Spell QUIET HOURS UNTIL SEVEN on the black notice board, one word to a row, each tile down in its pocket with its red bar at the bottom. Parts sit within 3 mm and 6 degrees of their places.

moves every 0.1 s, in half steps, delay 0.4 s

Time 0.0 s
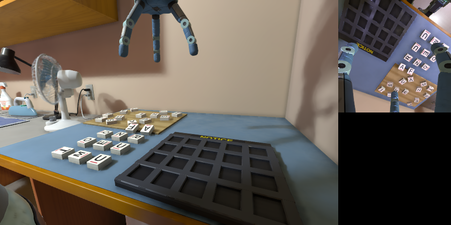C513 R494487345500600500408500540142t500418647i571541647m429541647e449378286

hold
B495502500
B483508500
B470515499
B463519499
B465518499
B475513499
B489505500
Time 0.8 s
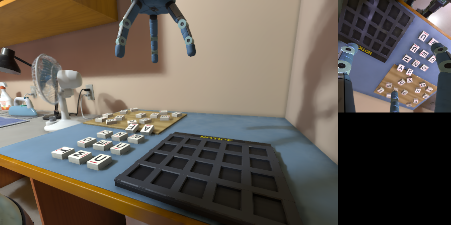C513 R491488342499600500408499540142t500418647i571541647m429541647e446378283

hold
hold
hold
hold
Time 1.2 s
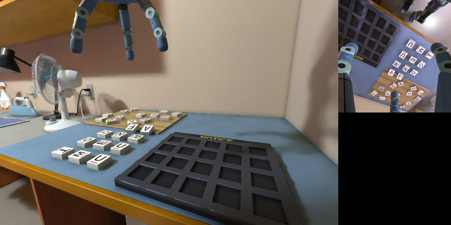C513 R477487331500600501408500540142t500418647i571541647m429541647e433378272

hold
hold
R501502502t500501500i499500500m501500500
R495506506500502500500t500512500i490494500m510494500
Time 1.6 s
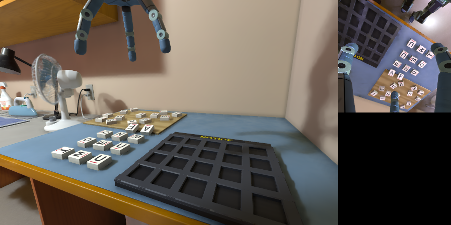C513 R479487332500600500408500540142t500418647i571541647m429541647e434378273

R489512514500504500500
R482522524500508500500t500511499i491495499m509495499
R474532533500512500500t500507499i491495499m509495499
R468540541500514500500t500506500i490495500m510495500
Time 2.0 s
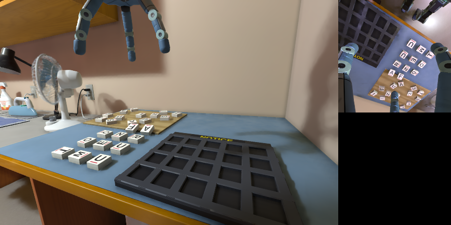C513 R479487332500600500408500540142t500419647i570540647m430540647e434378273

R464544548500514500500t500505500i490494500m510494500
R463546550500516500500t500506500i489494500m511494500
R462548549502516501500t500507500i490494500m510494500
R460548549502516501500t500508500i490494500m510494500
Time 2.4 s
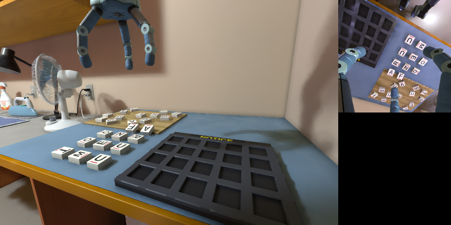C513 R474493338500600500412500547115t500434646i557533646m443533646e436379277

R462546549500518500500t500508500i490494500m510494500
R463548550500518500500t500509500i490494500m510494500
R461548551502516501500t500509500i491494500m509494500
R460546549502516501500t500510500i496497500m504497500
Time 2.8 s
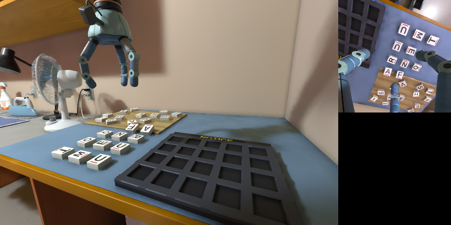C513 R465504349500600500418500557092t500441646i544526647m456526647e439382288

R460548549500516500500t500512500i496498500m504498500
R463548550502516499500t500505500i499500500m501500500
R463546550502516499500t500505499i489494497m511494497
R463546546501516502500t500504500i499499500m501499500
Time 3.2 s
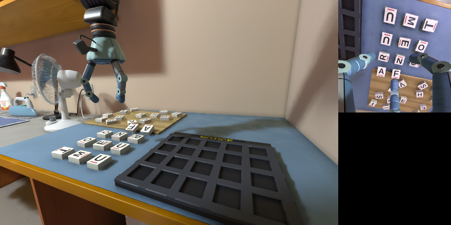C513 R456515361500600500427500569065t500454647i533519647m467519647e440389303

R465546544501516502500t500507499i493496498m507496498
R469540538502514499500t500514497i487493496m513493496
R476534532502510499500t500501501i503502501m497502501
R483524522502506501500t500497501
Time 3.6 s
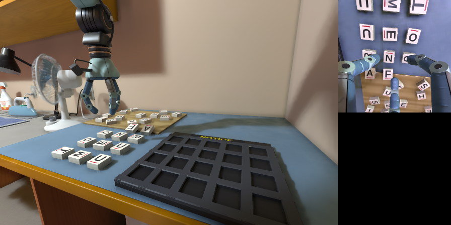C513 R448525371500600499435501576053t500461646i528516646m472516646e439395312

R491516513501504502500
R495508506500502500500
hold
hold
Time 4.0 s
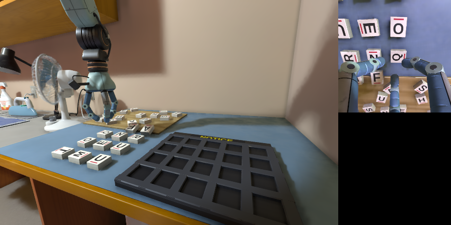C513 R442534379500600500443500582046t500467646i526515646m474515646e437404323

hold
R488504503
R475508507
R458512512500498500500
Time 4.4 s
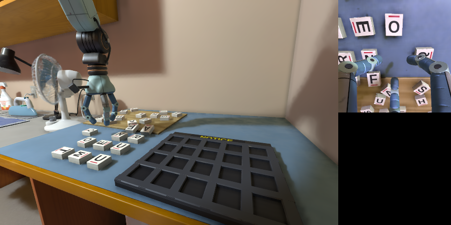C513 R441535380500600500444500583054t500465646i530518647m470518647e436405324

R444516516500496500500
R440518517
R446518516500498500500
R462512511
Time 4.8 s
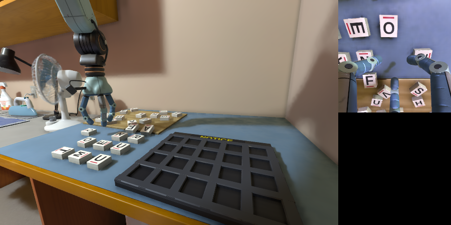C513 R437536381500600500444500583054t500465646i530518647m470518647e435406325

R475510507502498501500
R488514503
R498522501500500500500
R500524500
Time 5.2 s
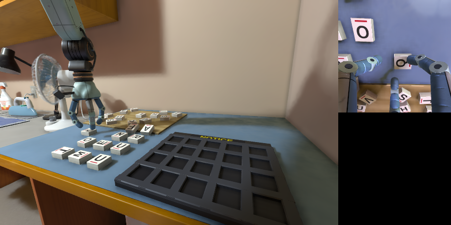C513 R424540384500600499442501581054t500465646i530518647m470518647e428410329

R500522500
R500512500
hold
hold
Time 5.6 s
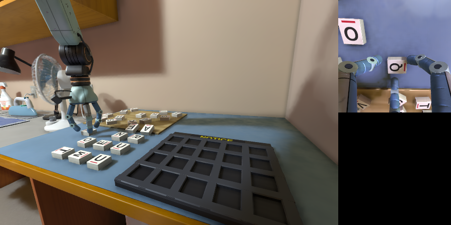C513 R423544385500600500441500581054t500465646i530518647m470518647e427412331

R500492500
R500482500
R500472500
R502470499
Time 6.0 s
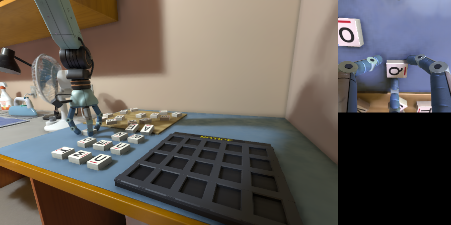C513 R423546385500600500441500581054t500465646i530518647m470518647e427413332

R502482499
hold
hold
hold
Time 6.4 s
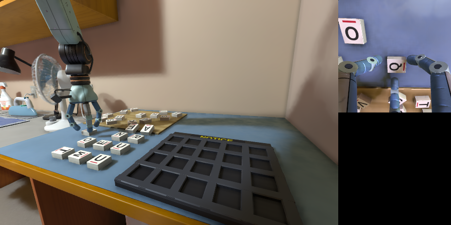C513 R423541385500600500441500581054t500465646i530518647m470518647e427411330

R494510502
R490520503500502500500
R493520504
R497516503
R498516501
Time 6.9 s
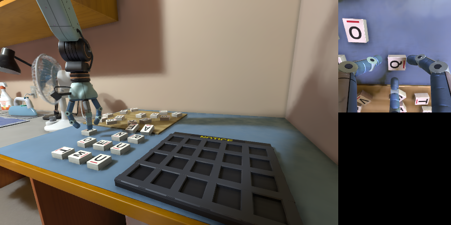C513 R423540385500600500441500581054t500465646i530518647m470518647e428410329

R499514498
R500508500
R500504500
hold
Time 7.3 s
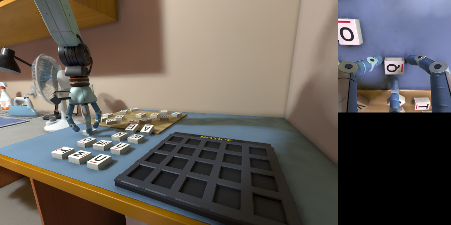C513 R422544386500600500442500582054t500465646i530518647m470518647e427412331

hold
Rt500504500i496497500m504497500
hold
Rt500504500i496497500m504497500
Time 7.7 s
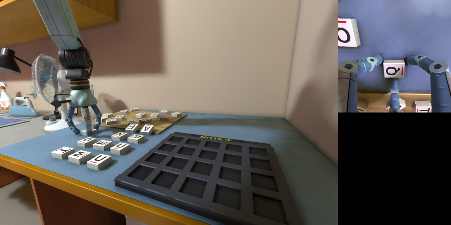C513 R422546385500600500442500582054t500465646i530518647m470518647e427414332

Rt500504500i495498500m505498500
Rt500504500i496498500m504498500
Rt500502500i497498499m503498499
Rt500504498i493496497m507496497
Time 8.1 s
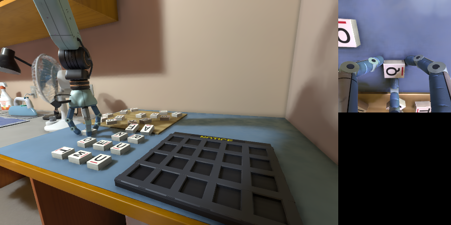C513 R422546385500600500442500582045t500469646i526515647m474515647e427414332

Rt500505498
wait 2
R500486500
R502472499
R506460498500498500500
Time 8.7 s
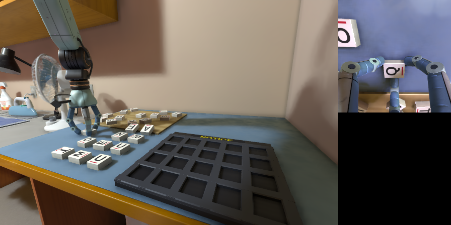C513 R422546385500600500442500582043t500469646i525514646m475514646e427414332

R512454497500494500500
R526462490500486500500
R543472483498476501500
R565482479498466501500
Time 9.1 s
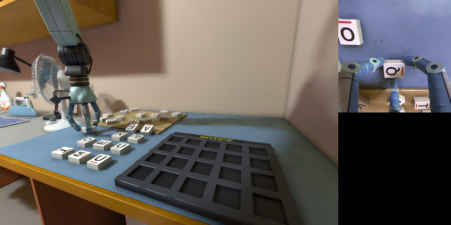C513 R422542385500600500442500581043t500469646i525514646m475514646e427412331

R582492474500456500500
R592498467500450500500
R598498465500446500500
R602498464499444498500
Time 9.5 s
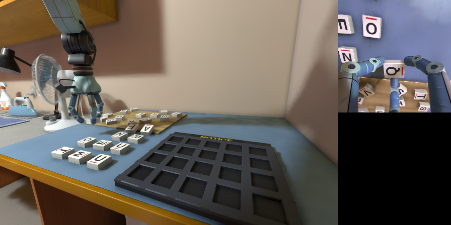C513 R429534383499600500431500572043t500469646i525514646m475514646e430406326

R605500465499442498500
R603500466499442498500
R603500466499444498500
R604500464500444500500
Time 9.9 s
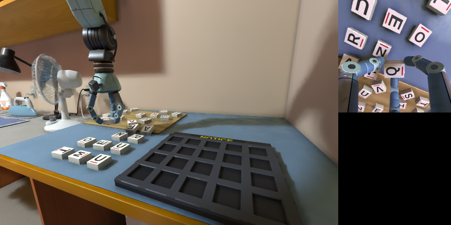C513 R453533375499600500407499536043t500469646i525514646m475514646e442403320

R606500463500442500500
R602502464499442498500
R595504468499446498500
R583508472499454498500
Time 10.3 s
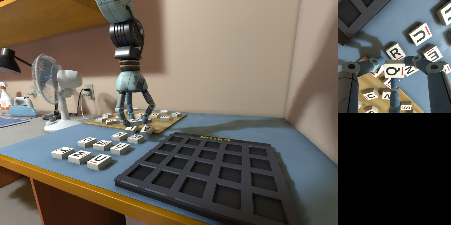C513 R473533368499600500400499499043t500469646i525514646m475514646e450403318

R567512479499464498500m506495498
R544514485500476500500
R527516492500484500500
R511512495
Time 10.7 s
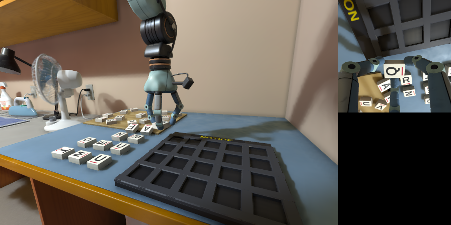C513 R495534361499600500409499459043t500469646i525514646m475514646e461405314

R504504499501498498500
hold
hold
R498508501500498500500
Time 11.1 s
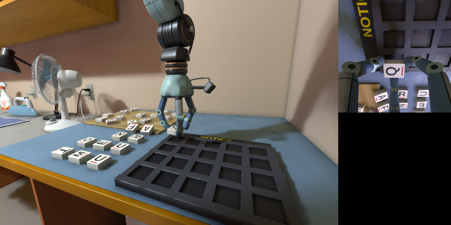C513 R504537358499600500417499444043t500469646i525514646m474514646e468408314

R498518499
R499520498
R500518500
R501512502
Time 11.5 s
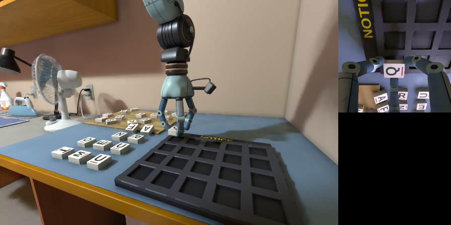C513 R504538358500600500418500443043t500469646i525514646m474514647e468409314

R500508500
R500506500i495496498m507497497
hold
hold
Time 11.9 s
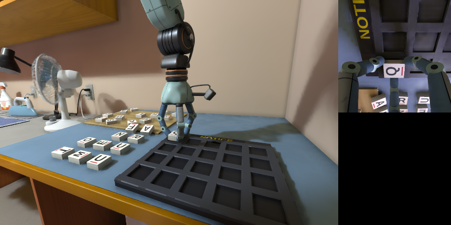C513 R504542358500600500418500443043t500469646i525514646m474514647e469410315

Rt500504499i496497499m505497499
Rt500501500i498499500m501499500
Rt500499500i501501500m499500500
Rt500497500i503502500m497501500
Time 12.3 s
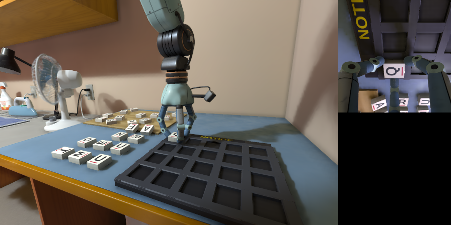C513 R504543358500600500418500443043t500469646i525514646m475514646e469411316

Rm498501500
hold
hold
Rm499501500
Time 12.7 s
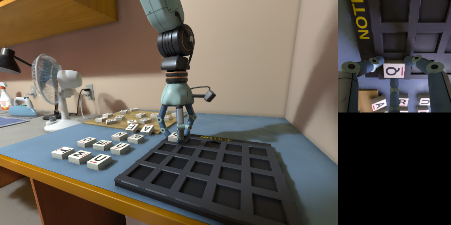C513 R504543358500600500418500443046t500468646i526515646m473515646e469411316

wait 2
R500492500t500498500i503502500m498501500
R500482500
R497472503t500499500m498501500
R493468510m499501500
R486474525500504500500
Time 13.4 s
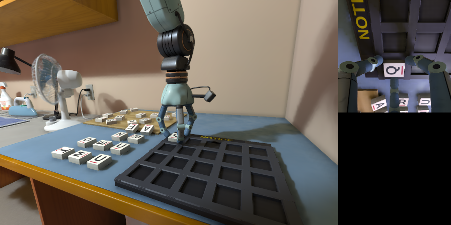C513 R504542358500600500418500443050t500466646i528516646m471516646e469411316

R477482542500506500500
R465488560500508500500
R457494575500510500500
R448498588500512500500
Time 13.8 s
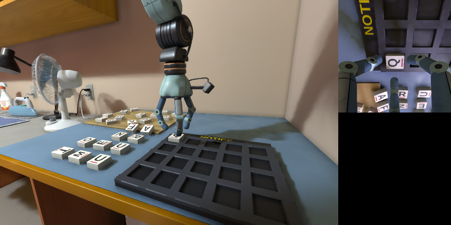C513 R502536360500600500417500444054t500465646i531517646m470517646e466408314

R444502595500514500500
R444502600500516500500
R443502598501514502500
R444502595502514501500
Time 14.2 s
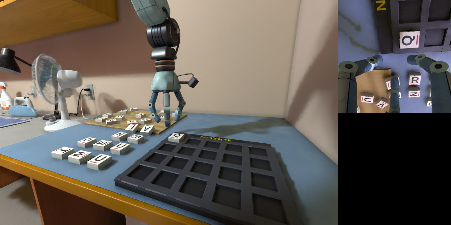C513 R493534376500600500413500450054t500465646i531517646m470517646e461411321

R449504590502514499500
R456508577500512500500
R465514560500508500500
R477516542502506499500
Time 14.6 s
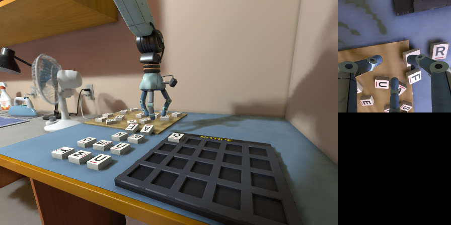C513 R481535397499600500408499460054t500465646i531517646m470517646e455421331

R484516525
R493510510
R499504502
hold
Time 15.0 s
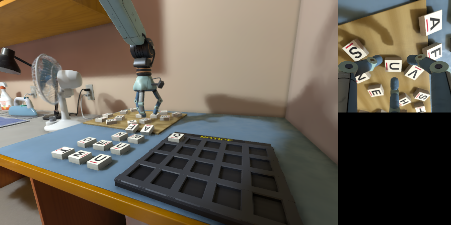C513 R473537410500600499406499466054t500465646i531517646m470517646e452429338

hold
R505508494
R505516490
R504518493
R501516498
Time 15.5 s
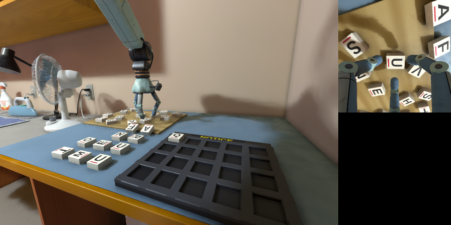C513 R471539413500600500406500467054t500465646i531517646m470517646e451433340

R500516500
R500514500
R500508500
hold
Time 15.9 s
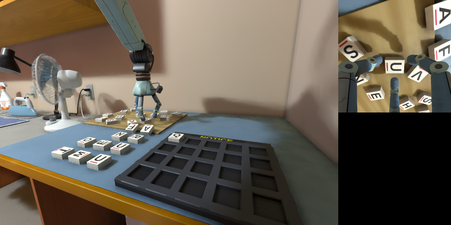C513 R472541411500600500406500467054t500465646i531517646m470517646e451433340

hold
Rt500505500i495498500m504498500
Ri492496500
Rt500505500i496498500m504498500
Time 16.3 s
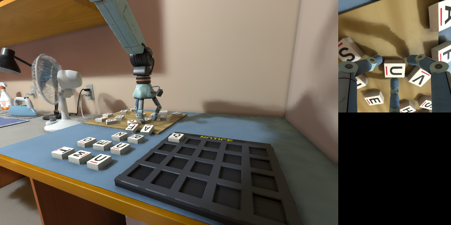C513 R472544411500600500406500467054t500465646i531517646m470517646e452435340

Rt500505500i497498500m504498500
Rt500501500i499499500m501500500
Rt500503498i494497498m505497498
Rt500505498i492495497m507496497
Rt500506498
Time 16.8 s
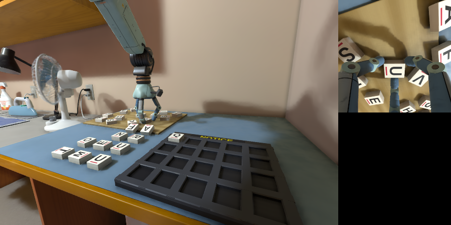C513 R472544411500600500406500467045t500470647i526515646m473516647e452435340

Ri493496498m507496498
hold
hold
R500490500
R499476498
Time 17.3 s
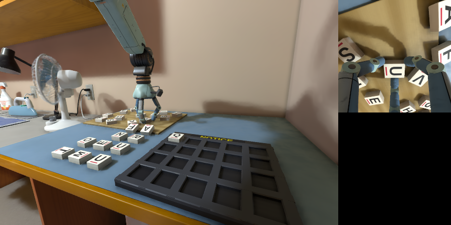C513 R472544411500600500406500467043t500470646i525514646m474515646e452435340

R501464498500504500500
R505460494500508500500
R511466486500518500500
R514476477500530500500
R522484469499546502500
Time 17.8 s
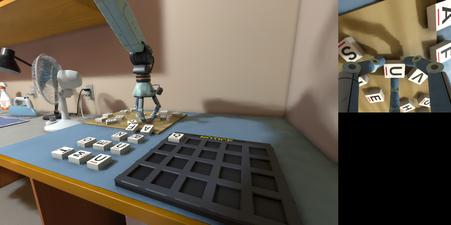C513 R472541411500600500405500468043t500470646i525514646m474515646e451432339

R528490461498558501500
R533498455500564500500
R535500450500572500500
R537500448500574500500
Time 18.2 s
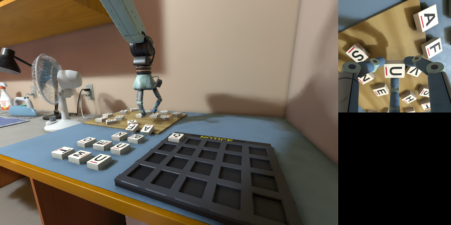C513 R475534407500600500401500485043t500470646i525514646m474515646e453425335

R537500448500574500500
R537498448498574501500
R535500448498574501500
R535500450498574499500
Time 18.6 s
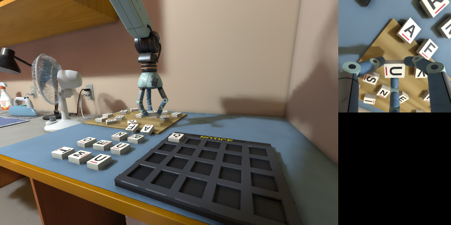C513 R481533399499600500404499529043t500470646i525514646m474515646e455421331

R537500448498574499500
R537500448500574500500
R537500448500574500500
R537500448500574500500
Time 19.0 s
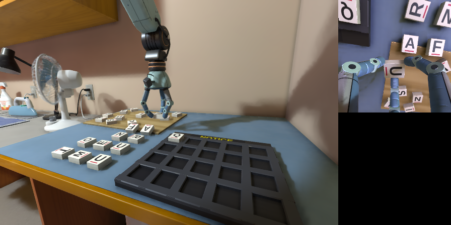C513 R490533386499600500441499581043t500470646i525514646m474515646e460415325

R535500450500574500500
R535500450498574501500
R535500450498572499500
R535502450499572498500
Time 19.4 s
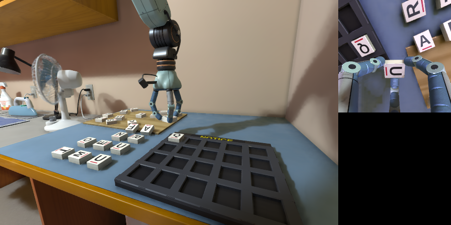C513 R499533374499600500494500600043t500470646i525514646m474515646e464411319

R534504453500568500500
R528508459498556501500
R522512469500546500500
R515514479499532498500
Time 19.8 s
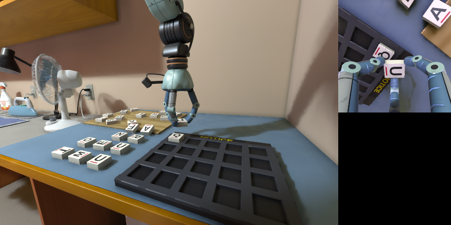C513 R506533364499600500543500591043t500470646i525514646m474515646e467409315

R508516485499520498500
R504510493500508500500
hold
R501500502500500500500
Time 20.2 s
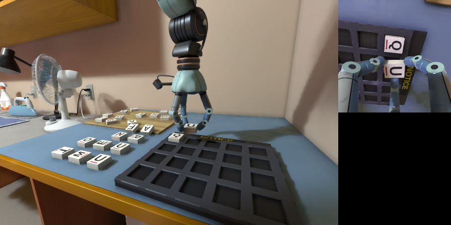C513 R512535355499600500577500563043t500470646i525514646m474515646e471409311

hold
hold
R500510500t500505499i492497498
R501520502
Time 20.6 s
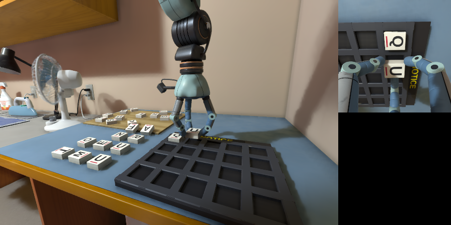C513 R513537353499600500583500556043t500470646i525514646m474515646e472409311

R501522502
R498518501
R498512501
R500508500
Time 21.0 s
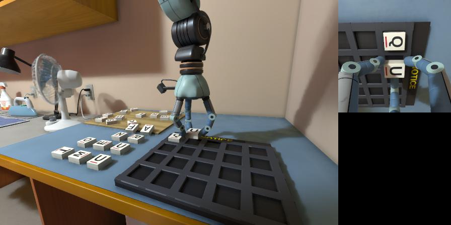C513 R513538353500600500583500556043t500470646i525515646m474515646e473410312

hold
hold
hold
R500502500t500502499i496498499m504498499
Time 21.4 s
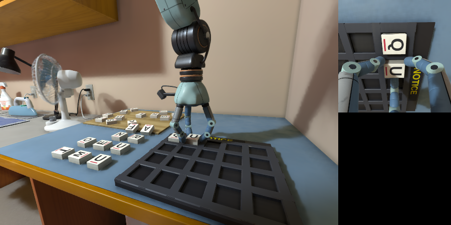C513 R513542354500600500583500556043t500471646i524515646m474515646e474413313

Rt500499500i499500500m501500500
Rt500498500i502501500m498501500
Rt500497500i503502500m497502500
Ri503502500
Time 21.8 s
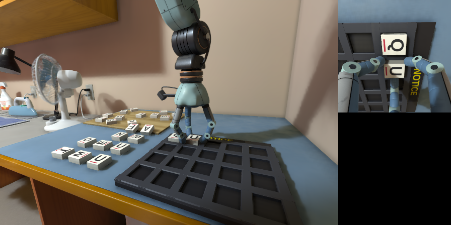C513 R513543354500600500583500556043t500470646i524515646m474515646e474413313

hold
hold
Ri502501500
Rm499501500
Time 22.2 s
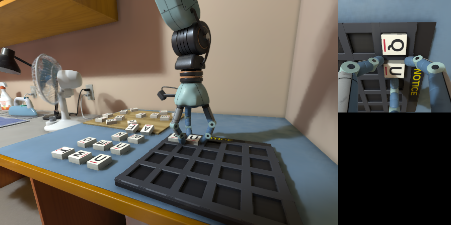C513 R513543354500600500583500556047t500468646i526516646m472516646e474413313

Ri502501501
Ri502501501m498501500
R500496500t500498500i503502501m497502500
R500488500m499500500
R498478501i503501500
R494470500500498500500i501500500
R479470500500494500500
R461476501500490500500
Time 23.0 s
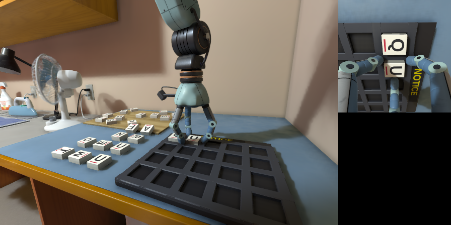C513 R513542354500600500583500556052t500466646i529518647m469518646e474413313

R440486503500486500500
R420492504500478500500
R406496505500474500500
R391498505501472502500
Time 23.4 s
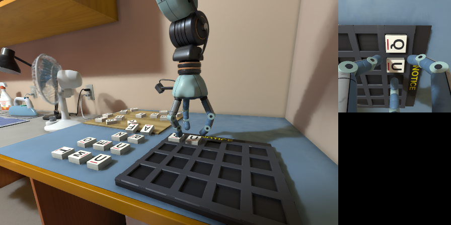C513 R510536354500600500581500558055t500465646i531518647m469517646e469407311

R387500506501470502500
R385500504498468501500
R388502503498470501500
R389504505501470502500
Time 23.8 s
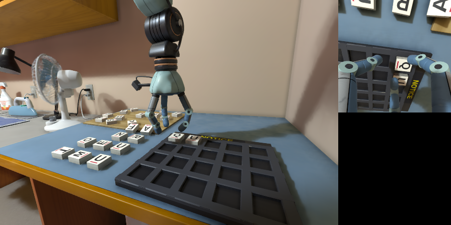C513 R492534355500600500570500571055t500465646i531518647m469517646e459401311

R401508504501474502500
R418514503501478502500
R440520503501484502500
R461524503501490502500
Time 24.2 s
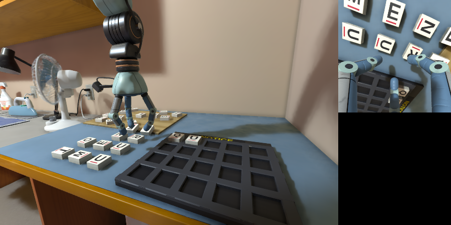C513 R466535355500600500552500586055t500465646i531518647m469517646e447397312

R480520502
R492510500500498500500
R500502500
hold
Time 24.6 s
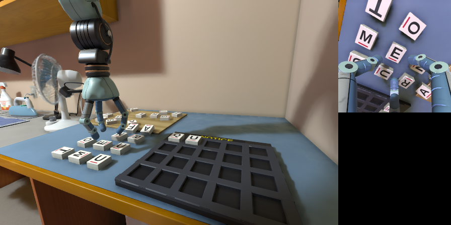C513 R451537356500600500539500592055t500465646i531518647m469517646e442398315

hold
R504508505
R505518509
R503520510
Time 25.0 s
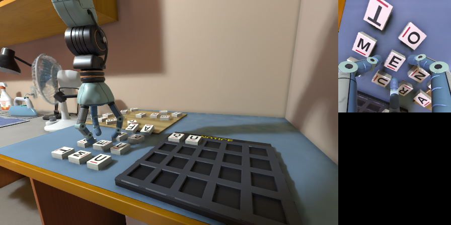C513 R448540356500600500537500593055t500465646i531518647m469517646e441399317

R501516504
R500514500
R499514498
R500510500
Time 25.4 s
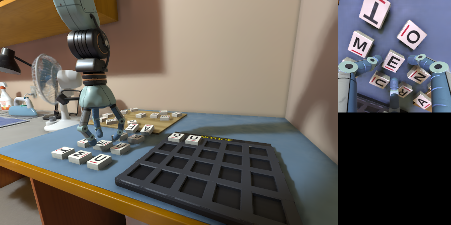C513 R449542358500600500537500593055t500465646i531518647m469517646e442401318

hold
hold
hold
Rt500504500i496497500m508496500
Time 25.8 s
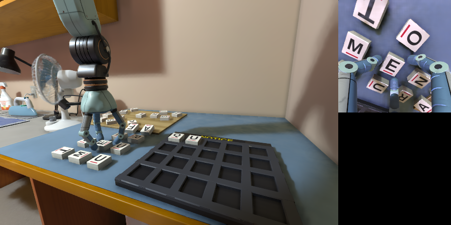C513 R449546358500600500537500593055t500465646i531518647m469517646e442404321

hold
Rt500504500i496497500m504498500
Rt500504500i495497500m504498500
Rt500499500i495497500m499500500
Rt500502499i496498499m504498499
Rt500506498i493496497m508495497
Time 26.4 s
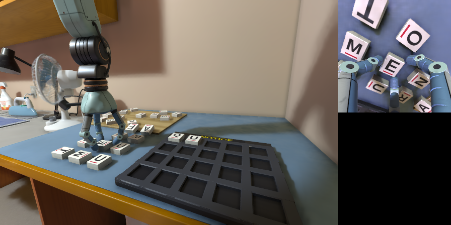C513 R449546358500600500537500593047t500468646i528517647m474515646e442404321

Ri495497497m508496497
Ri494496498
Ri494496498
hold
Rm506495498
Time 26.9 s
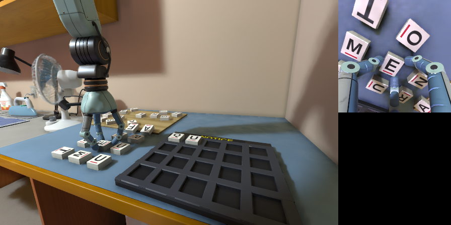C513 R449546358500600500537500593043t500469646i525515647m476514646e442403321

hold
R500492500
R500480500
R504466499500502500500
R507456496498504501500
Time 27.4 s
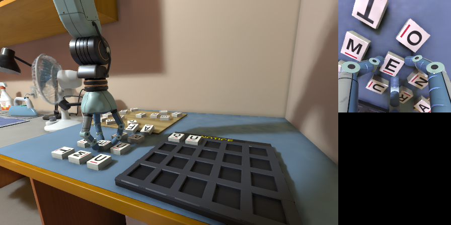C513 R449546358500600500537500593043t500469646i526515647m476514646e442404321

R519458494498510501500
R538466493500520500500
R560478491500532500500
R579488485500542500500
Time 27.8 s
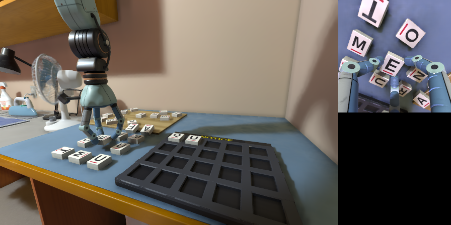C513 R450540358500600500538500593043t500469646i526515646m476514646e442401318

R597494482500550500500
R609498481500556500500
R612502478500560500500
R614500477499562498500
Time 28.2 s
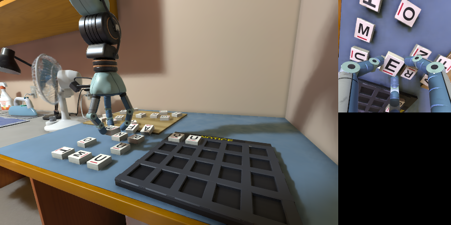C513 R462533355500600500559500581043t500469646i526515646m476514646e447396311

R617500479499562498500
R615500479499560498500m505495498
R617500479499560498500
R617500479499562498500
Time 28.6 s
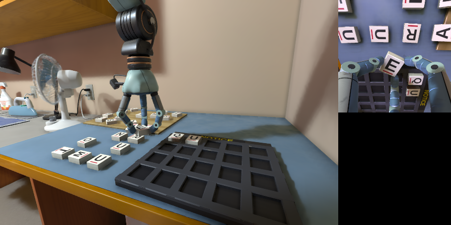C513 R484533351499600501585501553043t500469646i526515646m476514646e455398309

R615502479499560498500
R612502478499558498500
R599506482499552498500
R583510484499544498500
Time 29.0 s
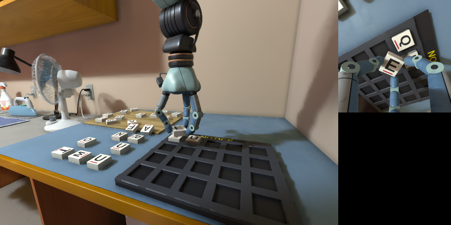C513 R513533346499600500600501502043t500469646i525515646m476514646e471404307

R559514489500532500500
R538516493500520500500
R520512498499510498500
R506506500499504498500
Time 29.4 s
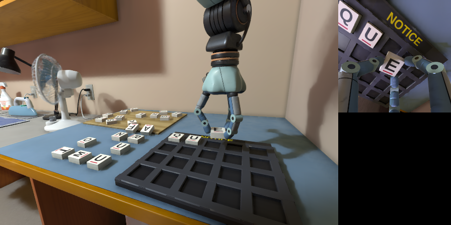C513 R533534342499600500594501467043t500469646i525515646m476514646e480411305

hold
hold
hold
R502510499500498500500
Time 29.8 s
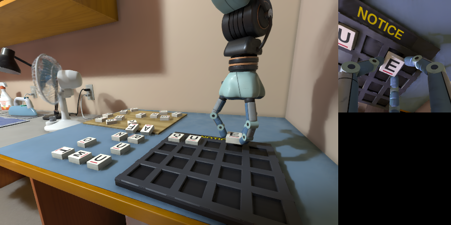C513 R540537341499600500589501454043t500469646i525515646m476514646e486416305

R502520499
R502522499500498500500
R501518502
R500512500
R500508500
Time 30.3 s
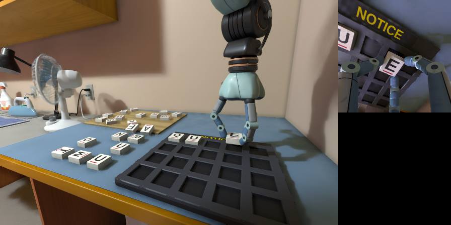C513 R540539341499600500589500454043t500469646i525515646m476514646e487418305

hold
R500502500
hold
hold
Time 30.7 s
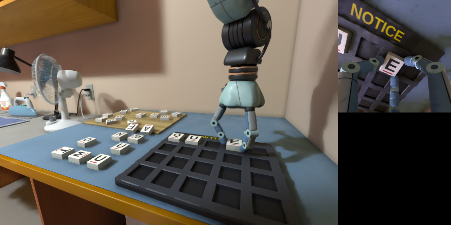C513 R541542341499600500589500455043t500469646i525515646m476514646e487419306

Rt500503499i498498499m503497499
Rt500501500i500500501m501500500
Rt500498500i502501500m498501500
Rt500497500i503502500m497502500
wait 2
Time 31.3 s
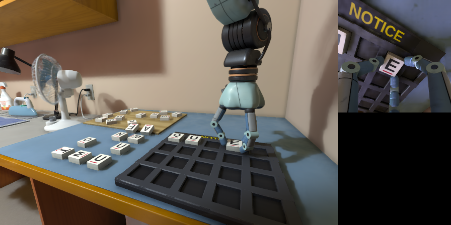C513 R541543341500600500589500455043t500469646i525515646m476513646e488420306

Rt500501500
hold
hold
R500492500t500499500i503502501m499501500
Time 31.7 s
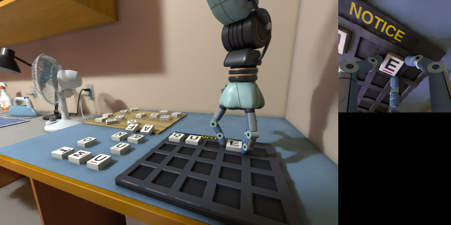C513 R541543341500600500589500455048t500466646i527516646m473515646e488420306

R498482501
R495472504m497502500
R490468507500498500500t500499500
R476474517500496500500
R458480529500494500500
R439490541500492500500
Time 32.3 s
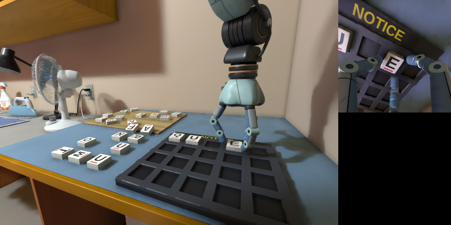C513 R540540341499600500589500455052t500466646i530517647m472516646e487418306

R422494554500488500500
R410498562500486500500
R402498566500486500500
R403500568501486502500
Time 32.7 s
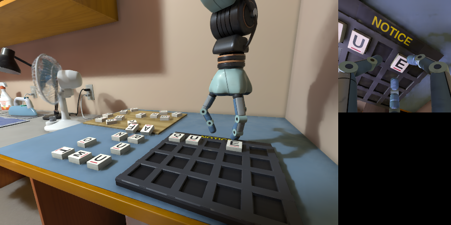C513 R533535345500600500591500458054t500465647i530518647m470517646e482414306

R399500569501486502500
R401500568500486500500
R399500569500486500500
R399500569501486502500
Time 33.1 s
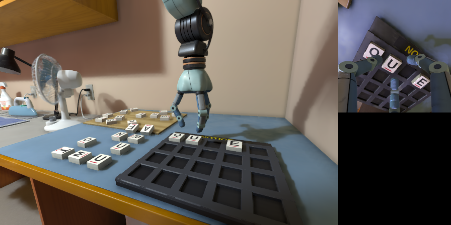C513 R510534361500600500595500469054t500465647i530518647m470517646e470410314

R401500568502486501500
R401500568502484501500
R399500569501484502500
R401500568500486500500
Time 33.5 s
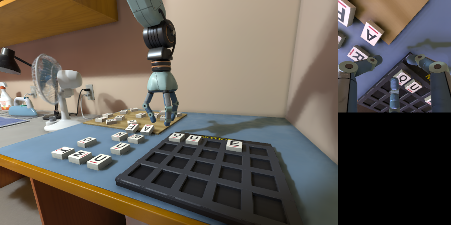C513 R491534374500600499598499478054t500465647i530518647m470517646e461410320

R401502568500486500500
R401500568501486502500
R401500568502486501500
R399500569502486501500
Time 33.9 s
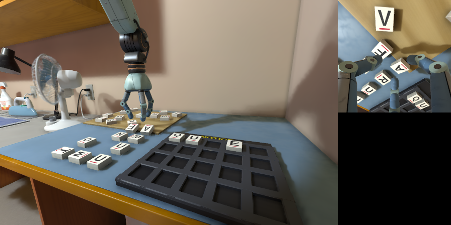C513 R469534389500600500599500489054t500465647i530518647m470517646e451412327

R401500568501484502500
R405502567500486500500
R408504564502486499500
R422508554502488501500
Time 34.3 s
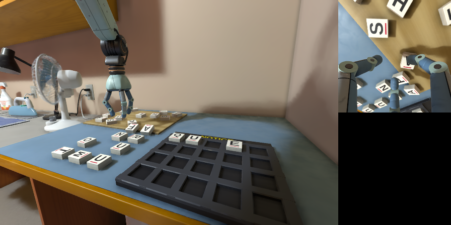C513 R444534406500600500600500501054t500465647i530518647m470517646e437420336

R438512543501492502500
R456516529500494500500
R476516517
R490510507
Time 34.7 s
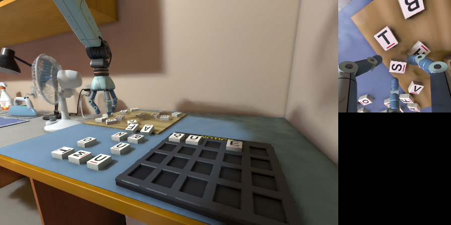C513 R426535419500600500599500511054t500465647i530518647m470517646e429428341

R499502502
hold
hold
R498510494
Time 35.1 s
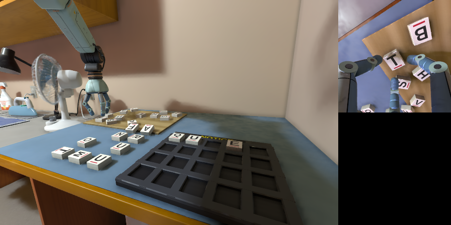C513 R417538424500600500599500515054t500465647i530518647m470517646e423438346

R497520488501498502500
R497520490
R501516496500500500500
R500516500
R501516502
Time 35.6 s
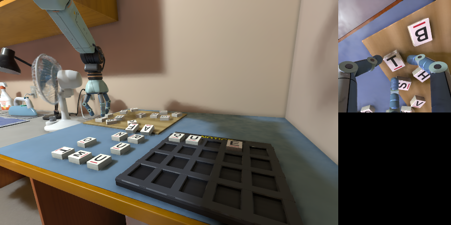C513 R417540424500600500599500515054t500465647i530518647m470517646e423438345

hold
R500502500
hold
hold
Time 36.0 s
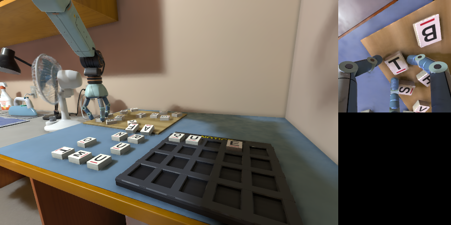C513 R417543423500600500599500515054t500465647i530518647m470517646e423439346

Rt500505500i495497499m504498500
hold
Rt500505500i495497500m504498500
Rt500505500i496498500m504498500
Rt500501500i501500500m501499500
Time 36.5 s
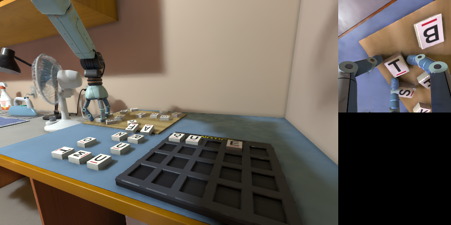C513 R417544423500600500599500515054t500465647i530518647m470517646e423440346

Rt500503499i496498499m504498499
Rt500505498i493496497m507496497
hold
Rt500506499i492495498m507496498
Rt500506498i493496498
hold
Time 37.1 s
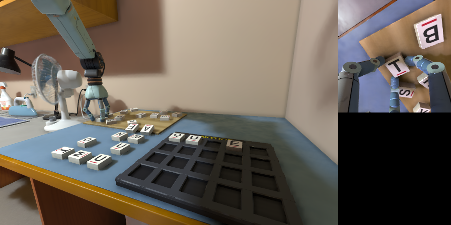C513 R417544423500600500599500515045t500470647i526515647m473516647e423440346

R500498500
R500488500
R502478499
R505466496500502500500
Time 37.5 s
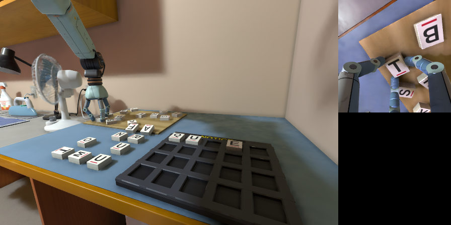C513 R417544423500600500599500515043t500471647i525515647m474515646e423440346

R512460492500504500500
R526464482500510500500
R544476471500516500500
R565486458500522500500
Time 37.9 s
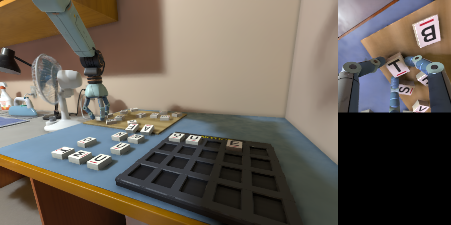C513 R417542423500600500599500515043t500471646i525515647m474515646e423438346

R584492444498530501500
R594496437498534501500
R605498430499538498500
R607500429499538498500
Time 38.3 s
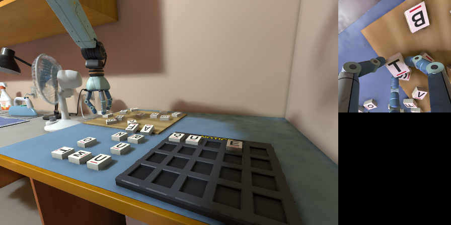C513 R423534419500600501600500508043t500471646i525515647m474515646e426430342

R608500429498538501500
R608500429498538501500
R608500429500540500500
R608500429499540498500
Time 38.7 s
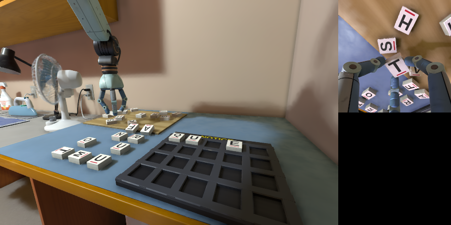C513 R446533404500600501598500479043t500471646i525515647m474515646e440417333

R605500432498538499500
R607500429498538499500
R608500429499538498500
R607498431500538500500
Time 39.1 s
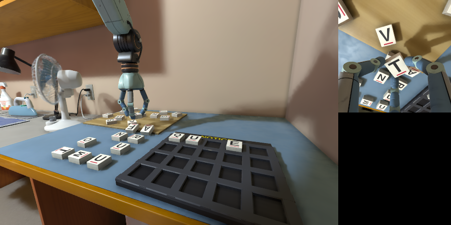C513 R470533388499600501587501451043t500471646i525515647m474515646e452411325

R608500429500538500500
R608500429499540498500
R607500431498538499500
R607500431498538499500
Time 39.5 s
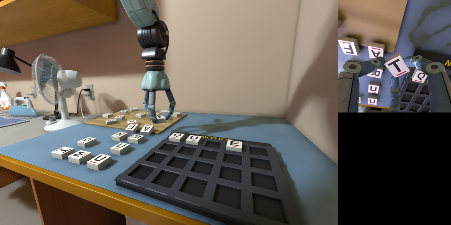C513 R491533375500600500572501430043t500471646i525515647m474515646e460409320

R605500432499538498500
R601502433499536498500
R600504436499536498500
R584508444500530500500
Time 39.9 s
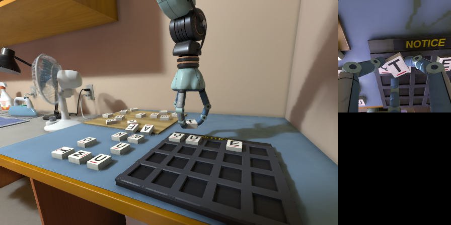C513 R515533359499600500548501412043t500471646i525515647m474515646e472410313

R567512458500524500500
R545516470499516498500
R528516481499510498500
R512508492t500505499i492496497
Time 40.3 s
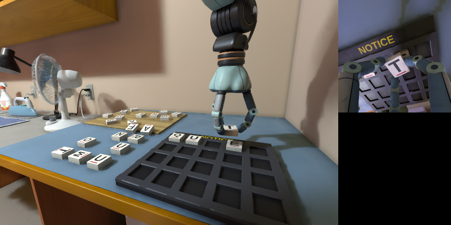C513 R538534344499600500521500402043t500471646i525515647m474515646e484415306

R502504499
hold
hold
R502510499
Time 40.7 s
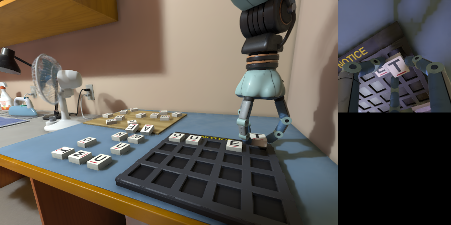C513 R549537337499600500508500400043t500471646i525515647m474515646e490419302

R502520501
R502522501
R501516502
R500512500
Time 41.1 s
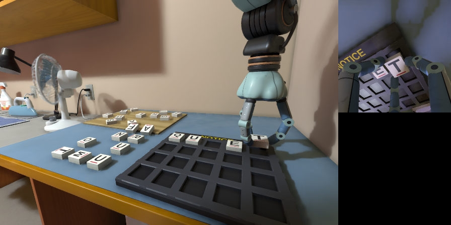C513 R550537337500600500507500400043t500471647i525515646m474515646e491420303

R500510500
hold
hold
Rt500504499i495497499m506497499
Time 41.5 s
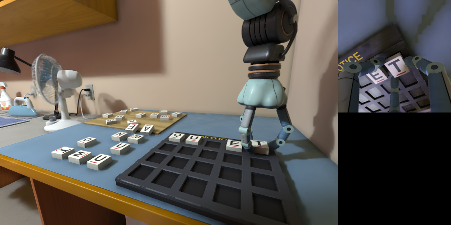C513 R550541337500600500507500400043t500471647i525515646m474515646e492423303

Rt500501500i498499500m502499500
Rt500499500i501501500m499501500
Rt500497500i502502500m497502500
Rt500496500i503502500m497502500
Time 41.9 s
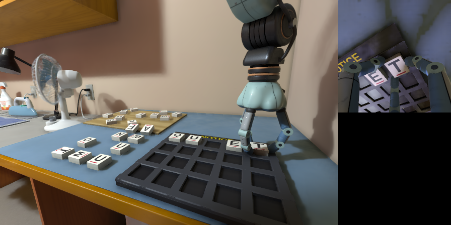C513 R550543337500600500507500400043t500471647i525515646m474515646e492423304

Rt500497500
Ri502501500m498501500
Rm498501500
hold
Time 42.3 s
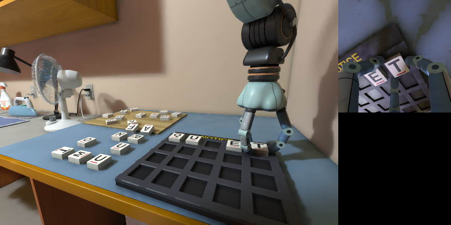C513 R550543337500600500507500400047t500469647i527516647m472516646e492423304

Rm498501500
Rt500499500
Ri501500500
hold
R500500500t500498499i503501499m498501500
R500492500t500498500i502501500
R500482500i501501500
R497474503m501499500
R490470507500498500500
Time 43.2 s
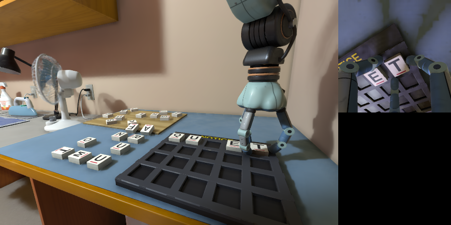C513 R550543337500600500507500400053t500466646i529517646m469518646e492423304

R476474517
R461480530500496500500
R445488547500494500500i501500500
R430494560500492500500
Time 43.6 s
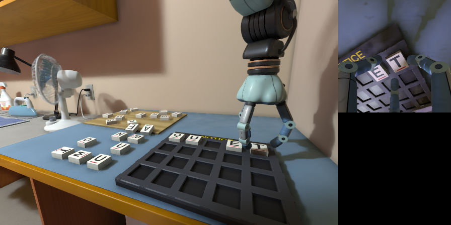C513 R549537338500600500508500400055t500464647i530518646m468518646e490420303

R418498568500492500500
R412500571500492500500
R409500574501490502500
R410500576501490502500
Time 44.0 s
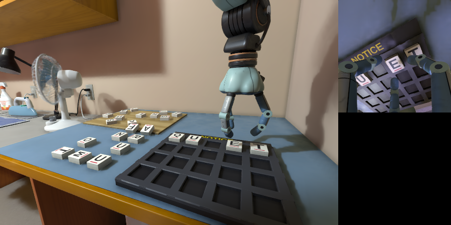C513 R539534346500600500511500401055t500464647i531518646m469518646e485416305

R409502574500490500500
R407502575500490500500
R411500574501492502500
R410500576501492502500
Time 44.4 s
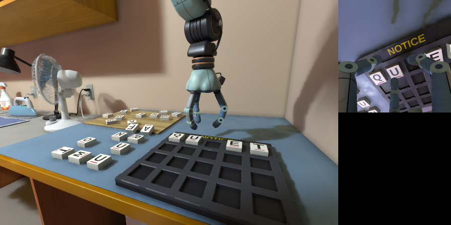C513 R518534364500600500519500402055t500464647i531518646m469518646e473414315

R410500576501490502500
R409500574500490500500
R407500575500490500500
R409500574502490501500
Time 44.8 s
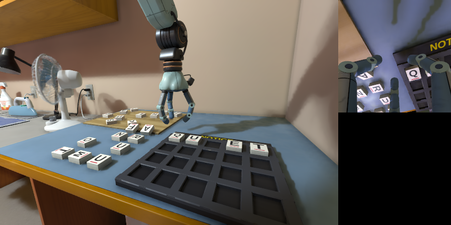C513 R497534380500600500526500403055t500464647i531518646m469518646e463415323

R410500576502490501500
R410500576500490500500
R410500576500492500500
R410500576502492501500
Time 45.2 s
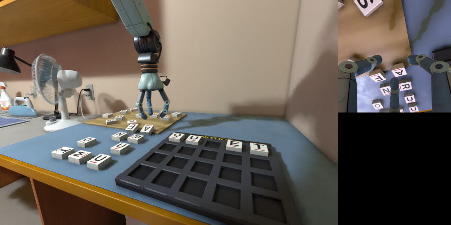C513 R479534395500600499533499405055t500464647i531518646m469518646e456418329

R412502571502490501500
R418504568500490500500
R430508560500492500500
R443512548
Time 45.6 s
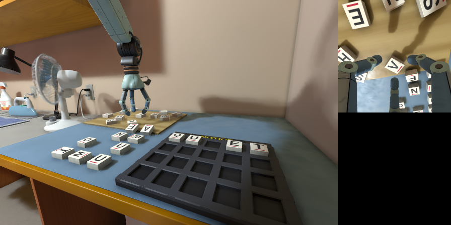C513 R456534414500600500540500408055t500464647i531518646m469518646e443428339

R461516532502496501500
R476516519
R490510509
R497504503500500500500
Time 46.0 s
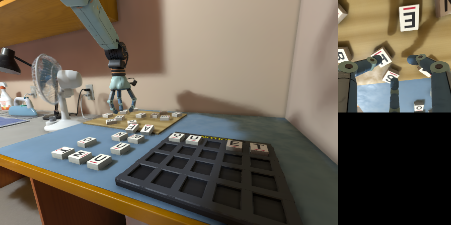C513 R442536425500600500545499411055t500464647i531518646m469518646e436437345

R500500500
hold
hold
hold
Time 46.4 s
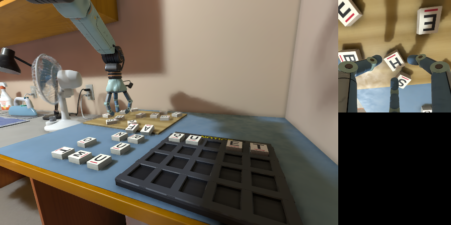C513 R437538429500600500546500411055t500464647i531518646m469518646e433445347

R496510501
R490518501
R492520500
R498516499
R500516500
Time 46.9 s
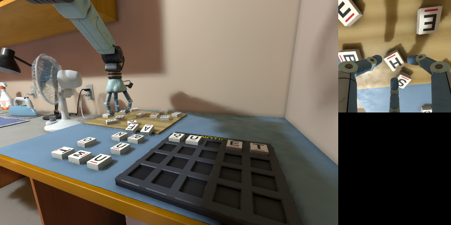C513 R437539429500600500546500411055t500464647i531518646m469518646e433445347

R500516500
hold
hold
R500500500
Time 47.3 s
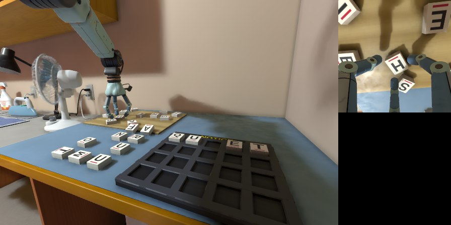C513 R436543429500600500546500411055t500464647i531518646m469518646e432447348

hold
Rt500505500i496497500m505498500
Ri491495500m508495500
Rt500505500i495497500m504498500
Rt500505500i496498500m504498500
Rt500501500i498499500m502499500
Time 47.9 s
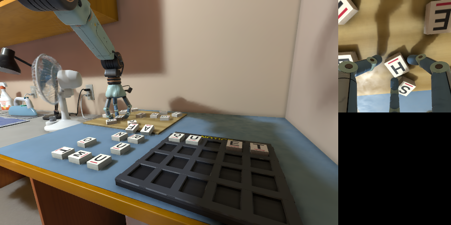C513 R436544429500600500546500411055t500464647i531518646m469518646e432448348

Rt500504498i494497498m507497498
Rt500505498i492495497m508496497
hold
Ri493496498
hold
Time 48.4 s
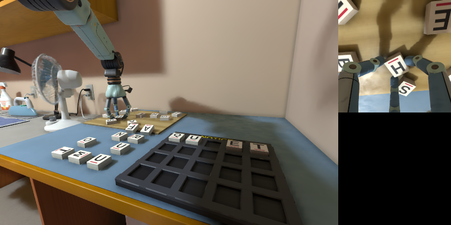C513 R436544429500600500546500411045t500470647i526515647m474515647e432448348

hold
R500488500
R500476500
R503466497500496500500
R505460490500492500500
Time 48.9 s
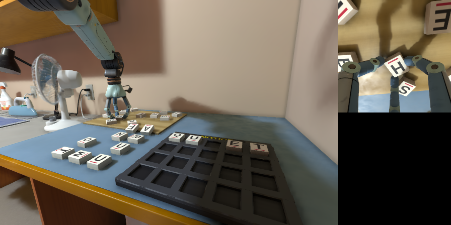C513 R436544429500600500546500411043t500470646i526515646m475514646e432448348

R514466477500482500500
R525476466500468500500
R539484449498452501500
R550492435498440501500
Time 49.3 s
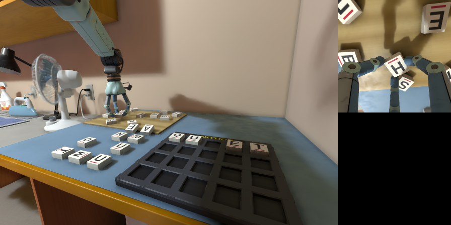C513 R436540429500600500548500412043t500470646i526515647m475514646e433445347

R557496423500430500500
R560498418500424500500
R561500416498422501500
R561500416498420501500
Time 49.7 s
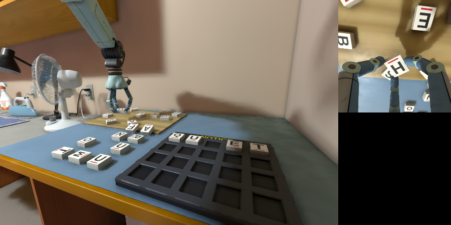C513 R443534420500600500571500430043t500470646i526515647m475514646e437429341

R561500418498420501500
R561500416499420498500i492497497m506496498
R560500418499422498500
R561498416498420501500
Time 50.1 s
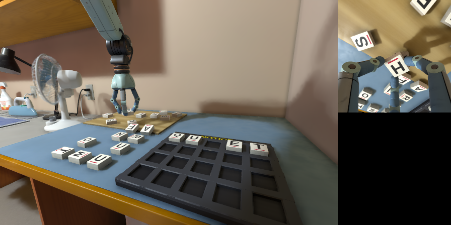C513 R456534402499600501598501480043t500470646i526515647m475514646e444416332

R563500415498420501500
R561500418499422498500
R560500418498422499500
R561500418498420501500
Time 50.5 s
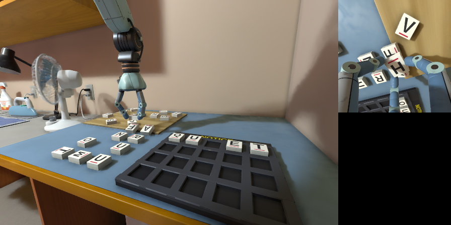C513 R470533383500600501592500539043t500470646i525515646m474514646e451408323

R560502420498422501500
R555504426499428498500i494496498m508498498
R548508434499438498500
R539512447500448500500
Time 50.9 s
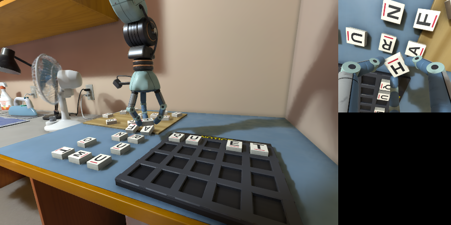C513 R484533365500600500554500584043t500470646i525515646m474514646e458403314

R525516466498466501500
R517516478498480499500
R507510490499490498500
hold
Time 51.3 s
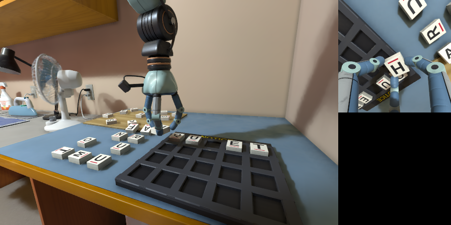C513 R495535349500600501506499600043t500470646i526515646m475515646e463401308

hold
hold
hold
hold
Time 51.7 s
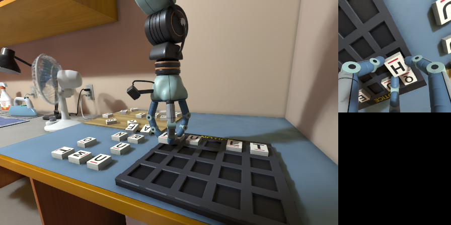C513 R498537345500600500492500600043t500470646i526515646m475515646e465402308

R501500502
Ri492497498m507496498
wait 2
R500510500
R498518501
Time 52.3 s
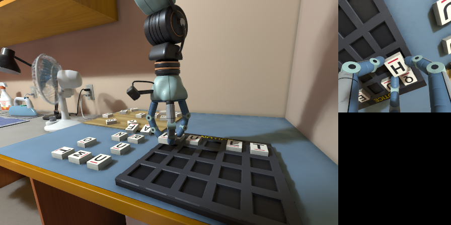C513 R499537345500600500492500600043t500470646i526515646m475515646e465402308

R498520501
R500516500
R500512500
R500510500
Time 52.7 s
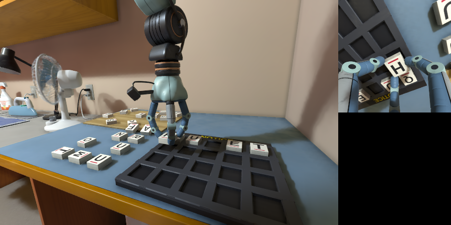C513 R499538345500600500492500600043t500470646i525515646m474514646e466403309

hold
hold
hold
hold
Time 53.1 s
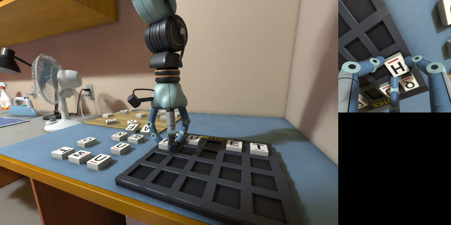C513 R498542345500600500492500600043t500470646i525515646m474514646e467405310

Rt500502499i497498499m504499499
Rt500499500i500499500m501500500
Rt500498500i502501500m498501500
Rt500497500i503502500m497502500
Ri502502500
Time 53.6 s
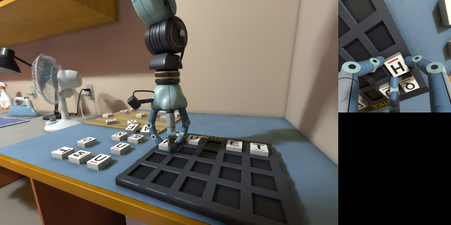C513 R498542345500600500492500600043t500470646i525515646m475514646e467405311

hold
Rm498501500
Ri501501500
hold
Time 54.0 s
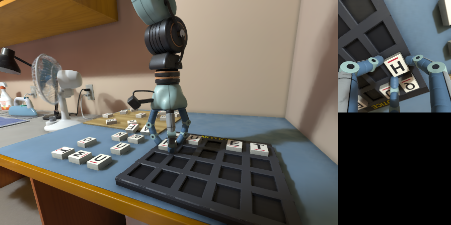C513 R498542345500600500492500600048t500467646i528516646m473515646e467405311

hold
R500492500t500499500i503502500m498501500
R500482500
R496474501500502500500i502501500
R488470503500506500500m499501500
R471472508500514500500
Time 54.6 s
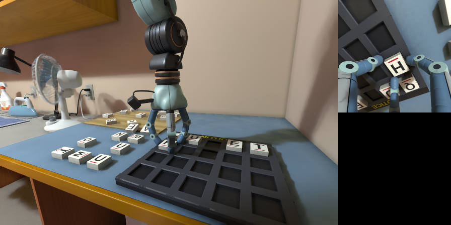C513 R498542345500600500492500600051t500466646i529517646m471516646e467405311

R451480512500522500500
R430488518500534500500
R412494526500542500500
R396498530501548502500
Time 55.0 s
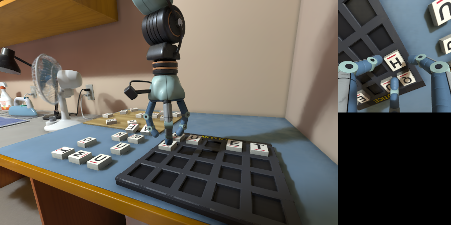C513 R496536346500600500496500600055t500465646i531518646m469517646e464402308

R390500530501552502500
R384500532501556502500
R384502532501556502500
R388504530501554502500
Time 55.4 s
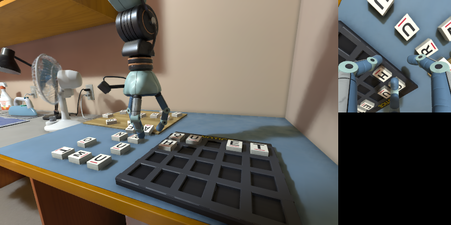C513 R477534351500600500527500596055t500465646i531518646m469518646e453398310

R396506528501550502500
R411512524501542502500
R427518521501534502500
R453522516501524502500
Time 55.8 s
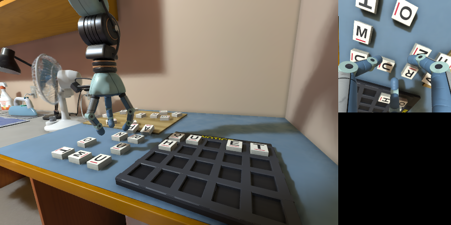C513 R454534357501600500560500580055t500465646i531518646m469518646e444397312

R471524508501516502500
R487516504
hold
hold
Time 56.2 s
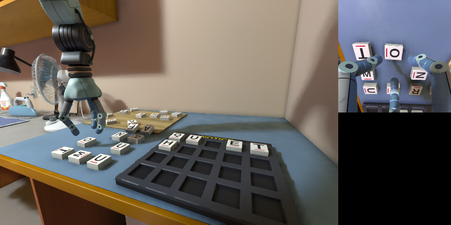C513 R435538362500600500582500558055t500465646i531518646m469518646e434399318

hold
hold
R494508502
R490518503
R493520504
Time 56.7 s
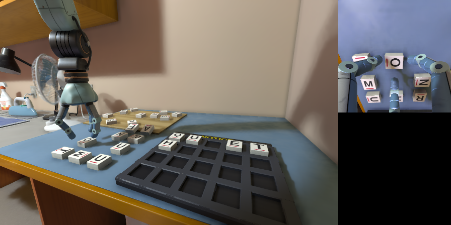C513 R433540363500600500583500555055t500465646i531518646m469518646e433401320

R497516503
R500514500
R500514500
hold
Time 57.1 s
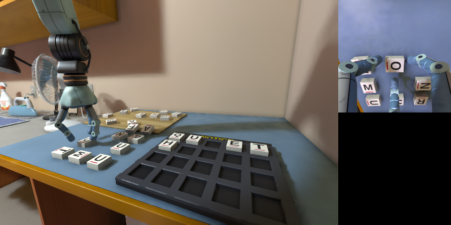C513 R432542363500600500583500555055t500465646i531518646m469518646e433402321

hold
R500500500
hold
Rt500505500i495497500m505497500
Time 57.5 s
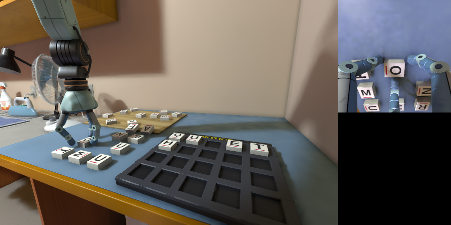C513 R432546363500600500583500555055t500465646i531518646m469518646e433404324

R500502500i492495500m508495500
Rt500505500i496498500m504498500
Rt500505500i496498500m504498500
Rt500502499i498499499m503499499
Rt500505498i493496497m507496497
Rm507495497
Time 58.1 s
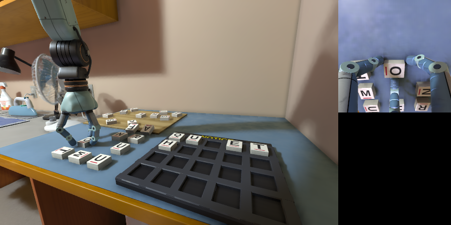C513 R432546363500600500583500555045t500469647i526515647m473515647e433405324

hold
Ri494497498m506496498
hold
hold
R500486500
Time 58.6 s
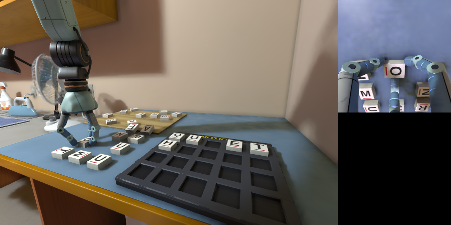C513 R432546363500600500583500555043t500470646i525515646m474515646e433405324

R502472499
R506460498
R512452497
R526458490
R546472485
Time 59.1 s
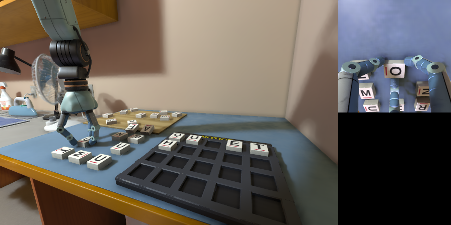C513 R432544364500600500583500555043t500470646i525515646m474515646e433403322

R569484478
R586490475
R600496471
R607500467
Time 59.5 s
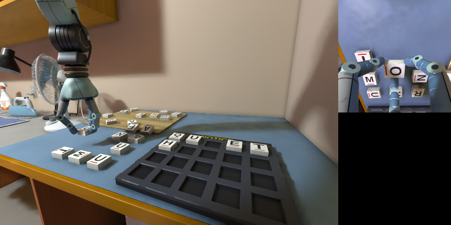C513 R436535362500600501583500555043t500470646i525515646m474515646e435397315

R609500466
R613500465
R611500466
R611500466
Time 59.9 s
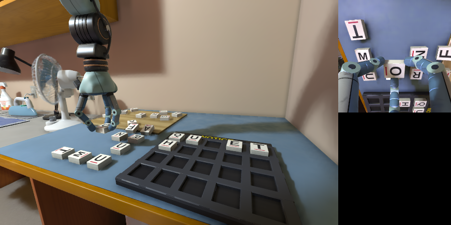C513 R456533356499600501583501555043t500470646i525515646m474515646e445396311

R607502467499498498500
R602506470
R590510474
R571512479
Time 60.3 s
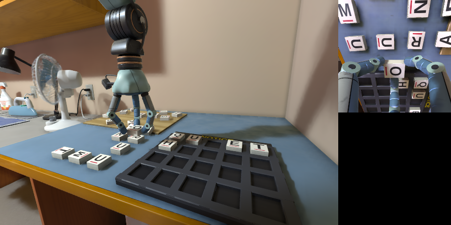C513 R478533350499600501583501555043t500470646i525515646m474515646e454397308

R548516486
R527516492
R513510496
hold
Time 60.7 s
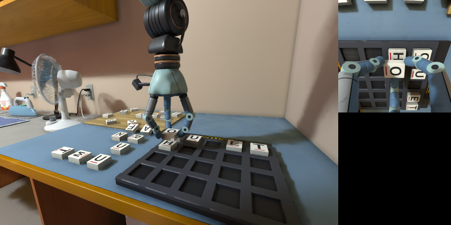C513 R502535342499600501583500556043t500470646i525515646m474515646e467401305

R500500500499500498500
R498500501
hold
R500502500
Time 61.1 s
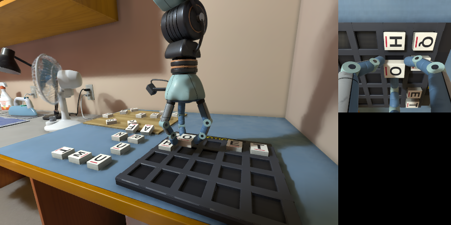C513 R508537340499600501583500556043t500470646i525515646m474515646e470403306

R500510500
R499518502
R499520502
R500516500
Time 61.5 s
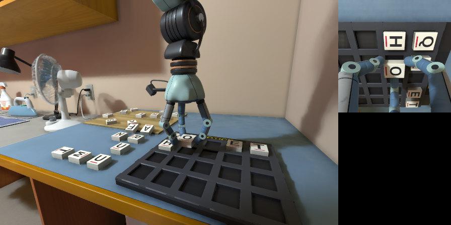C513 R508537341500600500583500556043t500470646i525515646m474515646e470403306

R500512500500502500500
R500510500
hold
hold
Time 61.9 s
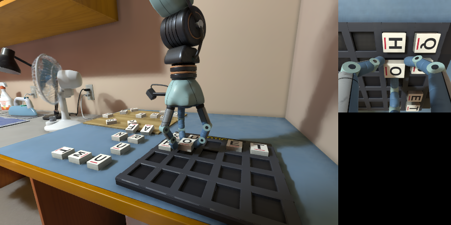C513 R508541341500600500583500556043t500470646i525515646m474515646e471405307

hold
Rt500503499i497498499m503498499
Rt500499500i499500500m501500500
Rt500498500i502501500m498501500
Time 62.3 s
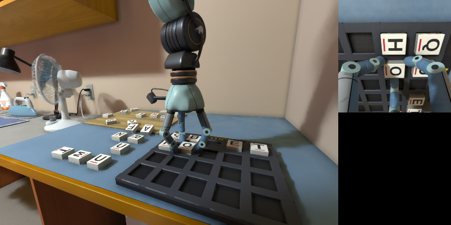C513 R508543341500600500583500555044t500470646i525515646m474515646e472407308

Rt500497500i502501500m498501500
Ri502501500
Rt500499500
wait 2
R500492500t500499500i502501500m498501500
R500482500
R496472501t500498500i502501500m498501500
R490468503
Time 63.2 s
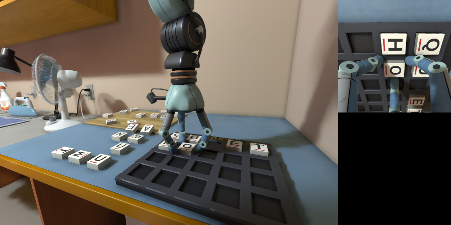C513 R508543341500600500583500555049t500467646i527516646m472516646e472407308

R476474505i501501500m499501500
R460482507
R441490513
R425494515i501500500
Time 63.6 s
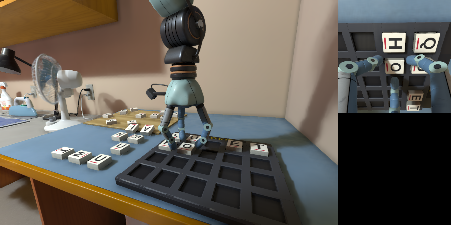C513 R507539341500600500583500555052t500466646i529517646m470517646e470404307

R413498517501498502500
R410500520
R410502520
R412506519
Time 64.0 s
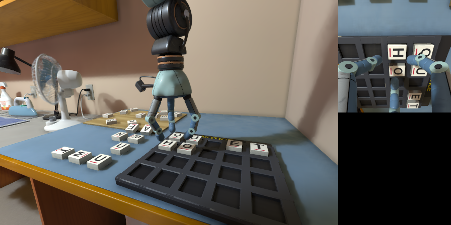C513 R499534343500600500583500555054t500465646i530518646m469518646e464400306

R423512516
R437518514
R459522508
R474522505
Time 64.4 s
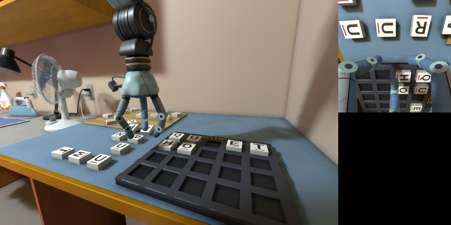C513 R479534347500600500583500556054t500465646i531518646m469518646e455397308

R488514503
hold
hold
hold
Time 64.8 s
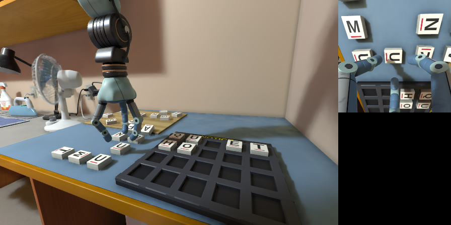C513 R465538350500600500583500556055t500465646i531518646m469518646e449398312

R496510501
R490518503
R493518504
R499516502
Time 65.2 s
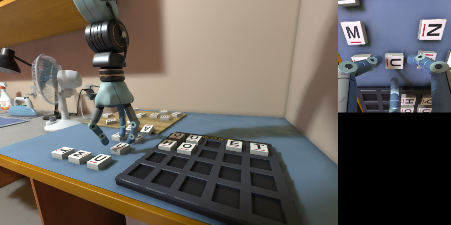C513 R464540350500600500583500556055t500465646i531518646m469518646e449399313

R500516500
R500514500
R500508500
hold
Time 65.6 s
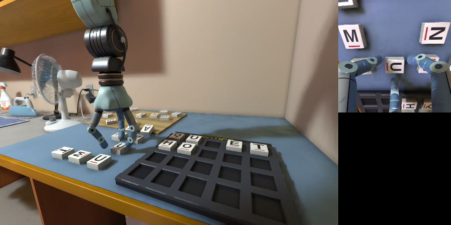C513 R462543351500600500583500556055t500465646i531518646m469518646e450401316

hold
hold
hold
Rt500504500i492496500m504498500
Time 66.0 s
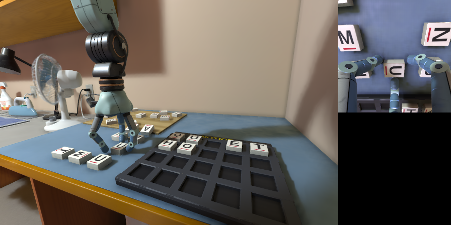C513 R462546351500600500583500556055t500465646i531518646m469518646e450403318

R500502500
Rt500504500i496498500m504498500
Rt500504500i497498500m504498500
Rt500499500i500500501m500499500
Rt500502500i495497499m504497499
Rt500505498i492496497m507496497
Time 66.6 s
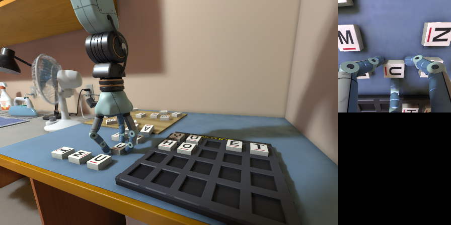C513 R462546351500600500583500556046t500468646i525515646m472516646e450403318

Ri493496497
Rt500506499m507496498
hold
Rt500505499i493497498
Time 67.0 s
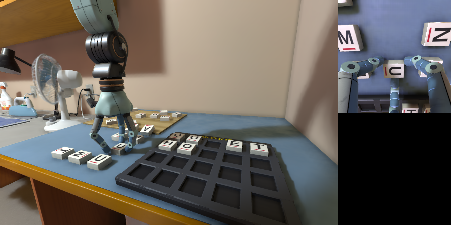C513 R462546351500600500583500556043t500469646i524514646m473515646e450403318

Rt500505498i496498499m505495498
hold
R500492500
R500480500m505494498
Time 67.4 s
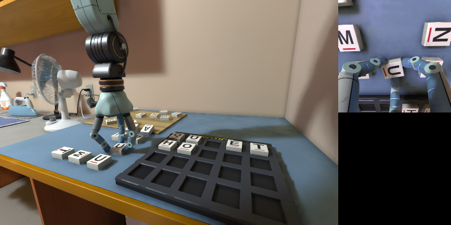C513 R462546351500600500583500556038t500471646i520511645m476515646e450403318

R502466499
R506456498
R517456495500502500500
R533466491500504500500
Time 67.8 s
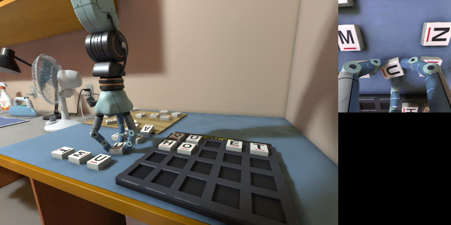C513 R462545351500600500583500556035t500472645i518510644m477515646e450402317

R552478487498506501500
R572488483498508501500t500504499i498499499m503495499
R588494479499510498500
R597498476499512498500
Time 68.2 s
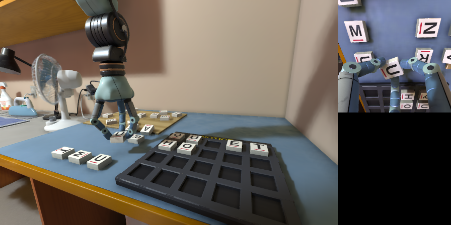C513 R466535349500600501584500555034t500472645i518510644m477514645e449396310

R601500475500512500500
R602500472500512500500
R602500472499512498500
R595504475499510498500
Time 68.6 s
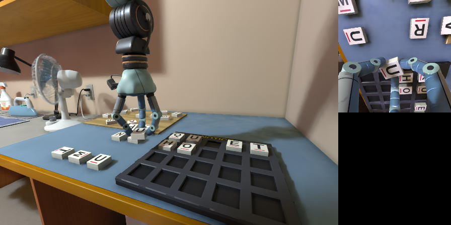C513 R482533346500600500587500549034t500472646i517510644m477514646e455396307

R588506479499510498500i499499500m503494498
R572510483499510498500
R554514486499506498500
R535516492499504498500
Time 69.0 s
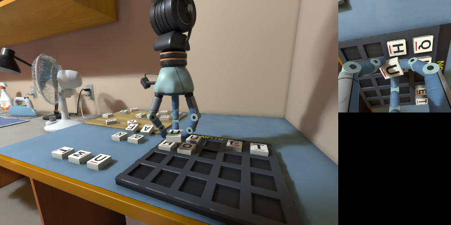C513 R507533339499600500591501541034t500472646i517510644m477514646e468401304

R519514494
hold
R500502500
hold
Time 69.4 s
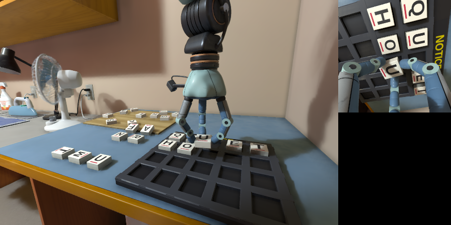C513 R519536336499600500593501536034t500472646i517510644m476514646e474404303

hold
R501500502499508502500
R503500503498518507500
R505502503498518507500
R505502503499514504500
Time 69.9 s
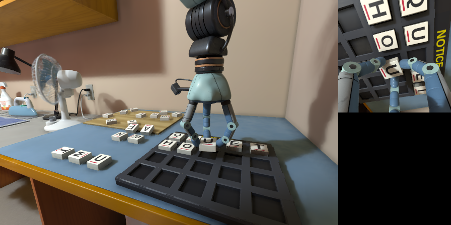C513 R521537336500600500594500535034t500472646i517510644m476514646e476406303

R504508501
R502516499
R500520500
R500516500
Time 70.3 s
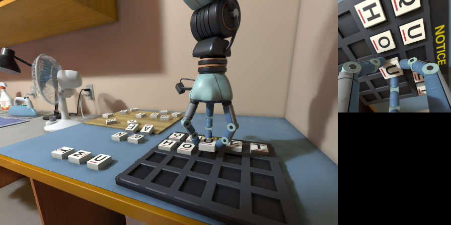C513 R521538336496600499597504524034t500472646i517510644m476514646e478408304

R500512500
R500510500t500505499i500498500
hold
hold
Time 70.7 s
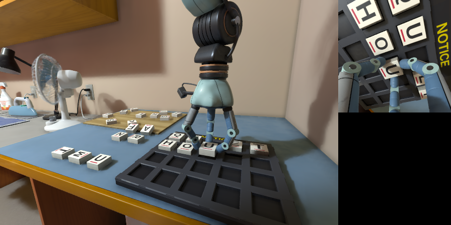C513 R522541336495600499597505523034t500472646i517510644m476514646e479410305

hold
Rt500503499i500500499m501497499
Rt500500499i500501500m501500500
Rt500498500i502501500m498501500
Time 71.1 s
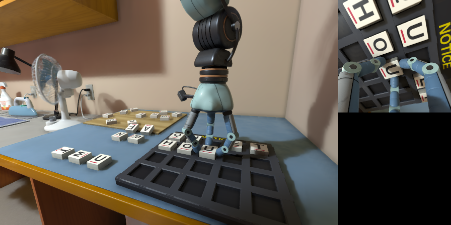C513 R522542336496600499597505523034t500472646i517509645m476514646e480411306

Rt500496500i504502500m496502500
Rt500494500i509505501m495502500
Ri509506501
Rt500498501i508505502
Rt500499501
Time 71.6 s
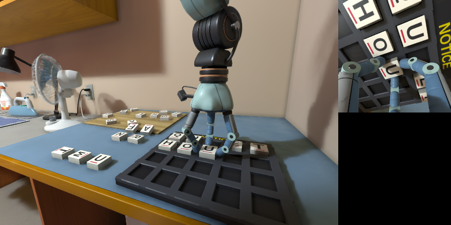C513 R522542336496600499597504523036t500471646i518509644m476515646e480411305

Ri503502501
R498496501
R498494501
hold
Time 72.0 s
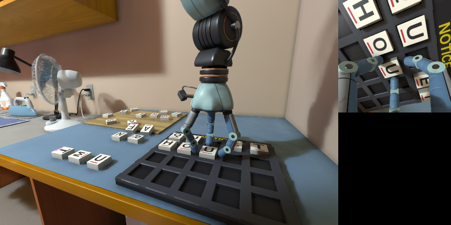C513 R522542336496600499597504523049t500466646i527515645m471516646e480411305

hold
Rt500498500
hold
R500496500t500496500i501501500m498501500
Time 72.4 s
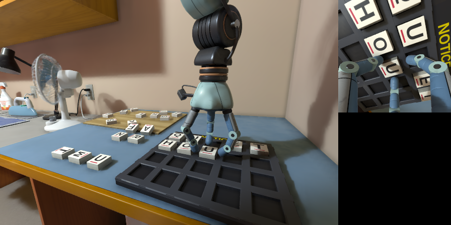C513 R521542336496600499597504523051t500467647i529516646m471517646e480410305

R500488500t500496501
R498480501
R495474504498498501500t500500501i501501500
R484474509500492500500t500502499
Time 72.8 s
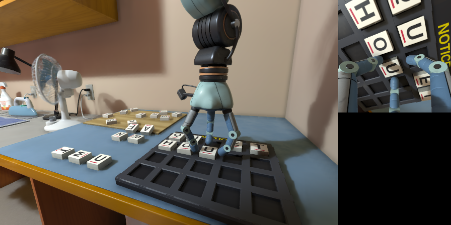C513 R521542336496600499597504523051t500466646i529517646m471517646e480410305

R472480517502486499500t500502499
R454486528502478499500
R438494537500470500500
R424496547502464499500
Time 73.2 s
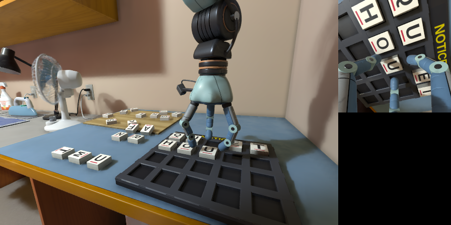C513 R521537337496600499597505524056t500463647i531518646m469518646e477407304

R415498552502458499500
R413500552501458498500
R411500553502456499500
R413502552502456499500
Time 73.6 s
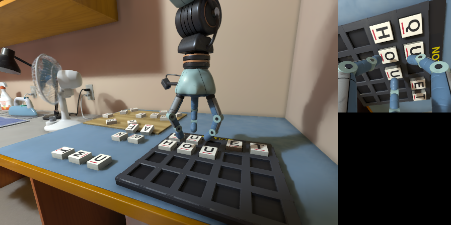C513 R511534342496600499592504539055t500465646i531518646m469518646e471404306

R415504552502458499500
R424508545502464499500
R436514537502470499500
R452520529502476499500
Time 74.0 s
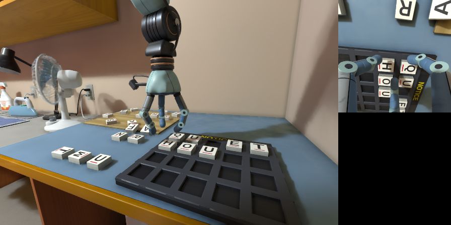C513 R492534354498600499575502567055t500465646i531518646m469518646e461402311

R470524519502484499500
R484520511
R493510504500498500500
R500502500
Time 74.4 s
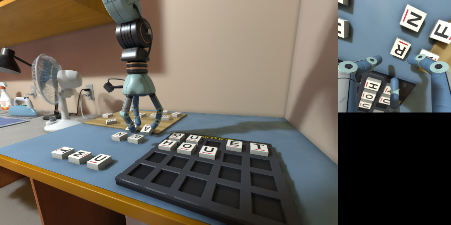C513 R475536364500600500553500585055t500465646i531518646m469518646e453403317

hold
hold
hold
R502508506
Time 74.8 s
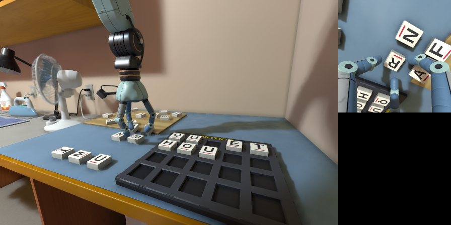C513 R471540367500600500547500588055t500465646i531518646m469518646e452405320

R505518509
R504520507
R501518504
R500514500
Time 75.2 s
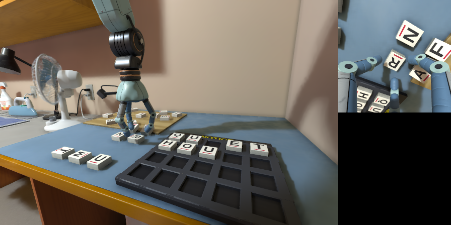C513 R471541367500600500547500588055t500464646i531518646m469518646e452406321

R500514500
hold
R500504500
hold
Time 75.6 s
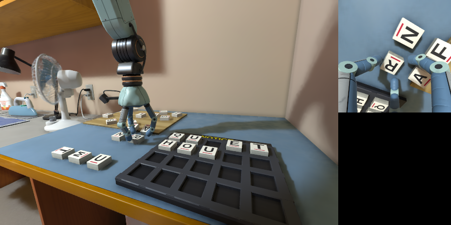C513 R471545368500600500547500588055t500464646i531518646m469518646e453409323

hold
Rt500505500i495497500m504498500
Rt500501500i498499500m502499500
Rt500505499i494496499m506497499
Rt500504500i496498500m504498500
Ri496498500
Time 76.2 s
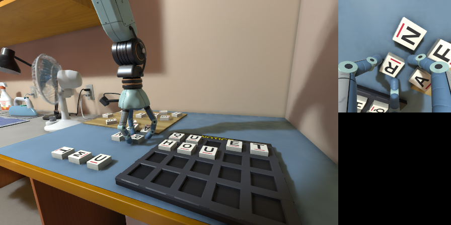C513 R471546368500600500547500588055t500464646i531518646m469518646e453410323

Rt500499500i500500501m499500500
Rt500502499i496497499m504498499
Rt500504498i494496497m506496498
hold
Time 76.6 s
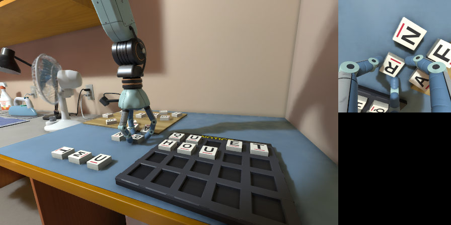C513 R471546368500600500547500588045t500469646i526515646m473515646e453410323

Rt500505499i494497498m506497498
hold
hold
R500486500
R500472500
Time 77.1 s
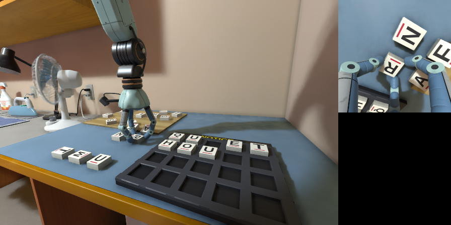C513 R471546368500600500547500588043t500469646i525514646m474515646e453410323

R503460497500498500500
R510454493500492500500
R523458485501482502500
R535472477500472500500
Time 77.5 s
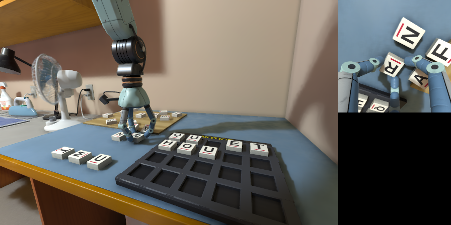C513 R471544368500600500547500588043t500470646i525515646m474515646e453409323

R553484466500460500500
R568492455498448501500
R581496449498440501500
R584498446500434500500
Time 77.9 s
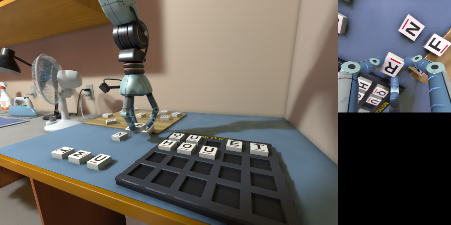C513 R476534365500600501535499594043t500470646i525515646m474515646e453402316

R587500441499430498500
R587500441499430498500
R588500443499432498500
R588502443499432498500
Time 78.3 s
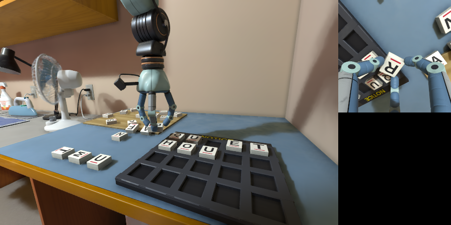C513 R491533356499600500498500600043t500470646i525515646m474515646e459402312

R586502444499432498500
R582504447498436501500
R570508455498444501500
R555512465499456498500
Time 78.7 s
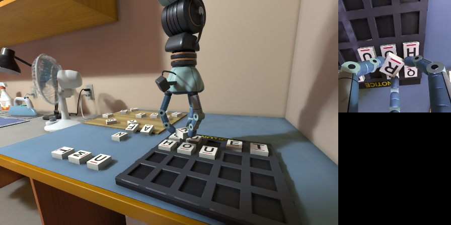C513 R510533343499600501448499586043t500470646i525515646m474515646e468402306

R536514475499470498500i494496498m505496498
R523516485499482498500
R510510493
R502504499
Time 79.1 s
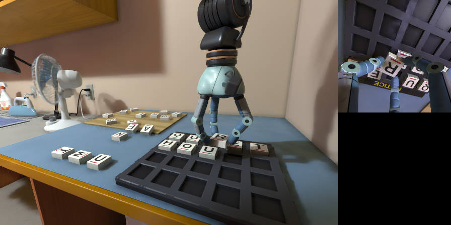C513 R528535331499600500414499551043t500470646i525515646m474515646e479407300

hold
hold
R500510500500498500500
R500520500
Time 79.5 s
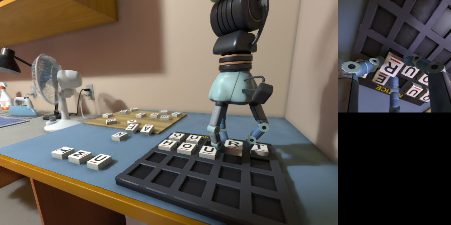C513 R531537329500600500410500544043t500470646i525514646m474514646e482408300

R500520500
R500516500
R500514500
R500510500
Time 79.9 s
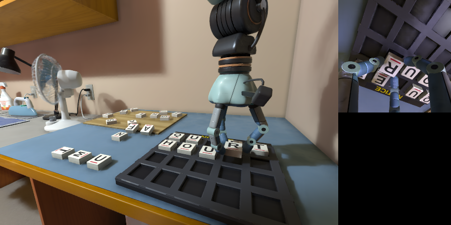C513 R531539329500600500410500544043t500470646i525514646m474514646e483410301

hold
hold
hold
Rt500503499i497498499m503498499
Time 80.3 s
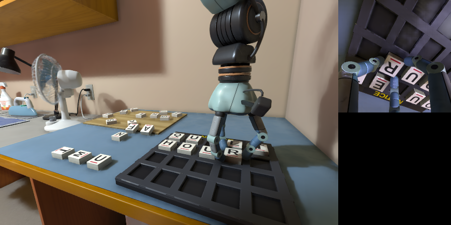C513 R531543329500600500410500544043t500470646i525514646m474514646e484412301

Rt500499500i499500500m501500500
Rt500498500i502501500m498501500
Rt500498500i502501500m498501500
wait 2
Ri502501500m499501500
Rt500499500
Ri502501500
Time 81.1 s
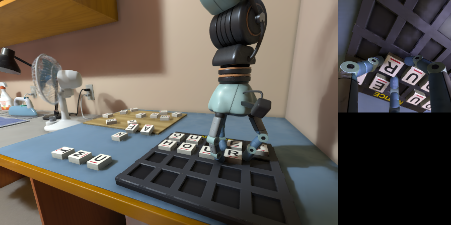C513 R531543329500600500410500544047t500467646i527515646m473515646e484412301

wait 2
R500492500t500498500i502501500m498501500
R500482500
R496472499500502500500
R487470500500504500500
R471474502500510500500
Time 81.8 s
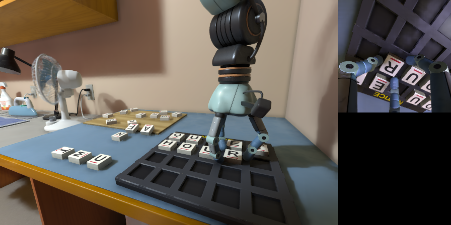C513 R531542329500600500410500544051t500466646i529517646m471516646e484411301

R453480503500518500500
R433488505500526500500
R414494504501534502500
R403498503501538502500
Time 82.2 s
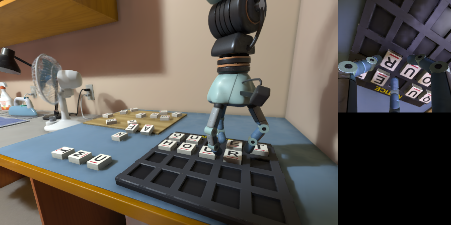C513 R529536329500600500411500546055t500464646i531518646m469517646e480406300

R393500506500540500500
R390500507500542500500
R391500505501542502500
R391500505501542502500
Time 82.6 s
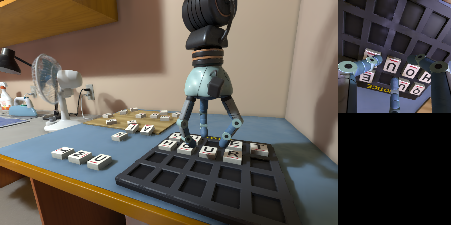C513 R516534330500600500421500561055t500464646i531518646m469517646e473401300

R392500507499542502500
R393502506499542502500
R400506506501540502500
R414512504501534502500
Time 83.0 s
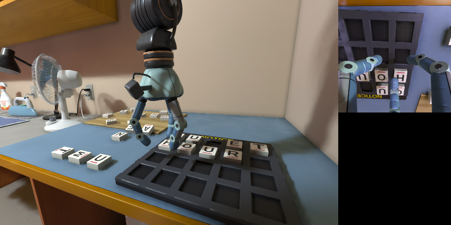C513 R489534331501600500447500585055t500464646i531518646m469517646e458394301

R430518504501528502500
R453522503501518502500
R471524502501512502500
R488514501
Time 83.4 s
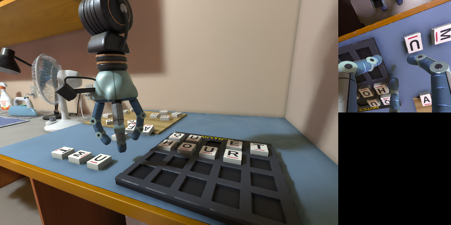C513 R468535333501600500472500596055t500464646i531518646m469517646e450392302

hold
R500500500
hold
R502502501
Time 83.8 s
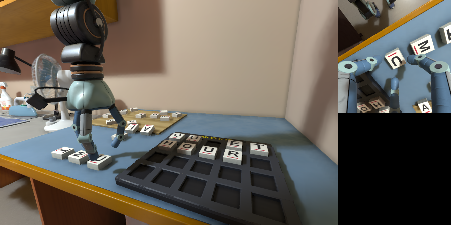C513 R457539333500600500488500599055t500464646i531518646m469517646e446393307

R506510498
R509518495
R508520498
R502518499
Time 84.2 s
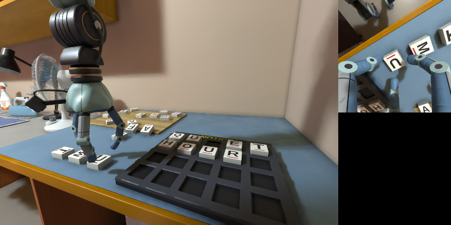C513 R457540333500600500488500599055t500464646i531518646m469517646e447394308

R500516500
R500514500
hold
hold
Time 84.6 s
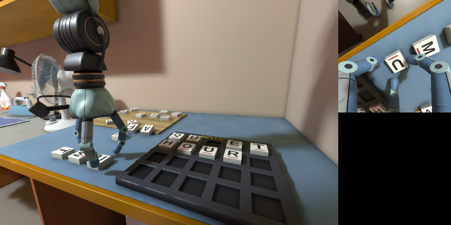C513 R458543332500600500488500599055t500464646i531518646m469517646e449397311

R500500500
hold
Rt500505500i495497500m504498500
Rt500501500i498499500m501499500
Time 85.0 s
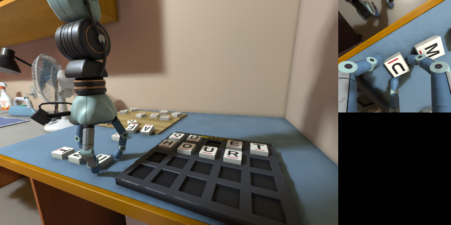C513 R458546332500600500488500599055t500464646i531518646m469517646e450398312

Rt500505499i494497499m506497499
Rt500504500i496498500m503498500
Rm503498501
Rt500499501i500500501m499501501
Rt500502499i496498499m504498499
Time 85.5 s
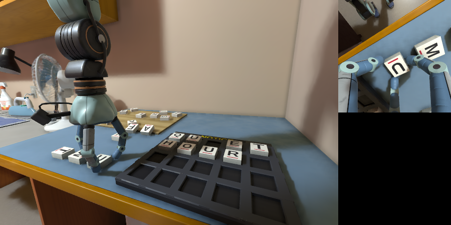C513 R458546332500600500488500599050t500467646i528516646m471516646e450398312

Rt500504498i494496497m507496497
Rm506497498
Rt500505499i493496498m507496498
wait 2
R500486500
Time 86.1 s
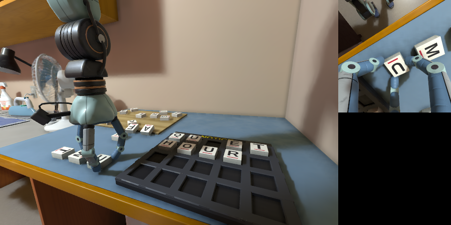C513 R458546332500600500488500599044t500469646i525515646m474515646e450398312

R500472500
R504460501
R511454503
R524460505500502500500
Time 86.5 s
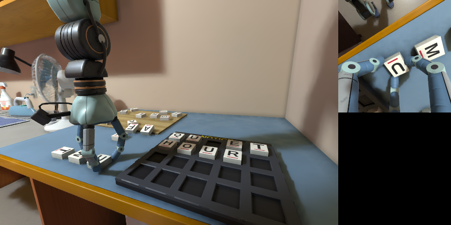C513 R458545332500600500488500599043t500470646i525514646m474515646e449397311

R540472509
R560484512500502500500
R577492513500504500500
R587500506
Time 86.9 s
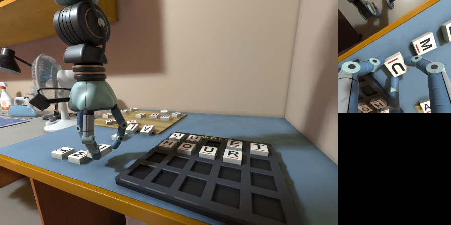C513 R460536333500600500488500599043t500470646i525514646m474515646e447391304

R589504497499504498500
R580508489499504498500
R562512484
R542516486499502498500
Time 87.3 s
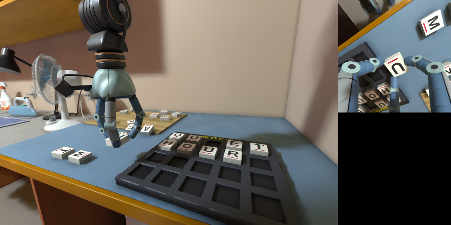C513 R472533335499600501490499600043t500470646i525514646m474515646e451392302

R524516489
R509510495
hold
R500500500
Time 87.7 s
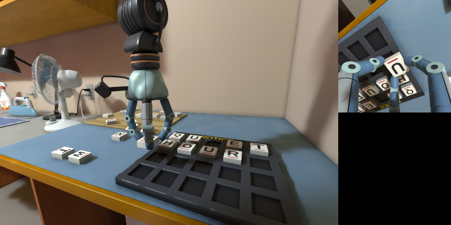C513 R489535333499600500493500600043t500470646i525514646m474515646e460395302

hold
R500502500
R500510500
R500518500
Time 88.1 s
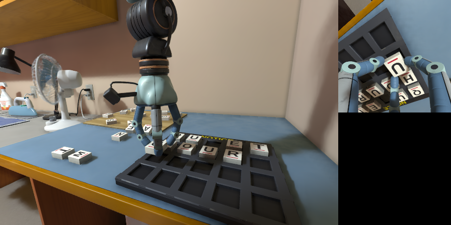C513 R492537332500600500493500600043t500470646i525514646m474515646e463397303

R501518502
R501516502
R500514500
R498510499
hold
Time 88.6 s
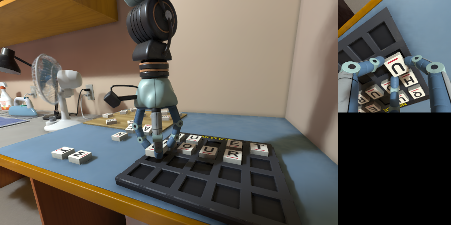C513 R492540332500600500493500600043t500470646i525514646m474515646e464399305

R500502500
hold
hold
Rt500503499i497498499m503498499
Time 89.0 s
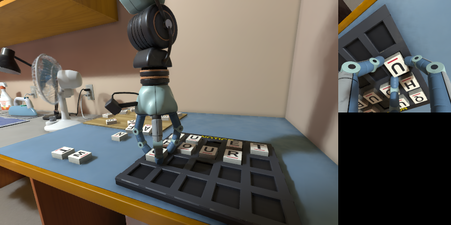C513 R492542332500600500493500600043t500469646i525514646m474514646e465400306

Rt500500499i499500500m501500500
Rt500498500i502501500m498501500
Rt500497500i503502500m498501500
Ri502501500m498501500
Rt500499500
hold
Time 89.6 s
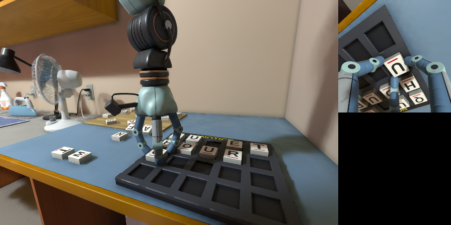C513 R492542332500600500493500600045t500469646i526514646m474515646e465400306

hold
R500492500t500499500i502501500m498501500
R500482500
R497474503500504500500i503502500m498501500
R491468511500508500500t500499500m499501500
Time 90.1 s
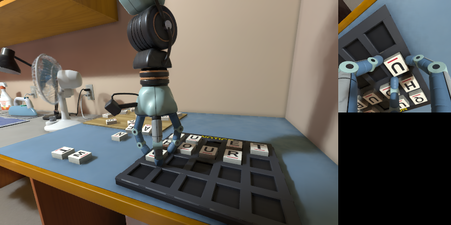C513 R492542332500600500493500600049t500466646i528516646m472516646e465400306

R480474525500516500500m499501500
R467482537501526502500
R454490555501538502500
R441494569500550500500
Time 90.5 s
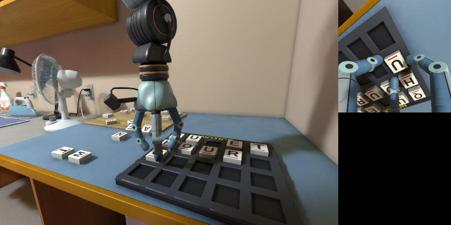C513 R492539332500600500494500600052t500465646i529517646m470517646e463398304

R428498581500558500500
R423500587500562500500
R424502589501564502500
R426506584502562501500
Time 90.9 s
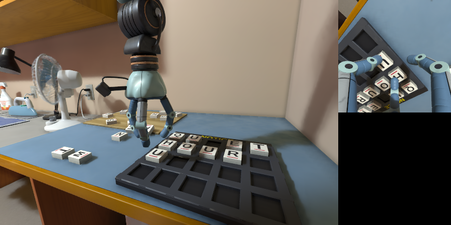C513 R485534340500600500514500599055t500465646i531518646m469518646e458396305

R437512570502552501500
R450518556501542502500
R466524539501530502500
R479524523502518499500
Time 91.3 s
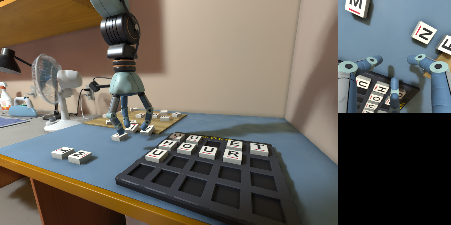C513 R468534359500600499556500583055t500465646i531518646m469518646e449399314

R491514511502508499500
hold
hold
hold
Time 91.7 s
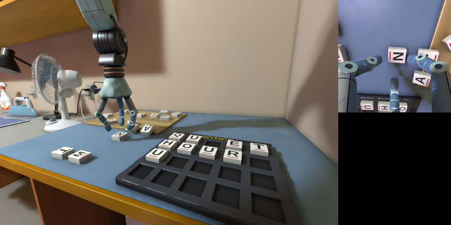C513 R456539372500600500581500559055t500465646i531518646m469518646e444406323

R495510504
R489518505500502500500
R491518505
R496516501
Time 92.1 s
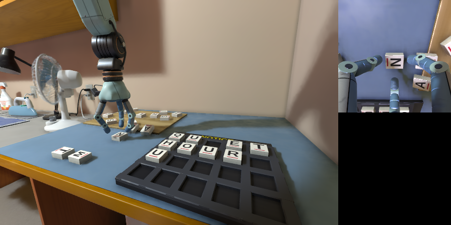C513 R456540373500600500582500557055t500465646i531518646m469518646e444406323

R500516500
R502514499
R502510499
hold
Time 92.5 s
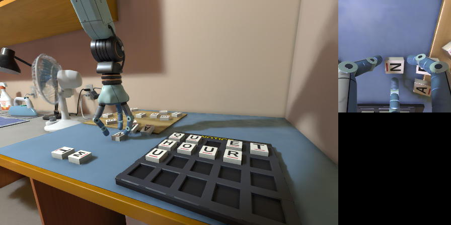C513 R454543374500600500582500557055t500465646i531518646m469518646e444408325

hold
hold
Rt500504500i496498500m504498500
hold
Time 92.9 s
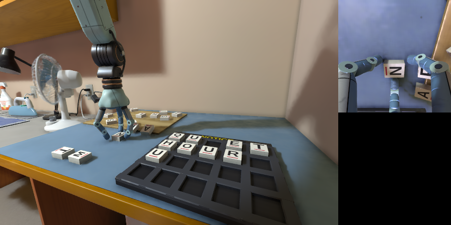C513 R454546374500600500582500557055t500465646i531518646m469518646e444410327

Rt500504500i496498500m504498500
Rt500504500i496498500m504498500
Rt500504500i496498500m504498500
Rt500499500i496498500m499500500
Rt500502499i497498499m503498499
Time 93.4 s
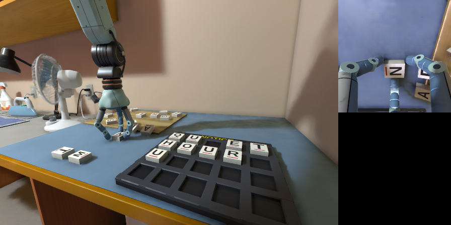C513 R454546374500600500582500557048t500468646i528516646m472516646e444410327

Rt500505498i493496497m507495497
Rt500506498i494497497
Rt500506499m508496498
hold
Ri495497499
hold
R500492500
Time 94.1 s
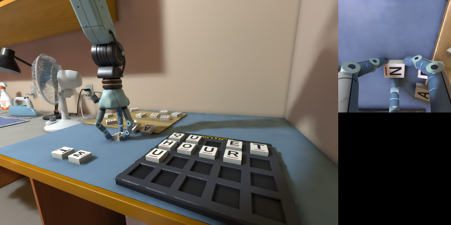C513 R454546374500600500582500557043t500470646i525514646m474515646e444410327

R500480500
R501466498
R505456494
R514456485
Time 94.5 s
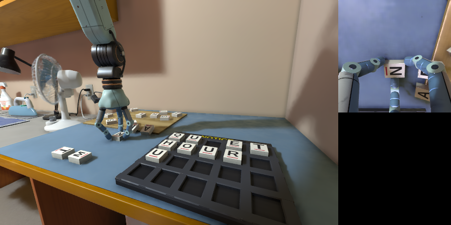C513 R454546374500600500582500557043t500470647i526515646m475515647e444410327

R526466474
R542478459i493497498m506495498
R559488443
R571494429500502500500
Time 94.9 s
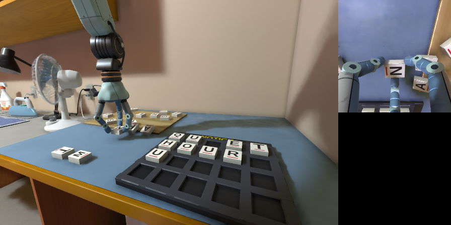C513 R455539373500600500582500557043t500470647i526514646m475516647e443405323

R580498423
R581500420498502501500
R584500417
R582500418499502498500
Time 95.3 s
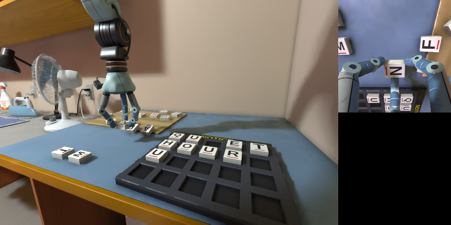C513 R466533363500600500582500557043t500470647i525515646m474515647e449399313

R577502421499502498500
R571506429
R560510441498502499500
R544514458
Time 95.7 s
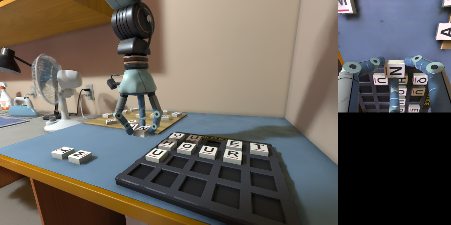C513 R484533345499600501583500556043t500470647i525515646m474515647e458396305

R528518473
R514514485
R505506496500500500500
R502502499
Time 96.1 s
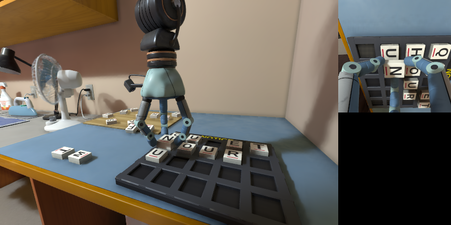C513 R499535330500600500584500554043t500470647i525515646m474515647e465397300

hold
hold
R498510501
R498520501
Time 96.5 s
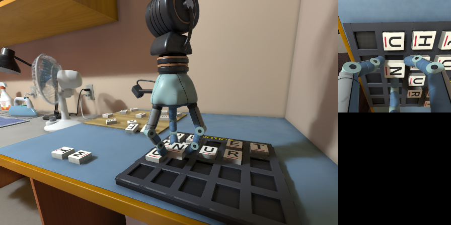C513 R501537328500600500584500554043t500470647i525515646m474515647e468398300

R500520500
R500516500
R500512500
R500510500
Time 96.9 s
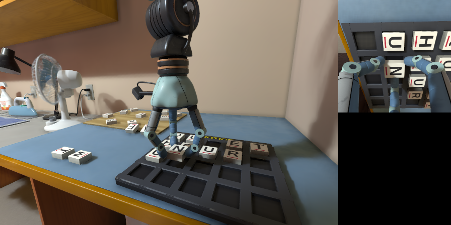C513 R501539327500600500584500554043t500470647i525515646m474515647e469400302

hold
hold
hold
Rt500503499i497498499m503497499
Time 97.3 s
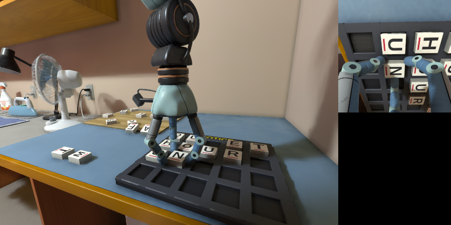C513 R501542327500600500584500554043t500470647i525515646m474515647e470401303

Rt500500499i499500500m500500501
Rt500498500i502501500m498501500
Rt500496500i503502500m497502500
Ri503502500
hold
Rm498501500
Rm498501500
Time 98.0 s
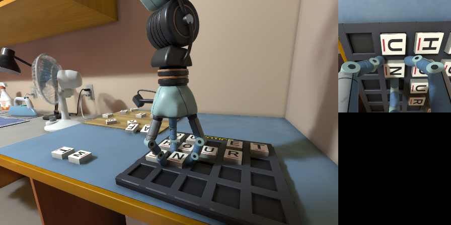C513 R501542327500600500584500554045t500469646i526515647m473515647e470401303

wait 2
R500492500t500499500i503502500m499501500
R500482500
R496474501500498500500t500499500i502501500
R488470501
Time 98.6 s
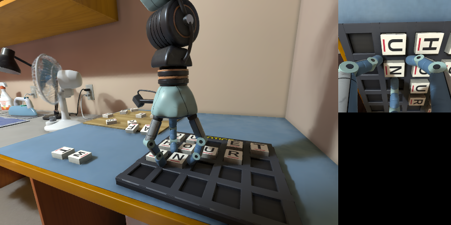C513 R501542327500600500584500554052t500466647i528516646m470517647e470402303

R471474506500494500500
R453480511500488500500
R432488518500484500500
R414494521500480500500
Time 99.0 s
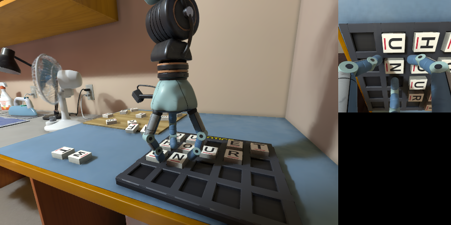C513 R501538328500600500584500555055t500465647i531518647m469518647e467398301

R401498525500478500500
R393500527501476502500
R389500528501474502500
R389500528501472502500
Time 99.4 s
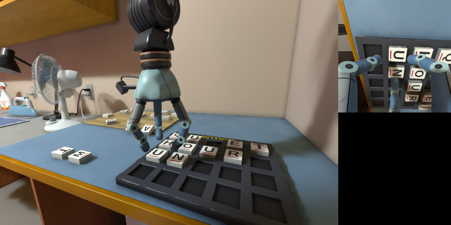C513 R491534330500600500579500561055t500465647i531518647m469518647e461395300

R387500529501474502500
R389502528501474502500
R393504525501474502500
R399506525501476502500
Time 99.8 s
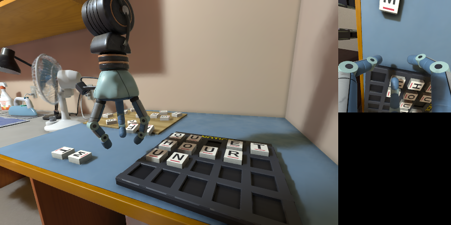C513 R465534337500600500564499577055t500465647i531518647m469518647e447392304

R413512523501480502500
R428518519499484502500
R453522511501490502500
R473524508501494502500
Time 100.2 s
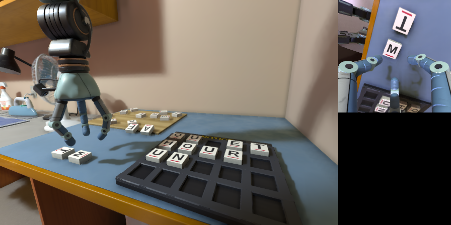C513 R444534342500600500550499587055t500465647i531518647m469518647e438391307

R487514504
hold
R500500500
hold
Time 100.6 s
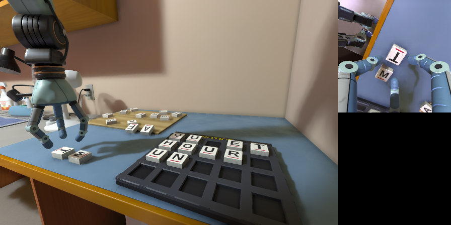C513 R428538345500600500539500592055t500465647i531518647m469518647e431394312

R500502500
R502510506
R505518509
R504520507
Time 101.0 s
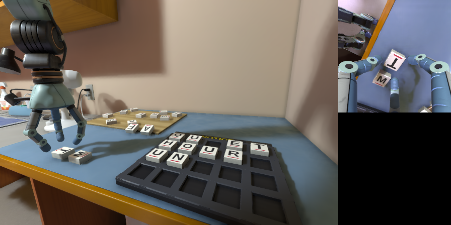C513 R426540346500600500538500593055t500465647i531518647m469518647e430395314

R501516502
R500514500
R500514500
R500510500
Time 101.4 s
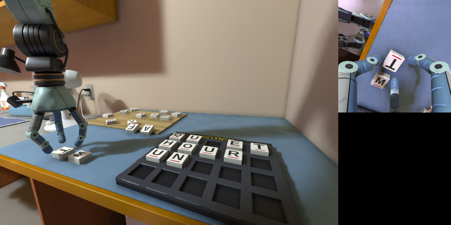C513 R427542347499600500538500593055t500465647i531518647m469518647e430398317

hold
R500500500
hold
Rt500505500i496498500m504497500
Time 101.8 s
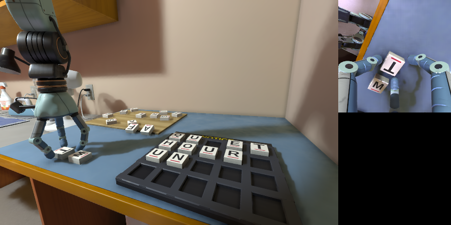C513 R427545347499600500538500593055t500465647i531518647m469518647e430400319

hold
Rt500505500i496497500m504497500
Rt500505500i496497500m504498500
Rt500505500i496497500m504498500
Rt500502499i498499499m502499499
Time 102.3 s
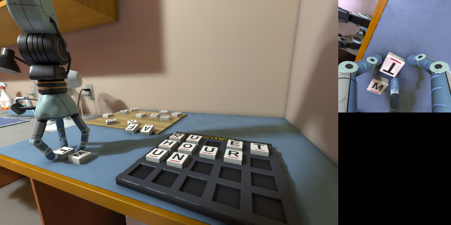C513 R427546347499600500538500593054t500465647i530518647m470518647e430400319

Rt500504498i494497498m506496498
Rt500505498i492496497m507495497
hold
Ri493496498m507496498
hold
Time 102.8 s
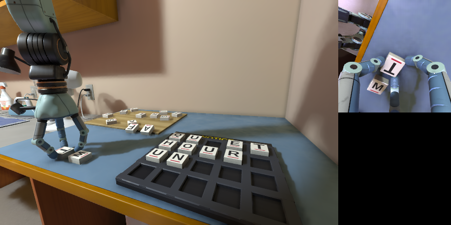C513 R427546347499600500538500593044t500471647i527515647m474515647e430400319

Ri494496498m507497498
hold
R500498500
R500486500
R500474500
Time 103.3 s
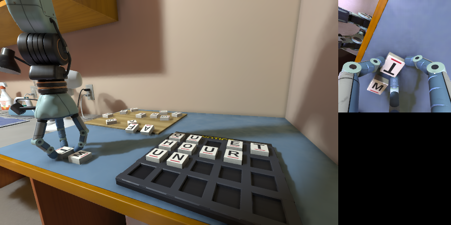C513 R427546347499600500538500593043t500471646i526515646m474515646e430400319

R504460499500496500500
R512454499500494500500
R529460498500488500500
R546472495499478498500
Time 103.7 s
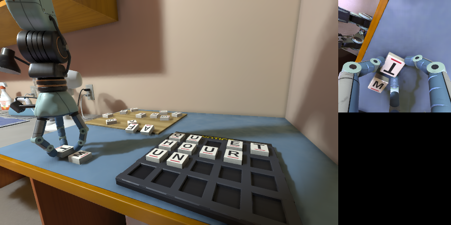C513 R427544347499600500538500593043t500471646i526515646m474515646e430399318

R570484490499466498500
R588492487500458500500
R602496485500452500500
R609498481499448498500
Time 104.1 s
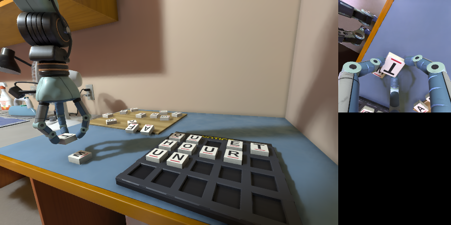C513 R431535347499600500530500595043t500471646i526515646m474515646e432393311

R614500475499444498500
R615502473499444498500
R614502469499444498500
R609500466499444498500
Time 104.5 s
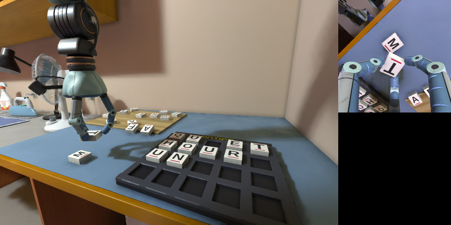C513 R454533343499600501493499600043t500471646i526515646m474515646e443392306

R610500462499444498500
R611500459499444498500
R604502457499446498500
R598504457499448498500
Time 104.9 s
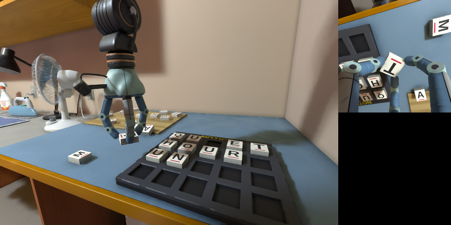C513 R476533338499600501457499590043t500471646i526515646m474515646e452393304

R583508461499456498500
R566514468499466496500
R543516477499476498500
R527516486499484498500
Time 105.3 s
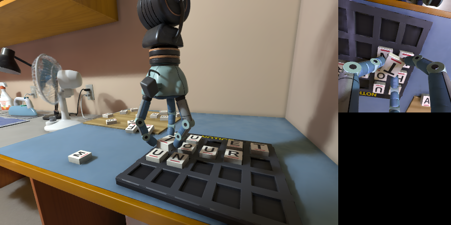C513 R502533327499600501421498562043t500471646i526515646m474515646e466396298

R513510494
hold
Ri493497498m506495498
hold
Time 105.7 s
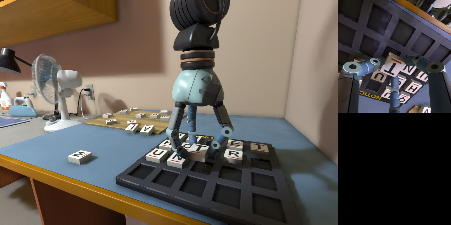C513 R513537322499600501411499545043t500471646i526515646m474515646e473400297

R500502500
R499510498
R499520498
R502520499
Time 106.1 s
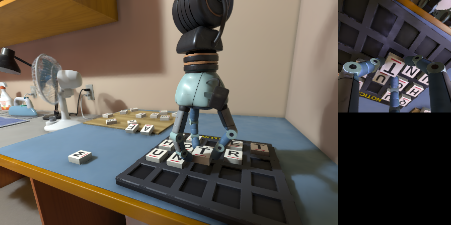C513 R514537322500600500411500545043t500471646i526515646m474514646e473400297

R502516499
R500512500m507497498
R500510500
hold
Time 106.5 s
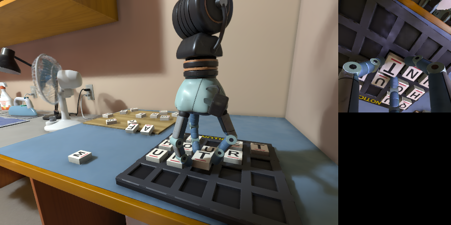C513 R514540321500600500411500545043t500471647i526515646m474514646e475401298

hold
Rt500504499i495497499m505497499
Rt500501500i498499500m502499500
Rt500499500i501501500m499501500
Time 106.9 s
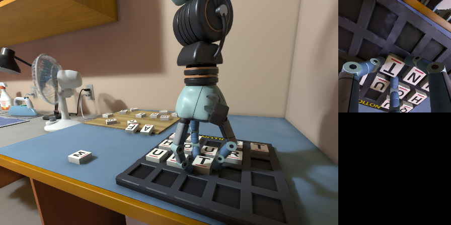C513 R514542321500600500411500545043t500471647i526515646m474514646e476403299

Rt500497500i503502500m497502500
Rt500497500
hold
Ri502501500m498501500
Rt500499500
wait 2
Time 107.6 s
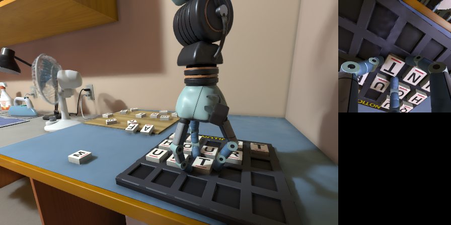C513 R514542321500600500411500545049t500467647i528517646m472516647e476403299

Ri501501500
Rm499500500
hold
Rt500499500i502501500m497501500
R500492500
R498482501t500499500
R495474506t500499500i500499500m500501500
R493470510i500499500
R481472522500498500500m501500500
R467480537500496500500
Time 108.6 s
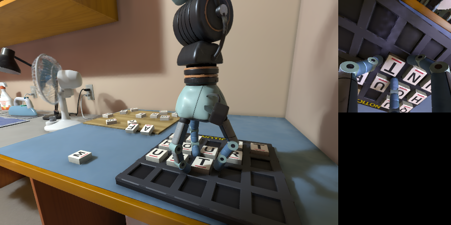C513 R514542321500600500411500545054t500466647i531518646m469517647e476403299

R452490556498492501500
R439494570498490501500
R428498583501490502500
R426500588502488501500
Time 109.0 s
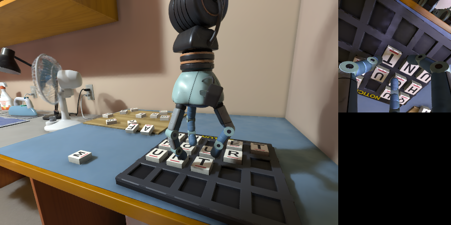C513 R511536324500600501410500544055t500465647i531518646m468518647e471399298

R422500589502488499500
R420500590500488500500
R420500592501488502500
R422502591501488502500
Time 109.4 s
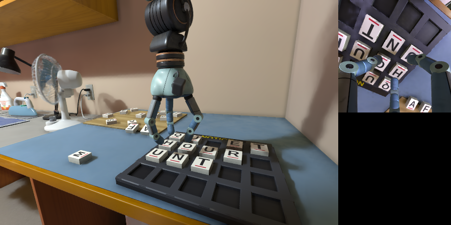C513 R496534342500600500407500537055t500465647i531518646m469518647e462399307

R420502592502488501500
R420500592502488501500
R422500589501488502500
R422500591501488502500
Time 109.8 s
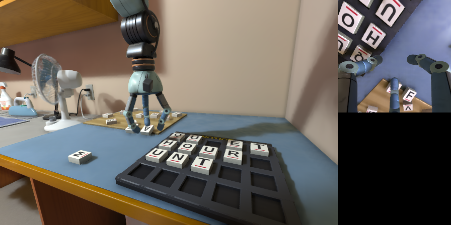C513 R481534359501600500404501529055t500465647i531518646m469518647e455401313

R422500591502488499500
R422500589502488499500
R422502589502488501500
R429504585501490502500
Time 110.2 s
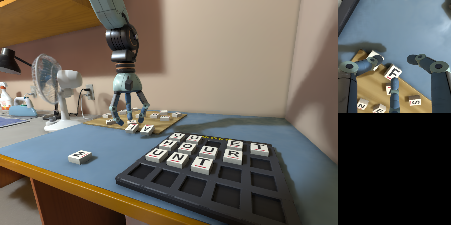C513 R463534379500600499402500520055t500465647i531518646m469518647e447407323

R440508572501492502500
R452512556502492499500
R466516539
R480516525502498501500
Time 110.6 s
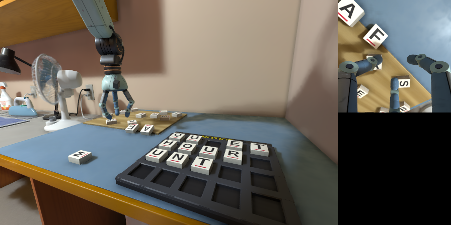C513 R443534402500600500401500510055t500465647i531518646m469518647e436419335

R493510510
R499502502
R500498500500500500500
hold
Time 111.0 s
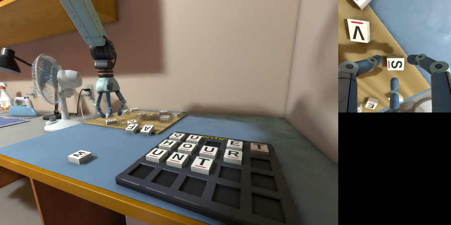C513 R434537412501600500400501506055t500465647i531518646m469518647e432425340

hold
R505510494
R505520490
R504520493
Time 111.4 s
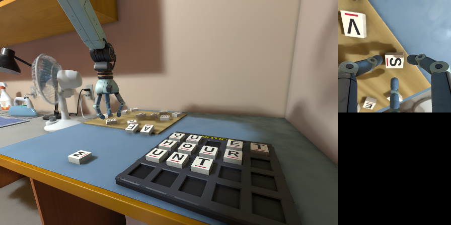C513 R433538413500600500400500505055t500465647i531518646m469518647e432427340

R501516498
R500516500
R500516500
R500510500
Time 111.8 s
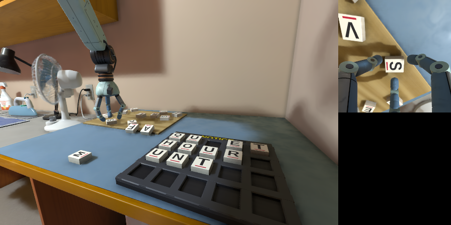C513 R434541412500600500400500505055t500465647i531518646m469518647e432427341

hold
hold
Rt500506500i495498500m504498500
Ri491495500
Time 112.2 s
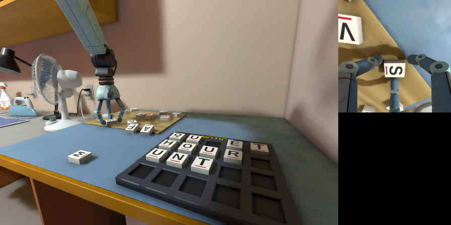C513 R434544412500600500400500505055t500465647i531518646m469518647e432429342

R500498500t500506500i496498500m504498500
Rt500505500i496498500m504498500
Rt500502499m502499499
Rt500505498i493496498m506496498
Rt500505497i492495497m507495497
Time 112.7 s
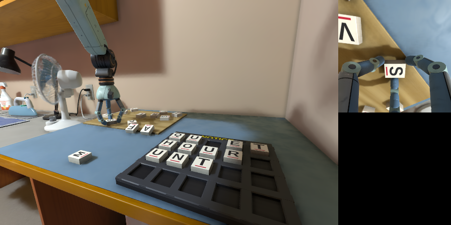C513 R434544412500600500400500505046t500470647i526515646m472516647e432429342

Rm507496498
hold
Rt500505499i494497498
hold
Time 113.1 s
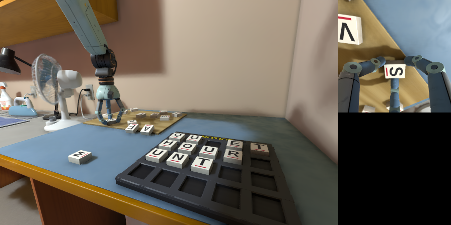C513 R434544412500600500400500505043t500472646i525515646m473516646e432429341

R500498500
R500490500
R500478500
R503466495500502500500
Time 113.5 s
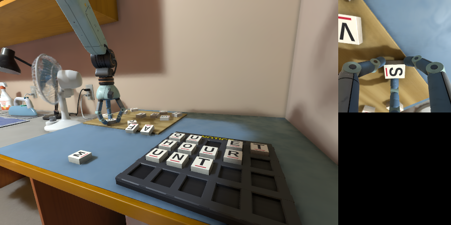C513 R434544412500600500400500505043t500471646i525514646m473516646e432429341

R505460488500508500500
R512464476500518500500
R520478463500530500500
R530486445500544500500
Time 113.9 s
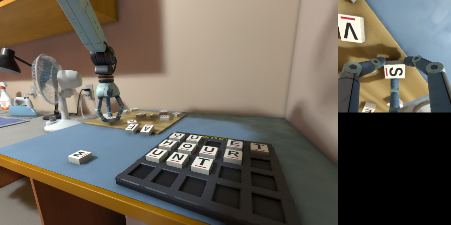C513 R434540412500600500400500506043t500472646i525514646m473516646e432426340

R538492429498554501500
R542496417498564501500
R547500409500570500500
R548500409500572500500
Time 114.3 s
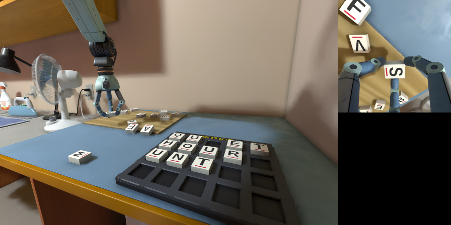C513 R437534406500600501403500523043t500472646i525514646m473516646e434420336

R548500409498572501500
R547500411498570501500
R548500407498572501500
R548500409498572501500
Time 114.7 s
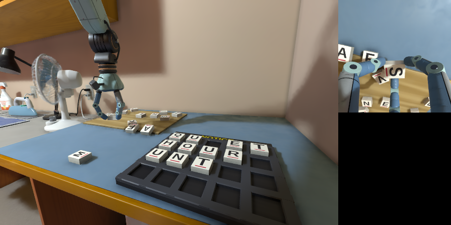C513 R447533387500600501426499567043t500472646i525514646m473516646e438409327

R547500409499572498500
R548498409499572498500
R548498407498572501500
R548500407498572501500
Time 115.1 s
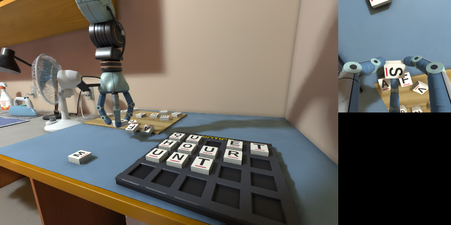C513 R458533367499600501472499596043t500472646i525514646m473516646e444401318

R548502409498572501500
R546502414500568500500
R543504419499564498500
R538508429498556499500
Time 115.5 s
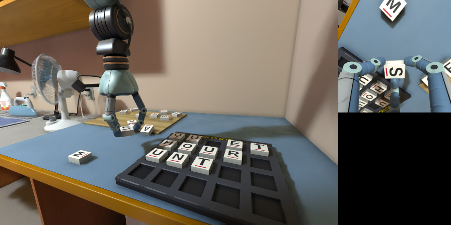C513 R469533346500600501527500596043t500472646i525514646m473516646e449395308

R531512441498546501500
R522516460498532501500
R512516476499518498500
R505510490499508498500
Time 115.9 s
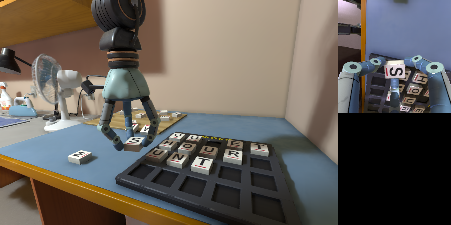C513 R479534328500600501571500571043t500472646i525514646m473516646e454392300

hold
hold
R500510500i493497498
R498520501
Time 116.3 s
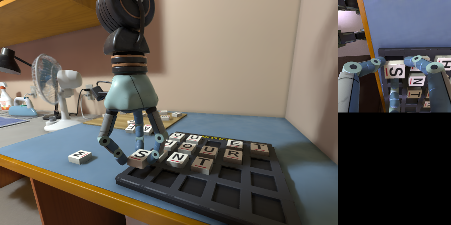C513 R483537320500600500584500554043t500472646i525514646m473516646e459393298

R499520502
R501516502
R500512500
R500508500
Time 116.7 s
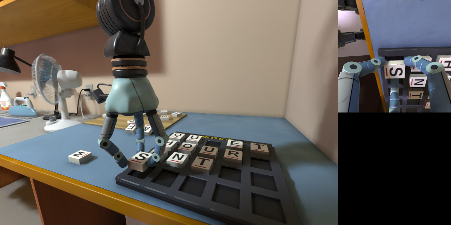C513 R483539320500600500584500554043t500472646i525514646m473516646e460393299

R500504500
R500502500
hold
hold
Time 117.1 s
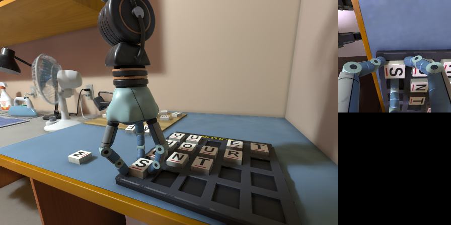C513 R483542320500600500584500554043t500472646i525515646m473516646e462396302

Rt500502500i496498499m504498499
Rt500499500i500499500m501500500
Rt500498500i502501500m498501500
Rt500496500i503502500m497502500
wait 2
Ri502501500
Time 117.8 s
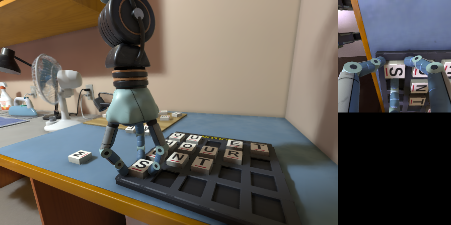C513 R483542320500600500584500554044t500471647i525515646m472516647e462396302

hold
hold
hold
R500492500t500498500i501501500m498501500
R500482500
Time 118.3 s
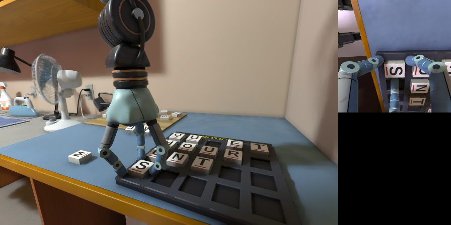C513 R483542320500600500584500554051t500468647i528517646m470518647e462396302

R499474504t500498500i502501500m500499500
R497470511m501499500
R491474528500502500500t500499500
R486480546500504500500
R482488566500506500500
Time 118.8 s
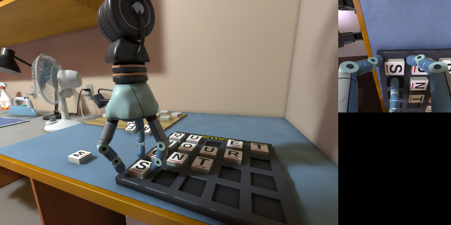C513 R483539320500600500584500554054t500466647i529517646m468518647e460394300

R478494583500506500500
R472498598500508500500
R471500606501508502500
R471500608502508501500
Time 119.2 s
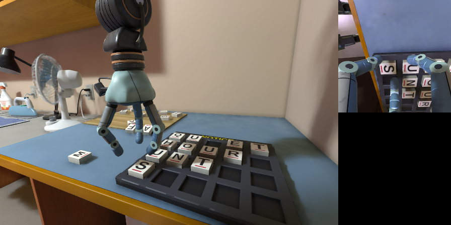C513 R480534330500600500586500551054t500465647i530518646m469517647e455393301

R471500606502508499500
R469500609500508500500
R469502609501508502500
R471502606502508501500
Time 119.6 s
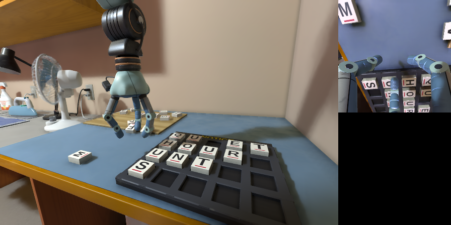C513 R474534353500600500589500546054t500465647i531518646m469517647e452398310

R469500609502510499500
R471502606502508499500
R471506600502508499500
R477508586502506499500
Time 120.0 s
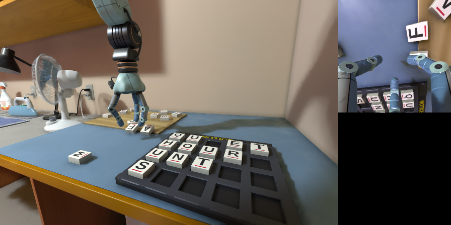C513 R467534376500600499591501540054t500465647i531518646m469517647e449406322

R482512568502506501500
R486516546
R493516527
R498510513
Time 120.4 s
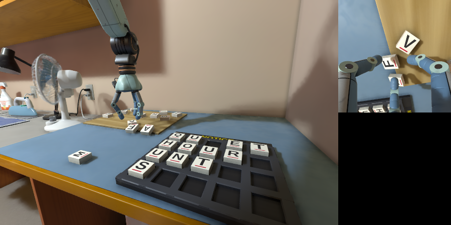C513 R460535398500600499594500535054t500465647i531518646m469517647e445417332

hold
hold
hold
hold
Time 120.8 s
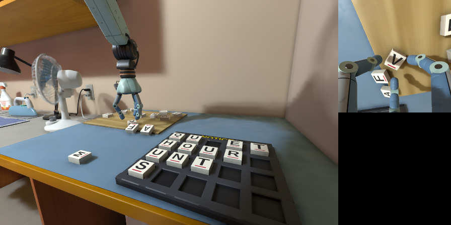C513 R458538405500600500594500533054t500465647i531518646m469517647e445423336

R505508503
R509518504
R507520502
R502516501
R500514500
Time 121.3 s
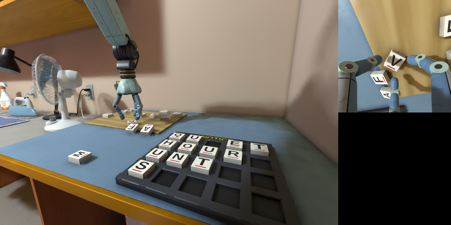C513 R458538405500600500594500533054t500465647i531518646m469517647e445423336

R500514500
R500510500
hold
hold
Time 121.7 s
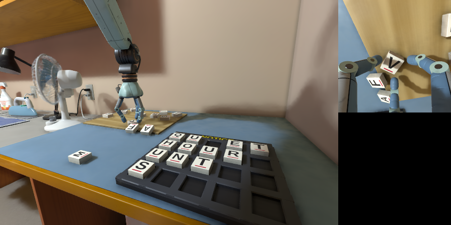C513 R460542406500600500594500533054t500465647i531518646m469517647e446426338

hold
Rt500505500i496498500m504498500
hold
Rt500505500i496498500m504498500
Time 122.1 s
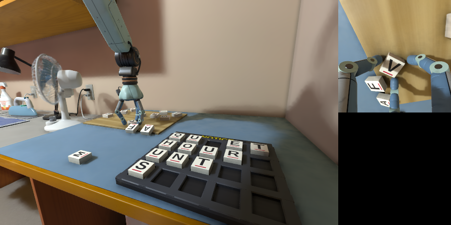C513 R460544406500600500594500533054t500465647i531518646m469517647e446427338

Rt500505500i496498500m504498500
Rt500505500i496498500m504498500
Rt500501500i500499500m501499500
Rt500504498i496497498m505497498
Rt500506497i493495497m508495497
Rt500506498i493496498
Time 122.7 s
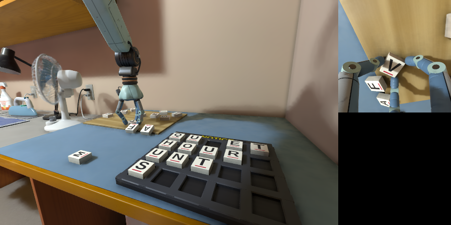C513 R460544406500600500594500533044t500471647i526516647m473516647e446427338

Rt500506498i493496498
hold
hold
R500488500
R502476499
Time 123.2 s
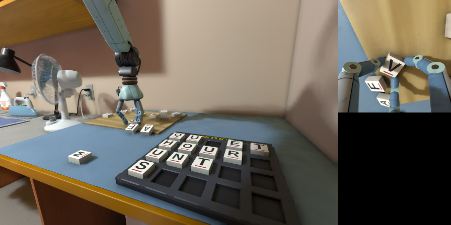C513 R460544406500600500594500533043t500471646i526515646m474515647e446427338

R503466495500502500500
R504460486500504500500
R513464471500506500500
R524474453498510501500
R535486434498516501500
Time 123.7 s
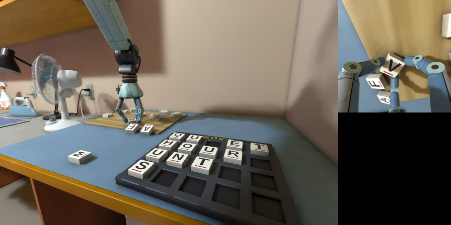C513 R460541406500600501594500533043t500471646i526515646m474515647e446425337

R542494417500520500500
R549496403500522500500
R552498393498524499500
R555500388498526499500
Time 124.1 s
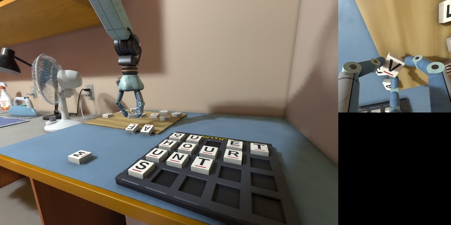C513 R463534400500600500596500529043t500471646i526515646m474515647e447418332

R556500390500526500500
R554500391500526500500
R556500390498526501500
R554498393498526501500
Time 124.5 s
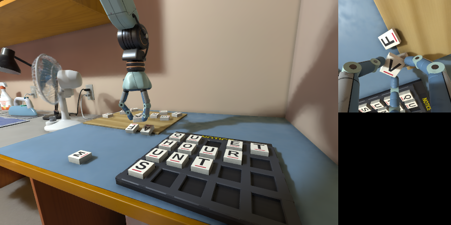C513 R475533376500600500600500510043t500471646i526515646m474515647e453405319

R554500391498526499500
R554500391498524499500
R554500393498524501500
R553502395498524501500
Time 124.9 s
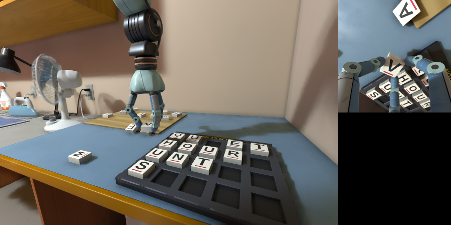C513 R486533355500600501600500492043t500471646i526515646m474515647e458400310

R550504400498524499500
R544508414499520498500
R536512431499516498500
R523516452498510501500
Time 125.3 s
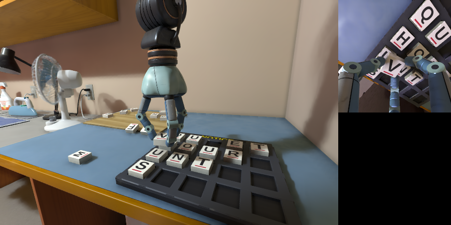C513 R499533327499600501596501471043t500471646i526515646m474515647e465395297

R515516473498506501500i492497498
R507510488
hold
hold
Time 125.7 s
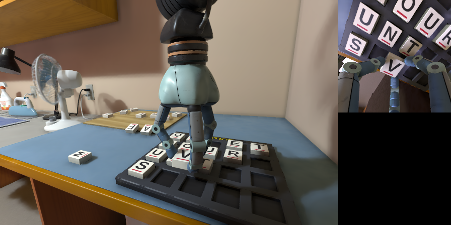C513 R508535311500600501591500458043t500471646i526515646m474515647e470395292

hold
R502510501
R502520501
R500522500500498500500
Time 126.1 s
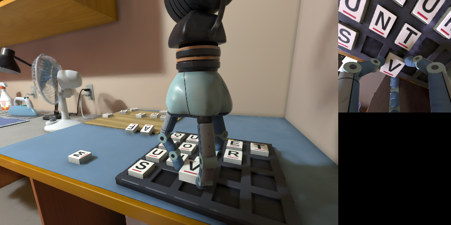C513 R510537307500600500590500456043t500471646i525516646m474515647e473396291

R500518500
R500512500
R500510500
hold
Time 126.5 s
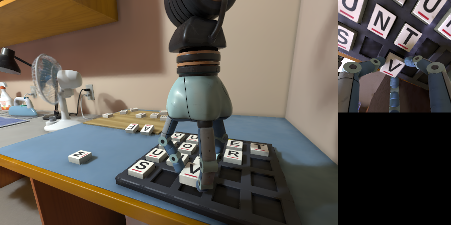C513 R510540307500600500590500456043t500471646i525516646m474515647e475399292

hold
hold
Rt500504499i495497498m506497498
Rt500501500i498499500m502499500
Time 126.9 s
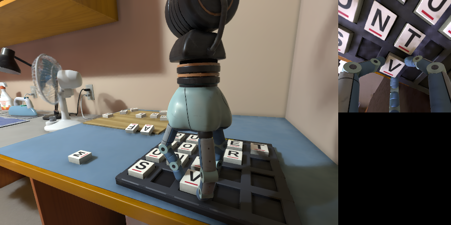C513 R510542307500600500590500457043t500471646i525516646m474515647e476400293

Rt500499500i501501500m499501500
Rt500497500i503502500m497502500
Rt500497500
Rm498501500
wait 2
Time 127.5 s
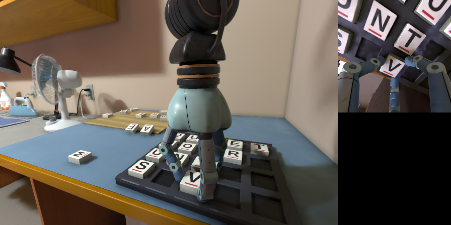C513 R510542307500600500590500457045t500470647i526516647m473515647e476400293

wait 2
R500492500t500498500i502501500m497501500
R501482502m498501500
R502474506500504500500t500498500
R503468512500506500500i501500500
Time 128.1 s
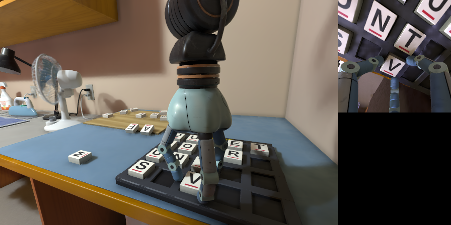C513 R510542307500600500590500457050t500467647i528517646m471517647e476400293

R508472529500514500500t500499500
R515482550500524500500
R526490574500534500500
R532494595500544500500
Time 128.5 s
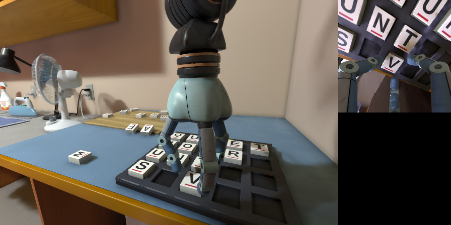C513 R510537309500600500589500454054t500465647i530518646m469517647e473397292

R536498610500552500500
R539500620502556499500
R540500624502558499500
R537500620502558499500
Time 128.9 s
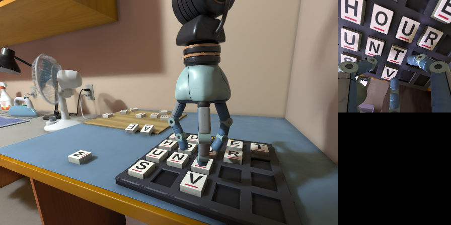C513 R514534321500600500578500437055t500465647i530518646m469517647e472398295

R540500622502560499500
R540500622502558499500
R539502620501556498500
R536502610501552498500
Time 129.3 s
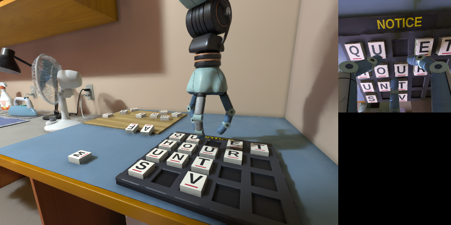C513 R522534347499600500545500411055t500465647i530518646m469517647e475407306

R530500595502546499500
R527500578502538499500
R519500553502526499500
R511500532502516499500
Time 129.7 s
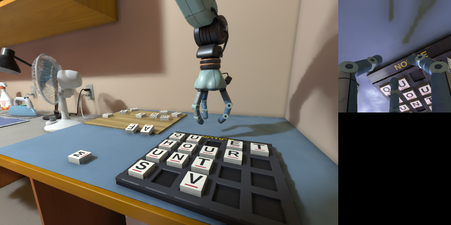C513 R531534376500600499499499400055t500465647i530518646m469517647e480428321

R504500515
hold
hold
hold
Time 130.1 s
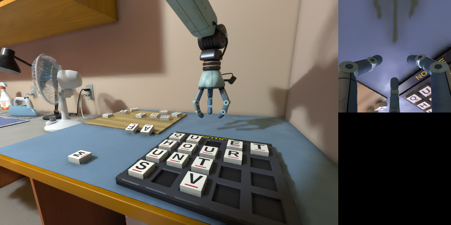C513 R535534388499600500479499402055t500465647i530518646m469517647e482440326

B501501500
B504505500
B508511500
B512517501
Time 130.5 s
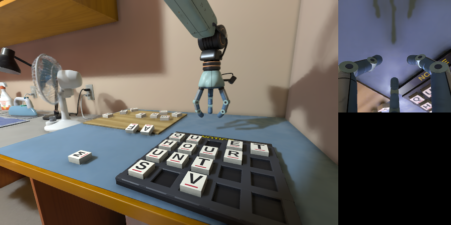C513 R536534389500600500477500403055t500465647i530518646m469517647e482442326

B516523501
B519527501
B522531501
B523533501
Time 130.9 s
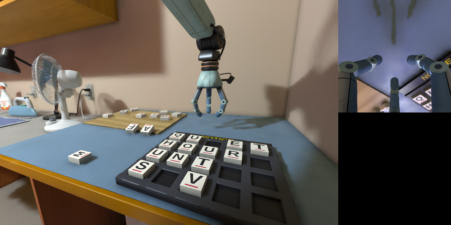C513 R534534393499600501477500403055t500465647i530518646m469517647e481442329

B524534501
B524535501
B524534501
B523532501
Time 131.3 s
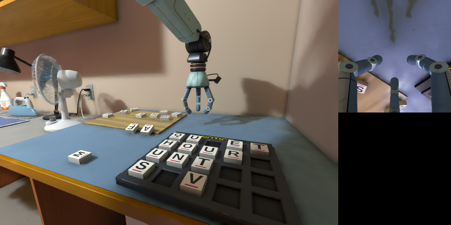C513 R524534408500600500478500402055t500465647i530518646m469517647e471442345

B522530501
B519527501
B516523501
B512518500
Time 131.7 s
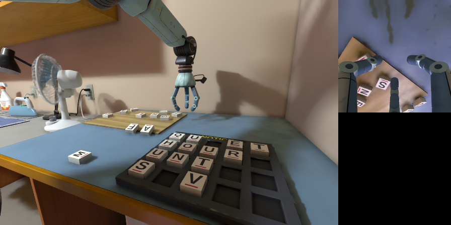C513 R515534422500600500478500402055t500465647i530518646m469517647e463442357

B509512500
B505506500
hold
hold
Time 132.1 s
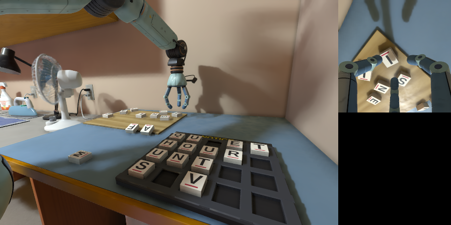C513 R507534435500600500478500402055t500465647i530518646m469517647e455442370

hold
hold
hold
R500520506
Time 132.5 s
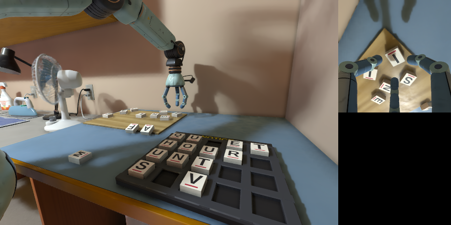C513 R506534437500600500478500402055t500465647i530518646m469517647e453442374

R498536509
R498538509
R499528504
R500522500
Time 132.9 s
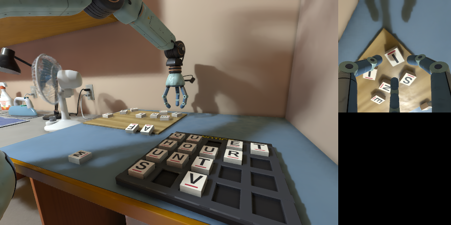C513 R506535437500600500478500402055t500465647i530518646m469517647e453442374

R500520500
R500512500
hold
hold
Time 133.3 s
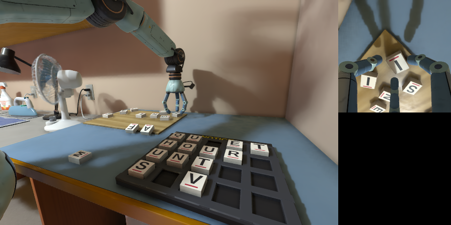C513 R506542439500600500478500402055t500465647i530518646m469517647e454448375

hold
hold
hold
R499500498
hold
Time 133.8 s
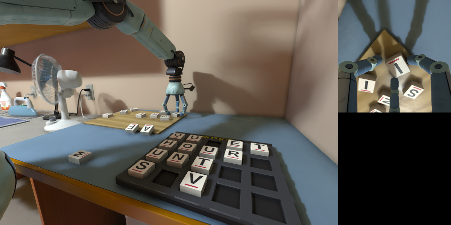C513 R506544438500600500478500402055t500465647i530518646m469517647e454450375

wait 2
R500498500t500505500i496497500m504498500
hold
Rt500505500m504498500
Rt500505500i496498500m504498500
Rt500505500i496498500m504498500
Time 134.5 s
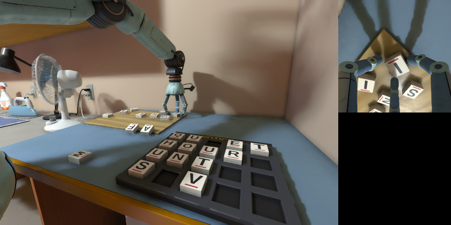C513 R505544438500600500478500402053t500466647i530518646m470517647e454449375

Rt500501500i499499500m501500500
R500500500t500504498i495497498m505497498
Rt500506497i493495497m507496497
hold
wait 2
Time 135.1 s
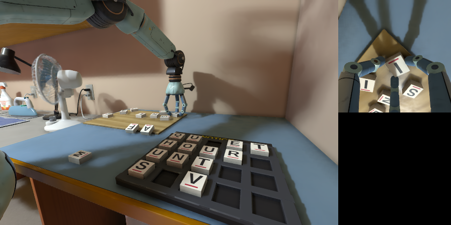C513 R505544438500600500478500402045t500470647i527516647m473515647e454449375

R500488500
R500476500
R501466496500498500500
R502462491500492500500
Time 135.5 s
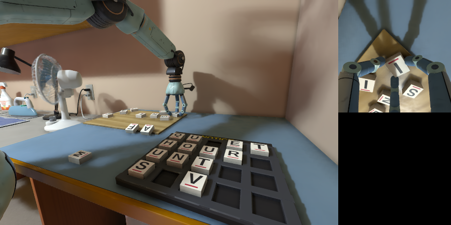C513 R505544438500600500478500402043t500471646i526515646m474515646e454449375

R505466482500480500500
R508476469498466501500
R512486455498452501500
R515492444500440500500
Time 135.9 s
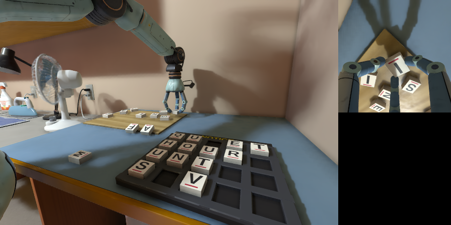C513 R506540438500600500479500402043t500471646i526515646m474515646e454446375

R516496433500430500500
R518498426500424500500
R519500424498418501500
R520500425498418501500
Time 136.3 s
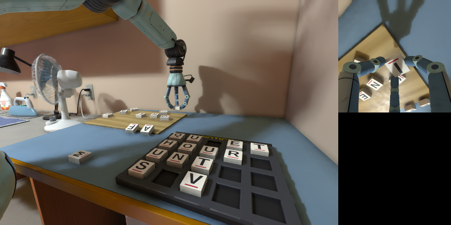C513 R508534430500600500510500400043t500471646i526515646m474515646e454435369

R518500426500420500500
R518498426500420500500
R518498426498418501500
R518500426498418501500
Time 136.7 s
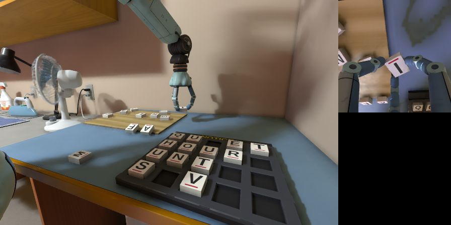C513 R511533416500600500557500418043t500471646i526515646m475515646e456428364

R520500425498420501500
R519500428498422501500
R518500426500418500500
R518500426501418502500
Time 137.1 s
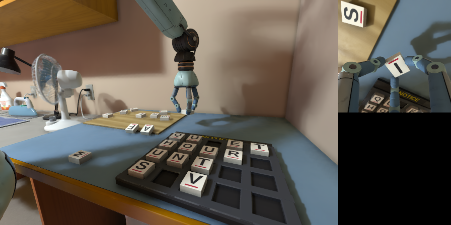C513 R516533397500600500597500474043t500471646i526515646m475515646e458420354

R520500425498418501500
R520498425498418501500
R518500426498420501500t500505499i492497497m506496498
R518500426500420500500
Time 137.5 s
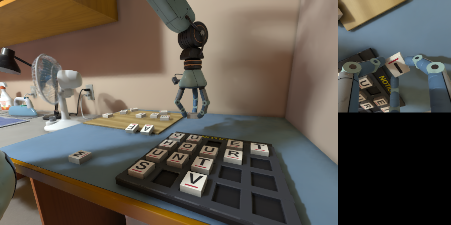C513 R520533383500600500596500526043t500471646i526515646m475515646e460416348

R517502428500422500500
R516504433498426501500
R515508444498438501500
R514510454500450500500i494496498
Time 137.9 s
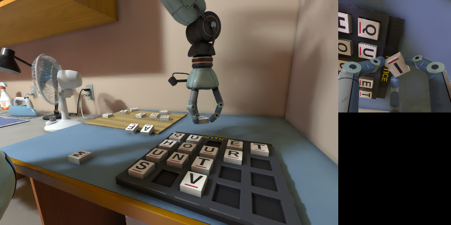C513 R525533364500600500557500582043t500471646i526515646m474515646e463413338

R508514469500464500500
R505516480500478500500
R502510491
R501504498498498499500
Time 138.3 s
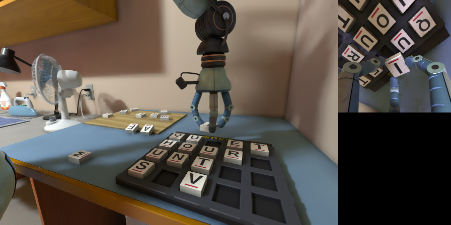C513 R528534352500600500514500599043t500471647i525515646m474514646e465413334

R500500500
R498500501500500500500
hold
hold
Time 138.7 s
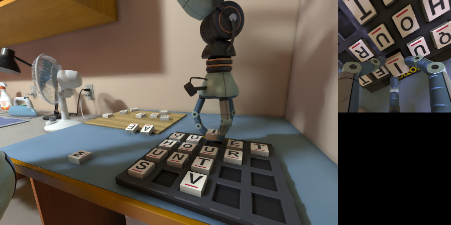C513 R529537347500600500495500600043t500471647i526515646m474514646e467414332

R502510501500498500500
R502522501500496500500
R501524502
R501518502
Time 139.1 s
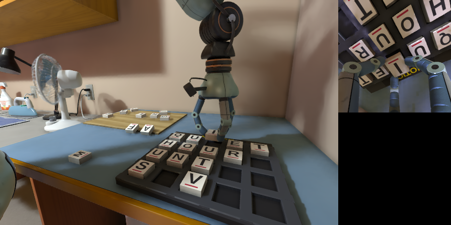C513 R529537347500600500495500600043t500471647i526515646m474514646e467414332

R500512500
R500508500
R500504500
hold
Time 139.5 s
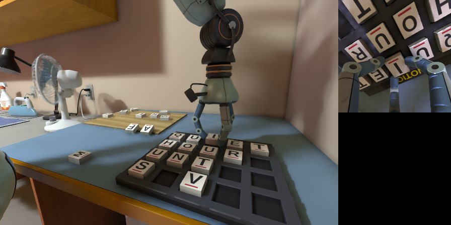C513 R529541347500600500493500600043t500471647i526515646m474514646e469416332

Ri494495498m507497498
hold
Rt500504499i496496499m505498499
Rt500501500i498499500m501499500
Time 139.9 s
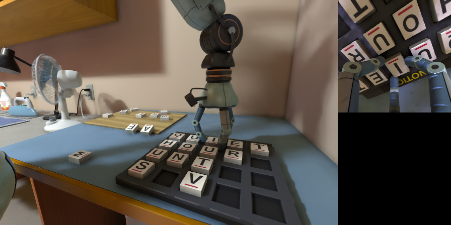C513 R529543347500600500493500600043t500471647i526515646m474514646e469418332

Rt500499500i500501500m499500500
Rt500497500i502502500m497501500
Rt500497500m497502500
Ri502502500
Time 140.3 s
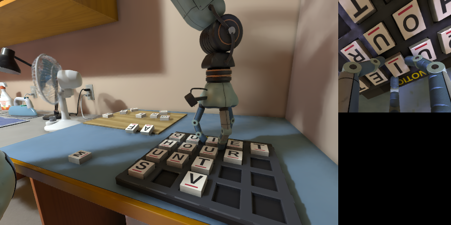C513 R529543347500600500493500600044t500470647i527515647m474515646e469418332

Rm498501500
Ri502502500
hold
R500498500i502501500
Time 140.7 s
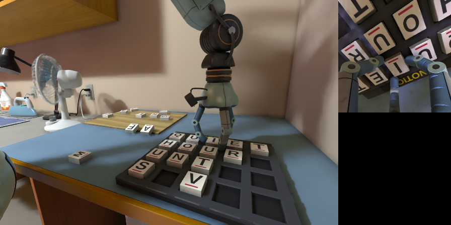C513 R529543347500600500493500600048t500467647i527516646m472516646e469418332

R500494500i502501500
hold
Rt500499500i500499500
Ri499499500
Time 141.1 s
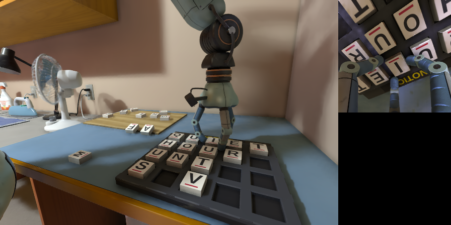C513 R529542347500600500493500600051t500467647i529517646m471517646e469418332

hold
R500498500t500498499i501501500m499501500
R500492500
R500484500t500499500
R497476505500498500500
R493472512500496500500
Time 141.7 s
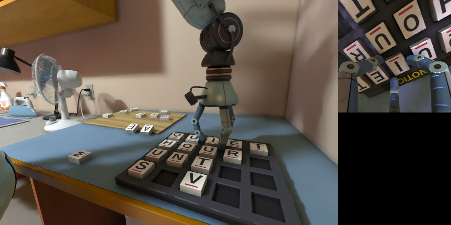C513 R529542347500600500493500600052t500466647i529517646m470517646e469417332

R486476529500492500500
R478482546500486500500
R468492568500478500500
R459496587500474500500
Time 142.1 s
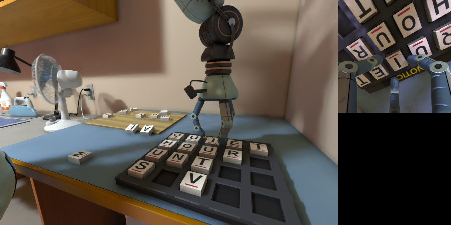C513 R529537348500600500492500600054t500465647i531518646m470517646e467414332

R452498601500470500500
R448498609501466502500
R445500612501464502500
R446502614502464499500
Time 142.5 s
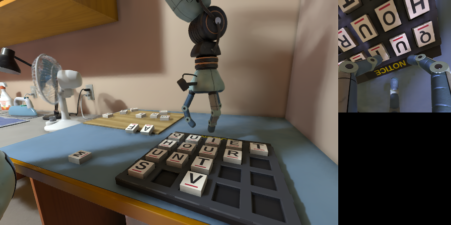C513 R523534360500600500479500598054t500465647i531518646m470517646e463412337

R447502611502466499500
R448500609501466502500
R448500609501466502500
R451504604502468499500
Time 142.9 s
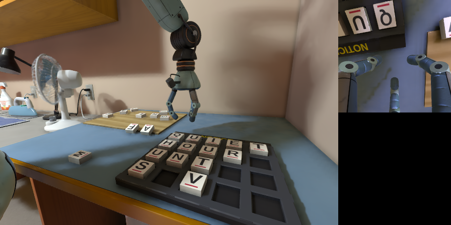C513 R511534384500600499455500589054t500465647i531518646m470517646e457413348

R459508587502474499500
R466512570502478499500
R479514548502484499500
R487516529501490502500
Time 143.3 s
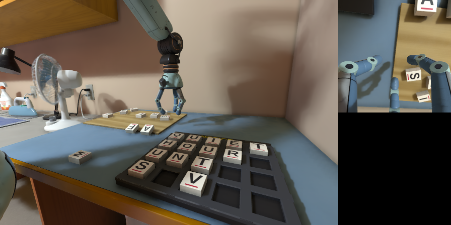C513 R498535411500600500431500573054t500465647i531518646m470517646e449418362

R494510514
hold
hold
hold
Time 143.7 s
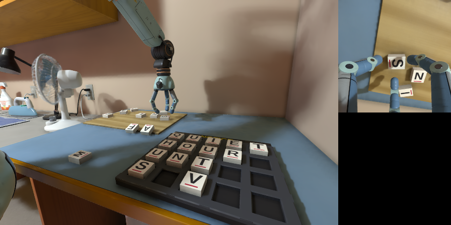C513 R493538422500600500422500563054t500465647i531518646m470517646e447424368

R500508494
R499518488
R497520490
R499516498501502498500
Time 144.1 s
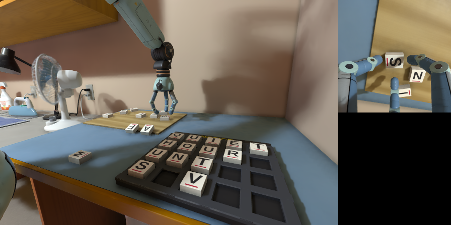C513 R492538423499600500422500563054t500465647i531518646m470517646e447424368

R500516500
R500516500500500500500
hold
hold
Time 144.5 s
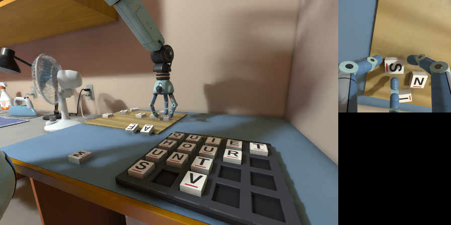C513 R492541421500600500422500563054t500465647i531518646m470517646e448425368

R500500500
hold
Rt500505500i496498500m504498500
hold
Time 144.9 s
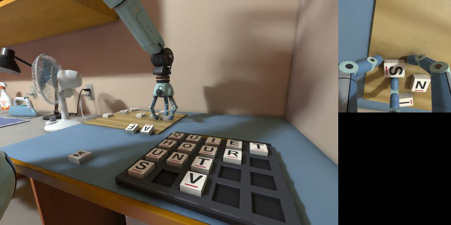C513 R492544421500600500423500563054t500465647i531518646m470517646e448426369

Rt500506500i496498500m504498500
R500502500t500505500i496498500m504498500
Ri496498500m504498500
Rt500502499i499499499m502499499
Rt500505498i494496498m506496498
Rt500506497m507496497
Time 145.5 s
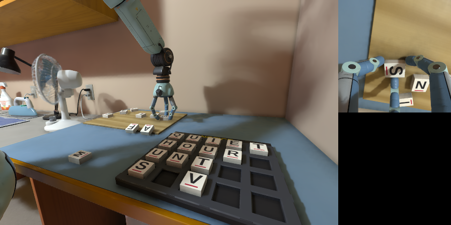C513 R492544421500600500423500563046t500470647i527516646m473516646e448426369

R500500500t500506498
Ri494496498
Rm506496498
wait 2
R500488500
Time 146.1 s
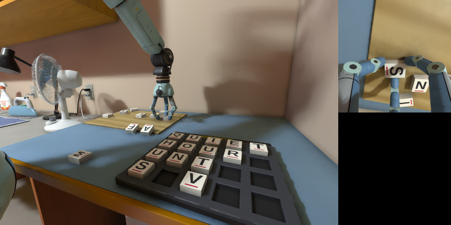C513 R492544421500600500423500563043t500471646i526515646m474515646e448426369

R500476500
R503466495500502500500
R507460488500506500500
R513466471500516500500
R523476456500526500500
R535484434500536500500
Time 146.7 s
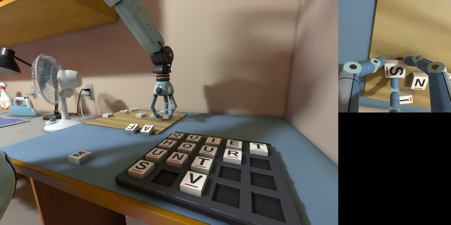C513 R492542421500600500423500563043t500471646i526515646m474515646e448425368

R544492416500544500500
R551496404498552501500
R555498396498558501500
R556500392500560500500
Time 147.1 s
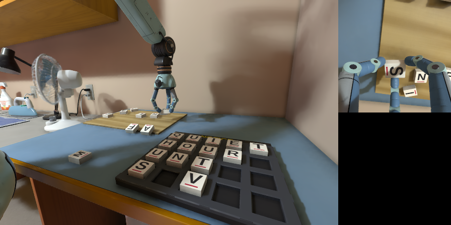C513 R495534415500600501431500572043t500471646i526515646m474515646e448419364

R557500390500560500500
R557500390500560500500
R557500390500560500500
R556500392498558501500
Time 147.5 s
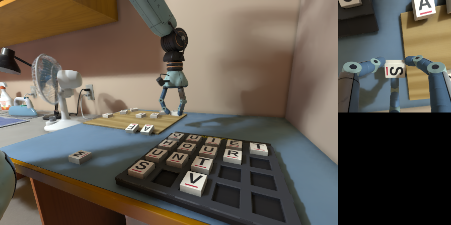C513 R506533395500600500463500593043t500471646i526515646m474515646e453414354

R558500391498560501500
R559500389498562501500
R556500392499560498500i493497498
R553502397499556498500
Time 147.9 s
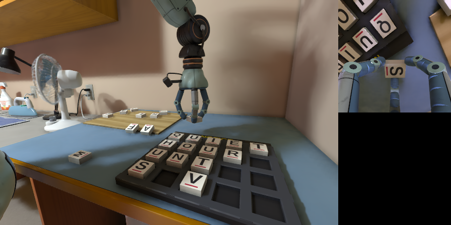C513 R519533370500600501508499600043t500471646i526515646m474515646e460412342

R553504401498554501500
R546508416498546501500
R536512431499538498500
R524516453499526498500
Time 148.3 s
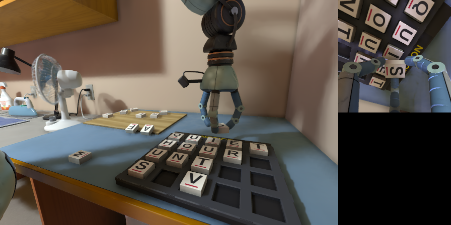C513 R532533346500600501552499585043t500471646i526515646m474515646e467414331

R515516473500514500500
R507510488498506501500
hold
R500500500499500498500
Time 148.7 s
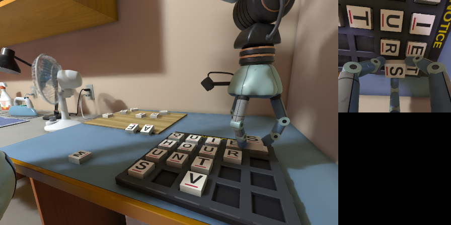C513 R542535327500600501579500561043t500472646i526516646m474515646e473418321

hold
hold
R499510502500498500500
R497520505500496500500
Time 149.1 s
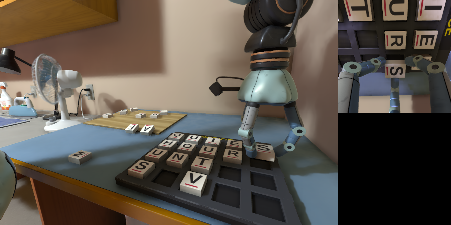C513 R544537323500600500583500556043t500472646i526516646m474515646e475420319

R499522502
R500518500
R500514500
R500510500
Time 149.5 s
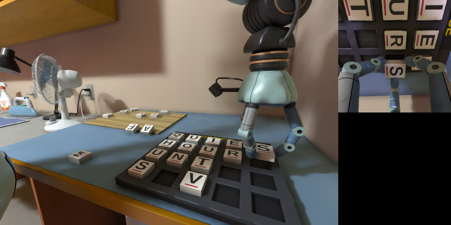C513 R544539323500600500583500556043t500472646i526516646m474515646e476421319

hold
hold
Rt500504499i495497498m505497498
Rt500501500i498499500m502499500
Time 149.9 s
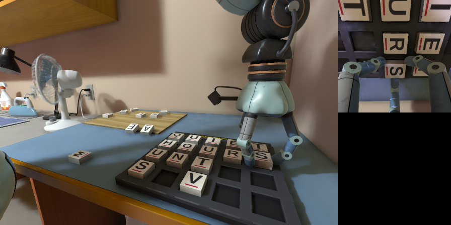C513 R544542324500600500582500557043t500472646i526516646m474515646e477423320

Rt500499500i501501500m499501500
Rt500497500i503502500m497502500
Rt500497500
hold
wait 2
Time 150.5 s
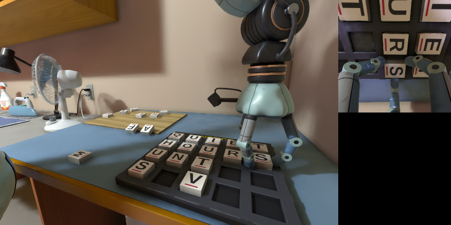C513 R544543324500600500582500557045t500471647i526516646m473516647e477423320

R500492500t500498500i501500500m499500500
R501482502
R497472505t500497500
R493468512i501500500m499501500
R487472529
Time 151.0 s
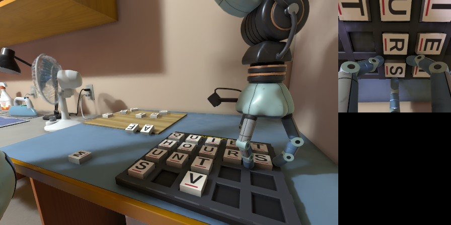C513 R544542324500600500582500557050t500468647i529517646m471517646e477423320

R480480545
R470490569
R463494588
R457498602500502500500
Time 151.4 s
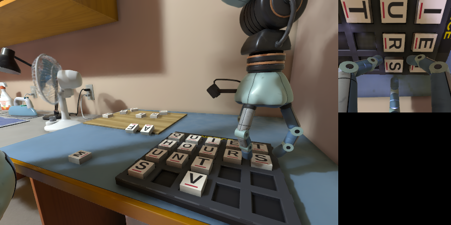C513 R543537325500600500582500557053t500465647i530517646m470517646e474420320

R453500610
R453502611
R453500611502502501500
R453500611
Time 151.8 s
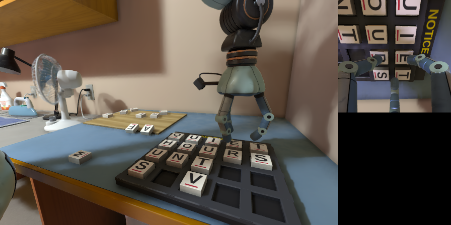C513 R537534339500600500582500557054t500465647i530517646m469518646e470416327

R453500611
R453500611500502500500
R452500614
R451500612
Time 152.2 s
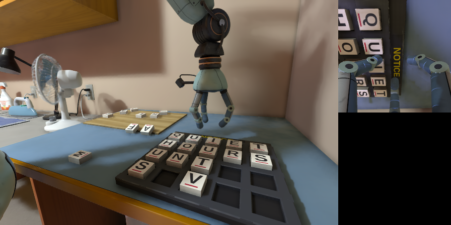C513 R525534367500600500583500555054t500465647i530517646m469518646e462415343

R452500614
R452500614502502501500
R453500611
R451500612
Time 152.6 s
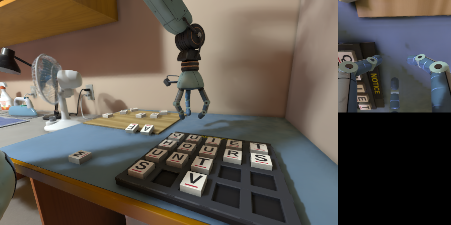C513 R516534389500600500584500554054t500465647i530517646m469518646e458417351

R453502611
R455502611500502500500
R459504602
R462508586
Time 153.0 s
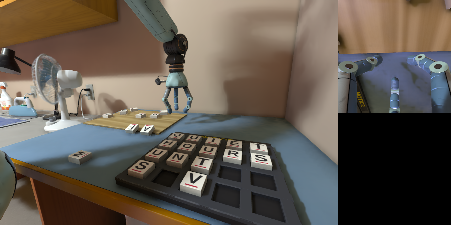C513 R504534417500600500584500554054t500465647i530517646m469518646e451425366

R470512569502500499500
R479516550
R489516528
R497510511
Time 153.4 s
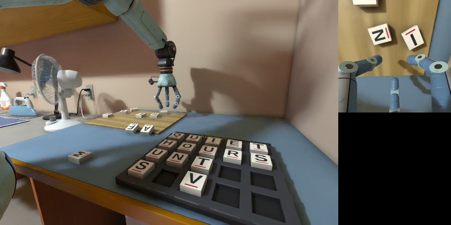C513 R495535438500600499585501553054t500465647i530517646m469518646e448435375

R499504502
hold
hold
R501510496
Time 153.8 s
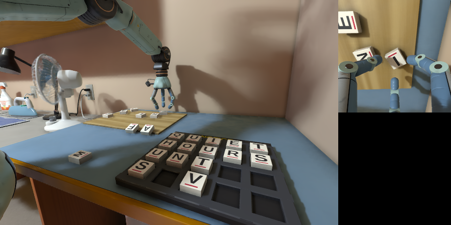C513 R489538450500600500585500553054t500465647i530517646m469518646e445445380

R502518491
R502520491
R501518496
R500518500
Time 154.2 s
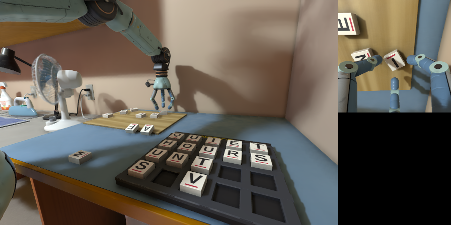C513 R489538450500600500585500553054t500465647i530517646m469518646e445446381

R501514502
R500508500
hold
R500500500
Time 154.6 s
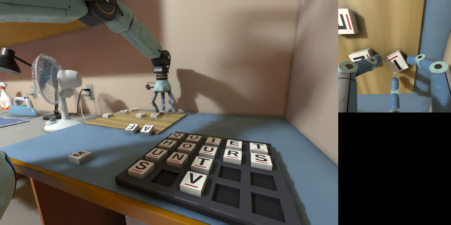C513 R489542449500600500585500553054t500465647i530517646m469518646e446446380

hold
Rt500505500i496498500m504498500
hold
Rt500505500m504498500
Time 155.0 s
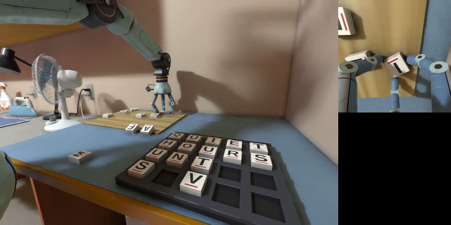C513 R489544449500600500585500553054t500465647i530517646m469518646e446448381

Rt500505500i497498500m504497500
Rt500505500i496498500
Rt500501500i499499500m501499500
Rt500504498i495497498m505497498
Rt500505497i493496497m507496497
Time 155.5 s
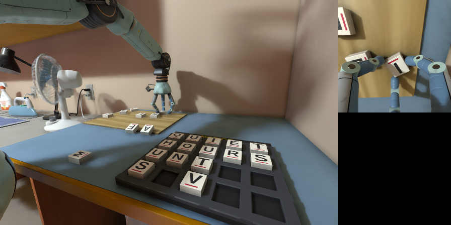C513 R489544449500600500585500553044t500471647i526516647m473516647e446448381

Rt500507498i492495498m508495498
Ri493496498
Rm507496498
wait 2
R500488500
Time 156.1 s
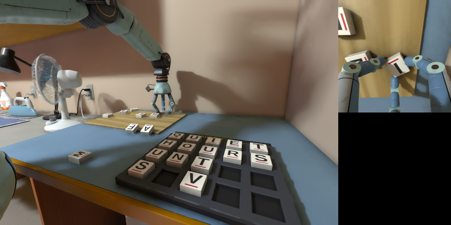C513 R489544449500600500585500553043t500471646i526515646m474515646e446448381

R500476500
R501466496
R502460487500498500500
R508466469500492500500
R515474450500488500500
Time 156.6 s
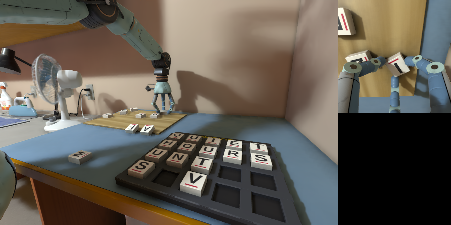C513 R489542449500600500585500553043t500471647i526515646m474515647e446446380

R521484427500484500500
R527492407498478501500
R529496394498474501500
R531498385500474500500
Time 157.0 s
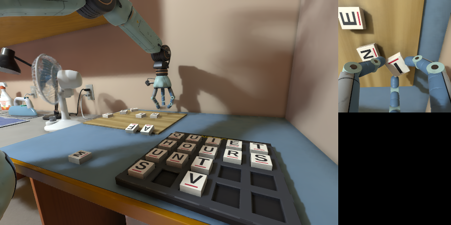C513 R490536445500600500583500555043t500471647i526515646m474515647e445439378

R534500380500474500500
R535500377498472501500
R534500380498472501500
R534500380498472501500
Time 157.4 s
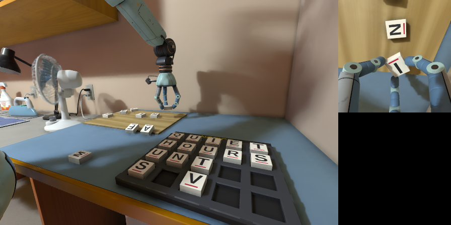C513 R496533426500600500574500568043t500471647i526515646m474515647e448425368

R534500382498472501500
R534500380498472501500
R536498379498472501500
R534498382498472501500
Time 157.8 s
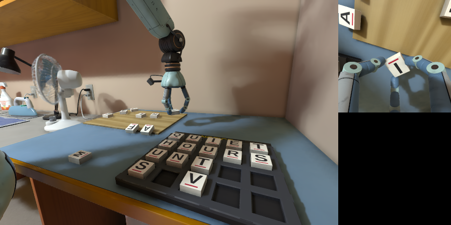C513 R505533396500600501556499583043t500471647i526515646m474515647e453413353

R532500382498472499500
R534500382499472498500
R534500380500472500500
R534500382498472501500
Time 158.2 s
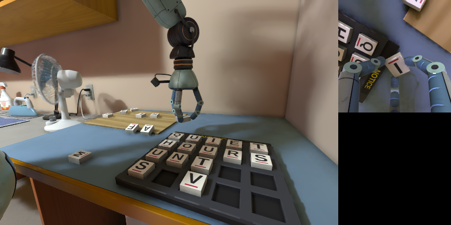C513 R512533373500600501540499592043t500471647i526515646m474515647e456409344

R534502386498472501500
R531504391498474501500
R526508409498478499500
R522512427498482499500
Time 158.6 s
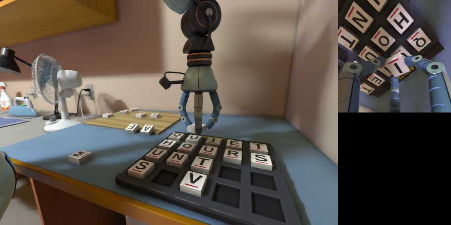C513 R519533346500600501519499598043t500471647i526515646m474515647e461407331

R517516449498488501500
R508516471500494500500
R504510486
hold
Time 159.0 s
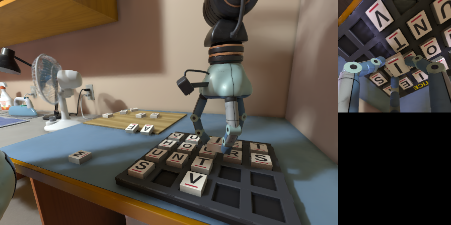C513 R527534321500600501498499600043t500471647i526515646m474515647e467409318

R500500500498500499500
hold
hold
R500510500
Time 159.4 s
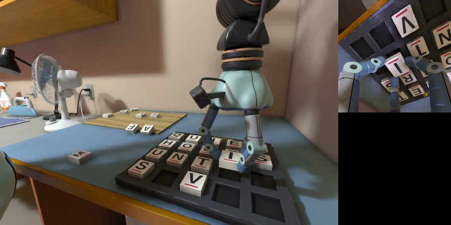C513 R528537315500600501494499600043t500471647i526515646m474515647e468411316

R500520500
R500522500
R500518500
R500514500
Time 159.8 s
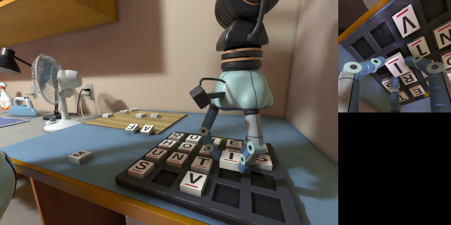C513 R528537315500600500494500600043t500471647i526515646m474515647e469411316

R500508500
R500504500
hold
hold
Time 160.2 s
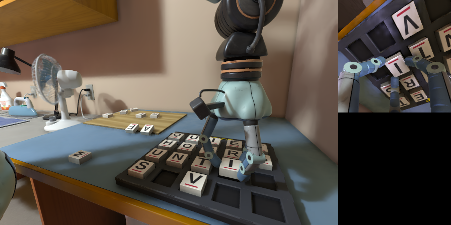C513 R528541315500600500494500600043t500471647i526515646m474515647e470413316

Rt500503499i496498499m504498499
Rt500499500i499500500m501500500
Rt500498500i502501500m498501500
Rt500496500i504502500m496502500
hold
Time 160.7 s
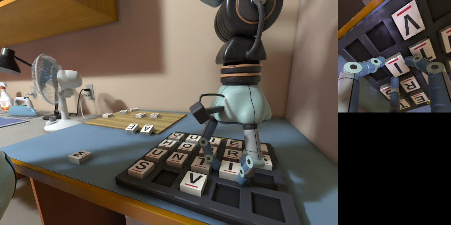C513 R528542315500600500494500600043t500471647i526515646m474515647e471414316

hold
Ri503502500
hold
hold
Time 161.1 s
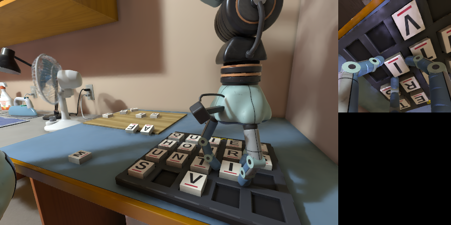C513 R528542315500600500494500600048t500468647i527516646m472517647e471414316

R500496500i503502500
R500494500
Rt500499500i501500500
Ri499499500
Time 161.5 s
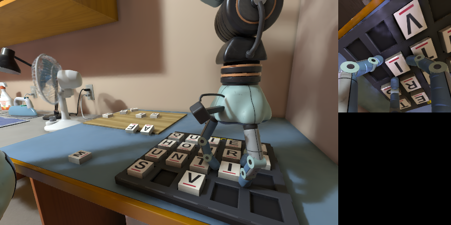C513 R528542315500600500494500600051t500467647i529517646m471517647e471414316

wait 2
R500492500t500499500i500500501m499500500
R498484501
R497476505i501500500
R493472510
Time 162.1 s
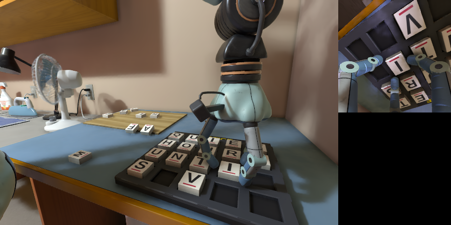C513 R528542315500600500494500600053t500466647i530517646m471518647e470413316

R485476527500504500500
R476482547502506499500
R466490568501508502500
R458494583501510502500
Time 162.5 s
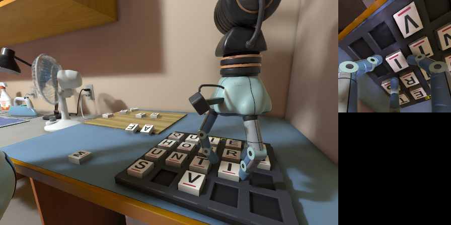C513 R528538316500600500494500600054t500465647i531517647m470517647e468410317

R450498600500512500500
R444500608500514500500
R443500610502514499500
R444500608502512501500
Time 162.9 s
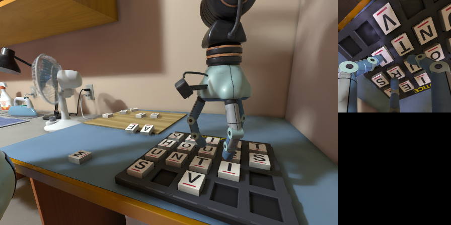C513 R523534325500600500498500600054t500465647i531517646m470517647e464407321

R443500610501514502500
R444502608500514500500
R444502610502514499500
R445500612502514501500
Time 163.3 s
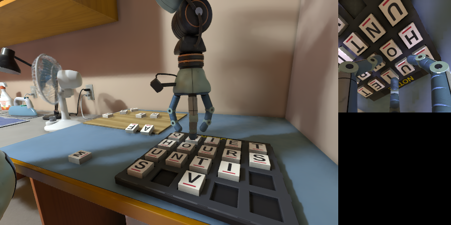C513 R509534351500600500509500600054t500465647i531517646m470517647e455404336

R445500612502514501500
R443500610501512502500
R444500610500512500500
R443500610502514499500
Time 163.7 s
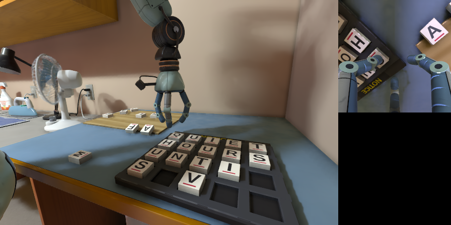C513 R497534375500600500520500598054t500465647i531517646m470517647e448404347

R443500610502514501500
R446500609502514501500
R445502612502514499500
R443500612502514499500
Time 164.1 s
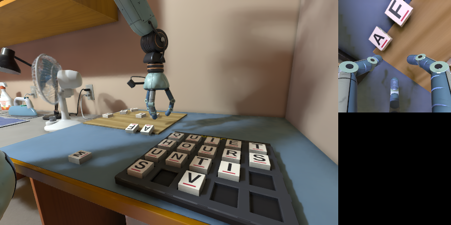C513 R486534397500600499528501596054t500465647i531517646m470517647e443407356

R443500610502514499500
R444500610502514501500
R446500609502512501500
R443500612500512500500
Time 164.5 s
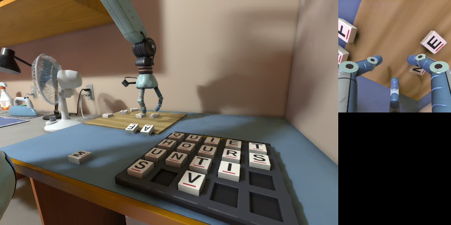C513 R473534421500600500538500592054t500465647i531517646m470517647e437413367

R446502607500514500500
R449506602502514499500
R457510588502510499500
R465512573502508501500
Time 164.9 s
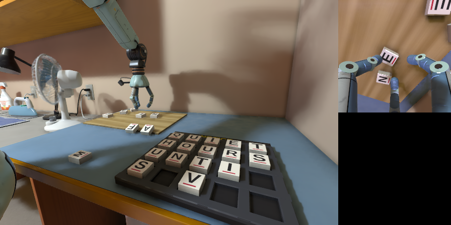C513 R460534446500600500548500588054t500465647i531517646m470517647e430424379

R477514550
R487514529502504499500
R494508514502502499500
R499502504
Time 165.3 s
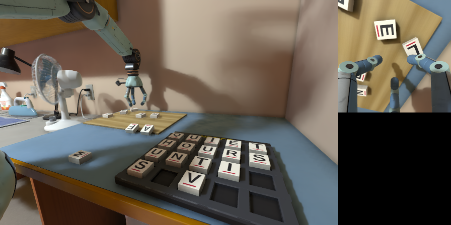C513 R448536469500600499557501582054t500465647i531517646m470517647e424449391

hold
hold
R501512502
R502526501
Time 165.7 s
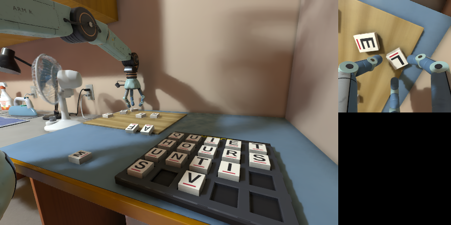C513 R445538475500600500559500581054t500465647i531517646m470517647e423456393

R502530501
R500524500
R500512500
hold
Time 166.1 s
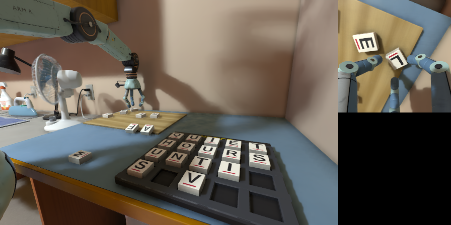C513 R445540475500600500558500581054t500465647i531517646m470517647e423458393

hold
Rt500506500i496498500m504498500
hold
Rt500506500i496498500m504497500
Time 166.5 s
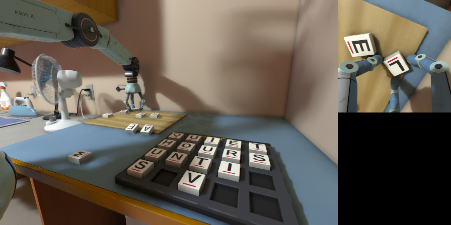C513 R445544475500600500558500581054t500465647i531517646m470517647e423460394

Rt500505500i496498500m504497500
Rt500501499i501500500m504497500
Rt500504499i496497499m504498499
Rt500506497i493495497m506497497
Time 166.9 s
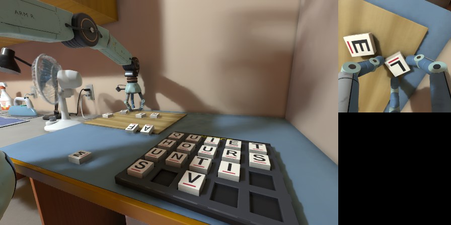C513 R445544475500600500558500581046t500470647i528516646m473516647e423460394

Ri492495497
Rt500507498i492495498m506497498
hold
hold
R500490500
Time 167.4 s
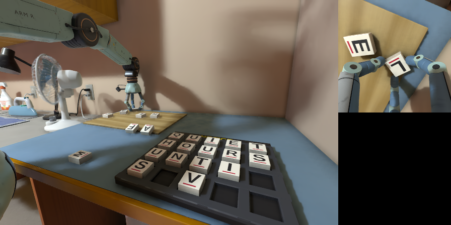C513 R445544475500600500558500581043t500471647i528516646m475514647e423460394

R500476500
R501464496
R505460488500498500500
R515466473500496500500
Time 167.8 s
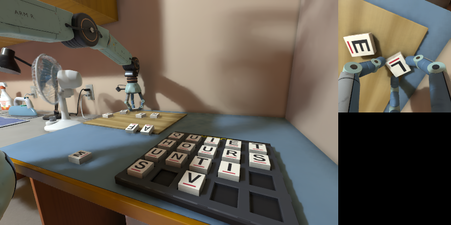C513 R445544475500600500558500581043t500472646i527516647m475514646e423460394

R526474455500496500500
R539484433500492500500
R547492418500490500500
R554496405498490501500
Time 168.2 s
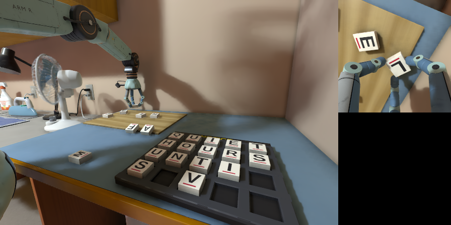C513 R446537474500600500558500582043t500472646i527516647m475514646e423453392

R557498396498488501500
R559500393498486501500
R559500393498488501500
R560500393498488501500
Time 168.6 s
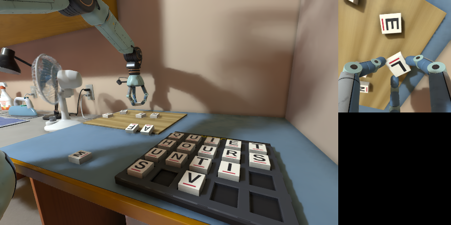C513 R454534461500600501553499585043t500472646i527516647m475514646e427434385

R560500393498488499500
R560500393498488499500
R559500393498488501500
R559500393498488501500
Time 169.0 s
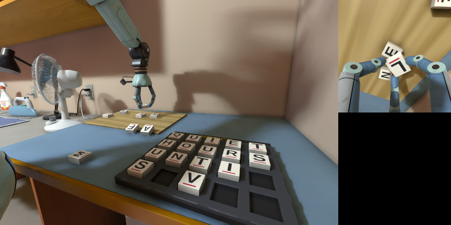C513 R469533434500600501544499590043t500472646i527516647m475514646e435417371

R560500393500486500500
R561500395500488500500
R560498393498488499500
R559498395498488499500
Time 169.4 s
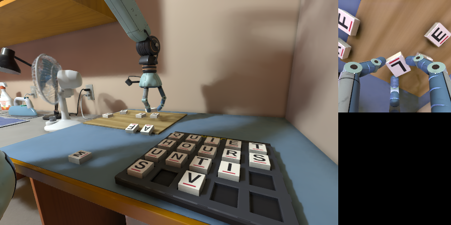C513 R482533411500600501535500594043t500472646i527516647m475514646e442410360

R561500395498488501500
R559500395498488501500
R559500395499486498500
R559500395499486498500
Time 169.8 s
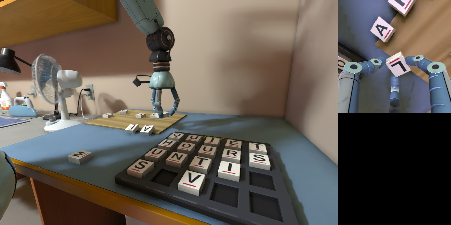C513 R496533387500600501526499597043t500472646i527516647m475514646e449406349

R560500393498488501500
R562500392498488501500t500505499i492494497m506498498
R561500395499488498500
R560500393499488498500
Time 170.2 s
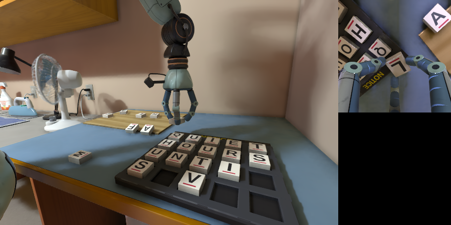C513 R508533367500600501517499598043t500472646i527516647m475514646e454406341

R559498395498488499500
R558502400498488501500
R556504405498488501500
R547508418499490498500
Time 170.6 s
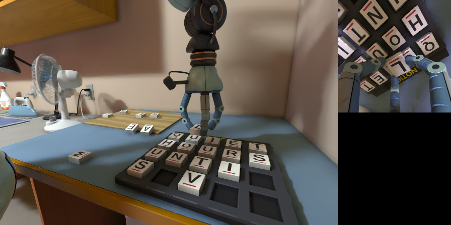C513 R523533340500600501507499600043t500472647i527516647m476515646e464408326

R539512433499492498500
R526516455
R516516475
R507510490
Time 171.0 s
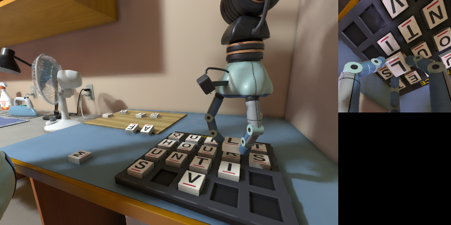C513 R534533320499600501498499600043t500472647i527516647m476515646e469412318

R501504498499498498500
R500500500
hold
hold
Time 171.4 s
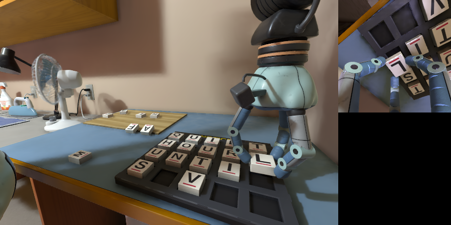C513 R540537309500600501495499600043t500472647i527516647m476515646e474417312

R496502501500502500500
R494504502
R496510501500502500500
R500516500
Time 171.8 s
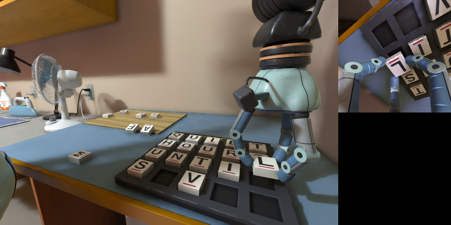C513 R541537309500600500494500600043t500472647i527516647m476515646e474417312

R500520500
R500516500
R500512500
R500510500i491495497m505497499
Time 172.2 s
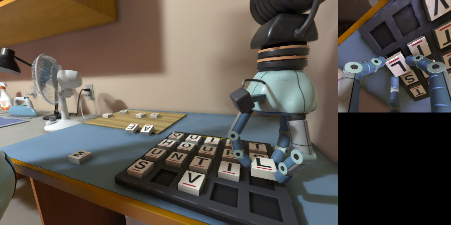C513 R540539309500600500495500600043t500472647i527516647m476515646e475418312

hold
hold
hold
Rt500503499i496497499m503499499
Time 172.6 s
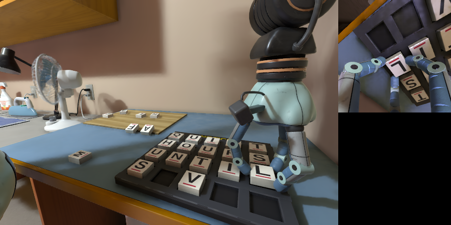C513 R540542309500600500495500600043t500472647i527516647m476515646e476420312

Rt500501500i500499500m501500500
Rt500498500i502501500m498501500
Rt500495500i504502500m496502500
Rm496502500
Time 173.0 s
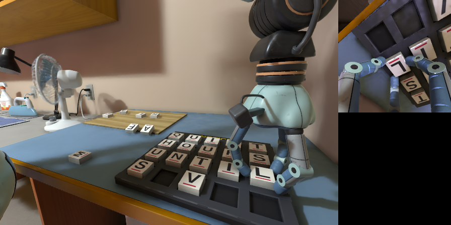C513 R540543309500600500495500600043t500472647i527516646m475514647e476420312

hold
Ri504502500m499501500
hold
hold
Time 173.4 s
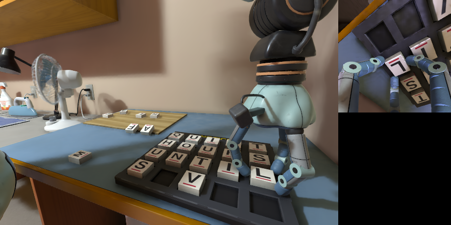C513 R540542309500600500495500600049t500468647i529517646m472516647e476420312

R500496500i504503501
Ri505503501
R500496500
hold
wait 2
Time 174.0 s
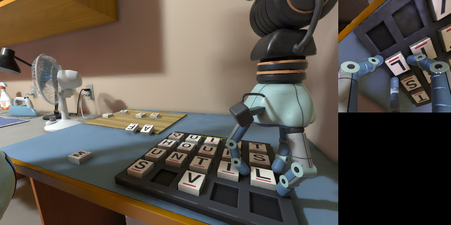C513 R540542309500600500495500600053t500467647i531518646m471517647e476420312

R498494501t500497500i505502501m498501500
R498484501
R497474505
R491472511
R481476526500498500500i498499500
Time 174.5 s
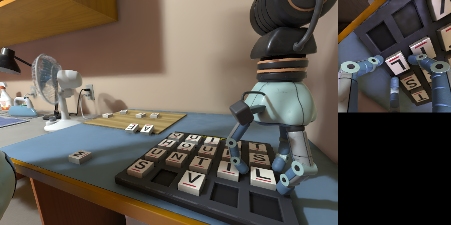C513 R540541309500600500495500600053t500467647i532519646m471517647e475419312

R469482544501496502500i495497500
R456490565500494500500i495497499
R444496581500492500500
R436498594501490502500t500501500
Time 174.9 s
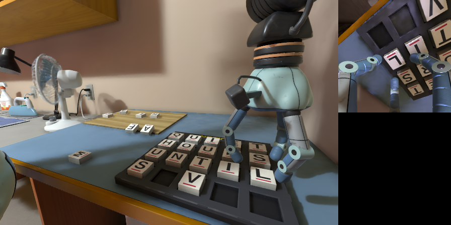C513 R538536312500600500495500600060t500464647i536521647m469518647e472415314

R430498602501490502500
R426500605500490500500
R424500605500490500500
R428500604501490502500
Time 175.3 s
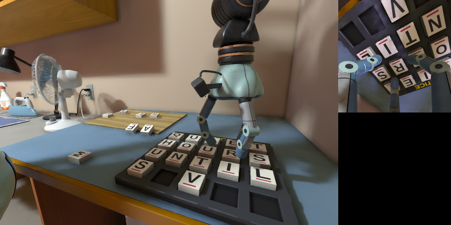C513 R526534329500600500489500599056t500464647i531518647m469518647e465409323

R427500607501490502500
R428502604502490501500
R427500607502490499500
R428500604500490500500
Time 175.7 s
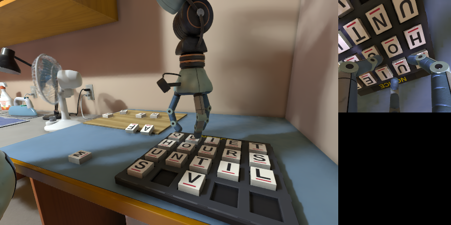C513 R512534350501600500482500598055t500465647i531518646m469518647e458405332

R427500607501490502500
R428500604502490501500
R428500604502490501500
R428500604501490502500
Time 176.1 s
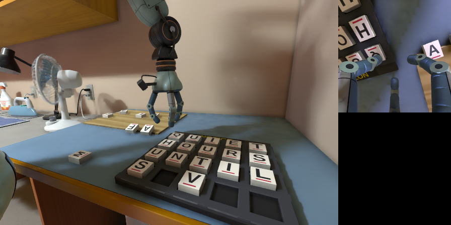C513 R495534373501600500475501597055t500465647i531518646m469518647e449403343

R427500607501490502500
R428500604502490499500
R428500604502490499500
R429502606502490501500
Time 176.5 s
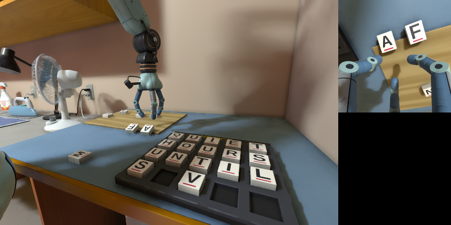C513 R477534399500600500467500594055t500465647i531518646m469518647e439405357

R427500607502490501500
R426500605500490500500
R428500604500490500500
R430502604502490501500
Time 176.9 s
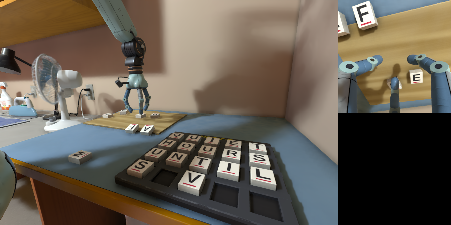C513 R463534419500600500460500592055t500465647i531518646m469518647e433408365

R433504599502490501500
R444508581502492499500
R456512565502494499500
R469514544
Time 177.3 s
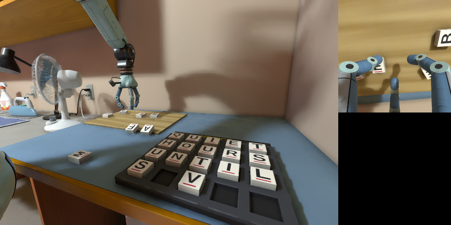C513 R446534443500600500453501588055t500465647i531518646m469518647e425417376

R483516526501498502500
R493510512
hold
R500500500
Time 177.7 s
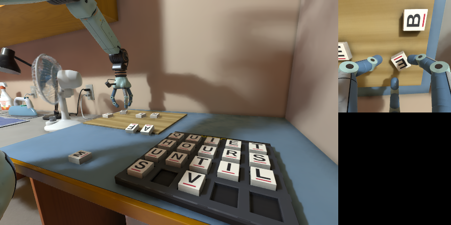C513 R435536460501600500448500586055t500465647i531518646m469518647e418428385

hold
R500502500
R506510500
R510518499
R508520500
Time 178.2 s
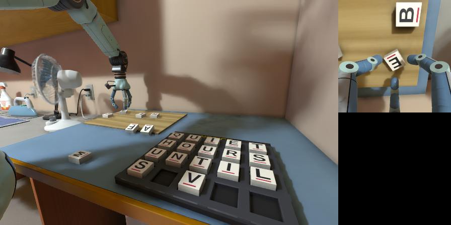C513 R433538462500600500448500585055t500465647i531518646m469518647e417432387

R502518501
R500516500
R500514500
R500508500
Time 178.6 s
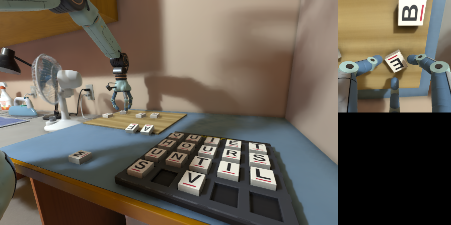C513 R434541462500600500448500585055t500465647i531518646m469518647e418434388

hold
hold
Rt500506499i495497500m505497499
Ri491495500
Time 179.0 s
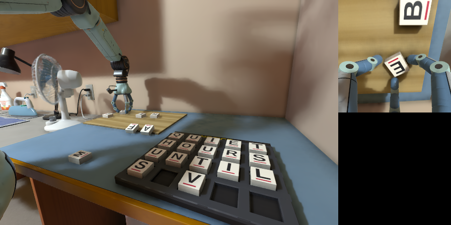C513 R435544462500600500448500585055t500465647i531518646m469518647e418436389

Rt500506500i496498500m505497500
Rt500505500i496498500m504498500
Rt500501499i498499499m501499499
Rt500504498i493496498m506497498
Rt500505498i492495497m507496498
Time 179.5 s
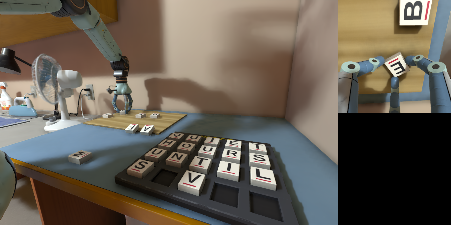C513 R434544462500600500448500585046t500469646i526515647m473516646e418436389

Rm507496498
hold
hold
R500490500
R500476500
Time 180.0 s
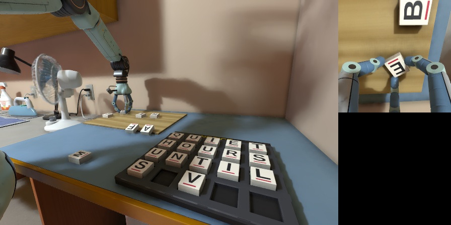C513 R434544462500600500448500585043t500471646i525514646m474515646e418436389

R501464496
R505462488500502500500
R513466471500504500500
R520476453500504500500
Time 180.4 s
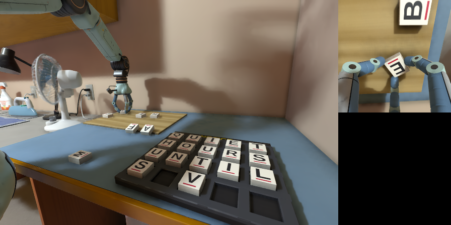C513 R434542462500600500448500585043t500471646i525514646m474515646e418435388

R528484431500506500500
R535492413500508500500
R540496401498508501500
R545498391498510501500
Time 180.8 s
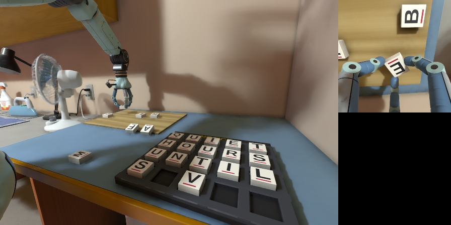C513 R436535458500600501449500586043t500471646i525514646m474515646e419425383

R547500389498510501500
R546500387498510501500
R545500389498510499500
R545500391498510499500
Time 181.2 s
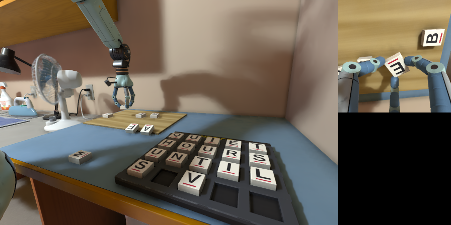C513 R444533438500600501455499589043t500471646i525514646m474515646e423412373

R547500389500512500500
R547500389500512500500
R547498389498510501500
R547498389498510501500
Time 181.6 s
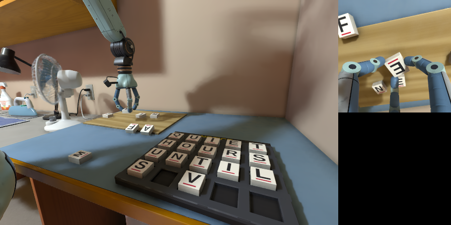C513 R455533413500600501462500592043t500471646i525514646m474515646e428403361

R545500391498510499500
R545500391498510499500
R547500389498510501500
R545500391498510501500
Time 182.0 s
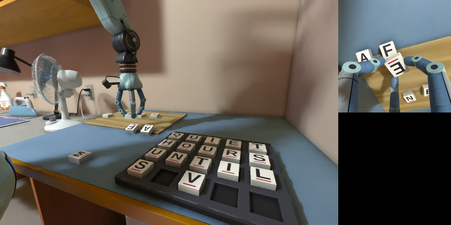C513 R464533391500600501469499595043t500471646i525514646m474515646e432398353

R547500390498510499500
R547500389498510499500
R547500389500512500500
R547500390500510500500
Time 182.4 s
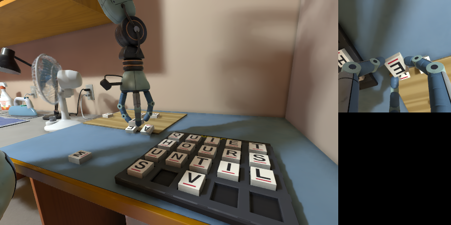C513 R476533364499600501477499597043t500471646i525514646m474515646e439394339

R547502390498510499500
R543504398498510499500
R538508414498508501500
R532512430498506501500
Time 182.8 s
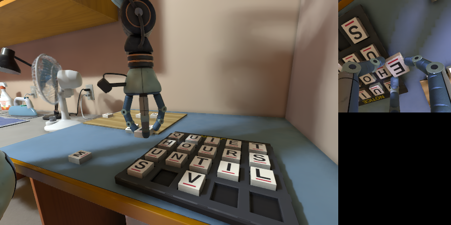C513 R486533340500600501485498599043t500471646i525514646m474515646e446394328

R521516452498504499500
R513516473
R507510488
hold
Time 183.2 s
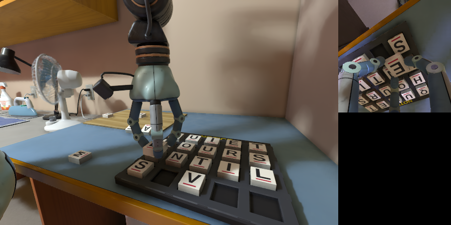C513 R494534320500600501491499600043t500471646i525514646m474515646e451395320

hold
R499500502500502500500
hold
R500502500
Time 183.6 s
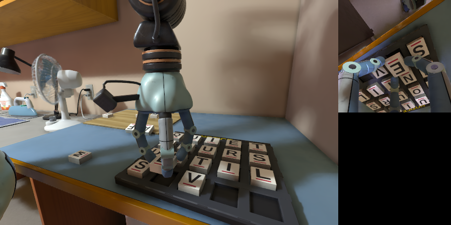C513 R497537313500600500493500600043t500471646i525514646m474515646e455397317

R502510499
R502520501
R501522502
R500516500
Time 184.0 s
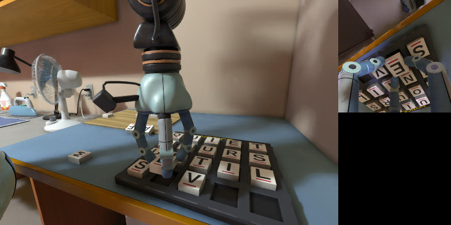C513 R497537313500600500494500600043t500471646i525514646m474515646e455398317

R500512500
R500510500
hold
hold
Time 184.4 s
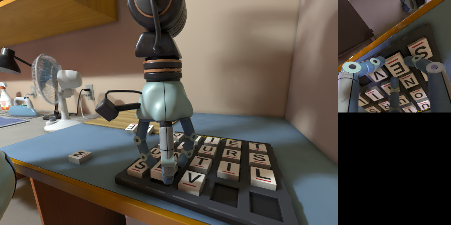C513 R498540313500600500494500600043t500471646i525514646m474515646e458400317

hold
Rt500502499i497498499m504498499
Rt500499500i499500500m501500500
Rt500498500i502501500m498501500
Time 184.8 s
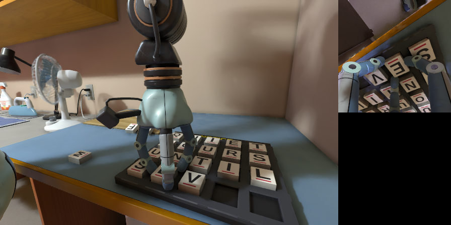C513 R497542313500600500494500600043t500471646i525514646m474515646e459401317

Rt500497500i503502500m497502500
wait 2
R500498500
R500496500
R500496500i502501500m501500500
hold
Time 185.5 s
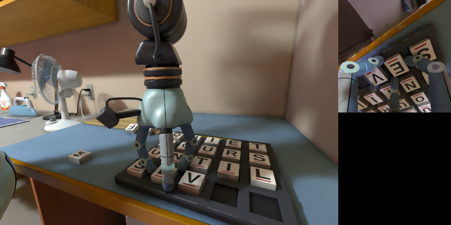C513 R498542313500600500494500600049t500467646i527515646m471517646e459401317

Ri501501500m500499500
Rm499500500
hold
R500494500t500498500i502501500m498501500
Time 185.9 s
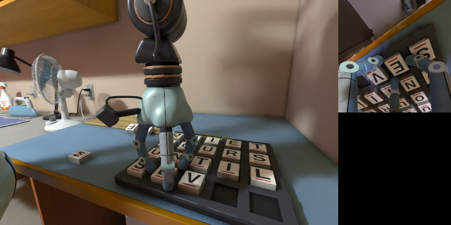C513 R498542313500600500494500600051t500467646i529516646m471517646e459401317

R500488500m499501500
R499480502
R498474507
R494474521
R490480536
R483486557
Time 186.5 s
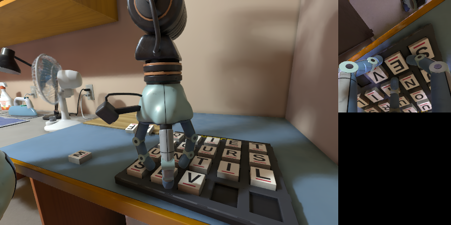C513 R498540313500600500494500600054t500465646i530517646m470517646e457399317

R479492579
R473498593
R470498605
R469500609
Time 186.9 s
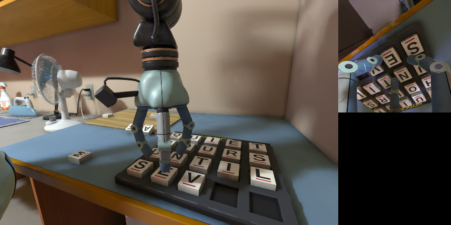C513 R496535318500600500494500600054t500465646i531517646m470518646e453396319

R468500611
R470500611
R470500613
R469500615
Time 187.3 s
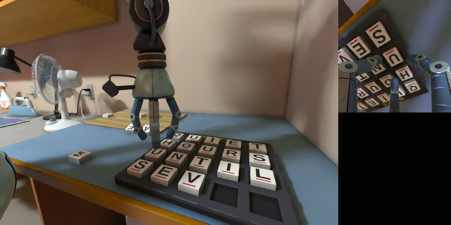C513 R490534341500600500494500600054t500465646i531517646m470518646e446395332

R470500611502502499500
R468502613
R470502611
R470500611
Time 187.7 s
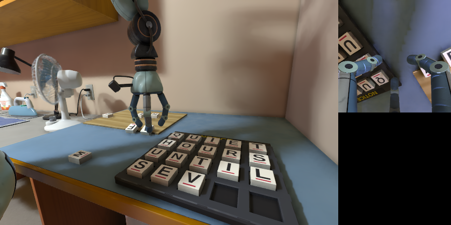C513 R483534363500600500494500600054t500465646i531517646m470518646e443397341

R468500611
R468500613
R470500613
R471502608
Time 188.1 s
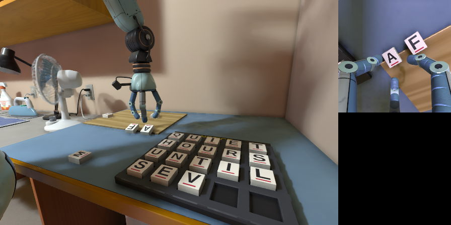C513 R475534390501600500495500600054t500465646i531517646m470518646e437402354

R471504606
R472506598
R477510579
R485514556
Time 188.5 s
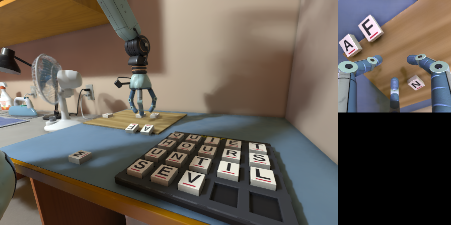C513 R469534412500600500495500600054t500465646i531517646m470518646e435408363

R490516538
R494512521
R498506507
hold
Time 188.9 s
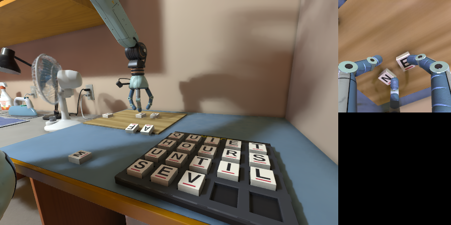C513 R463536435500600500495500600054t500465646i531517646m470518646e432419375

hold
hold
R506510498
R512518497500502500500
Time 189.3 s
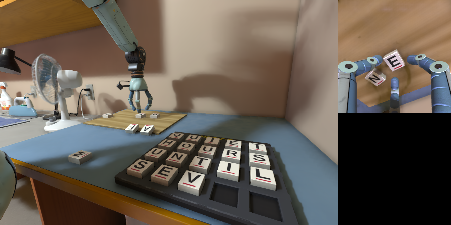C513 R461538439500600500495500600054t500465646i531517646m470518646e431422376

R508520498
R502516499
R500516500
R500514500
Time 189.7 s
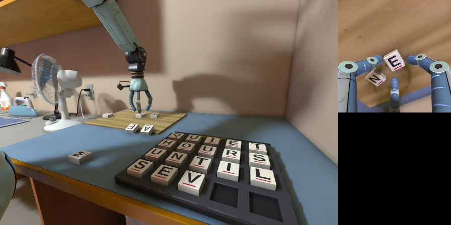C513 R462539439500600500495500600054t500465646i531517646m470518646e432422376

R500508500
R500502500
hold
hold
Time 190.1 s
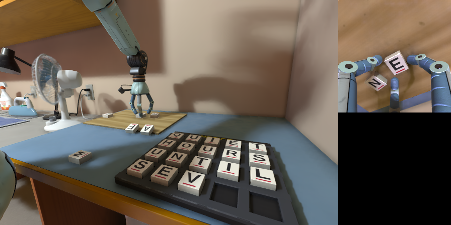C513 R463543438500600500496500600054t500465646i531517646m470518646e433425378

Rt500504500i492496500m504498500
hold
Rt500504500i496498500m504498500
Rt500504500i496498500m504497500
Rt500499500i499500500m500499500
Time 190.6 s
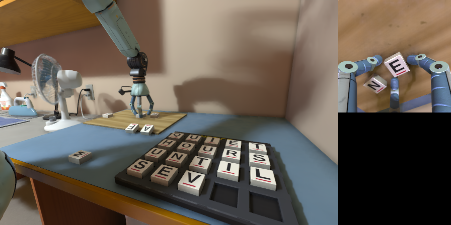C513 R463544438500600500496500600054t500465646i531517646m470518646e433425378

Rt500503499i495497498m504497498
Rt500505498i493496497m507496497
hold
hold
Rt500505499
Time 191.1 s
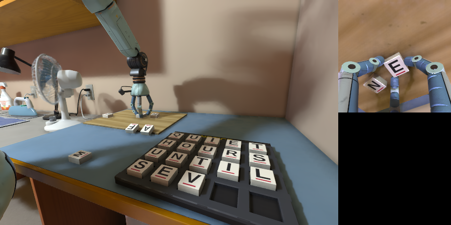C513 R463544438500600500496500600045t500468647i525514647m473516647e433425378

hold
hold
R500488500
R500476500
R501466496500502500500
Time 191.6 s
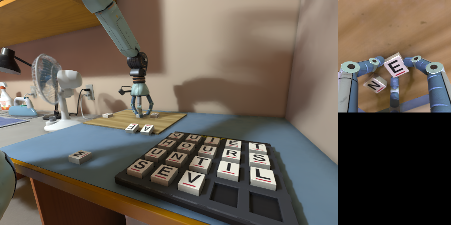C513 R463544438500600500496500600043t500469646i524514646m474515646e433425378

R504462486500508500500
R513464471500518500500
R518476455500530500500
R527486434498544501500
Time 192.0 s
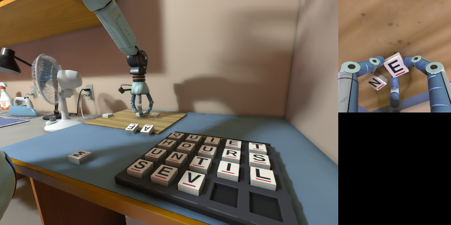C513 R463541438500600500496500600043t500469646i524514646m474515646e433423377

R534492415499556502500
R542496400500564500500
R544500393500570500500
R543500392500572500500
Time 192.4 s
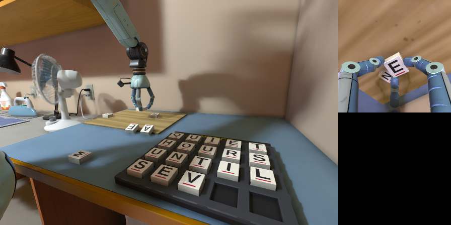C513 R465534432501600501510499600043t500469646i524514646m474515646e433416372

R545500389498574501500
R545500391498572501500
R547500389500574500500
R545500391500572500500
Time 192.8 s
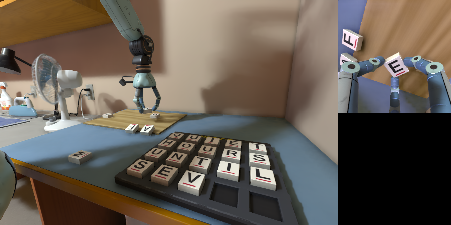C513 R474533411500600501554499584043t500469646i524514646m474515646e437408362

R544498393498572501500
R545500389498574501500
R545500391498572499500
R545500389498572499500
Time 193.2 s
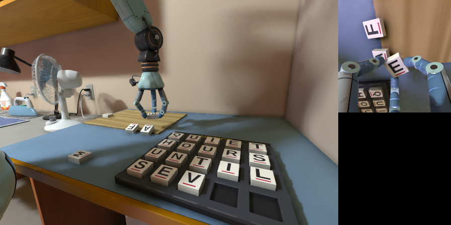C513 R486533384500600501594500535043t500469646i524514646m474515646e443402348

R543500392498572501500
R546498393498572501500
R547500390498572499500
R545500389499572498500
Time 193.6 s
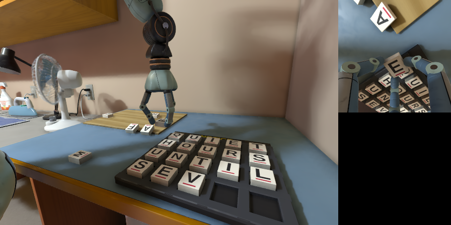C513 R496533359500600501598500479043t500469646i524514646m474515646e449399337

R543500392500572500500
R545500395498570501500
R542504400498566499500t500506498i495496498
R534508417498556499500
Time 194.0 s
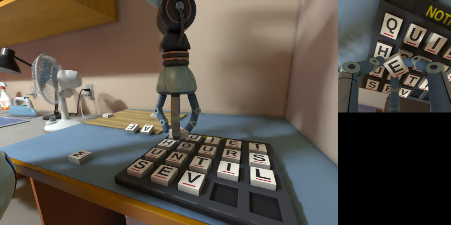C513 R505533338500600500577500436043t500469646i524514646m474515646e454400328

R530512431498548501500
R521516452500532500500
R513516471499516498500
R505510488498508499500
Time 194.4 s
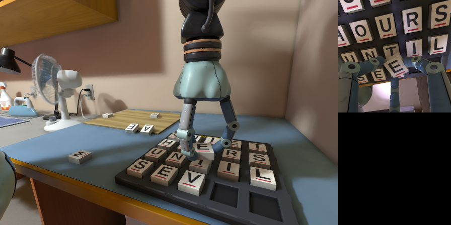C513 R515534312500600501528501404043t500469646i524513646m474515646e461403314

hold
hold
hold
R500512500
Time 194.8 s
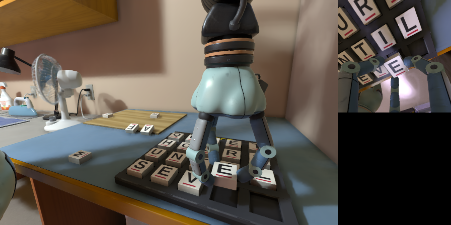C513 R519537303500600501507501400043t500470646i524513646m474516646e465406310

R498522501500502500500
R498522501i494497499m505495499
R500516500
R502512499
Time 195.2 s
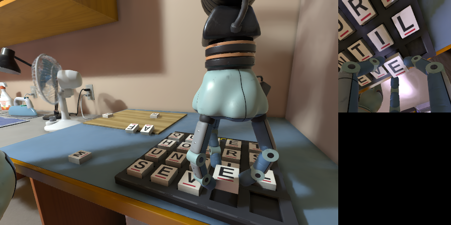C513 R519537303500600500506500400043t500470646i524513646m474516646e465406310

R500510500
hold
hold
hold
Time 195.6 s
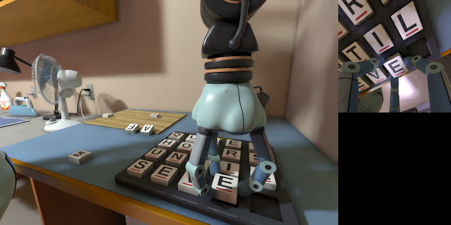C513 R519541303500600500505500400043t500470646i524514646m474515646e467408310

Rt500502500i497498499m503498499
Rt500501500i499500500m501500500
Rt500498500i502501500m498501500
Rt500497500i503502500m497502500
hold
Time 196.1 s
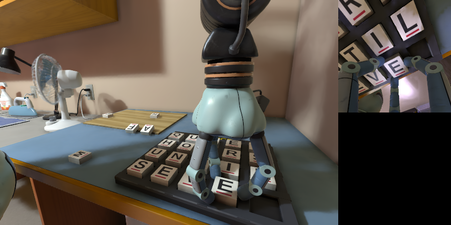C513 R519542303500600500505500400043t500470646i524514647m473515647e468409310

Rt500499500
Rt500501499
hold
Rt500501500
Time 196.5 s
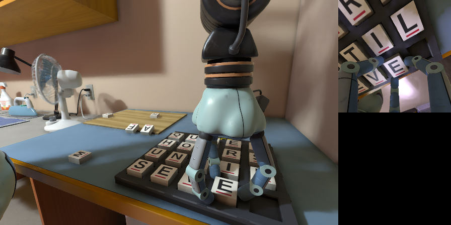C513 R519542303500600500505500400047t500468646i525515647m472516647e468409310

Rm499500500
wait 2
R500492500t500499500i502501500m497501500
R500482500
R499472504t500498500i504502500m499501500
R495468512500498500500t500498500
R490474530500492500500
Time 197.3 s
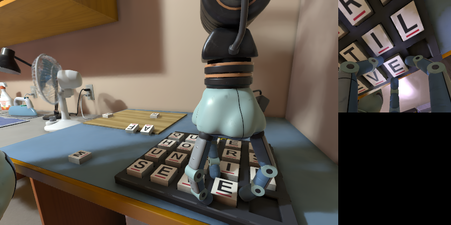C513 R519542303500600500505500400049t500468646i527516647m470517646e467409310

R485480550500486500500
R479488573500480500500
R474494591500474500500
R469498607501470502500
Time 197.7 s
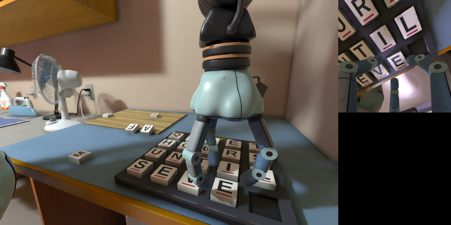C513 R518536305500600500507500400054t500466646i530518647m468518647e465406311

R467500616502468501500
R465500616502468499500
R465500616500468500500
R465500616500466500500
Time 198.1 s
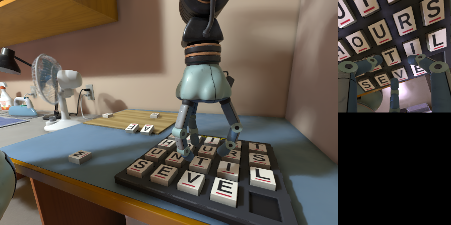C513 R513534322500600500524500403055t500465646i531518647m469518647e460402319

R466502618502466501500
R466500618502468501500
R466500618502468499500
R466500618502468499500
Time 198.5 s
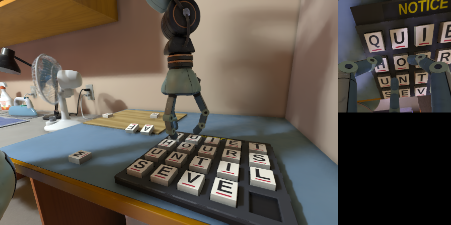C513 R505534352500600499550499413055t500465646i531518647m469518647e453402335

R466502618501468502500
R466500618501466502500
R466500618502466499500
R466500618502468499500
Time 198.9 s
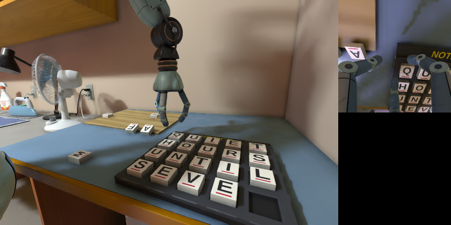C513 R498534375501600500568499426055t500465646i531518647m469518647e450404344

R466502618502468501500
R468502613502468501500
R469504609502470499500
R472508591502474499500
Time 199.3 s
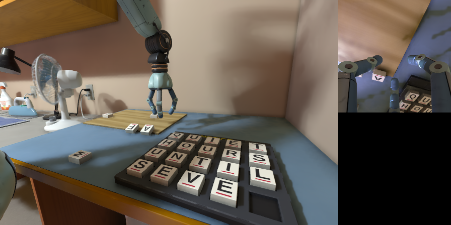C513 R490534401500600500584499446055t500465646i531518647m469518647e445409356

R478512575502480499500
R488514551502486499500
R492516529500492500500
R497510511
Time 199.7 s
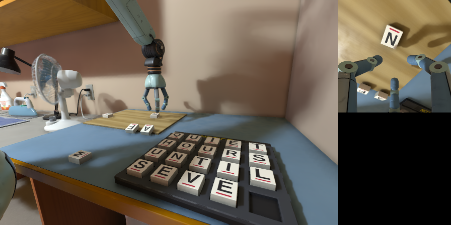C513 R482535426500600500594500467055t500465646i531518647m469518647e442418368

hold
R500500500
hold
R500502500
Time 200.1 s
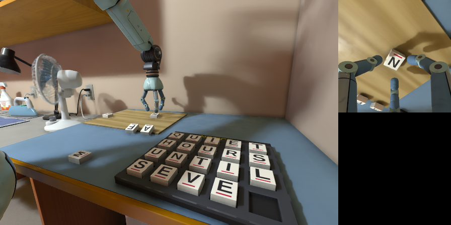C513 R480538436500600500597500476055t500465646i531518647m469518647e440426374

R505510496
R509518495
R508518498
R504516501
R502516501
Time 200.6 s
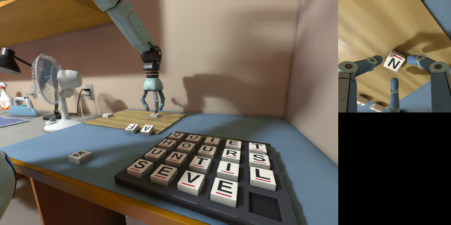C513 R480539435500600500597500476055t500465646i531518647m469518647e441427375

R500516500
hold
hold
hold
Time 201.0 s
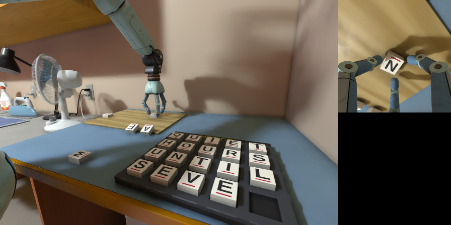C513 R481543435500600500597500476055t500465646i531518647m469518647e442429375

R500500500t500504500i496497500m509495500
hold
Ri496497500m504498500
Rt500504501i495497500m503498500
Rt500499501m500500499
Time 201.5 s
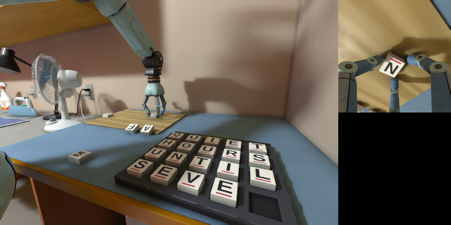C513 R481544435500600500597500476055t500465646i531518647m469518647e442430376

Rt500502499i496498498m505497498
Rt500505498i493496497m509495497
Rm508496498
Ri495497498
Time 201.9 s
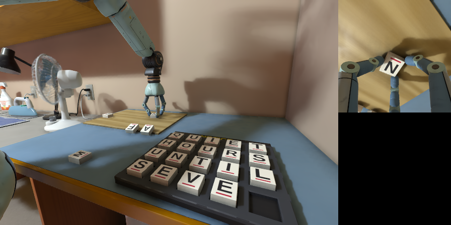C513 R481544435500600500597500476045t500469647i527515647m475515647e442430376

Rt500506499i496496499m503497499
hold
hold
Ri495495498
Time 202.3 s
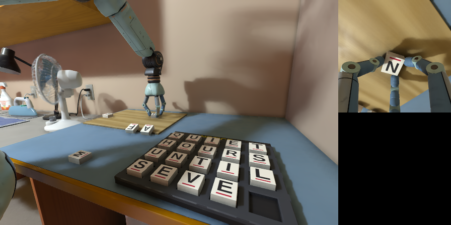C513 R481544435500600500597500476038t500470646i523514646m480512645e442430376

R500494500
R500484500
R501470498500498500500
R502462491500494500500
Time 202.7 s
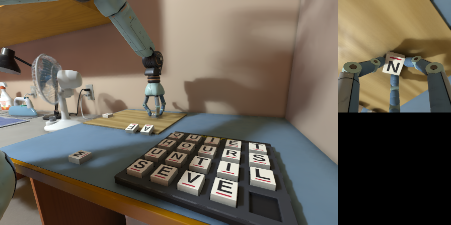C513 R481544435500600500597500476036t500471646i524514646m481511645e442430376

R506464479500488500500t500505498i496494498
R514470463500480500500
R521480444500470500500
R528490425500458500500
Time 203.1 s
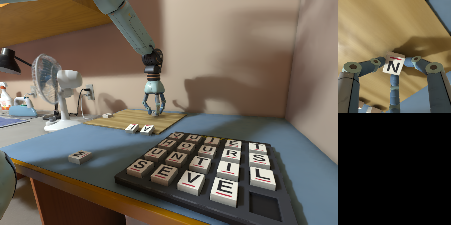C513 R481539435500600500597500477036t500471646i523514646m481511645e441426374

R535496406498448501500
R538498393498440501500
R540498388498436501500
R541498390498438501500
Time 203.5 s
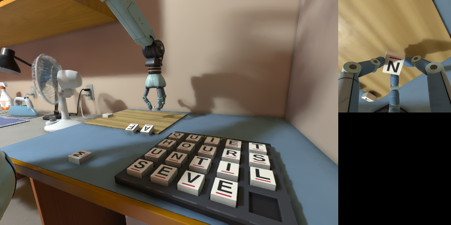C513 R485534425500600501600500496036t500471646i524513646m481511645e443418367

R540500388498438501500
R539500389498436501500
R540500388498436501500
R541500390500438500500
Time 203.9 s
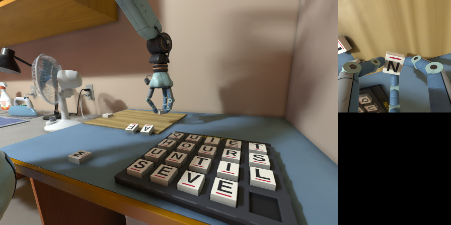C513 R493533402500600501592500540036t500471646i524513646m481511645e447410356

R541500390500436500500
R540500393498438499500
R540500388498436499500i496494498m501499500
R541498390498436501500
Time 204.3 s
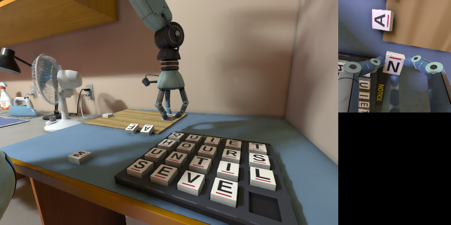C513 R503533377500600501563500578036t500471646i524513646m481511645e452406344

R543498390498436501500
R543500390498436499500
R539500391499438498500
R540500388500436500500
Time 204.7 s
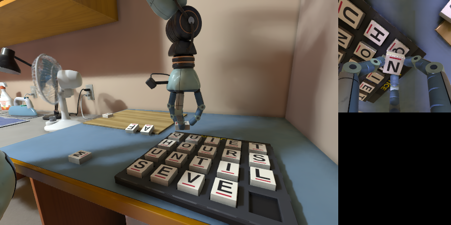C513 R510533356500600501526499597036t500471646i524513646m481511645e456405336

R539500391498438501500
R539504397498440499500
R537506406498444499500
R529510421498454499500
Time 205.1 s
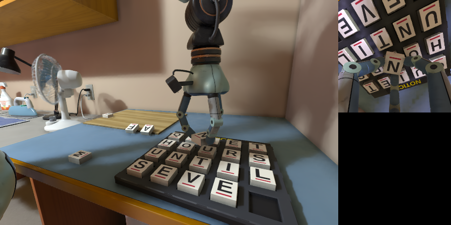C513 R520533331500600501478499598036t500471646i524513646m481511645e461405324

R523514441499466498500
R514518463500478500500
R507516481498488501500
R502508493
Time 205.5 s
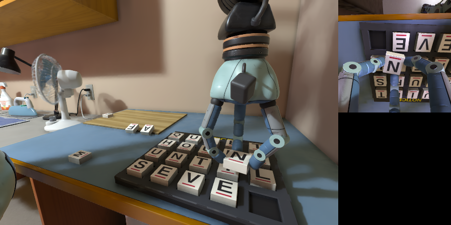C513 R529534306500600501435499576036t500471646i524513646m481511645e468409310

hold
R500498500
hold
R500506500500502500500
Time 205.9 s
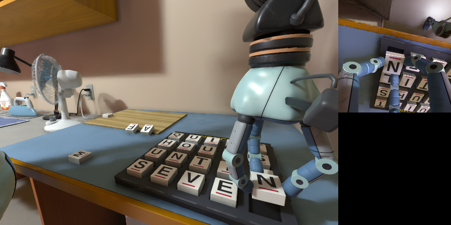C513 R532537299500600500424500565036t500471646i524513646m481511645e471412307

R498516501500508500500
R499520502500508500500
R501518502
R500514500
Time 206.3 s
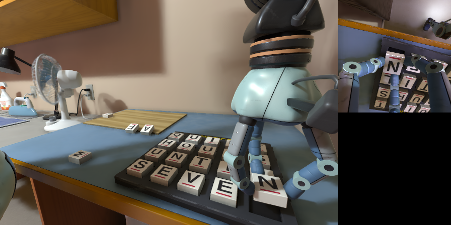C513 R532537299500600500424500566036t500471646i524513646m481511645e471413307

R500512500
R500508500
hold
hold
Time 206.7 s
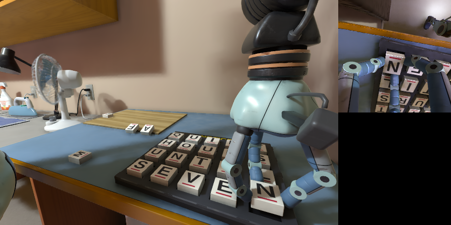C513 R532541299500600500427500568036t500471646i524513646m481511645e473415307

Rt500496500i502501500m498501500
hold
Rt500496500
Rt500499500i502501500m498501500
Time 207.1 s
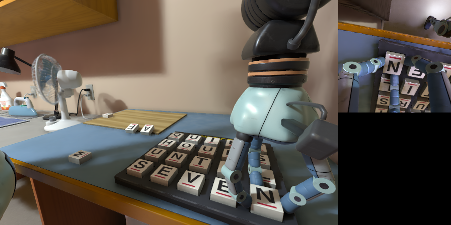C513 R532542299500600500427500568036t500471646i525513646m482510645e473415307

Rt500501500
Rt500502500
Rt500502500m497502501
hold
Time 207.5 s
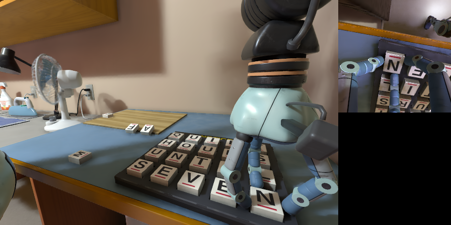C513 R532543299500600500427500568040t500467646i527514646m482510644e473415307

Rm496503501
hold
hold
Rm496502501
R500496500m495501501
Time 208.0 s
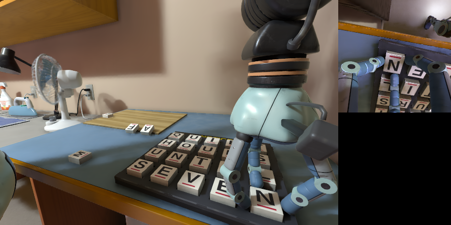C513 R532542299500600500427500568040t500470646i528515646m481511644e473415307

R500488500
R500480500m496500501
R500472500m499500501
R500474500t500499500m502500500
Rt500498500i500501500m502500500
R500496500t500497500m502500500
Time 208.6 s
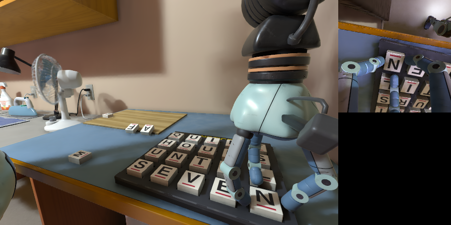C513 R532540299500600500427500568043t500470646i528515646m476512645e472414307

Rm502500500
hold
R500496500t500497500i503502500m491506501
R500486500
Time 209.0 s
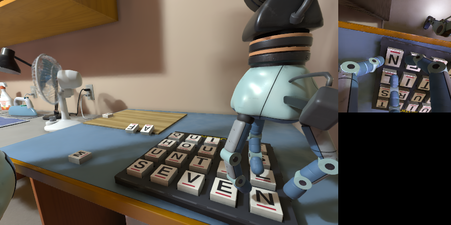C513 R532537299500600500427500568044t500468646i528515646m478512645e470412308

R498476501
R493468504
R486464510
R473466522
R456474536
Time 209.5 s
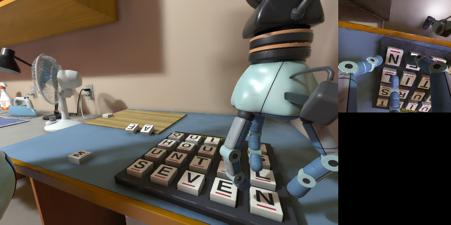C513 R532534299500600500427500568053t500464646i530517646m472517646e469410308

R441478546
R427482557
R417482566
R413484567
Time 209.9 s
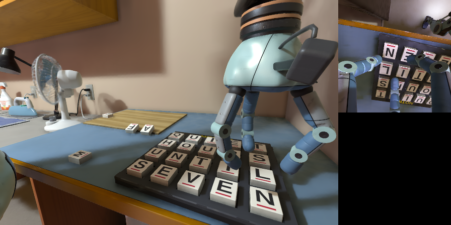C513 R528528301500600500427500568055t500464646i531517646m469518646e465405309

R411484567
R411484567
R412484569
R412482569
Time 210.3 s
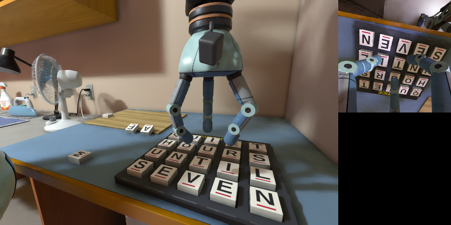C513 R513523313500600500427500568055t500464646i531517646m469518646e453396316

R413482567
R414484569502502501500
R410484570
R412484569
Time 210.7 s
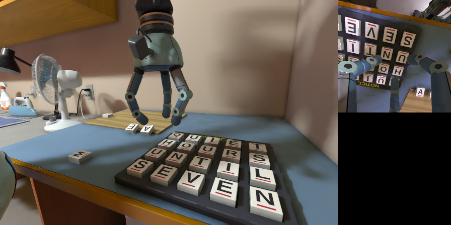C513 R493520329500600499427501568055t500464646i531517646m469518646e439388322

R415484566
R424486560
R436488552
R455490538
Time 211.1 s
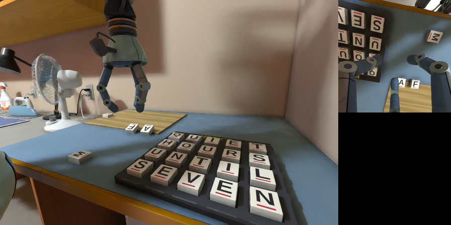C513 R474516344501600500428501569055t500464646i531517646m469518646e424383325

R470492525
R484496515
hold
R499500502
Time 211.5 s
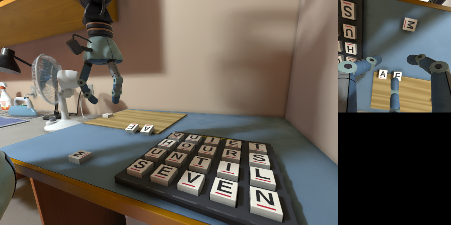C513 R457513357501600500428501569055t500464646i531517646m469518646e414380325

hold
hold
hold
hold
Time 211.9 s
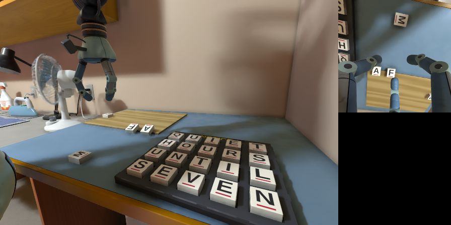C513 R452512360500600500428500569055t500464646i531517646m469518646e412380325

hold
hold
hold
hold
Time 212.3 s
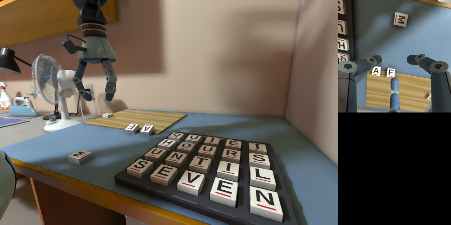C513 R452512361500600500428500569055t500464646i531517646m469518646e412380325

hold
hold
hold
hold
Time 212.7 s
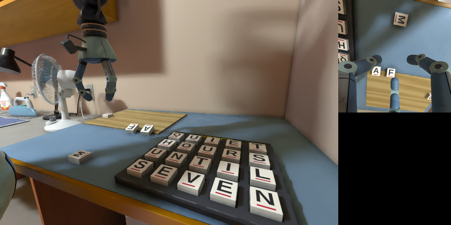C513 R452512361500600500428500569055t500464646i531517646m469518646e412380325

done
